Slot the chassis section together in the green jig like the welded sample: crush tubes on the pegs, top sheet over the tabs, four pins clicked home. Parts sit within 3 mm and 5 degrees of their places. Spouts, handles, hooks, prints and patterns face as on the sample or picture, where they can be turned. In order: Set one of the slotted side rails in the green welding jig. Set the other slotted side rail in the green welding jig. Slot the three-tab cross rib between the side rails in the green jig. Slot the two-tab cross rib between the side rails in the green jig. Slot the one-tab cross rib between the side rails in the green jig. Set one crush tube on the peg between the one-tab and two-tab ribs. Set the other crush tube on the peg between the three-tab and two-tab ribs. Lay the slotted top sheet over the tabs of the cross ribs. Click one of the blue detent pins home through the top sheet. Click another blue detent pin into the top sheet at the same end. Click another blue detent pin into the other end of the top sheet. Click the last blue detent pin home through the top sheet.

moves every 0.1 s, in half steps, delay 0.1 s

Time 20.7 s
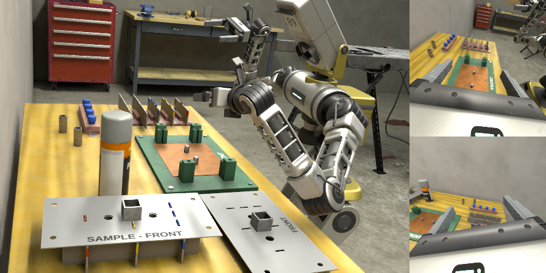C519 R509536656413511451451467580110e553596712 L515567529463528588593508536110e584605480

hold
R500494500 L500494500
R500480500e500480500 L500480500e500480500
R500464500e498464499 L500464500e500464500
R500452500e500452503 L500454500e498454499
R500452500e504448505 L500452500e496454499
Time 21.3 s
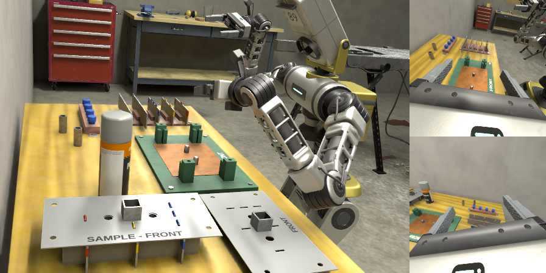C519 R509530656413511451451467580110e553592712 L515561529463528588593508536110e583601480

R500456500e503454502 L500454500e497456500
R500468500e498470493 L500466500e504464501
R500484500e495488491 L500484500e506480502
L500498500
hold
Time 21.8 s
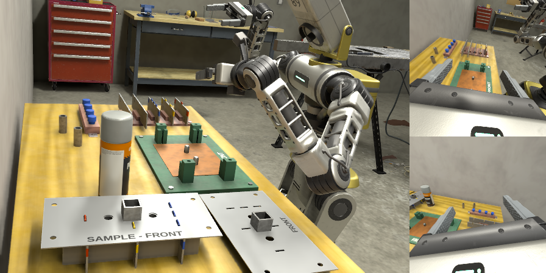C519 R509522656413511451450467580110e553582712 L516552529463529588593507536110e584591480

hold
hold
hold
B504500509
B512500525
R497500498 B520501543
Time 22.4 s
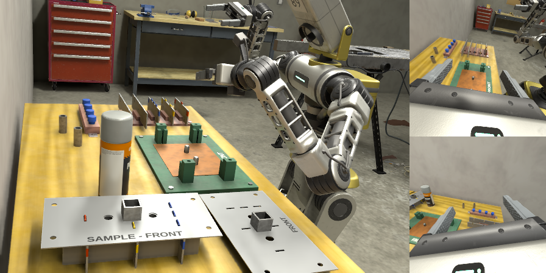C519 R508522655414511450450467580110e551582711 L516552528462529588593508537110e584591479

R494502495 L496502495 B526501555
B528502560
B527501558
B522501548
B514501532
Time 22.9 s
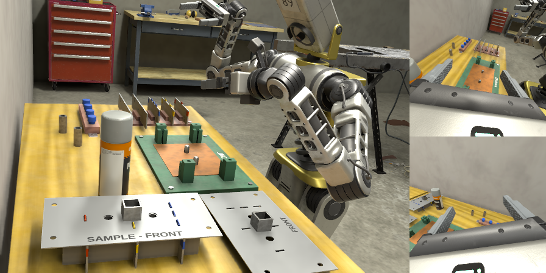C519 R486522630425511435435467569110e518582694 L519553506446528579584508554110e595591473

R503498502 B506501513
R505498504 L502498504
hold
hold
hold
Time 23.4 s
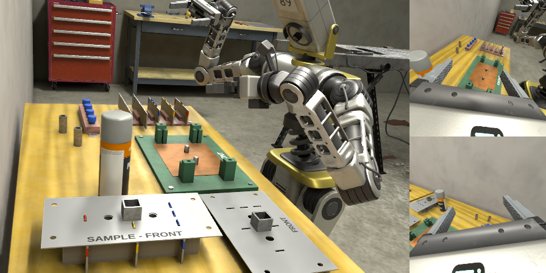C519 R481522622429511430431467565110e509582687 L520552501442529576580508559110e599591471

hold
hold
R496504495504498498460 L499504502498498496460
R491510488508494499460 L497510500495494491460
R485518481517490498460 L494518501491490485460
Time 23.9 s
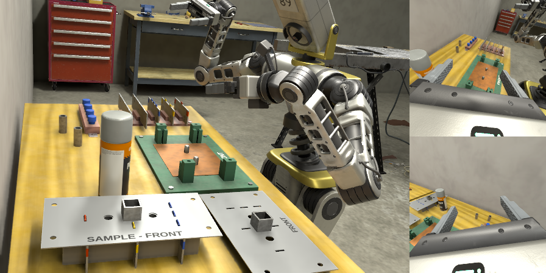C519 R480523621430513430430466563083e509582687 L520553501441531575580506560093e599591471

R481526473524486495460 L493524500487488480477
R477528467526482495460 L493530500484484475500
R474530465528480494500 L494532498482482474500
R473536466529480495500 L496534492484480475500
R474538472529482495500 L500534487485478476500
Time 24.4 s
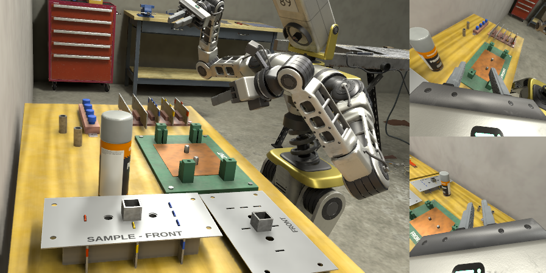C519 R474530613442533425420457543019e510575691 L518561501440552561571500570054e601585468

R474540475529482492500 L503536482485476476500
R471542478529482492500 L505536476485476476500
R472548481529480492500 L509536472487474477500
R471552482529480492500 L513538470489472479500
R470554490529482492500 L518538466489472481500
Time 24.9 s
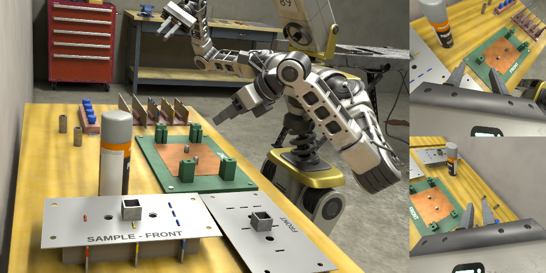C519 R467542607459556428412455515019e507566690 L520570494442572539552496585054e605579466

R470556497529482492500 L521536463491472483500
R468560506530482490500 L523536460491470483500
R466564514529482489500 L527536458492468484500
R465568526528484486500 L533536457493468487500
R465570536528484486500 L536534457493468487500
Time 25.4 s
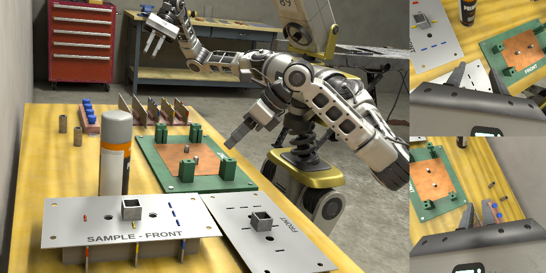C519 R458558608477577441408463488019e500568682 L526581484447583517526497597054e614576465

R465574549528486486500 L539534456494466488500
R467576563525488484500e505494509 L541536456496466489500
R471572574522488484500e511494516 L546536457497466490500
R475564579518490486500e514488521 L549536459499464492500
R478562584515494487500e516490522 L548538464500464493500
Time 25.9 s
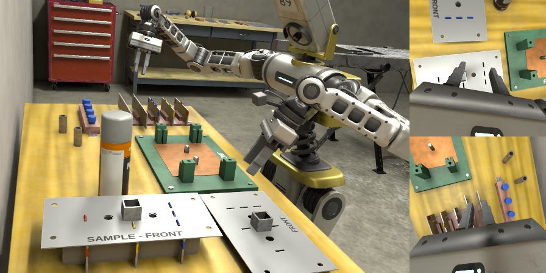C519 R449578624496591459407482469019e500568682 L538590472453588497494500600054e629566467

R483556591513496487500e516492522 L550538468502466494500
R489554593511496486500 L548546471501468496500
R492550590510498487500 L540554475501474496500
R495554575507498490500 L524550485501484498500
R497558556506498492500 L509538495
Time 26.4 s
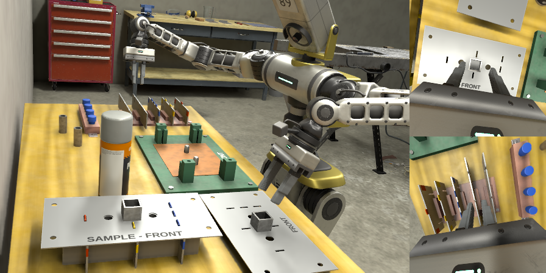C519 R446593648509594468406497465019e504566687 L549603464460591485466500594054e642542473

R497550533 L501520498
R497538510
R500520500 L500500500
hold
hold
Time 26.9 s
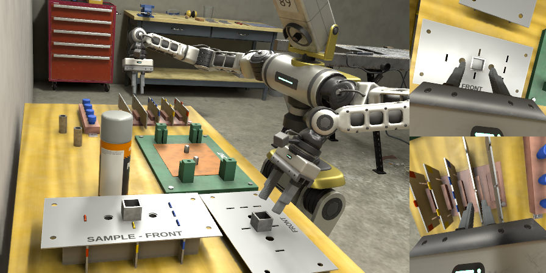C519 R445603654512595470407500464019e506568689 L550607464460590485465500594054e642542473

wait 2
R502512497
R505528491500502500500
R508542486
R508548483
R507544485
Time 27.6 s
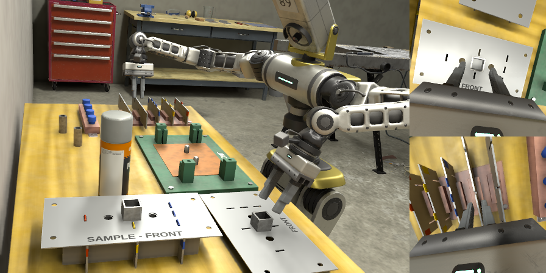C519 R446608652511595470406500465019e508569690 L550607464460590485465500594054e642542473

R506534489
R504518495
R501506498
hold
R500500500500500500481
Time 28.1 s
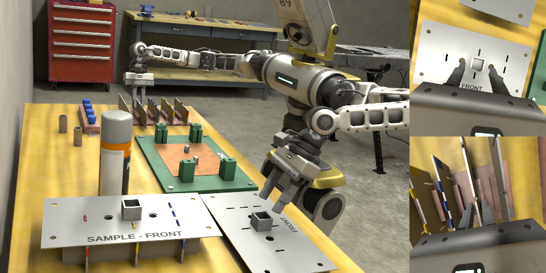C519 R448616650511595470406500465019e509571691 L550607464460590485465500594054e642542473

hold
hold
hold
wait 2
R500484500
R500468500
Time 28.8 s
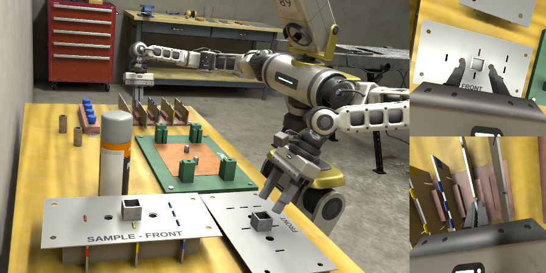C519 R448615650511595470406500465003e509571691 L550607464460590485465500594054e642542473

R498450499
R500438500
R502432497
R510434487
R528448464
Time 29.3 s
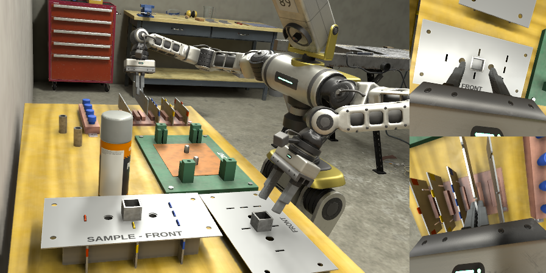C519 R448601649511595470406500465003e507568690 L550606464460590485465500594054e642542473

R549466439
R563482425
R568492418
R570498415
R571500414
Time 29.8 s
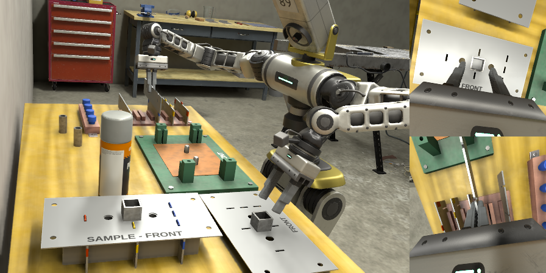C519 R462595631511595471406500465003e508567691 L550606464460590485465500594054e642542473

R571498414
R570498412
R569498414
R570498412498498499500
R571498414
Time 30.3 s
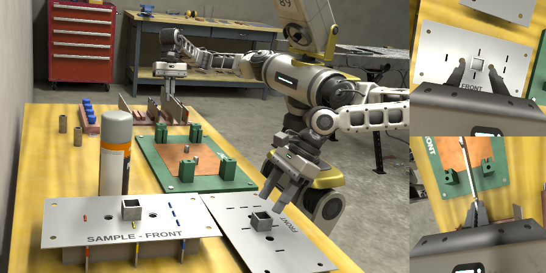C519 R481595608511595471406500465003e504571686 L550607464460590485465500594054e642542473

R570498415
R570498415
R569498414
R570498415
R569498417
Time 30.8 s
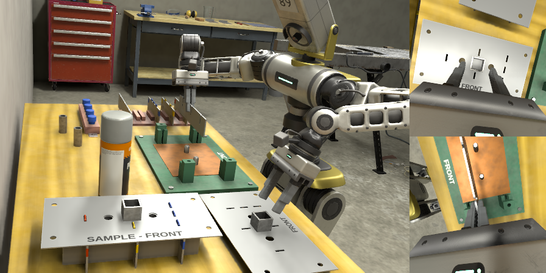C519 R500595585511595471407500465003e493576667 L550607464460590485465500594054e642542473

R565502422
R558506431
R542506449
R528506466
R512502484
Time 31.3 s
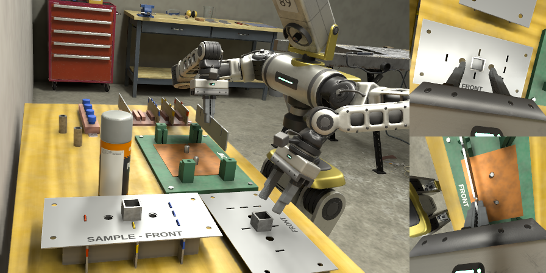C519 R515596567511595471407500464003e487578644 L550607464460590485465500594054e642542473

R504500495
R500498500
hold
hold
R500508500498500499500
R502520501
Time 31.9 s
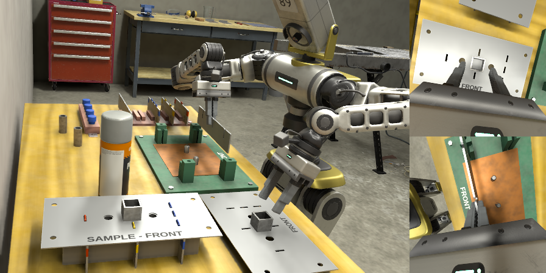C519 R516597566511595470407500464003e487579642 L550607464460590485465500594054e642542473

R502530501
R500534500
R500536500
R500536500
R500534500
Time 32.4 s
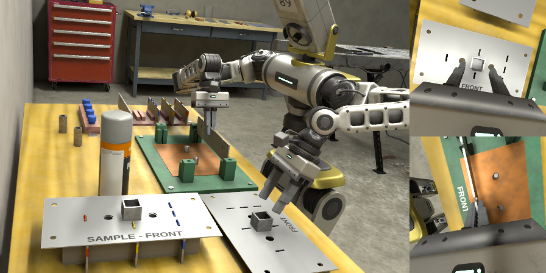C519 R516606566512595470407500464003e489583645 L550607464460590485465500594054e642542473

R500534500
R502530501
R500524500
R502512501
R500502500
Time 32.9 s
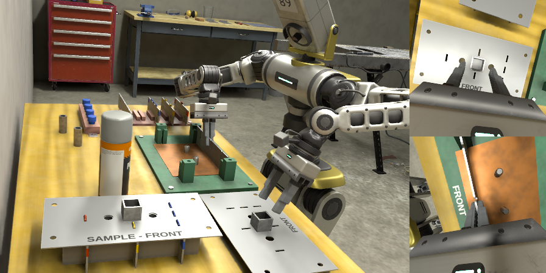C519 R516614566512595470407500464003e491587647 L550606464460590485465500594054e642542473

hold
hold
R500498500
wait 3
R500500500500500500512
hold
hold
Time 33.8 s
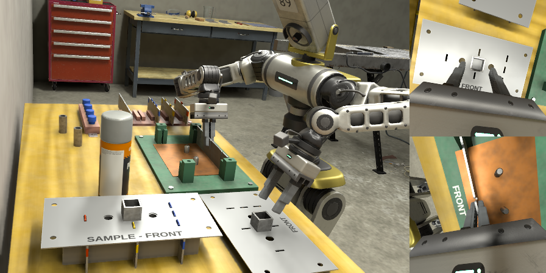C519 R516614566512595470407500464015e491588647 L550607464460590485465500594054e642542473

hold
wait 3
R500488500
R500472500
R500456500
R499448502
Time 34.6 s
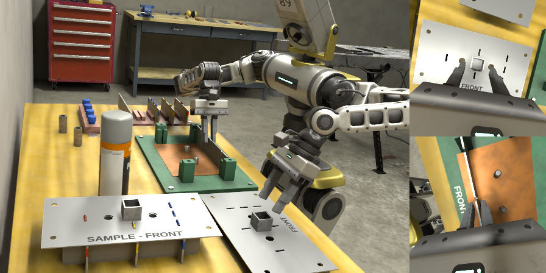C519 R516610566512595470406500465015e490586646 L550607464460590485465500594054e642542473

R487444513
R474448528
R451466548
R433488564500500500503
R425500574
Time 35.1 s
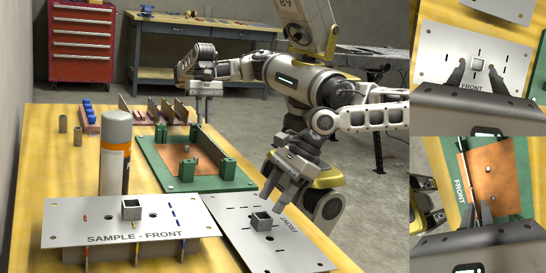C519 R508598573512595470407500465015e489579651 L550607464460590485465500594054e642542473

R427500575
R427500572
R427500572
R425500574
R425500574
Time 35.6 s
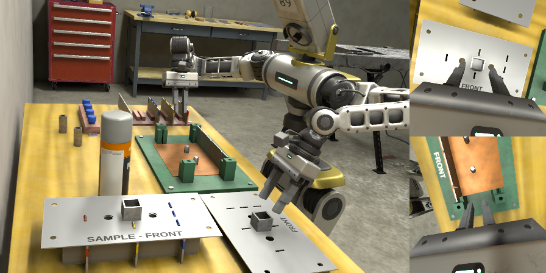C519 R488598594512594469407500464018e496576673 L550607464460590485465500594054e642542473

R425502574
R424500573
R425500571
R427500572
R425500574
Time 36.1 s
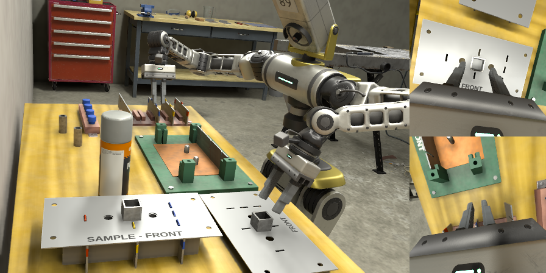C519 R468598613512594469407501464018e502572683 L550607464460590485465500594054e642542473

R425500574
R427502572
R427500572
R427502572
R426504569
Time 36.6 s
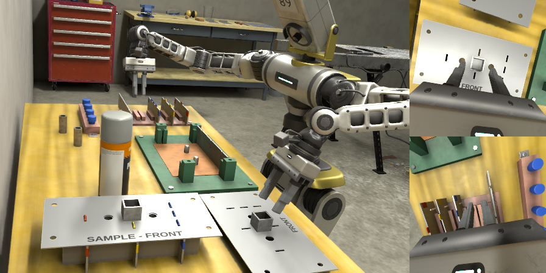C519 R448598634512594469407500464018e502570683 L550607464460590485465500594054e642542473

R434512563
R443520554
R458522538
R473518522
R487512510
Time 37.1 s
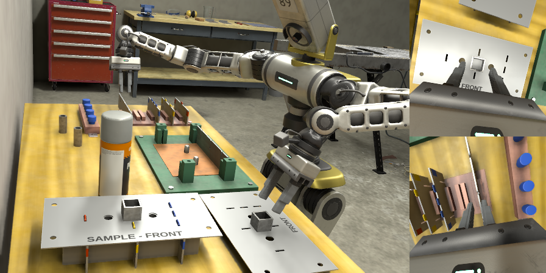C519 R433602648512594469407501464018e496568676 L550607464460590485465500594054e642542473

hold
hold
hold
hold
R501512496
R503526490
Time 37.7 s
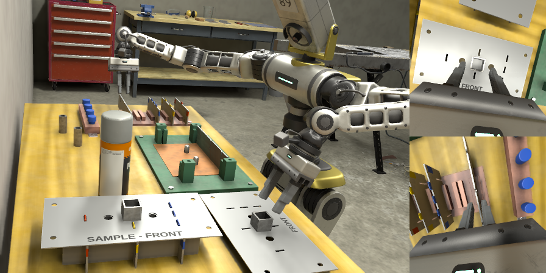C519 R432603649512594469407500464018e496568675 L550607464460590485465500594054e642542473

R505542486499500502500
R507550485
R505544486
R504532488
R503518492
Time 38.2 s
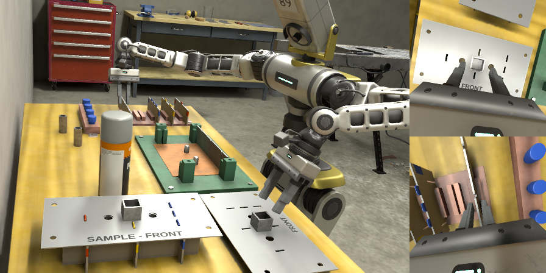C519 R434613646511594469407499464018e497573677 L550607464460590485465500594054e642542473

hold
hold
R499500502500500500482
hold
hold
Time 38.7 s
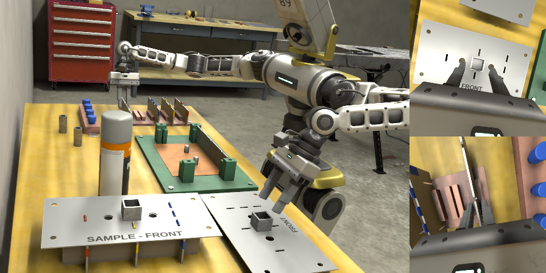C519 R434616645511594469407499465017e498574677 L550607464460590485465500594054e642542473

hold
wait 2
R498484499
R498468499
R500450497
R501440498
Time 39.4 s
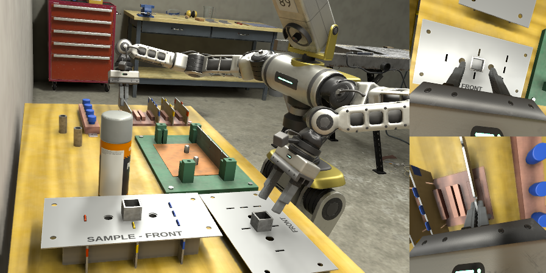C519 R434613645512595470407500464003e497573677 L550607464460590485465500594054e642542473

R502434497
R507434490
R521446466
R536462440e503488510
R547478420498500499500
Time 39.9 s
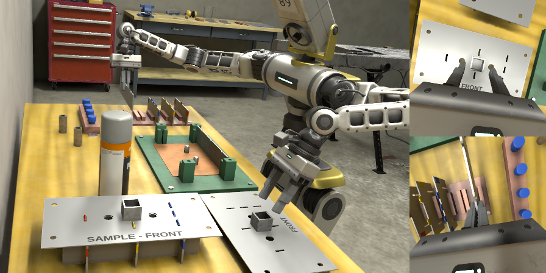C519 R436597642511595469406499465003e496568676 L550606464460590485465500594054e642542473

R553490412
R556498407
R556500407
R556498407
R556498407
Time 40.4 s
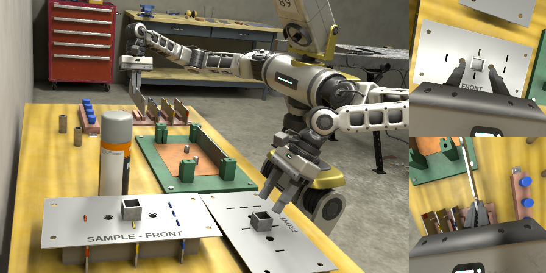C519 R450595618511595469406499465003e497569677 L550606464460590485465500594054e642542473

R555498406
R554498407
R555496409
R555496409
R555496409
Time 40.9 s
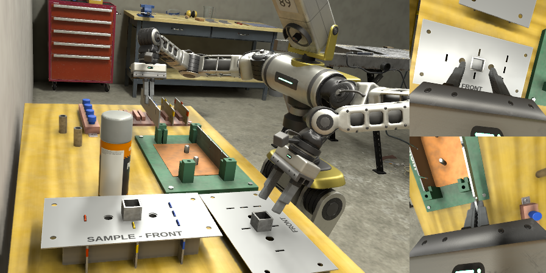C519 R465595593511595469406500465003e492572667 L550607464460590485465500594054e642542473

R555498409
R555498409
R555498409
R551502413
R546506424
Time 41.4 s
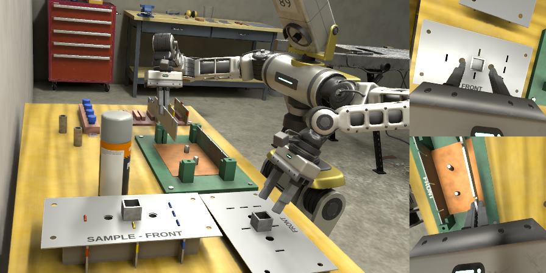C519 R480595568511595469406500465003e487574648 L550607464460590485465500594054e642542473

R533506444498500499500
R521506466
R509502485
hold
hold
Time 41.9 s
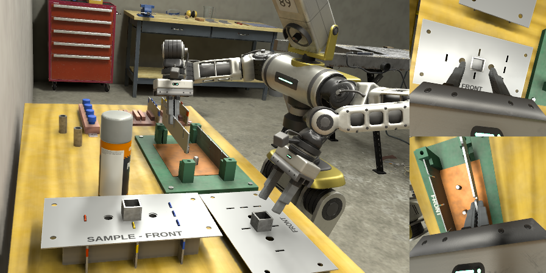C519 R488597555512594469406500465003e486575637 L550607464460590485465500594054e642542473

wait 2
R503510502
R502522504
R502530504
R502532501
R500536500
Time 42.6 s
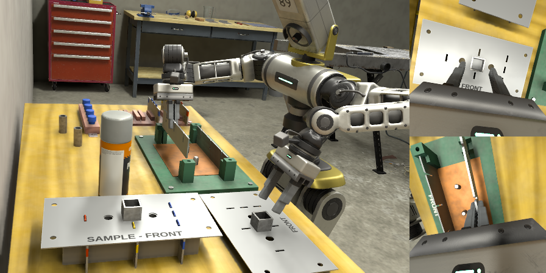C519 R488601555512594469406500465003e487577639 L550607464460590485465500594054e642542473

R499536502
R500536500
R500534500
R500530500
R500524500
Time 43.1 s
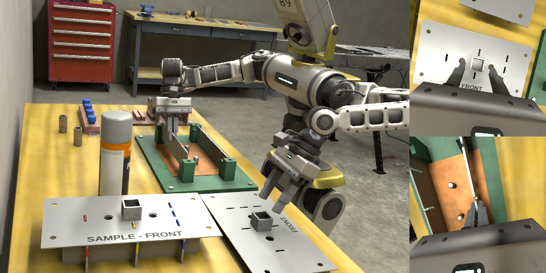C519 R488611555512594469406500465003e488582640 L550607464460590485465500594054e642542473

R500512500
R502502501
hold
hold
R500502500501500498512
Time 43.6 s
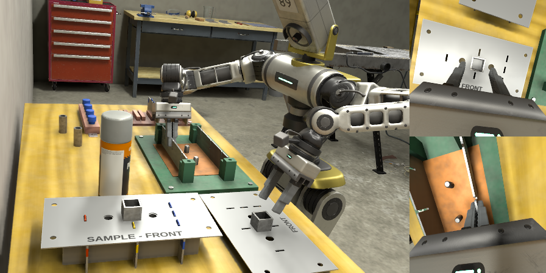C519 R488614555511594469406500465003e489583641 L550607464460590485465500594054e642542473

hold
hold
hold
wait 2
R500486500
R500470500
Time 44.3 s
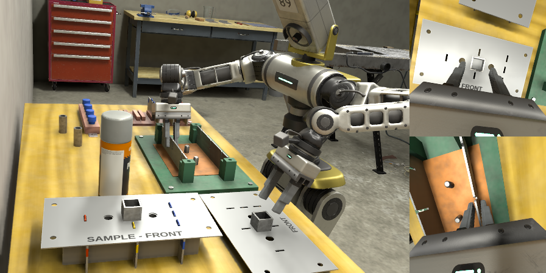C519 R488615555512594469406501465015e489583641 L550607464460590485465500594054e642542473

R500454500
R500446503
R495442516
R488448539
R480468568
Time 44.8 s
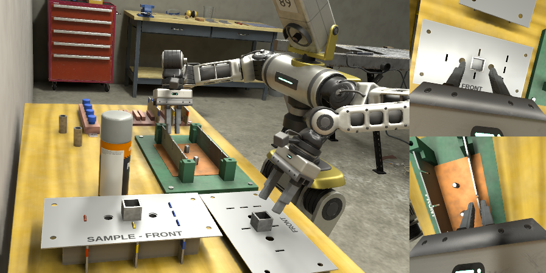C519 R488603557512594469406500465015e487578640 L550607464460590485465500594054e642542473

R474488589500498500503
R472498599
R470500601502500501500
R470502601
R470502601
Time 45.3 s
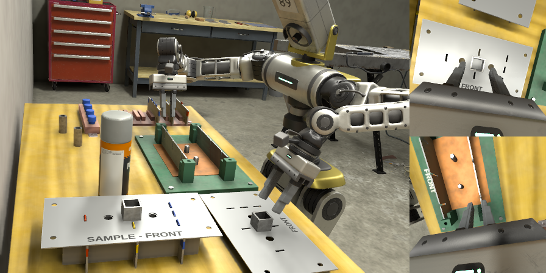C519 R481598580512594469407500464018e490575661 L550607464460590485465500594054e642542473

R470500601
R470500601
R472500599
R472500599
R470500601
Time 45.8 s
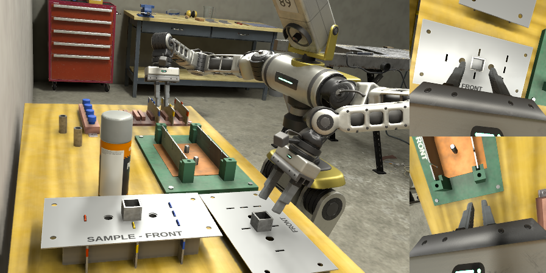C519 R473598607511594469407500464018e501571682 L550607464460590485465500594054e642542473

R470500601502500501500
R472500602
R470500601
R472502599503500500500
R473504598
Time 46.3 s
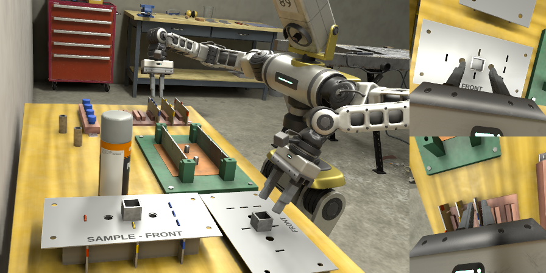C519 R465598635511595470407499464018e513564696 L550606464460590485465500594054e642542473

R473510590
R477518579
R484522556
R490518535
R495510516
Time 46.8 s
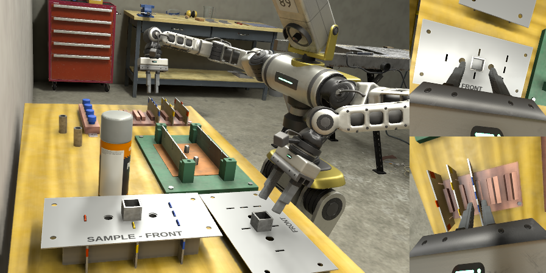C519 R459602657511595470407500464018e519560700 L550606464460590485465500594054e642542473

hold
hold
hold
hold
R502512494
R506528489
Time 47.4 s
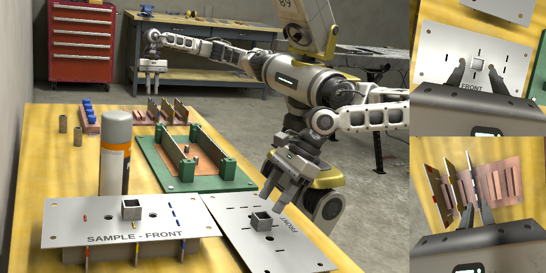C519 R458603659511595471407500464018e519560700 L550607464460590485465500594054e642542473

R508542486
R507550485
R505546486
R503534490
R502518494
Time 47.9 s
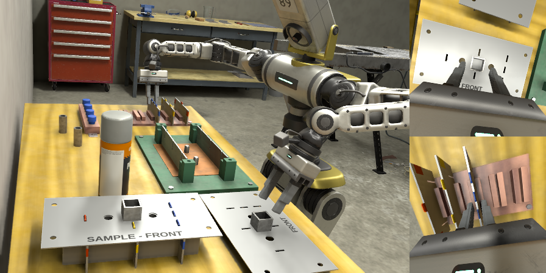C519 R460613655511595471407500464018e520561701 L550607464460590485465500594054e642542473

hold
hold
R500498500500500500482
hold
hold
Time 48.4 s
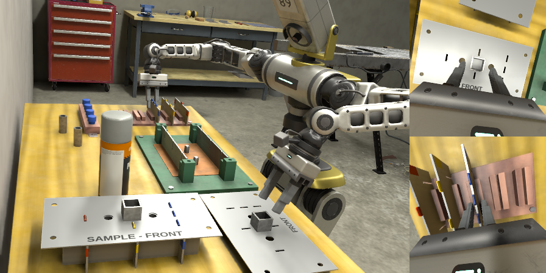C519 R460616655511595471407500464010e520561701 L550607464460590485465500594054e642542473

R500500500
hold
hold
R500486500
R500470500
R500454500
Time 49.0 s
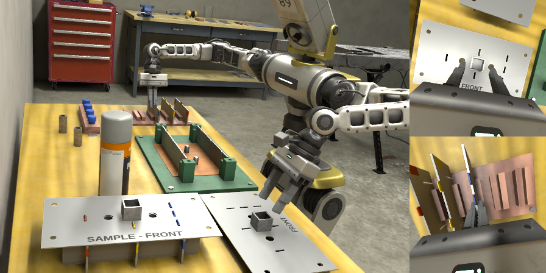C519 R460615655511595471407500464003e520561701 L550607464460590485465500594054e642542473

R500444500
R501438496500502500500
R505438491500506500500
R514448475500516500500
R520460460499526502500
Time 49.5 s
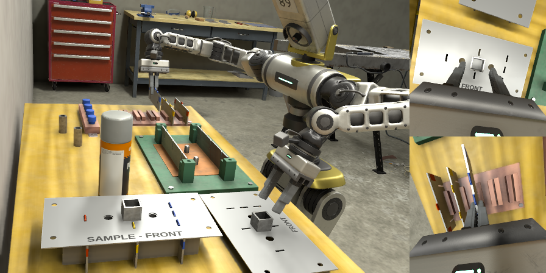C519 R461600654510595471406500466003e519560700 L550607464460590485465500594054e642542473

R525478448497532500500
R526490444498534499500
R527498445498536499500
R527498445500536500500
R527498445500536500500
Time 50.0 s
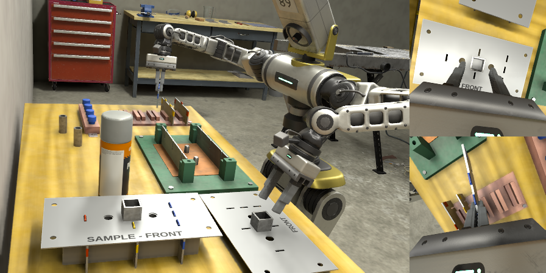C519 R467595641501595469400500495003e522558702 L550607464460590485465500594054e642542473

R526498444497536500500
R527500445497536500500
R529498446498536499500
R527498445498536499500
R527498445498534499500e467518477
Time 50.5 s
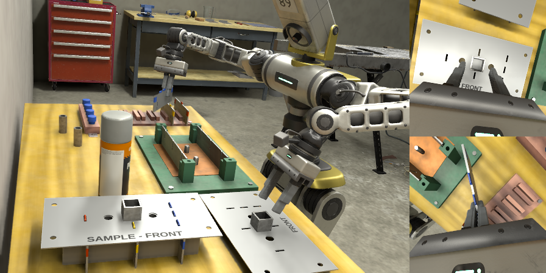C519 R475595626491595470404499528003e519560700 L550606464460590485465500594054e642542473

R527500445500534500500
R526500447500536500500
R529500446498536499500
R529498446498536499500
R529498446498536499500
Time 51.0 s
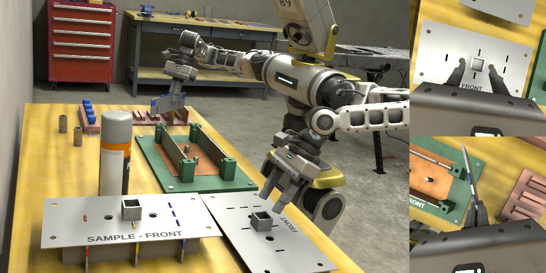C519 R482595611481595475418500558003e508566691 L550607464460590485465500594054e642542473

R529498446500536500500
R529500446500536500500e449512425
R529500446498536499500e455494427
R529498446498536499500e458478427
R529498446499534502500e461470422
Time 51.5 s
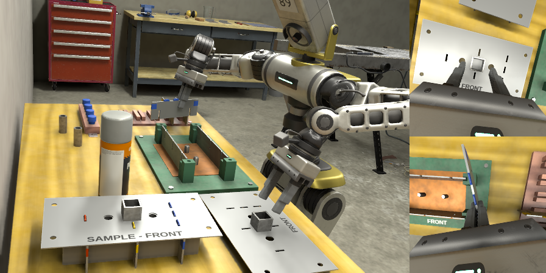C519 R489595597474595482442500582003e494570672 L550607464460590485465500594054e642542473

R532504442499530502500e467464419
R535506438498526499500e473462414
R529508449498516499500e482468435
R518508466e492470461
R509502485
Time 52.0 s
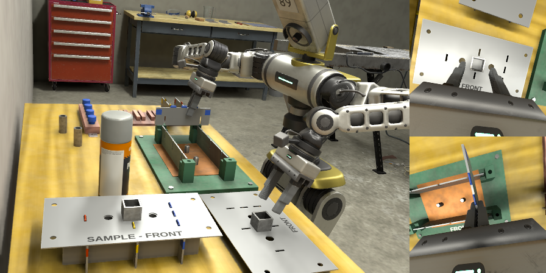C519 R498597581470595489464500593003e486562652 L550607464460591485465500594054e642542473

hold
hold
hold
hold
R503514500e501492498
R503530500502500501500e499490502
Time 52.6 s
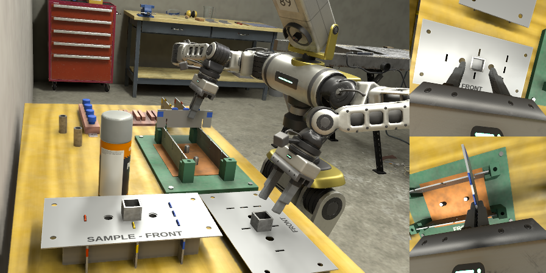C519 R499597579471595489465500594003e486560650 L550607464460590485465500594054e642541473

R502542501e501504506
R502548501
R502548501
R500540500
R500536500
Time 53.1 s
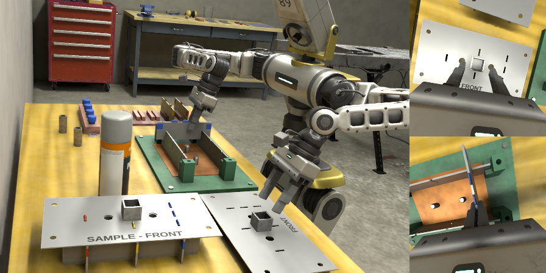C519 R499608579470595489465499593003e486562651 L550606464460590485465500594054e642542473

R500528500
R500514500
R500504500
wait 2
R500500500
hold
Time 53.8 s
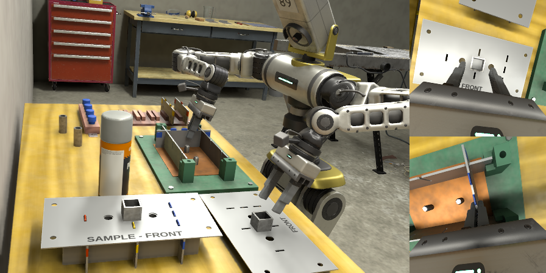C519 R499614579470595489465499594003e486565651 L550607464460590485465500594054e642542473

hold
hold
R500500500500500500512
hold
hold
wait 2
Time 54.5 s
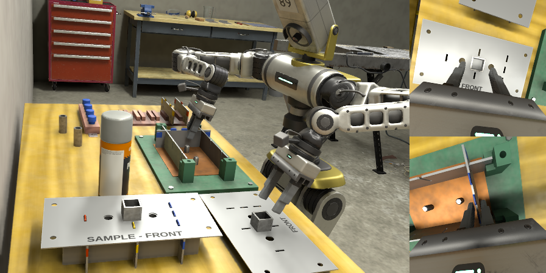C519 R499614579470595489465499593015e486565651 L550607464460590485465500594054e642542473

hold
hold
hold
hold
R500488500
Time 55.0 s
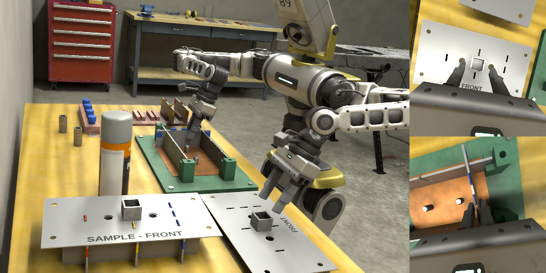C519 R499614579470595489465499594015e486565651 L550607464460590485465500594054e642542473

R500472500
R500454500
R499444502500498500500
R493444515500490500500
R487452533501482498500
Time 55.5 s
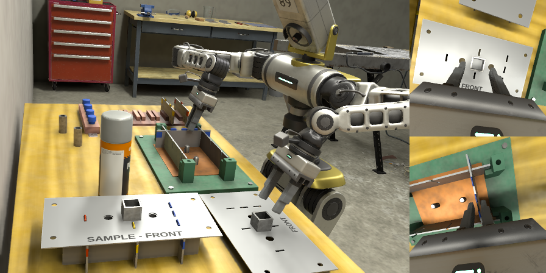C519 R499605580470595489464499593015e486561651 L550607464460590485465500594054e642542473

R484470551501472498500
R480488558500466500503
R478498561500464500500
R478500561500462500500
R480502563500462500500
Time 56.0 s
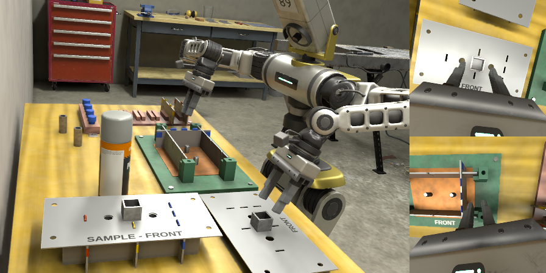C519 R494598593474595482441500581018e493559672 L550607464460590485465500594054e642542473

R480500563500462500500
R480500563500462500500
R478500561500464500500
R478500561502464501500
R480500563502462501500
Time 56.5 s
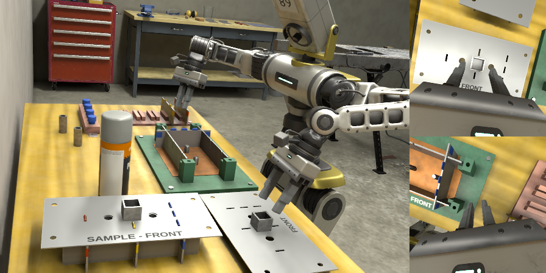C519 R489598610483595474417500556018e511559694 L550607464460590485465500594054e642542473

R480500563501462498500
R480500563501462498500
R480500563502462501500
R481502564502462501500
R480502565500462500500
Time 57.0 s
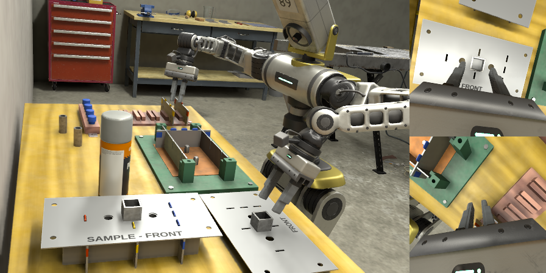C519 R483598626493595470403500524018e525557704 L550607464460590485465500594054e642542473

R480500565500462500500
R481500564500462500500
R481500564502462501500
R480502565503464500500
R479504567503464500500
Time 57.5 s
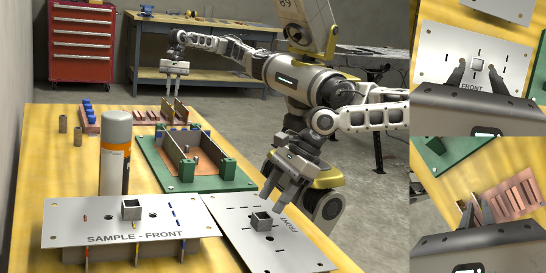C519 R478598644503595469401500489018e532556707 L550607464460590485465500594054e642542473

R476512570500468500500e499506502
R476520570500476500500e500508503
R482520557502486501500
R488518536502494501500
R495512516
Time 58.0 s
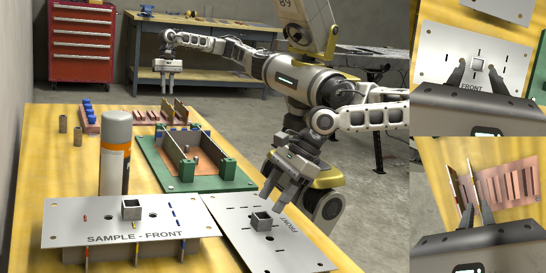C519 R472602662511595471406500465018e532557707 L550606464460590485465500594054e642542473

hold
hold
hold
hold
R501512496
R503526490
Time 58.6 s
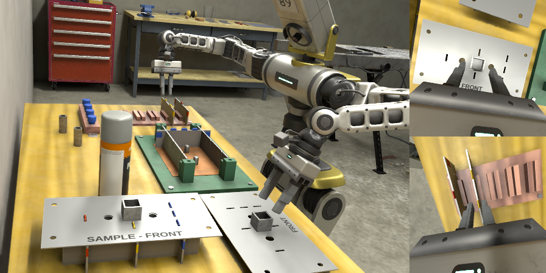C519 R472603664511595472406500465018e532556707 L550607464460590485465500594054e642542473

R507540485
R507548485
R505544486
R503532490
R502518494
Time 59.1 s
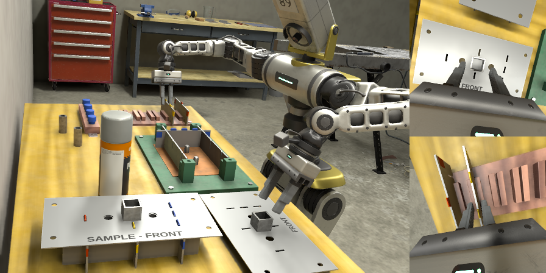C519 R473613661511595472406500465018e532556707 L550607464460590485465500594054e642542473

hold
hold
R500498500500500500482
hold
R500500500
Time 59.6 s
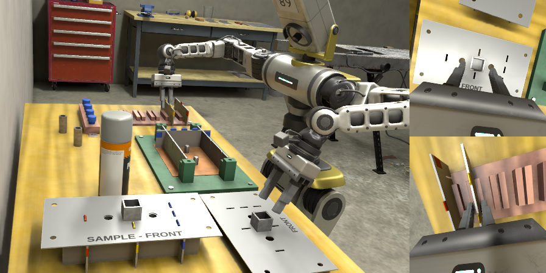C519 R473616660511595472406500465004e532556707 L550607464460590485465500594054e642542473

hold
hold
hold
R500486500
R500470500
R500452500
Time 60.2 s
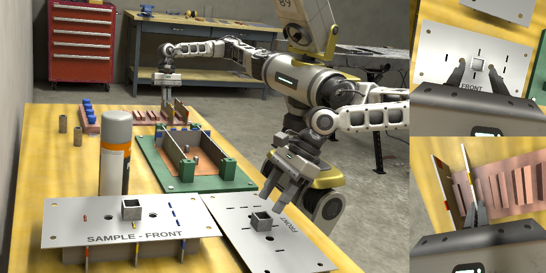C519 R473614660511595472406501465003e532556707 L550607464460590485465500594054e642542473

R500442500
R500436497
R503438490500504500500
R510446470499514502500
R517456448498524499500
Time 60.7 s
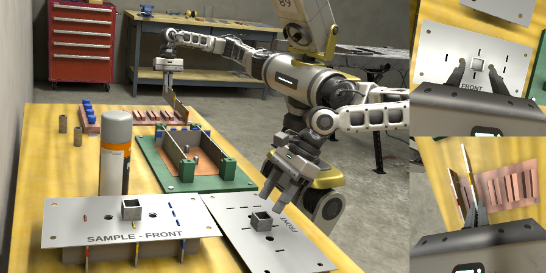C519 R474599658510595472406500467003e532556707 L550606464460590485465500594054e642542473

R521474433498530499500
R523490424500534500500
R526498424500536500500
R526498424497536500500
R524500423497536500500
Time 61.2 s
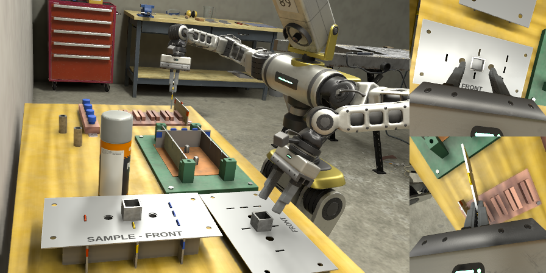C519 R480594639501595470400500497003e530556706 L550607464460590485465500594054e642542473

R524500423498536499500
R524498423498536499500
R526498424498538499500
R526498424498538499500
R526498424500536500500e437502454 Le500500500
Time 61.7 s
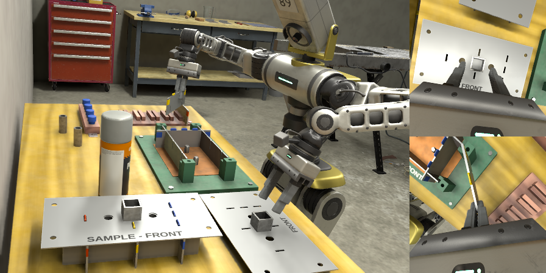C519 R487594619491595471405500531003e520557701 L550607464460590485465500594054e642542473

R526498424500536500500
R526498424498538499500
R527500425498538499500
R525498426497536500500
R525498426497536500500
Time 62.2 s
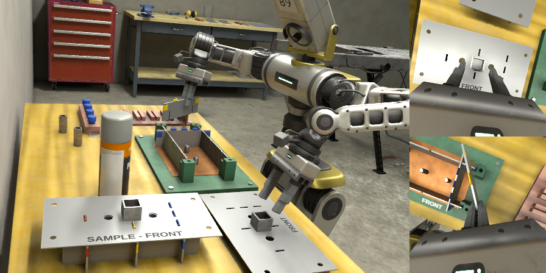C519 R494594598481595476421500561003e501558684 L550607464460590485465500594054e642542473

R527498425498536499500e446484393
R527498425500536500500
R525498426500536500500
R527500425498536499500
R527500425497536500500
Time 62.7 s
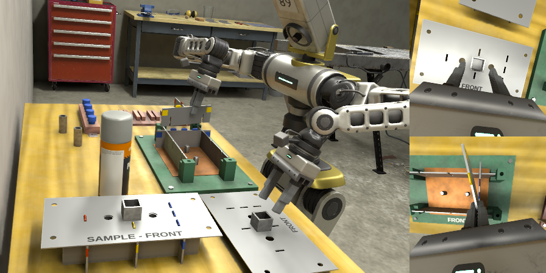C519 R500594578474595483445500584003e487555655 L550607464460590485465500594054e642542473

R529504424497530500500e497484389
R527508425500522500500e504470402
R521510443500512500500e508474430
R512510464e507490458
R507506485
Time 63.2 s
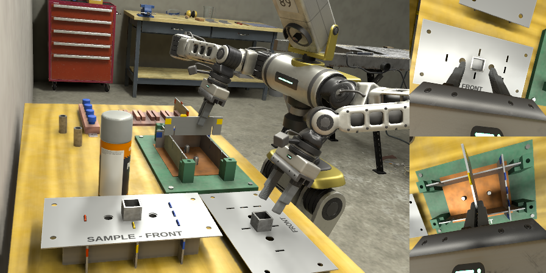C519 R507596559471595489464499593003e486550628 L550607464460591485465500594054e642542473

hold
hold
R500498500500502500500
hold
hold
hold
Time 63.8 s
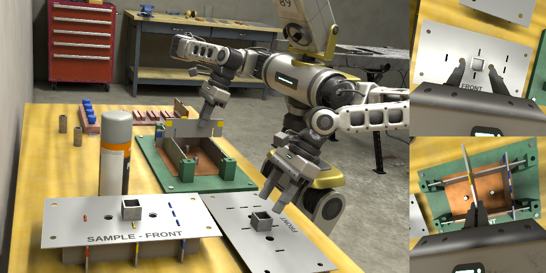C519 R507597558471595489464500593003e486550626 L550607464460590485465500594054e642542473

R500514500
R499530502500502500500
R499544502
R499550502
R500548500
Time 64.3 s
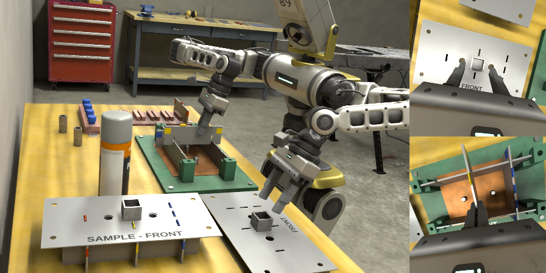C519 R507604558471595489465500594003e486553626 L550607464460590485465500594054e642542473

R500540500
R500536500
R500528500
R500516500
hold
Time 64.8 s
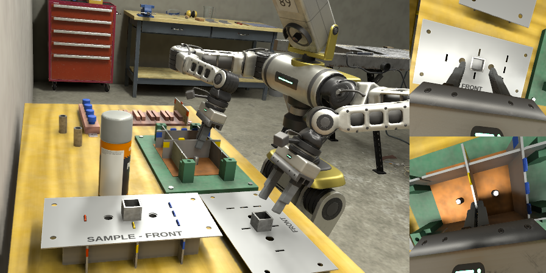C519 R507614558472595489465500594003e485559626 L550607464460590485465500594054e642542473

hold
hold
R500498500
hold
hold
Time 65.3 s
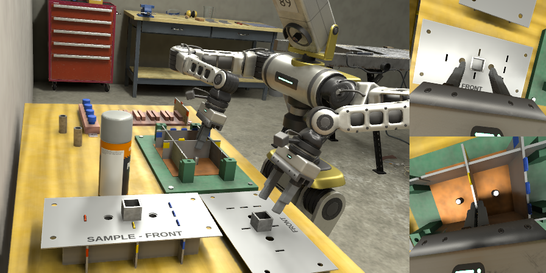C519 R507614558472595489465500594003e485559626 L550607464460590485465500594054e642542473

hold
R500500500500500500512
hold
hold
hold
hold
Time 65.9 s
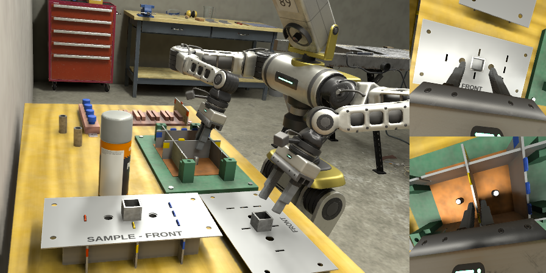C519 R507614558472595489465500594015e485559626 L550607464460590485465500594054e642542473

R500486500
R500470500
R500454500
R499446504500498500500
R496444522500490500500
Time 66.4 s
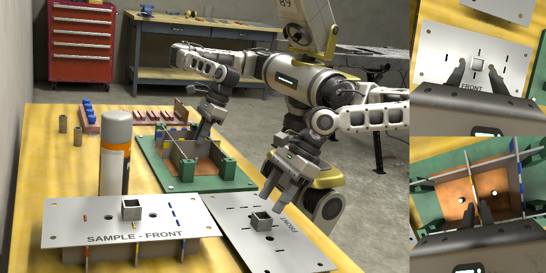C519 R507608558472595489465500594015e485557626 L550607464460590485465500594054e642542473

R491450544500482500500
R487470563500472500500
R481490577502466501503
R481500584502464501500
R483500585501462498500
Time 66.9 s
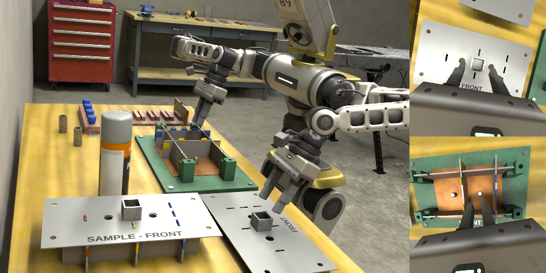C519 R504598571474595484447500585018e485553643 L550607464460590485465500594054e642542473

R484500583501462498500
R482500582500462500500
R481500584500462500500
R483500585502462501500
R483500585502462501500
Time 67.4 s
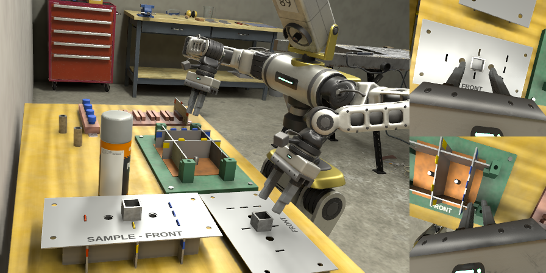C519 R500598594481595476421500561018e496556678 L550607464460590485465500594054e642542473

R483500585502462501500
R483500585503464500500
R481500587501462498500
R483502585500462500500
R484502586502462501500
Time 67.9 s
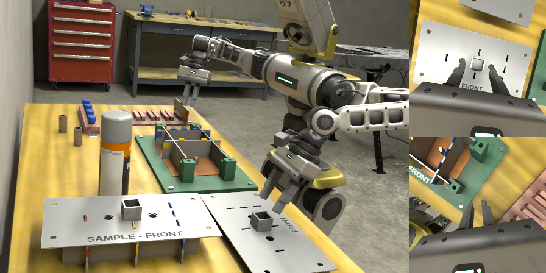C519 R495598617491595471405500531018e521557701 L550607464460590485465500594054e642542473

R484500586502462501500e567502531
R483500588502462501500e557506521
R481500587502462501500
R484500586501460498500
R484502586501460498500
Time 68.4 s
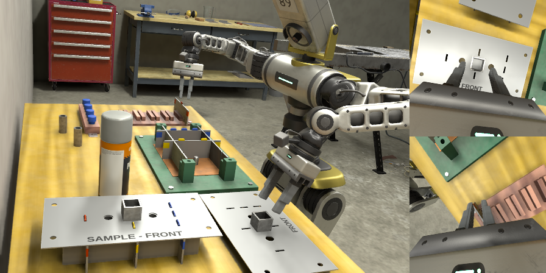C519 R491598641500595470400499496018e539558709 L550606464460590485465500594054e642542473

R483504588502464501500
R483510585502470501500
R483518581502476501500
R488522561502486501500e508506503
R492520540
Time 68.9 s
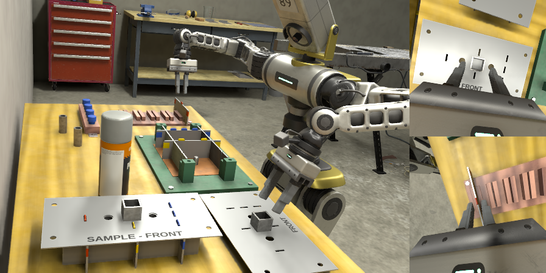C519 R486600664510595472406500467018e545557711 L550607464460590485465500594054e642542473

R494510518
hold
R500500500
hold
hold
hold
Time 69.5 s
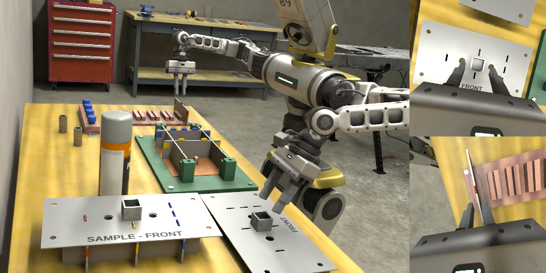C519 R485603669510596472406500465018e546558711 L550607464460590485465500594054e642542473

R502514494
R504528488498500499500
R504542485
R505548484
R507544485
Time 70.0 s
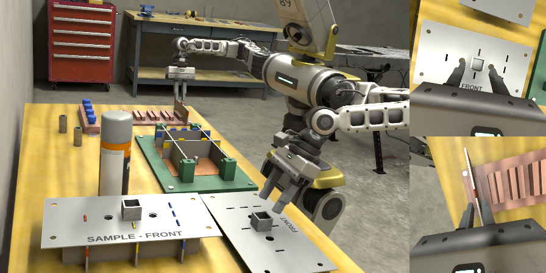C519 R486610667511595472406500465018e546557711 L550607464460590485465500594054e642542473

R506534489
R502518494
hold
R500500500
R500500500501500498482
hold
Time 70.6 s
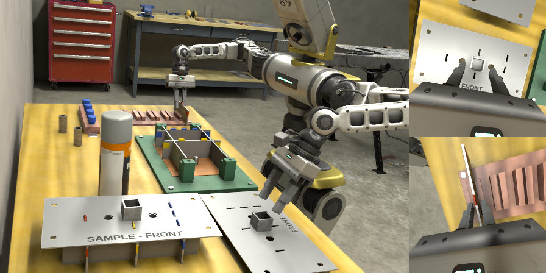C519 R487616665510595472406500465018e546557711 L550607464460590485465500594054e642542473

hold
hold
hold
hold
R499486502
R499470502
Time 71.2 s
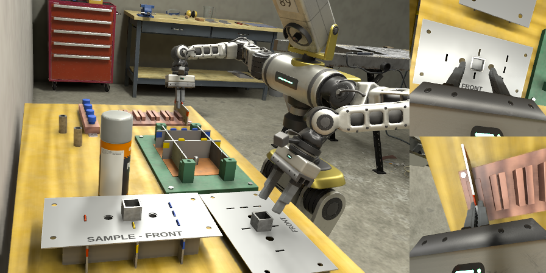C519 R487616665511595472406501465003e546557711 L550607464460590485465500594054e642542473

R500452500
R501440498
R501436496
R503438490499504502500e493508500
R510446465499512502500
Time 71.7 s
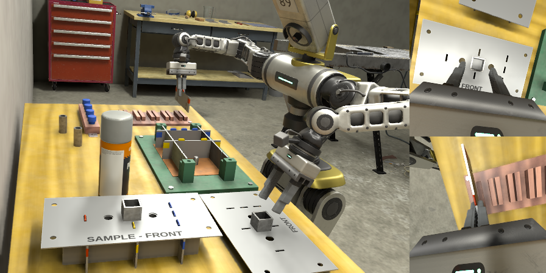C519 R487602664511595472406500465003e546557711 L550606464460590485465500594054e642542473

R515458438500522500500
R517476415498530499500
R519490403498536499500
R521498400498536499500
R523500401498536499500
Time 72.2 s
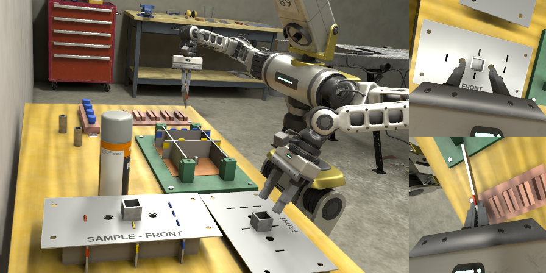C519 R491594644503596471401500490003e541557710 L550606464460590485465500594054e642542473

R523500401500538500500
R521498400499538502500
R521498400497538500500
R523498401498538499500
R523498401498538499500e399496428
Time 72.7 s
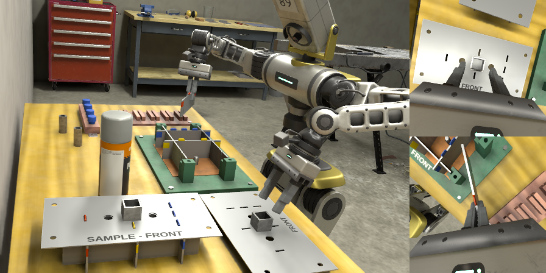C519 R497594618492596471403500524003e523557703 L550606464460590485465500594054e642542473

R521500400498536499500e397492414
R522498403498536499500e402488397
R522498403498538499500e412484379
R523498401499538502500
R524500403499538502500
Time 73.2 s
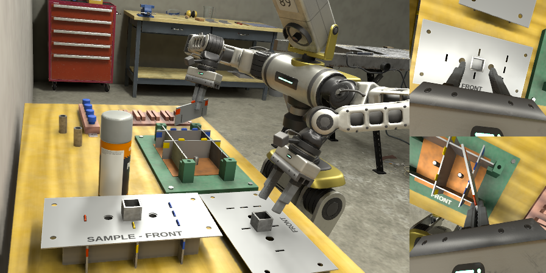C519 R503594591484596476417500555003e496554677 L550607464460590485465500594054e642542473

R524498403498538499500
R524498403498538499500
R524498403500536500500
R524498403499536502500
R523498404497536500500
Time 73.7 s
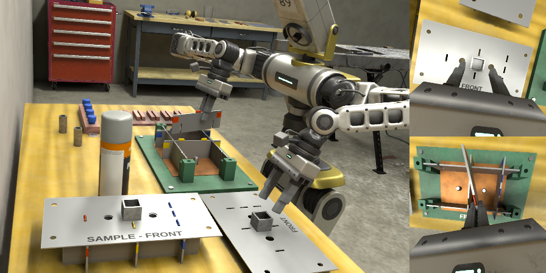C519 R509594565476596483441499581003e485550639 L550607464460590485465500594054e642542473

R523500404497536500500
R522504409499528502500
R522510419500520500500
R516512439498510499500
R509510462
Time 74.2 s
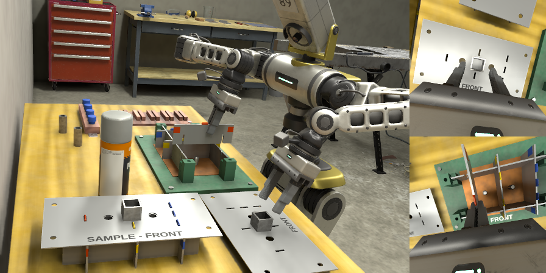C519 R515596541472595490464499593003e491548609 L550607464460590485465500594054e642542473

R505504481
hold
hold
hold
hold
R499514502
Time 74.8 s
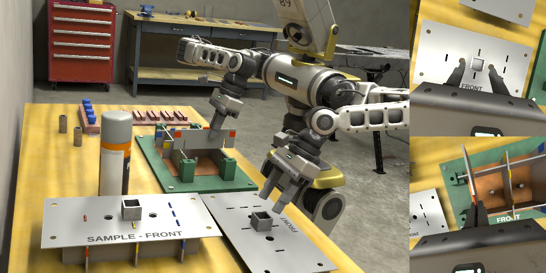C519 R515597537472595489464500593003e493549604 L550607464460590485465500594054e642542473

R497530500
R497544500499500502500
R500550500
R502548501
R500542500e500512500
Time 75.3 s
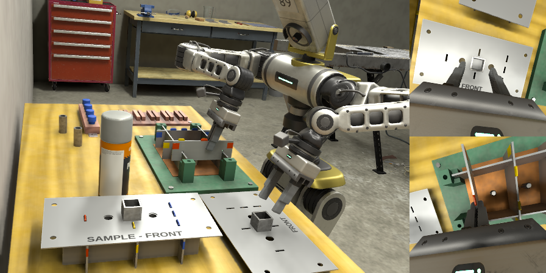C519 R515607537472595489464500593003e492553604 L550607464460590485465500594054e642542473

R500534500e501510498 Le498504499
R500526500
R500516500
hold
hold
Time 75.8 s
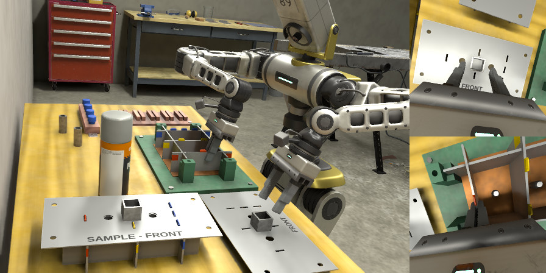C519 R515614537472595489464500593003e492557604 L550607464460590485465500594054e642542473

R500498500
hold
hold
hold
R500500500500500500512
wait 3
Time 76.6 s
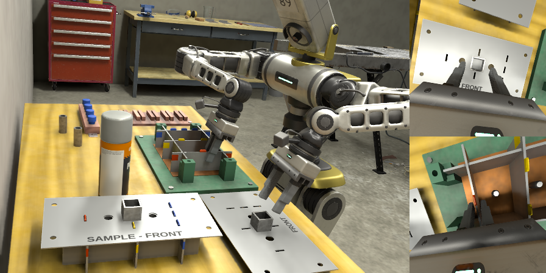C519 R515614537472595489464500593015e492557604 L550607464460590485465500594054e642542473

hold
hold
R500488500
R500474500
R500458500
R497448500
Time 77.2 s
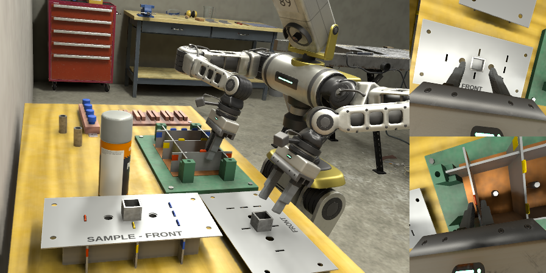C519 R515612537472595489464500593015e492556604 L550607464460590485465500594054e642542473

R484442505
R466446512500498500500
R437466520499494502500
R414488527499492504525
R404498530499492504500
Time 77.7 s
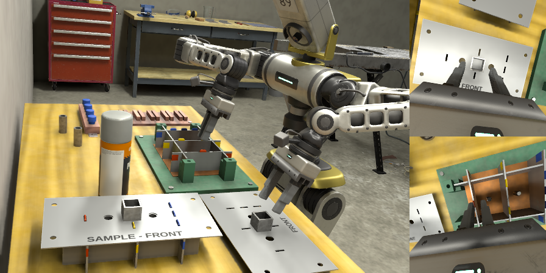C519 R508599539471595488462500593015e490549610 L550607464460590485465500594054e642542473

R401498530498492503500
R401500530498492503500
R401500530498492503500
R403500531499492504500
R403500531499492504500
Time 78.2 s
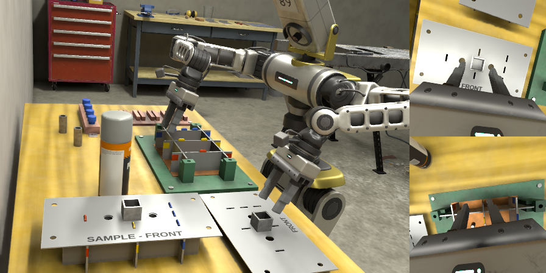C519 R481598548470594484455501589040e485551627 L550607464460590485465500594054e642542473

R402500528498490503500
R402500528498490503500
R403498531499492504500
R403498531499492504500
R401500530498492503500
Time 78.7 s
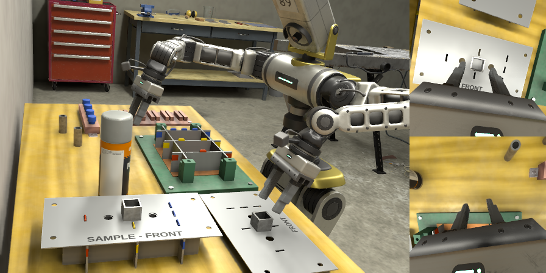C519 R454598556468593480448500585040e485553637 L550606464460590485465500594054e642542473

R402500528498492503500
R405502528499492504500
R410508529499492504500
R420522525
R434534520499496502500
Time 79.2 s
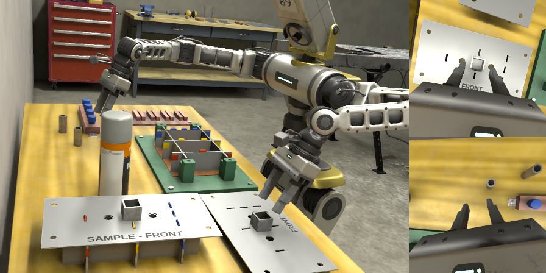C519 R428599564468592477442500581040e485555638 L550607464460590485465500594054e642542473

R453532515
R473524509
R488512503
R497504500
hold
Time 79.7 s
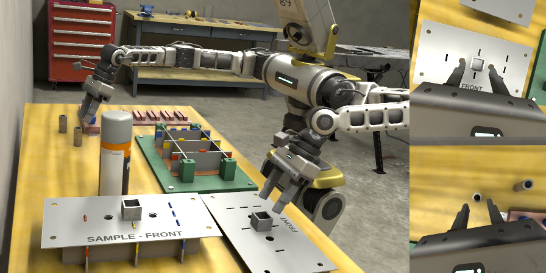C519 R417606568468591476440500580040e485559633 L550607464460590485465500594054e642542473

hold
hold
R495512496
R490526493502500501500
R487542487
R483548487
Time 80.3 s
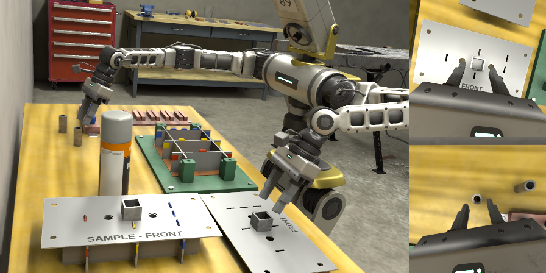C519 R416609567467591476440500580040e485560631 L550606464460590485465500594054e642542473

R484542488
R489532491
R494516495
R498506499
hold
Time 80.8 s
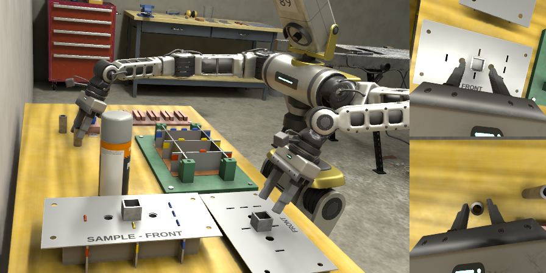C519 R413618564467591476440499580040e486565624 L550607464460590485465500594054e642542473

R500500500500500500460
hold
R500500500
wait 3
R500486500
R500468500
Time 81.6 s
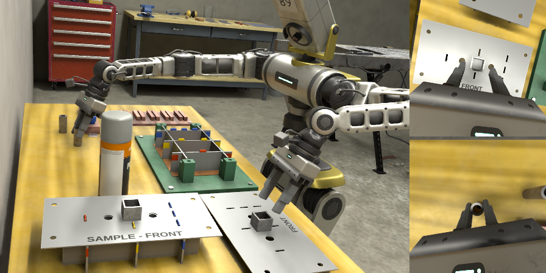C519 R413618564467591476440499580024e486565624 L550607464460590485465500594054e642542473

R500442500
R503424500
R512416497
R528420494500498500500
R557440488500494500500
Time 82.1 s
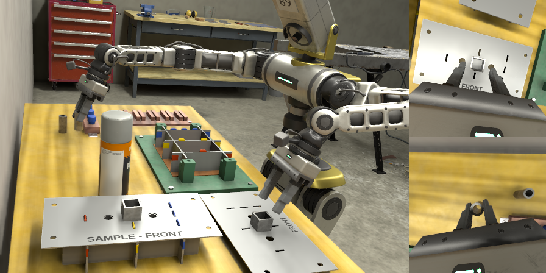C519 R414603564467591476440499580024e485557625 L550607464460590485465500594054e642542473

R583462483500490500500
R597484482500488500500
R603496478498488499500
R605502478500490497500e502490534
R605502478500488497500e502490524
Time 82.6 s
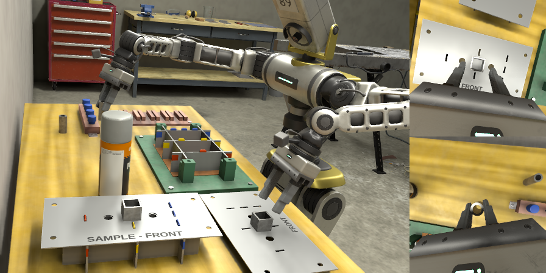C519 R435593560468591473434499575024e485553638 L550607464460590485465500594054e642542473

R605500478500488500500
R604502476500488500500
R603502478501488498500
R605502478500488497500
R605500478498488499500
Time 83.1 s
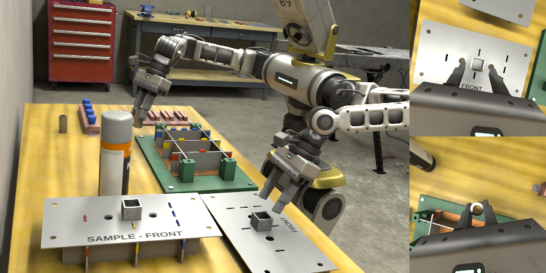C519 R463593554472591470426499567024e485551642 L550607464460590485465500594054e642542473

R605500478500488500500
R603500478501490498500
R601500477501490498500
R596504480500490500500
R585508482
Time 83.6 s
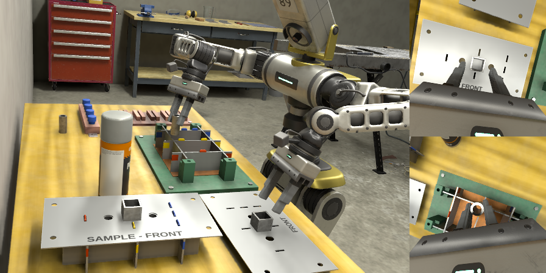C519 R492594548475591467420500560024e485550634 L550607464460590485465500594054e642542473

R563508488
R539508492501498498500
R518504496
R506502499
hold
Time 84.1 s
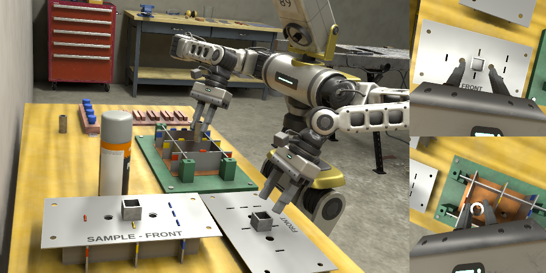C519 R506596545477591467418500557024e486550627 L550607464460590485465500594054e642542473

hold
hold
R500510503497500500500
R500522503
R500538503
R500548500e498520499
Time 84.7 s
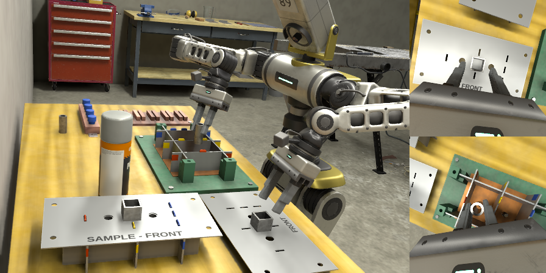C519 R507598545477591466418500557024e485551627 L550607464460590485465500594054e642542473

R500546500e500520497
R502540501e499516502
R500536500
R500532500
R500528500
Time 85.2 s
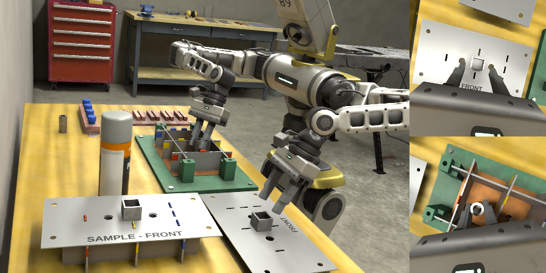C519 R507610545477591466418500557024e485557627 L550607464460590485465500594054e642542473

R500524500500498500500
R500512500
R500504500
hold
hold
R500502500500500500510
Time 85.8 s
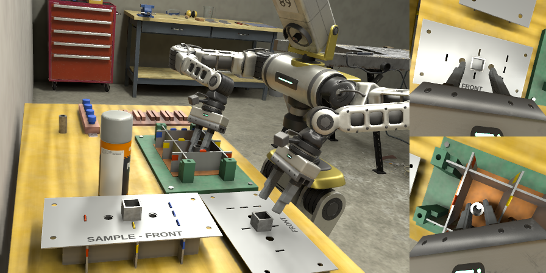C519 R507614545477591466417500556024e485559627 L550607464460590485465500594054e642542473

R500502500500500500507
hold
hold
hold
hold
R500486500
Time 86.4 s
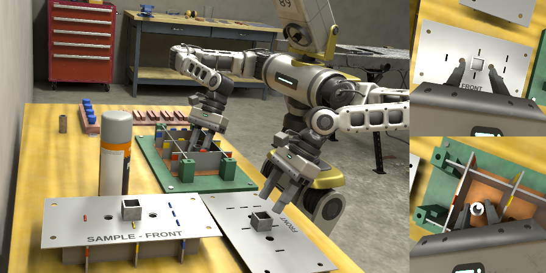C519 R507615545477591466417500556031e485559627 L550607464460590485465500594054e642542473

R500470500
R500456500
R497446500500502500500
R482442507500504500500
R463448515499506502500
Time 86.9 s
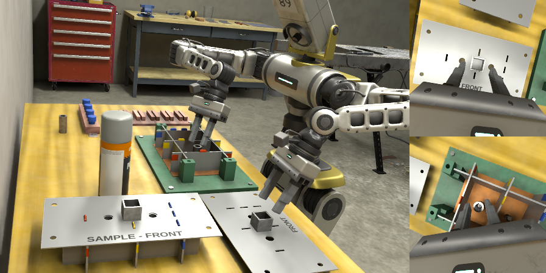C519 R506604545477591466418500557031e485555627 L550607464460590485465500594054e642542473

R437468530498508503500
R415486538498512503509
R404496542498514503500
R401500543496514505500
R401500543496514505500e505504559
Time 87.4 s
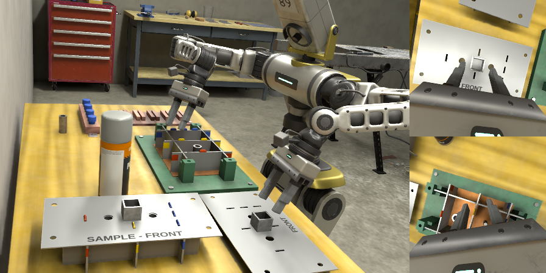C519 R486598554471590467424500565040e485553641 L550607464460590485465500594054e642542473

R403500544496514505500e507500553
R404500542496516505500
R404500542498516503500
R404500542498514503500
R403500544496514505500
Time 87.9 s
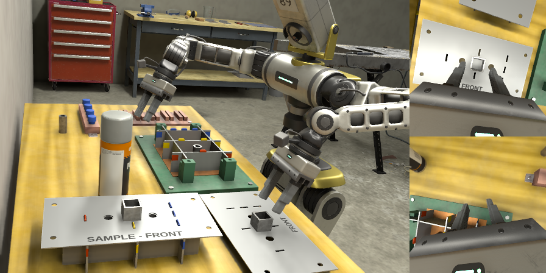C519 R460598566463587468434499575040e487554654 L550607464460590485465500594054e642542473

R403498544498514506500
R403498541496514505500
R404498542496514505500
R403500544496516505500
R403498544496516505500
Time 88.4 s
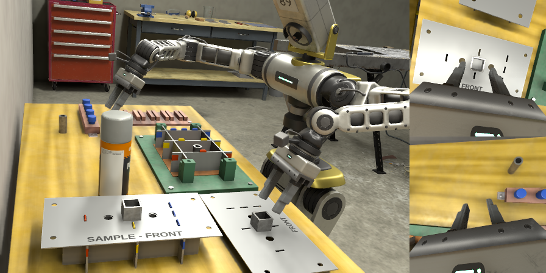C519 R433598578456585471444499583040e488556659 L550607464460590485465500594054e642542473

R404500542496514505500
R408504540498512506500
R411510540499512504500
R422522533498510503500
R436534527498506503500
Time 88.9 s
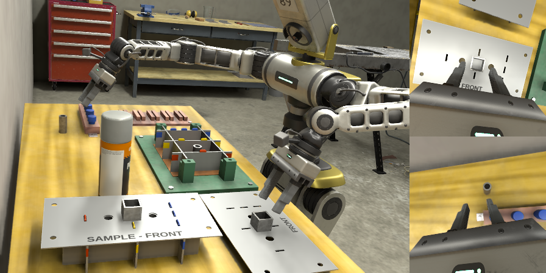C519 R408599589450583475455500589040e487558655 L550606464460590485465500594054e642542473

R455536519
R473528512
R489514504
hold
hold
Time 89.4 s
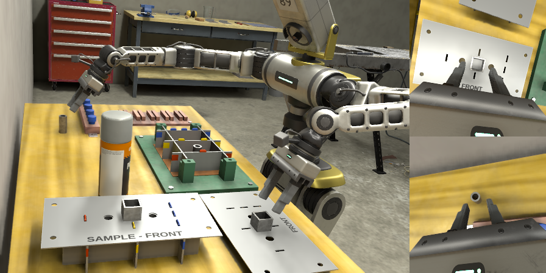C519 R399606593448582475456500590040e486562650 L550607464460590485465500594054e642542473

hold
hold
R493510492
R485524486
R479538481
R475544483
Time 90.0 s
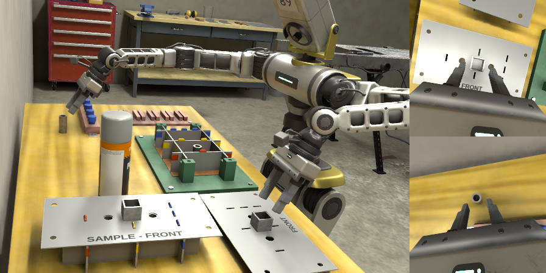C519 R398609592448582475456500590040e485563647 L550606464460590485465500594054e642542473

R475540486
R482530491
R491516495
hold
hold
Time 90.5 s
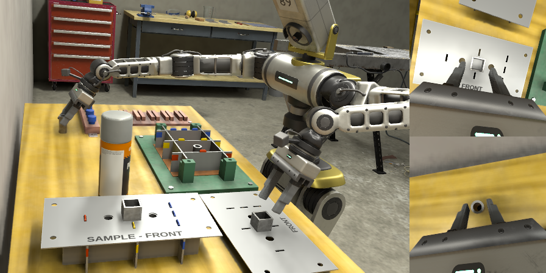C519 R393618588449582475456500590040e485567635 L550607464460590485465500594054e642542473

R499500502500500500460
hold
hold
hold
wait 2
R500484500
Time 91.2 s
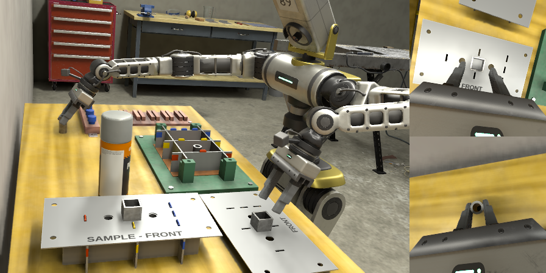C519 R393617589448582475456500590024e485567635 L550607464460590485465500594054e642542473

R500468500
R500442500
R504426498
R514414495
R528418494
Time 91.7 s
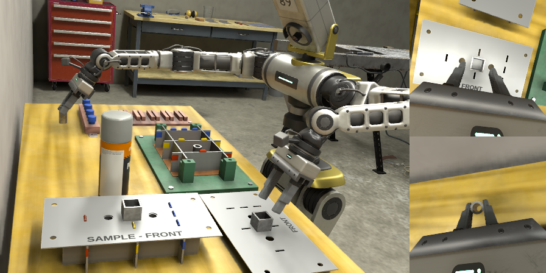C519 R393606588448582475456500590024e485562637 L550607464460590485465500594054e642542473

R554440489e501466554
R578464484500498500500
R595486482
R601494480
R604500476500498497500
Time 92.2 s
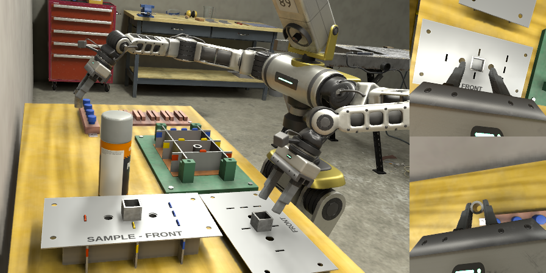C519 R409592585448582475456499590024e486554652 L550607464460590485465500594054e642542473

R604502476
R605502478501498498500
R605500478500498500500
R604500476498498499500
R604500476
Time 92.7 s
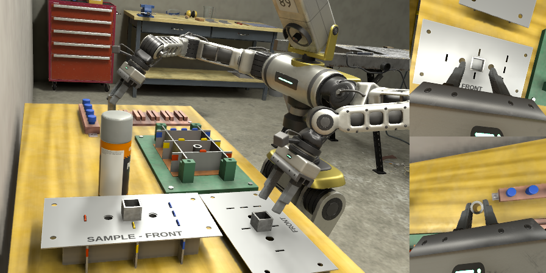C519 R437592579449582474454499589024e489553661 L550606464460590485465500594054e642542473

R604502476501498498500e498492496
R604500476500496500500e497488488
R604502476e495488484
R604502476501498498500
R604498476501498498500
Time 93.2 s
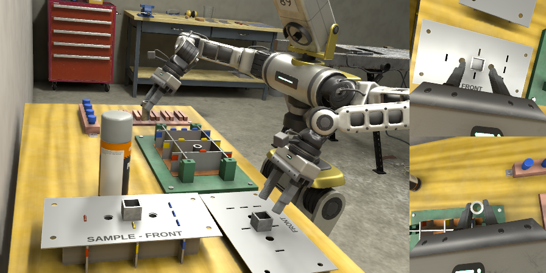C519 R466593573449582473452500588024e488551660 L550607464460591485465500594054e642542473

R604500476
R597504479
R586508480500498500500
R564510486
R542508492
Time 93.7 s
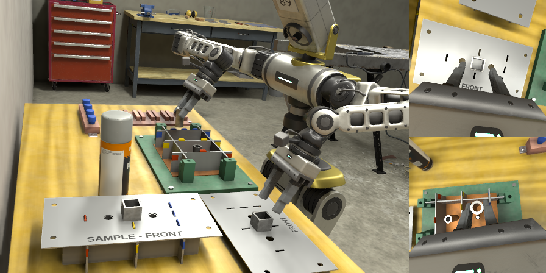C519 R492593567450582472451500587024e485550646 L550607464460590485465500594054e642542473

R521506496
hold
R500500500
hold
hold
R500510503
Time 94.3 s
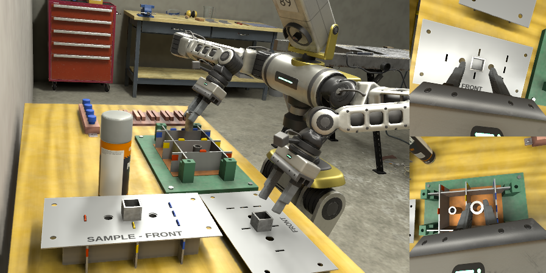C519 R498595566450582472451500587024e485550641 L550607464460590485465500594054e642542473

R502522504e498506506
R502540504e498516503
R500548500e496524502
R500548500
R500540500
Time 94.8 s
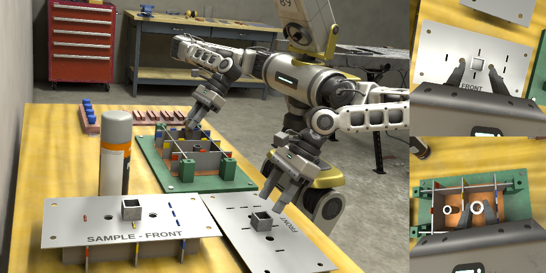C519 R498602567450582472451500587024e485553642 L550606464460590485465500594054e642542473

R502536501
R502534501
R500528500
R500522500
R500514500
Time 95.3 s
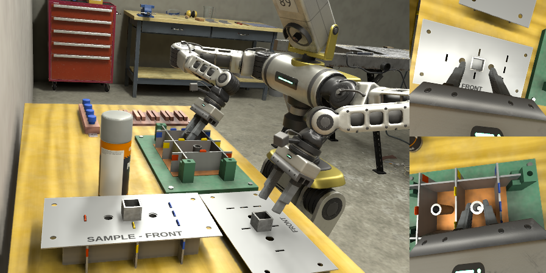C519 R498612567450582472451500587024e485559641 L550606464460590485465500594054e642542473

hold
hold
R500502500501500498510
R500502500500500500507
hold
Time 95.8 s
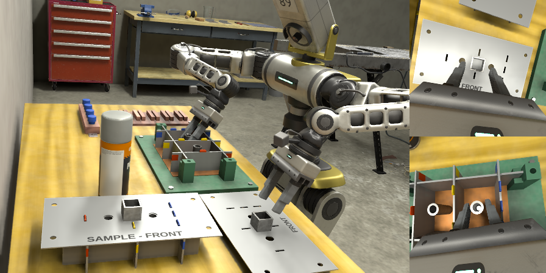C519 R498614567450582472451500587034e485560641 L550607464460590485465500594054e642542473

hold
hold
hold
R500484500 L494514498
R500468500 L487528497
R500454500 L480542493501500498500
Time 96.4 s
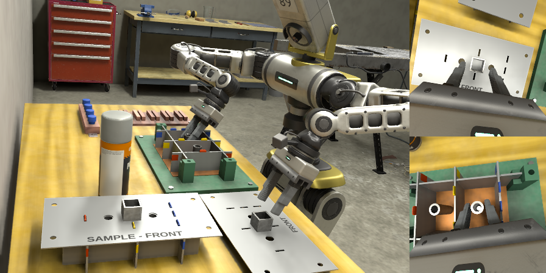C519 R498612567450582472451500587031e485560641 L549609464460591485465500594054e642543473

R496444502501500498500e501460508 L479548491
R479442511 L480544493
R456450524501502496500 L486534495
R431472540502504494500 L491516498
R413492551503506492510 L497504500498500499460
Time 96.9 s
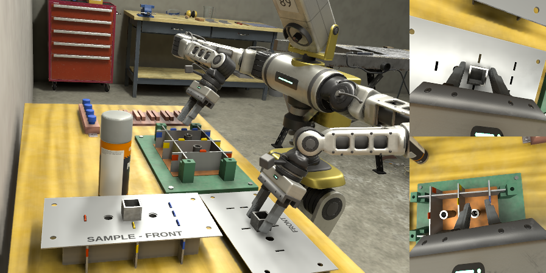C519 R492598570452583473452500588031e485552648 L544619462461591486465500594054e637556469

R406502556503506492500 L500500500500500500460
R406502556503506492500 L500500500500500500460
R407502555503506492500e523502558 L500500500500500500490
R406502554503506492500e520502546 L500500500500500500490
R406500554505506494500e516502535 L500500500500500500490
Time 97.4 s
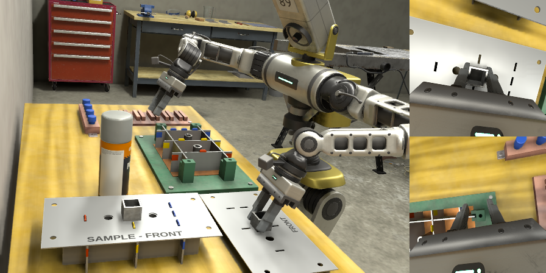C519 R466598585457588478457501590041e491553668 L544619462461591485465500594036e637557469

R407502555505504494500e511502521
R407502555504504495500e509500517
R405502555502506494500
R405500555503506492500
R409502553503506492500
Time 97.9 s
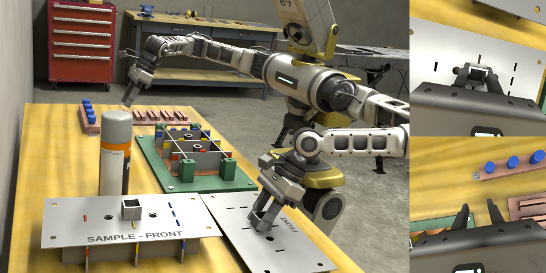C519 R440599601462591483461501592041e494554674 L544619462461591485465500594036e637557469

R409504553505506494500
R410508552504504495500
R419520546502504497500
R432534539
R454536527503502500500
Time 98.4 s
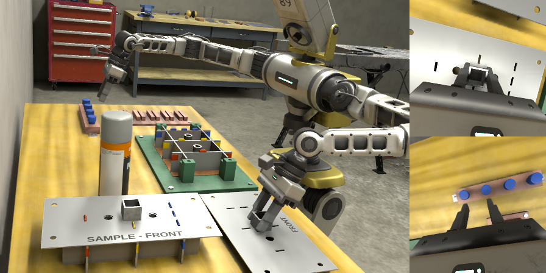C519 R417602614467593487465501594041e491555668 L544619462461591485465500594036e637557469

R471528515
R487516507
R496504502
hold
hold
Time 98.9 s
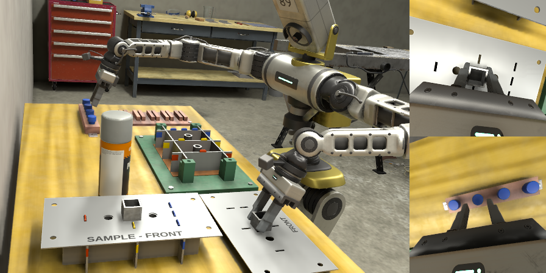C519 R412607617467594488466500594041e490557664 L544619462461591485465500594036e637557469

hold
hold
L500486500
L500470500
L498440499
L499416502
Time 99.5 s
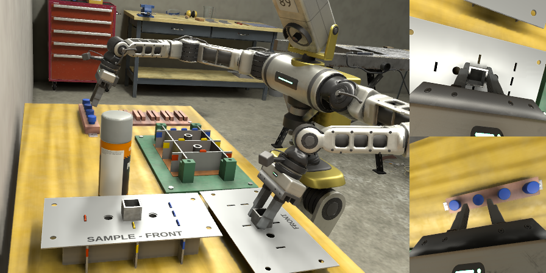C519 R412607617467594488466500594041e490557664 L544616462461591486465500594036e637557469

L498406509
L494412521
L483432548
L474452573
L466474590
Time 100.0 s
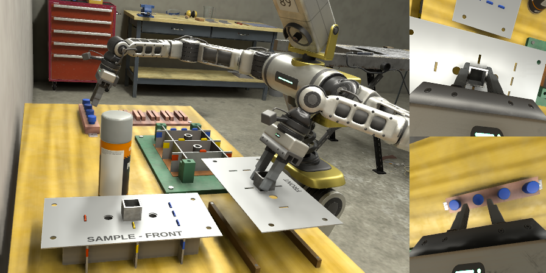C519 R412607617467594488466500594041e490557664 L542596469462591485465500594036e634561468

L463488598
L463496600e401546494
L463496600500500503500e404514497
L466496600e404494500
L466496600e402482503
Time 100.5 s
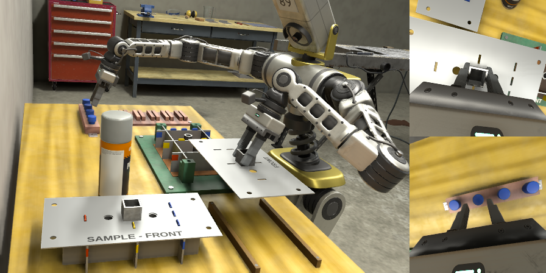C519 R412607617467594488466500594041e490557664 L532594495461591484464500593036e608577465

L466494600e398472508
L466494600e394462517
L467494598e399454523
L467494598e399442536
L466494600e403436541
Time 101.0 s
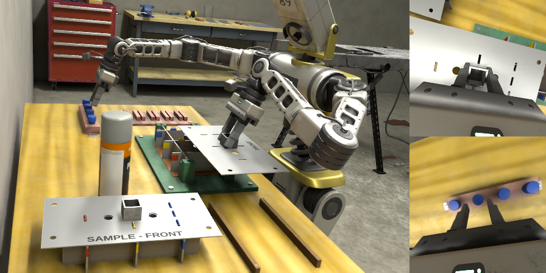C519 R412607617467594488466500594041e490557664 L523594522461591484464501593036e580569469

L467496598e407430552
L466494597e417426562
L466492597e424434570
L470498591e431468573
L473502580e443488567
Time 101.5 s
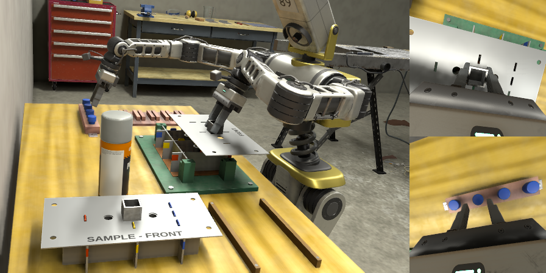C519 R412607617467594488466500594041e490557664 L514594548461591484464501593036e555552485

L479504560
L488502539
L495500519
hold
R500500500
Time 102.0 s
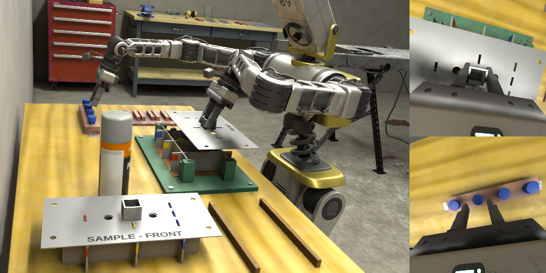C519 R412607617467594488466500594041e490557664 L510596559461591485464500593036e546551497

hold
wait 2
L488500496
L473508489
L458516483
L453522482
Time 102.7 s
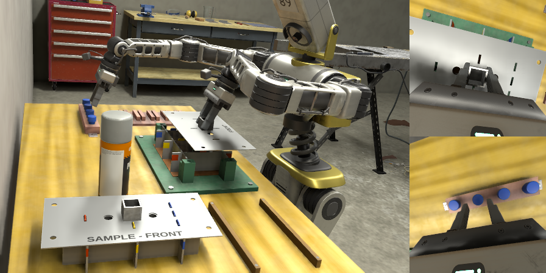C519 R412607617467594488466500594041e490557664 L507597558460591485464500593036e546552497

L467524487500500500500
L486524495
L497520500
L502516501
L502508501
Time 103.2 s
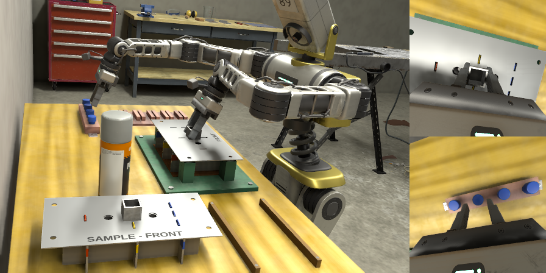C519 R412607617467594488466500594041e490557664 L500605555460591485464500593036e546556496

hold
hold
L502496501
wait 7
L500500500500500500512
hold
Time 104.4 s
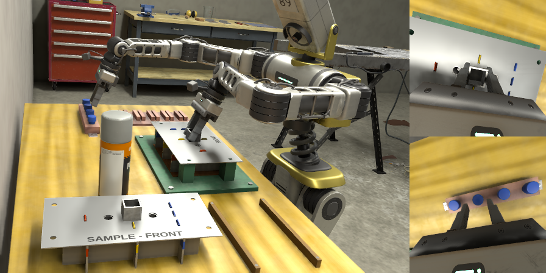C519 R412607617467594488466500594041e490557664 L500606555460591485464500593039e546557496

hold
hold
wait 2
R497510500 L500488500
R496524499 L500472500
R490538497499500502500 L501456498
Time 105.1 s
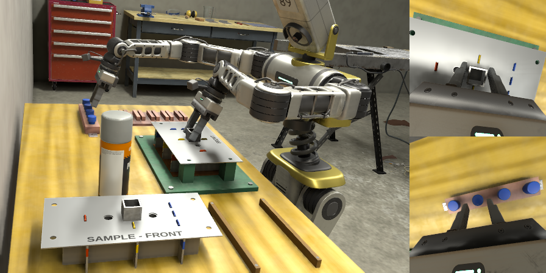C519 R411608617467594488466500594041e490558664 L500604556460591485464500593048e546556496

R485544496 L505446494
R488538496 L521448476501496498500
R491526495 L538456454502490497500
R495512496 L554474433502486497500
R498504499500500500460 L564492420501482496500e561494434
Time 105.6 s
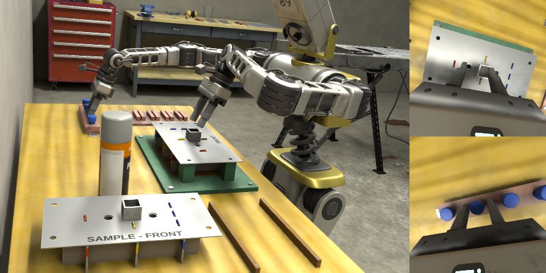C519 R408618616466593488466500594041e488562661 L506591548462591484460499592048e550550491

R500500500 L570502415502482494500e577478433
L570502415502482494500e584480436
L570500415502480494500
L570502415502482494500
L569502417504482495500
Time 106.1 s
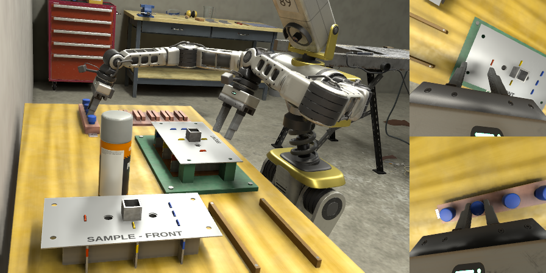C519 R408618616466593488466500594027e488562661 L524591526469593480445499583048e570548474

L571500418502482494500
L569500417502482494500
L569500417502482494500
L567500420501484496500
L563500425500488497500
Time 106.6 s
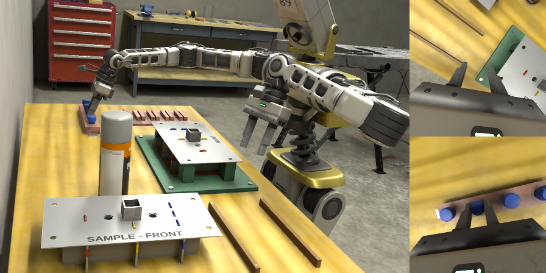C519 R408618616466593488466500594027e488562661 L543591503477595479432500573048e601552463

L558500431501492498500
L550500438
L538500454
L526500467
L512500484
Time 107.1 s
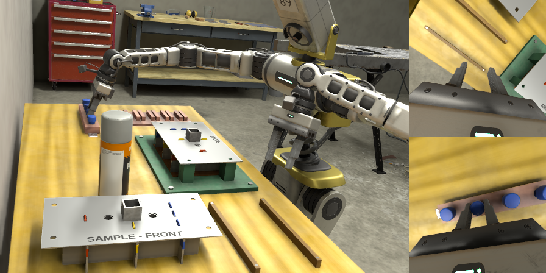C519 R408618616466593488466500594027e488562661 L556591487478595478429500570048e629556466

L504500495
L500500500
hold
R500498500
R500486500
R500470500
R500454500
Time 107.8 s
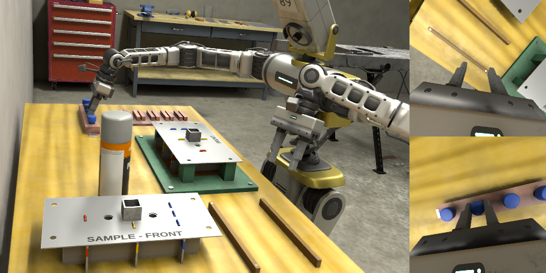C519 R408617616466593488466500594027e488561661 L557591486478595478429500570048e632556467

R500444500
R500440500
R501440498
R506438495
R516438489500496500500
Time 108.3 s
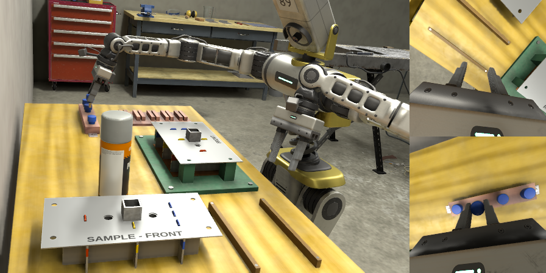C519 R408602616466593487466500594027e488556661 L557591486478595478429500570048e632556467

R535444477500492500500
R554456463500488500500
R572476449500484500500
R582490442500482497500
R588498439500482497500
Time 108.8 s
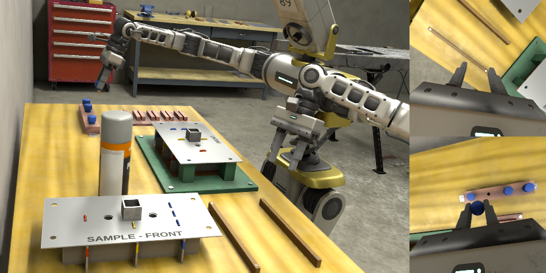C519 R420589608467593485458500591027e490551665 L557591486478595478429500570048e632556467

R589500437498480499500e506494512
R590502438500480500500
R589502440500482500500
R589500437500480497500
R589500437500480497500
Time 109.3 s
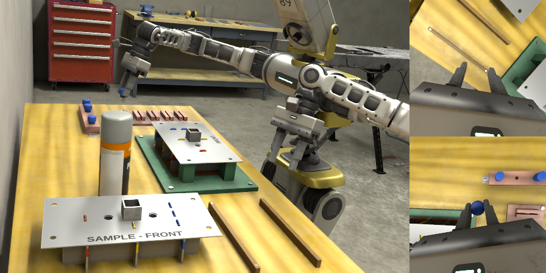C519 R444589592470593479443500582027e491550667 L557591486478595478429500570048e632556467

R589500437500480500500
R590500438500480500500
R589500440500480500500
R588500439500482500500e489486459
R589500437500482497500
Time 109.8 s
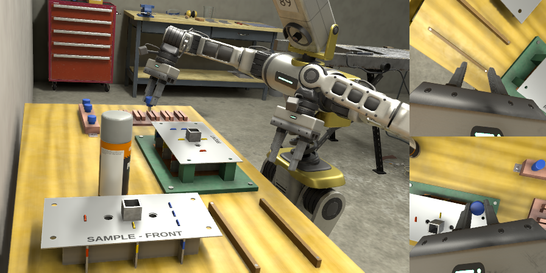C519 R468589575475593474428500570027e488550660 L557591486478595478429500570048e632556467

R590500438500480497500
R589500440500480500500
R589500440500480500500
R588498439500480500500
R589498437498480499500
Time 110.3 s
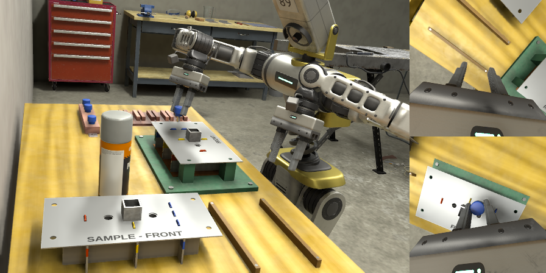C519 R492589558480593470417500556027e486546644 L557591486478595478429500570048e632556467

R590500438498482499500e505486421
R589500440500482500500e511480420
R588502441500482500500e516486417
R585506442500482500500
R576516447498486499500
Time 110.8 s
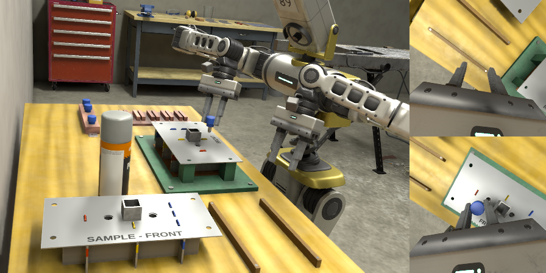C519 R517589542486593467408500540027e488543621 L557591486478595478429500570048e632556467

R564528456498490499500
R546530470
R529524482
R512514491
R502504497
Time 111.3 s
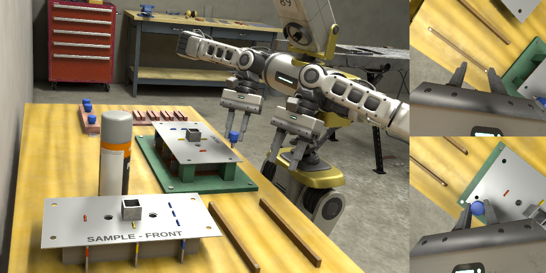C519 R532595531488593466406500533027e493544606 L557591486478595478429500570048e632556467

hold
hold
hold
R496502489
R491508478502500501500
R493512477
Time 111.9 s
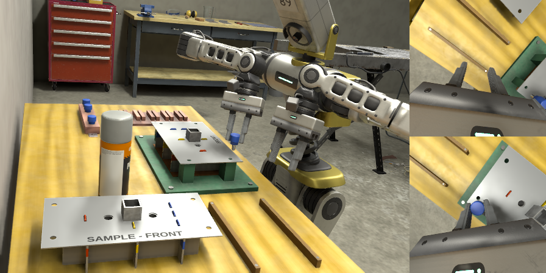C519 R532596530489593466406501533027e493545605 L557591486478595478429500570048e632556467

R495514484
R496516492499500502500
R498520499
R500522500
R502524501
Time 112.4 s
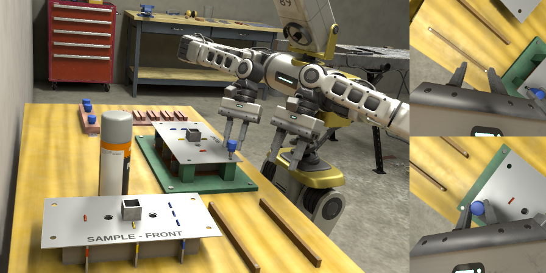C519 R530600526487593466406499533027e494547602 L557591486478595478429500570048e632556467

R500526500
R500526500
R500524500
R500522500
hold
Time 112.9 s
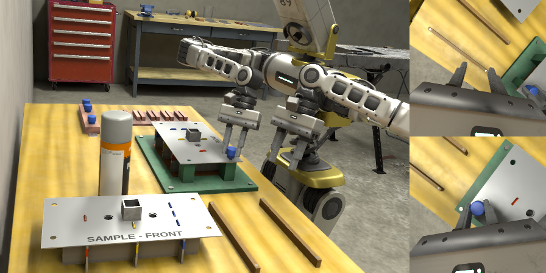C519 R531604526487593465406499533027e494549602 L557591486478595478429500570048e632556467

hold
R498532499
R498542499
R498538499
R498532499
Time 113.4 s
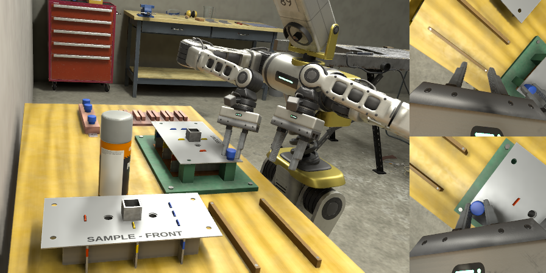C519 R531606526487592464406500533027e494550602 L558591486478595478429500570048e632556467

R500514500
R500498500
R500494500
hold
hold
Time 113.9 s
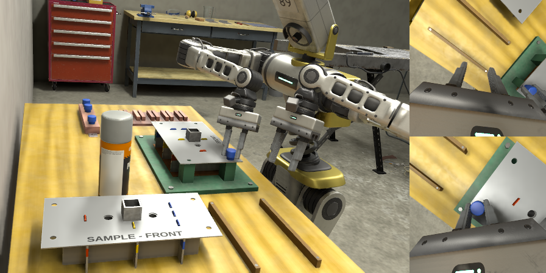C519 R530606526488593466406499533027e494550602 L557591486478595478429500570048e632556467

hold
R500500500
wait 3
R500500500500500500511
hold
hold
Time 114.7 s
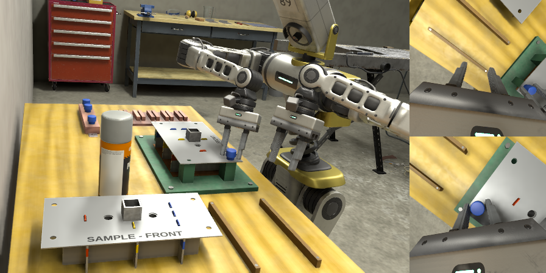C519 R530606526488593466406500533038e494550602 L557591486478595478429500570048e632556467

hold
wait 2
R500484500
R500464500
R500450500
R498444503
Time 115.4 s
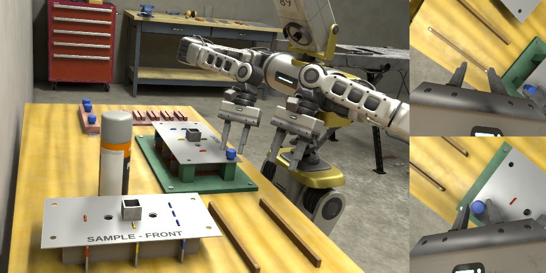C519 R530601526488593466406499533038e494548602 L557591486478595478429500570048e632556467

R483442512500504500500
R463448525500508500500
R438468541500512500500
R420490552500516500503
R410500557501518498500
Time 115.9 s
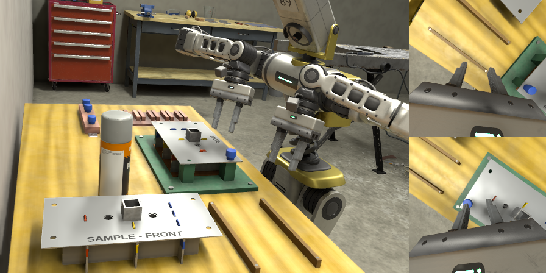C519 R521589533485593467408499540039e491542610 L557591486478595478429500570048e632556467

R408502560501520498500
R410502562500520500500
R411500560500518503500
R409500559502518501500
R409500559500520500500
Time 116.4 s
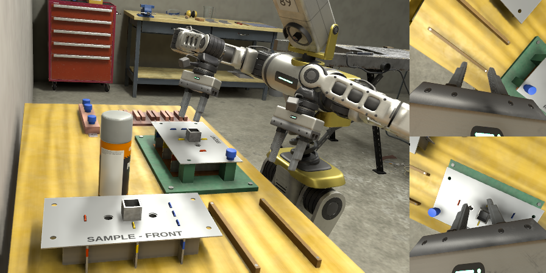C519 R496589549480593470416499555041e486545632 L557591486478595478429500570048e632556467

R411500560500520500500
R411500560500518500500
R411500560500518500500e507502556
R411500560500520500500
R412500559502520501500
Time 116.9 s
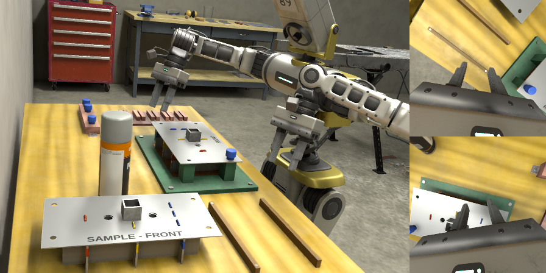C519 R472589566475593474428500569041e486548650 L557591486478595478429500570048e632556467

R411500560502518501500
R411500560499518502500
R411500560499520502500
R411500560500520500500
R409500559500518500500
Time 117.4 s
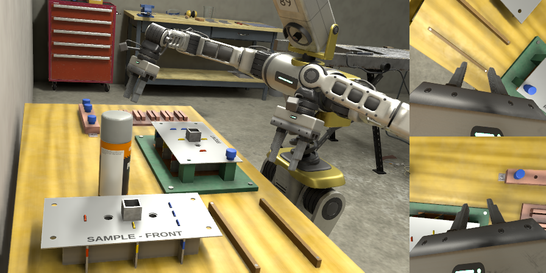C519 R448589582471593479441500581041e488550660 L557591486478595478429500570048e632556467

R411502560502518501500
R415506558500518503500
R427524549499514502500
R437542542500510500500
R453558532
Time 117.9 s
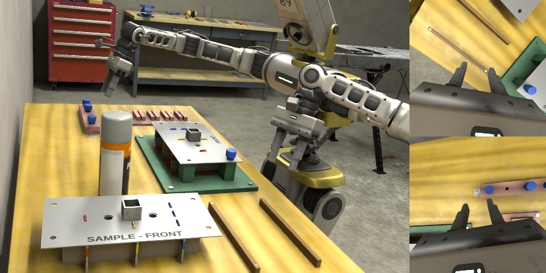C519 R425592597468593483454500589041e489552661 L557591486478595478429500570048e632556467

R466564522
R479552514500502503500
R488536509
R495518504
hold
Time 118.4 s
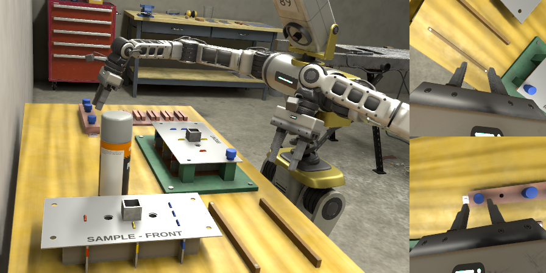C519 R418606602467593484456500590041e488557661 L557591486478595478429500570048e632556467

hold
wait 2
R496512499
R491526498498500499500e498504496
R487542497
R484546495
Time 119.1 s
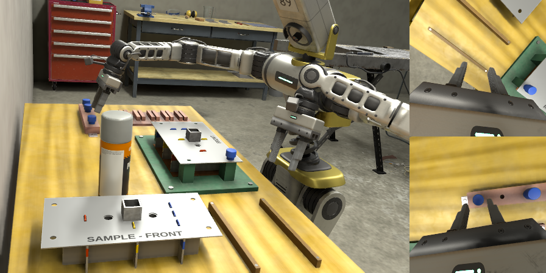C519 R417609602467593484456500590041e488558660 L557591486478595478429500570048e632556467

R486542495
R489532494
R494516498
hold
hold
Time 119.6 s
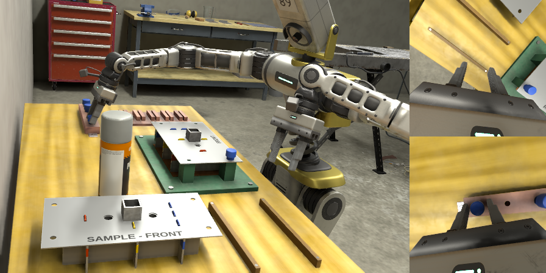C519 R414618600467593484456500590041e487562656 L557591486478595478429500570048e632556467

R500500500500500500460
hold
hold
hold
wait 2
R500486500
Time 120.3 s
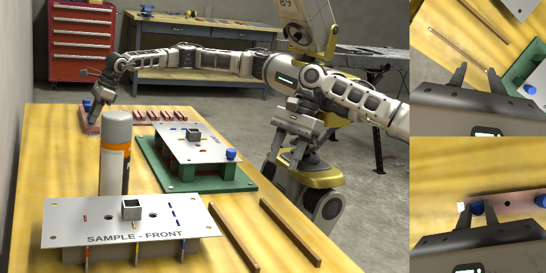C519 R414618601467593483456500590027e487562656 L557591486478595478429500570048e632556467

R500470500
R500454500
R501446498
R502440497500498500500
R506440495
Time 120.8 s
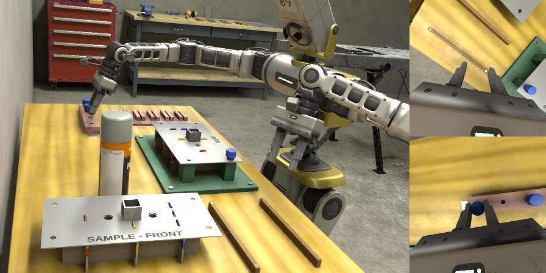C519 R414607600467593483456500590027e487559657 L557591486478595478429500570048e632556467

R521442483500496500500
R536446467500494500500
R553464450500490500500
R568482438500486500500
R576494435500484500500
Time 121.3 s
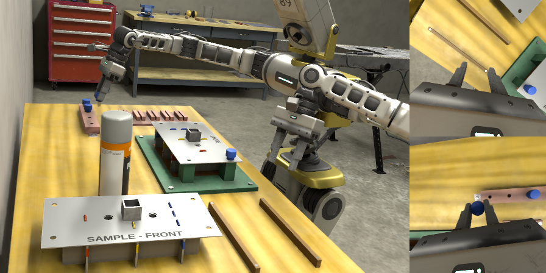C519 R424595592468593481450500587027e487553657 L557591486478595478429500570048e632556467

R578498431500484500500
R579502430500484500500e496488482
R579502430500484497500e495488476
R578500431500484497500
R579500430500484500500
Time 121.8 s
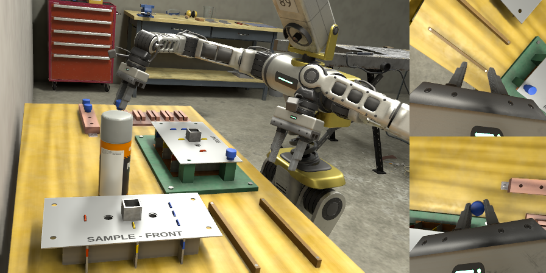C519 R445594573471593477438500578027e487551654 L557591486478595478429500570048e632556467

R579500430500484500500
R578500431500484500500
R578500431500486500500
R578500431498486499500
R578500431498484499500
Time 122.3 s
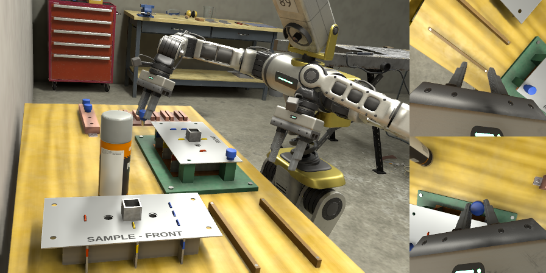C519 R466594554474593473427500568027e485550642 L557591486478595478429500570048e632556467

R579500430500484500500
R579500430500484500500
R578500431500484500500
R578500431498484499500
R577500433498484499500
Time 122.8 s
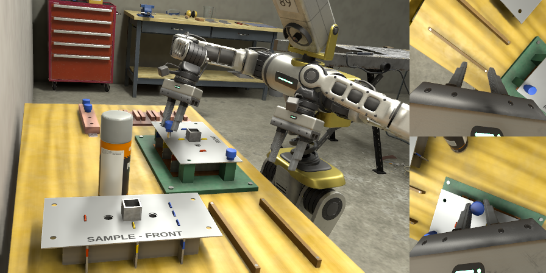C519 R488594535479593470418500557027e486549625 L557591486478595478429500570048e632556467

R572504436500488500500e521488433
R563508445500492500500e522492439
R546510460
R530508475
R514504488
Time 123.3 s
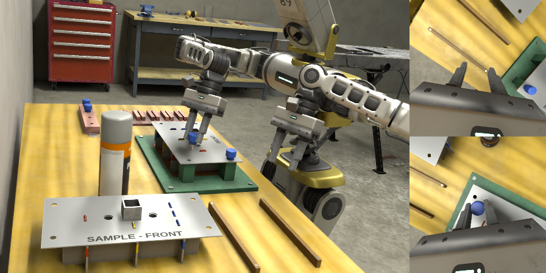C519 R504596521482593468413500550027e491548608 L557591486478595478429500570048e632556467

hold
hold
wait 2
R495502491
R489504484
R488506483
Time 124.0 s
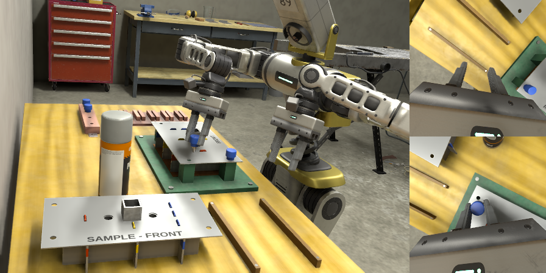C519 R504596519482593468413500550027e492548606 L557591486478595478429500570048e632556467

R489506484499500502500
R493508487
R495510491
R496514495
R500516497
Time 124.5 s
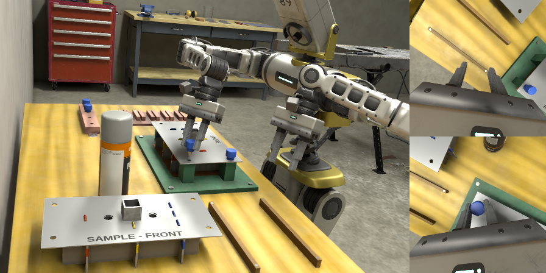C519 R502599515481593468413500550027e493550603 L557591486478595478429500570048e632556467

R500522500
R500526500
R500530500
R500534500
R498538499
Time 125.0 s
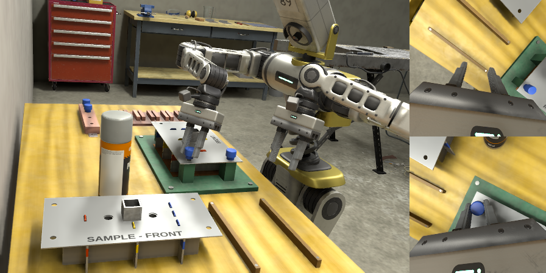C519 R502604515481593467413500550027e493553603 L557591486478595478429500570048e632556467

R498544499
R498538499
R498534499
R500516500
R500500500
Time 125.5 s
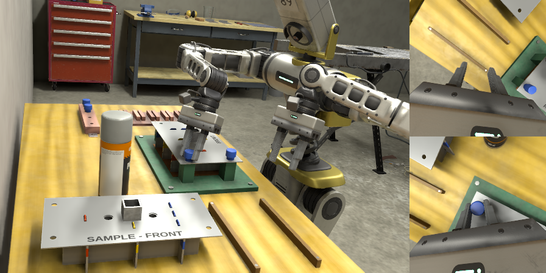C519 R502606515480592466413500550027e493554603 L558591486478595478429500570048e632556467

R500496500
R500496500503500500500
hold
hold
R500496500500500500511
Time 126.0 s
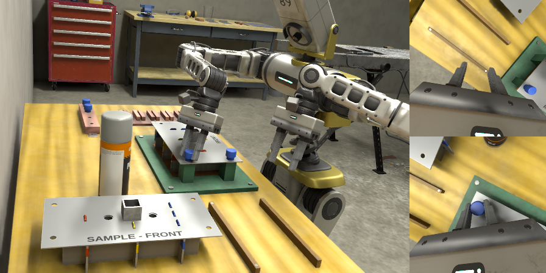C519 R502606515481593468413500550027e493554603 L557591486478595478429500570048e632556467

hold
hold
hold
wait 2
R502486501
R500468500
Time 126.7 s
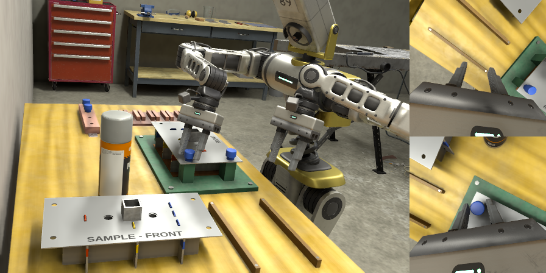C519 R502605515481593468413500550038e493553603 L557591486478595478429500570048e632556467

R500452500
R498446503
R485444519500504500500
R468450538501508498500
R448470561501514498500
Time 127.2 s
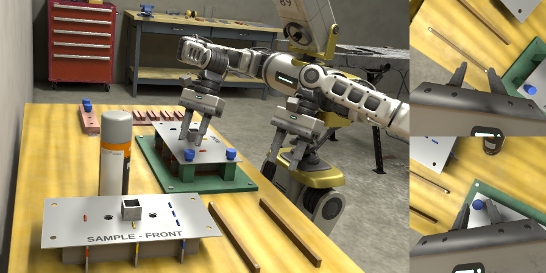C519 R501593517481593468414500551038e493547604 L557591486478595478429500570048e632556467

R433490577501516498503
R430500585501518498500
R430500585501518498500
R430500585501518498500
R430502585502518497500
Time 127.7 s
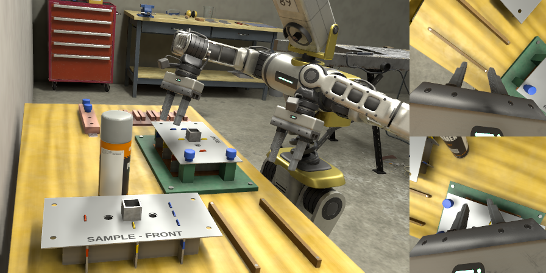C519 R484589537477593472422500563041e487546624 L557591486478595478429500570048e632556467

R430502585502520497500
R430500585503520500500
R430500585503518500500
R430500585501518498500
R430500585501518498500e508500559
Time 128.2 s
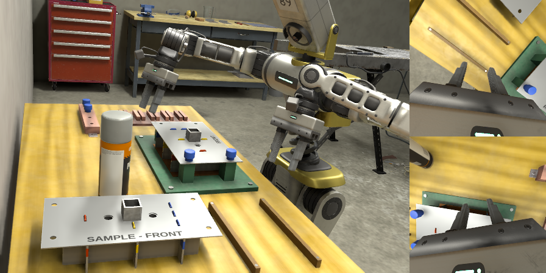C519 R465589560475594477435501576041e485548644 L557591486478595478429500570048e632556467

R430500585501518498500e510498553
R430498585501518498500
R430500585501518498500
R430500585503520500500
R430502585503520500500
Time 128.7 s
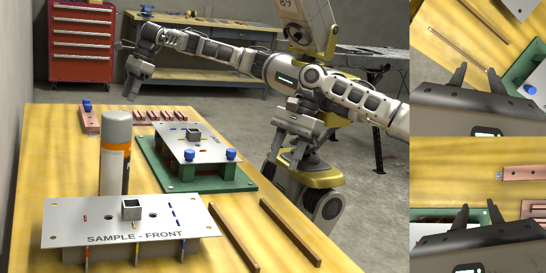C519 R446589583473595482448501586041e488549659 L557591486478595478429500570048e632556467

R430500585501518498500
R430500585501518498500
R430500585501518498500
R431500583503518500500
R433500584503518500500
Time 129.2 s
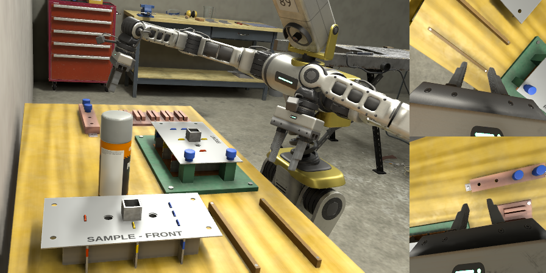C519 R427589607472595489464501593041e490551665 L557591486478595478429500570048e632556467

R434506583503518500500
R439524572500514500500
R449542559500510500500
R463558545502506501500
R474564530
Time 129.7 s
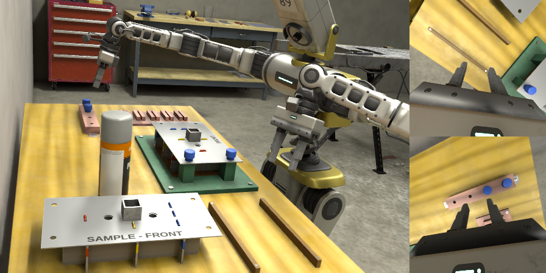C519 R410594627472596493478500597041e489552663 L557591486478595478429500570048e632556467

R483556519
R487538513
R495518506
R499506502
hold
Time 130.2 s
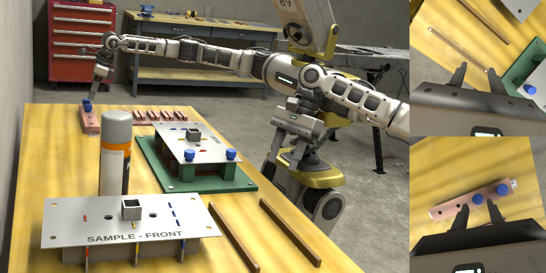C519 R406606633471596494479500598041e489557662 L557591486478595478429500570048e632556467

R500500500
hold
hold
R498512499
R496526499
R491540498498500499500
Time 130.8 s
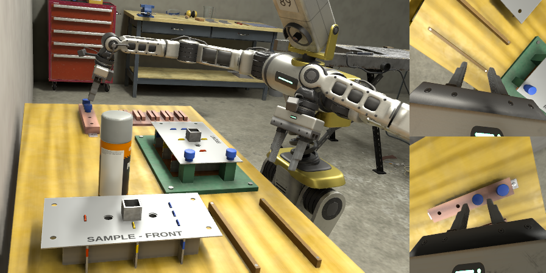C519 R405608633471596494479499598041e489558662 L557591486478595478429500570048e632556467

R488546496
R488542496
R491530498
R494516501
hold
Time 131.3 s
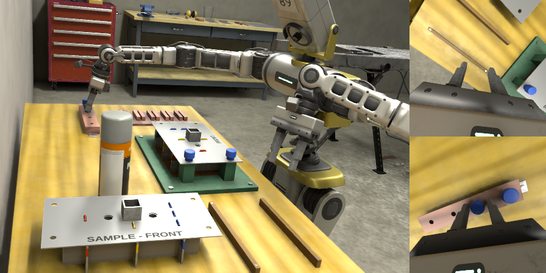C519 R403618632472596494479500598041e487562657 L557591486478595478429500570048e632556467

hold
R501500498500500500460
hold
R500500500
hold
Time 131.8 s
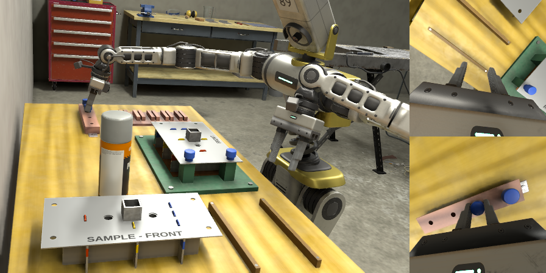C519 R403618632472596494479500598027e487562657 L557591486478595478429500570048e632556467

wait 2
R500486500
R500470500
R500454500
R500444500
R503438500
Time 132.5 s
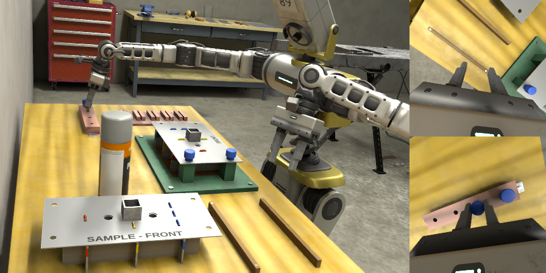C519 R403612632472596494479500598027e487560657 L557591486478595478429500570048e632556467

R510438497500502500500
R530440490500506500500e510468533
R549448485500508500500
R571466476500510500500
R589488470500512500500
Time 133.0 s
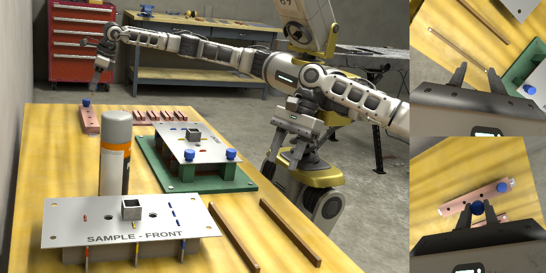C519 R409596630471596495482500598027e489552663 L557591486478595478429500570048e632555467

R598496467498512499500
R601500467500514497500
R601500464500514497500
R601502464500514497500
R600502466498514499500
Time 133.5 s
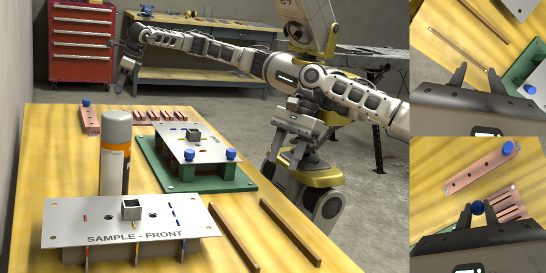C519 R434594621470595498494500600027e496553677 L557591486478595478429500570048e632555467

R600502466500514500500
R601500464501514498500e502494501
R601500464500514497500e498488493
R601502464500514497500
R601502464500514497500
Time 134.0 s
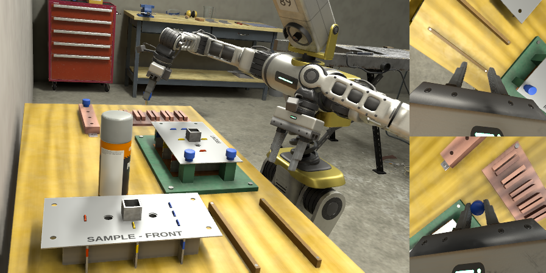C519 R461594612470595502507500600027e498552679 L557591486478595478429500570048e632556467

R601500464498514499500
R601500464498514499500
R601500464501514498500
R600502466501514498500
R594506466500510497500e476476433
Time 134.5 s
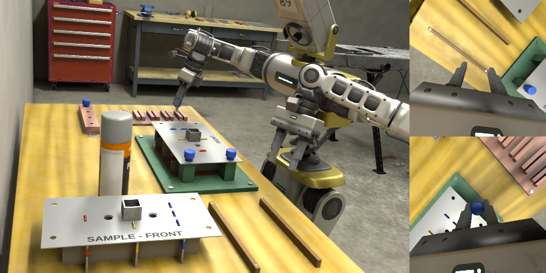C519 R489594603471595506520500598027e493549670 L557591486478595478429500570048e632556467

R583508471500508497500e481470433
R563510478e489468446
R539508485e495478461
R519506492
hold
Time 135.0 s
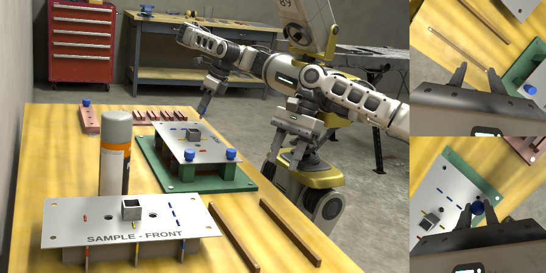C519 R508596596471595508526500596027e488542655 L557591486478595478429500570048e632556467

hold
hold
hold
R489502504
R477504507
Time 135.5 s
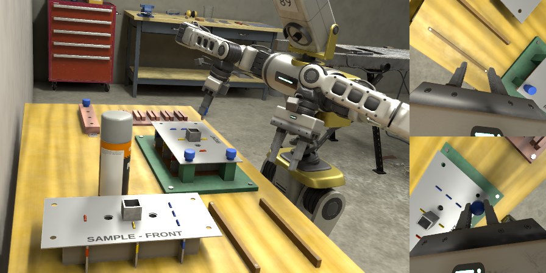C519 R508597596472596508526500596027e488542654 L557591486478595478429500570048e632556467

R475508509
R482512507
R490514503
R497518500
R500522500
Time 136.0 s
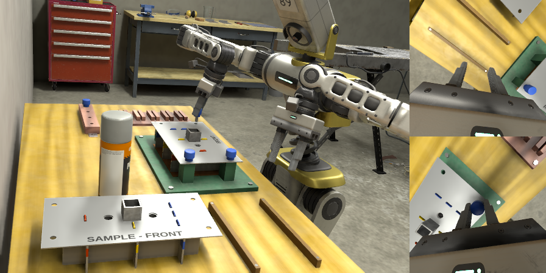C519 R503600598472596508526500596027e489545659 L557591486478595478429500570048e632556467

R500526500
R500530500
R500534500
R498536499
R497542500
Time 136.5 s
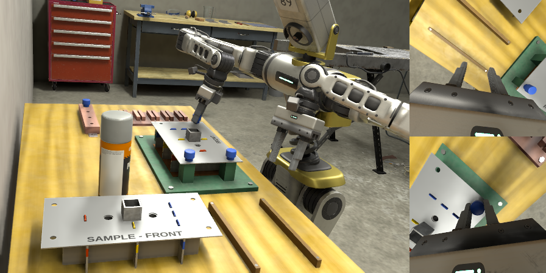C519 R504605598471595508526500596027e488548658 L558591486478595478429500570048e632556467

R497534500
R497532500
R500516500
R500498500
R500494500
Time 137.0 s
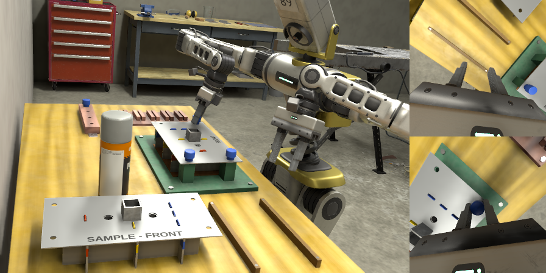C519 R504606598471595508526500596027e488549658 L558591486478595478429500570048e632556467

hold
hold
hold
R500500500
hold
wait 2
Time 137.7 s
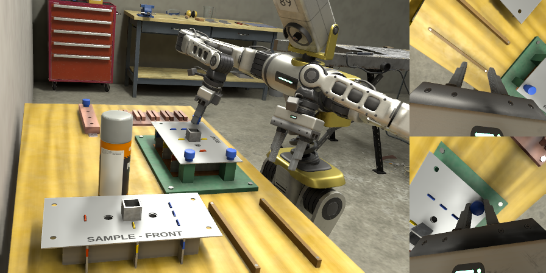C519 R504606598472596508526500596027e488549658 L557591486478595478429500570048e632556467

R500500500500500500511
hold
hold
hold
R500482500
R500464500
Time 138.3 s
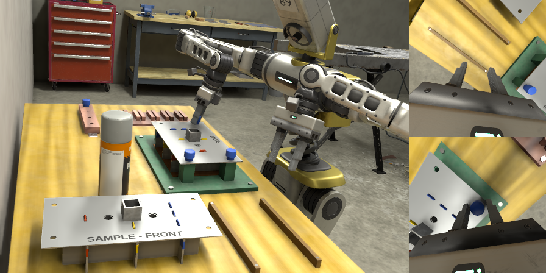C519 R503606598472596508526500596038e488549658 L557591486478595478429500570048e632556467

R500450500
R498444503
R480444510499498502500
R459450521500496503500
R430470535500492503500
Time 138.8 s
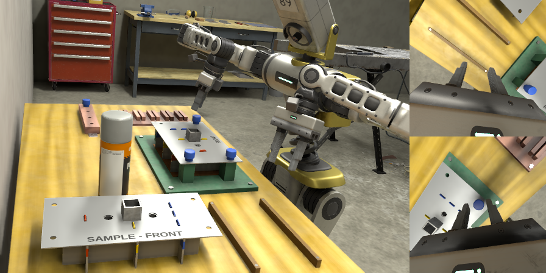C519 R502593598471596507526501597038e490543661 L557591486478595478429500570048e632556467

R410490544500490503503
R402500548500488503500
R402500548502488504500
R401500547501488506500
R401500547501488506500
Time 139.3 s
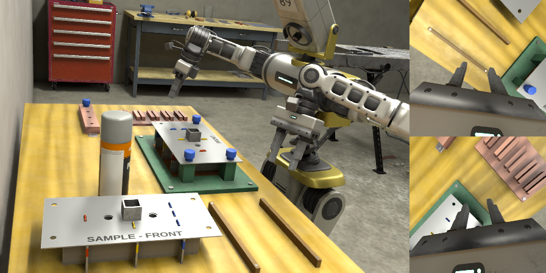C519 R479589610469595505517501599041e498548678 L557591486478595478429500570048e632556467

R401500550501488506500
R402500548501488506500e517504521
R402500546501490506500
R402500546499490504500
R401500547500488503500
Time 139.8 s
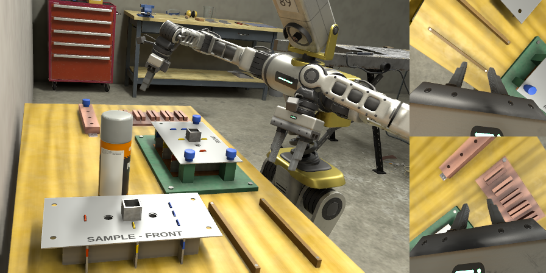C519 R452589623465594501506501600041e503551686 L557591486478595478429500570048e632556467

R401500547502488504500
R402500546501488506500
R401500543501488506500
R403500544501488506500
R404506542501488506500
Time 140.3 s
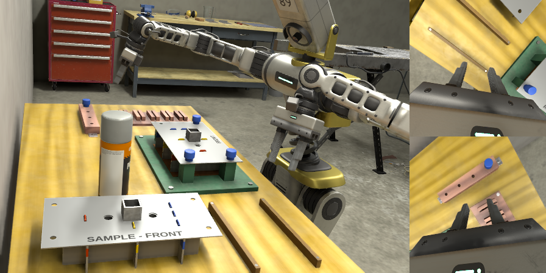C519 R426589636462593498496500600041e500552683 L557591486478595478429500570048e632556467

R414524537499490504500
R428542531500494503500
R446558521
R462566514500498503500
R475556506
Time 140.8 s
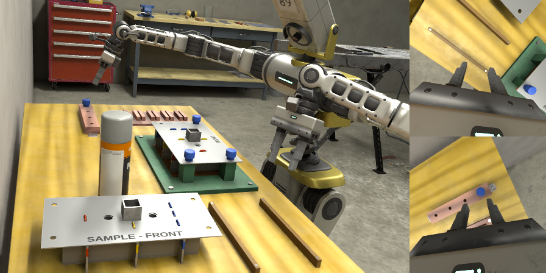C519 R405597647461592495489500599041e494554674 L557591486478595478429500570048e632556467

R485538503
R493520500
hold
hold
hold
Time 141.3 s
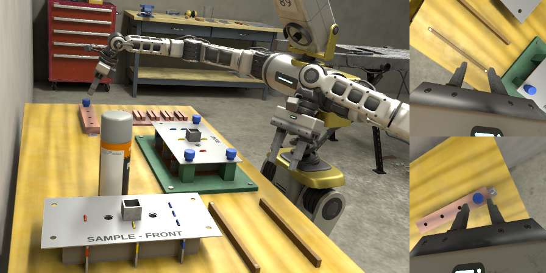C519 R401606648460591495488500599041e493558671 L557591486478595478429500570048e632556467

hold
R494512501
R492526501
R486540499
R481546498
R481542498
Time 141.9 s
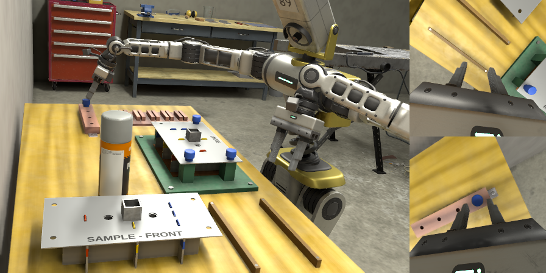C519 R399611648460591495488500599041e491560669 L557591486478595478429500570048e632556467

R487530497
R494516498
hold
hold
R500500500500500500460
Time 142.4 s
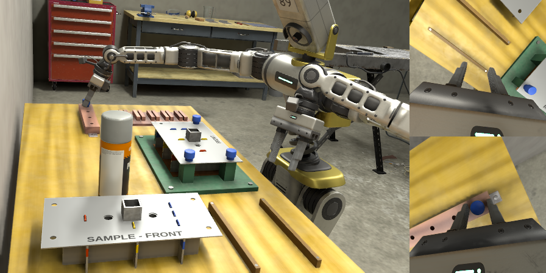C519 R397618647460591495488500599041e489563664 L557591486478595478429500570048e632556467

hold
hold
hold
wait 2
R500486500
R499468502
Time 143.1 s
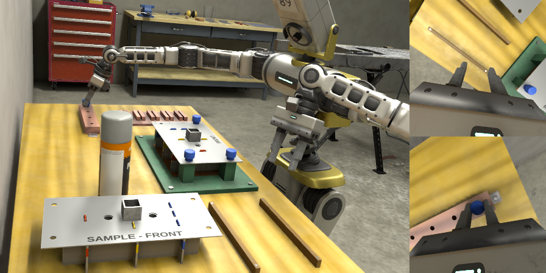C519 R397618647460591495488500599027e489563664 L557591486478595478429500570048e632556467

R499452502
R500444500
R502440497
R508438493e501468506
R525440484500498500500e512468527
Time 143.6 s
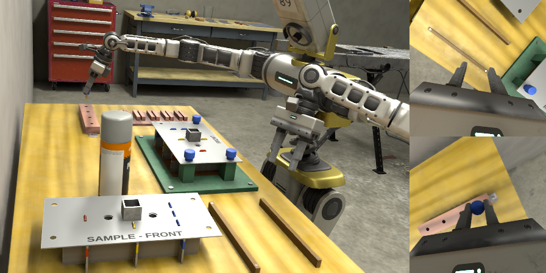C519 R397604647460591495488500599027e489558664 L557591486478595478429500570048e632556467

R543446470500494500500
R564466456500492497500
R578484444500490497500
R585496439500488500500
R587500436500488500500
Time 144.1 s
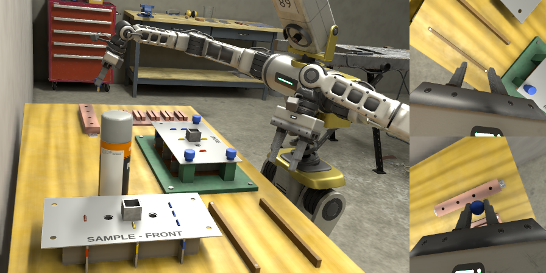C519 R412594636460591493481500598027e495552675 L557591486478595478429500570048e632557467

R589502437498488499500
R587502436498488499500
R587500436500490497500
R587500436500490497500
R587500436498488499500e502492501
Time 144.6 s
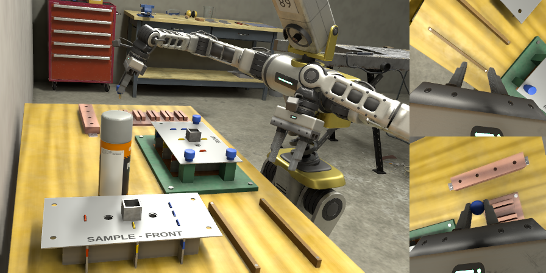C519 R436594619461592489472500596027e500553683 L557591486478595478429500570048e632557467

R587500436498488499500
R587500436500488500500
R587502436501488498500
R587500436500488497500
R588500439498490499500
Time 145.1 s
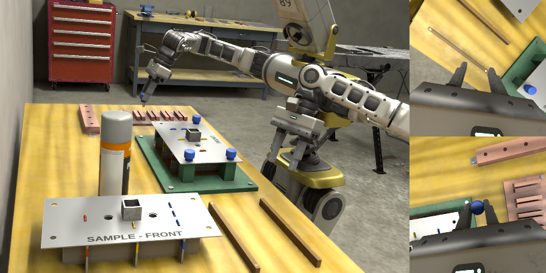C519 R460594602463592485461500592027e499552681 L557591486478595478429500570048e632556467

R581504444500492500500e480484464
R570508448500494500500e478486460
R552510462
R534508476
R517504488
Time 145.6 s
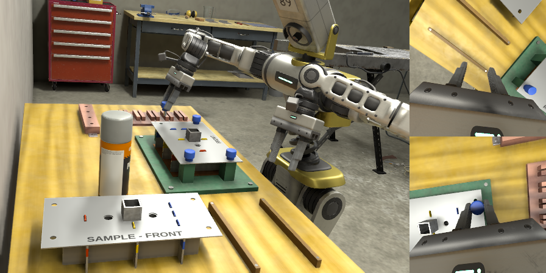C519 R478595589464591482456500590027e493549671 L557591486478595478429500570048e632556467

R505502496
R500500500500498500500
hold
hold
R489504494
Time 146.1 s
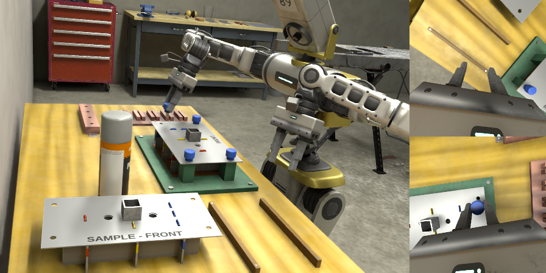C519 R479596588464592482456500590027e493549670 L557591486478595478429500570048e632556467

R480508490
R477514490
R483516492
R492516497
R498518499
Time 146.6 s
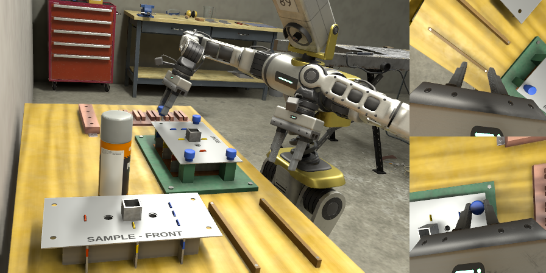C519 R475599586464592482456500590027e492551668 L557591486478595478429500570048e632556467

R500522500
R500526500
R500530500
R499534502
R497538500
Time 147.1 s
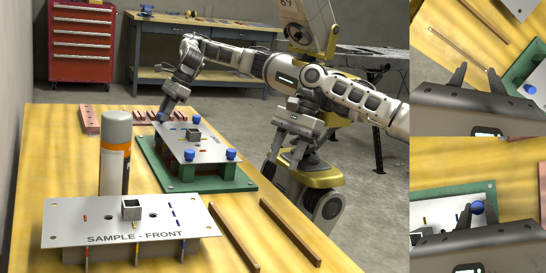C519 R475604586463591482456500590027e491553668 L558591486478595478429500570048e632556467

R497544500
R497538500
R497532500
R497516500
R499500502
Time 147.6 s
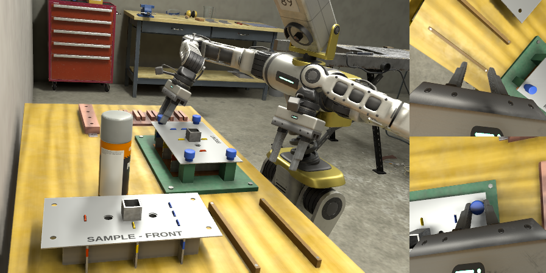C519 R475606586462590481456500590027e491555668 L558591486478595478429500570048e632556467

R500496500
hold
hold
hold
R500496500501500498511
Re500490500
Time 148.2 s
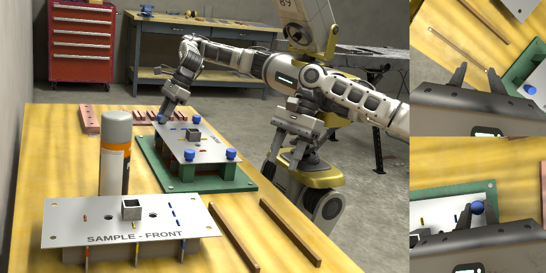C519 R475606586464591482456500590027e491554668 L557591486478595478429500570048e632556467

R500496500
hold
R500498500
R500486500
R500470500
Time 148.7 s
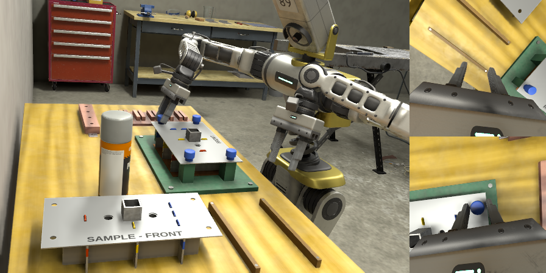C519 R475605586464592482456500590038e491553668 L557591486478595478429500570048e632556467

R500454500
R499440504
R494434518
R486436535
R477450556
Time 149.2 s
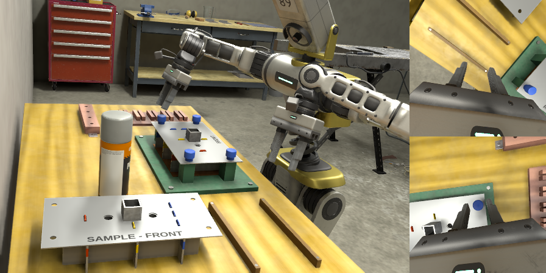C519 R474592588464592482456500590038e492548669 L557591486478595478429500570048e632556467

R473466568
R478478559
R485488539
R493494520
hold
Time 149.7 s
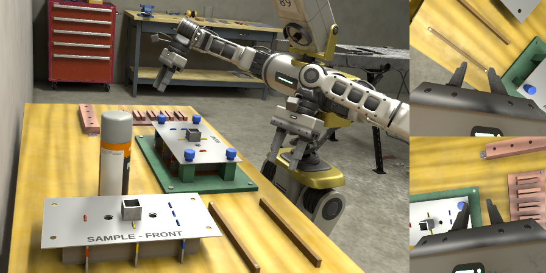C519 R469583602465592482455500590038e499548681 L557591486478595478429500570048e632556467

hold
hold
hold
hold
hold
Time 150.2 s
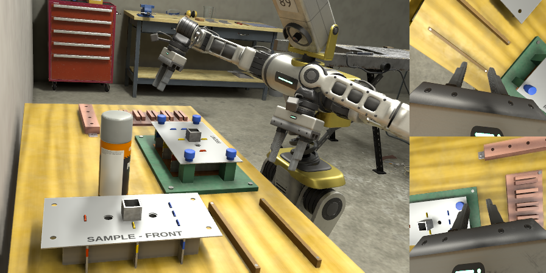C519 R469582603464592482456500590038e500549681 L557591486478595478429500570048e632556467

hold
hold
hold
hold
hold
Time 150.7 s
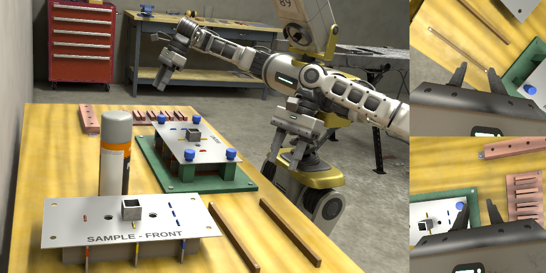C519 R469582603464592482456500590038e500549681 L557591486478595478429500570048e632556467

done
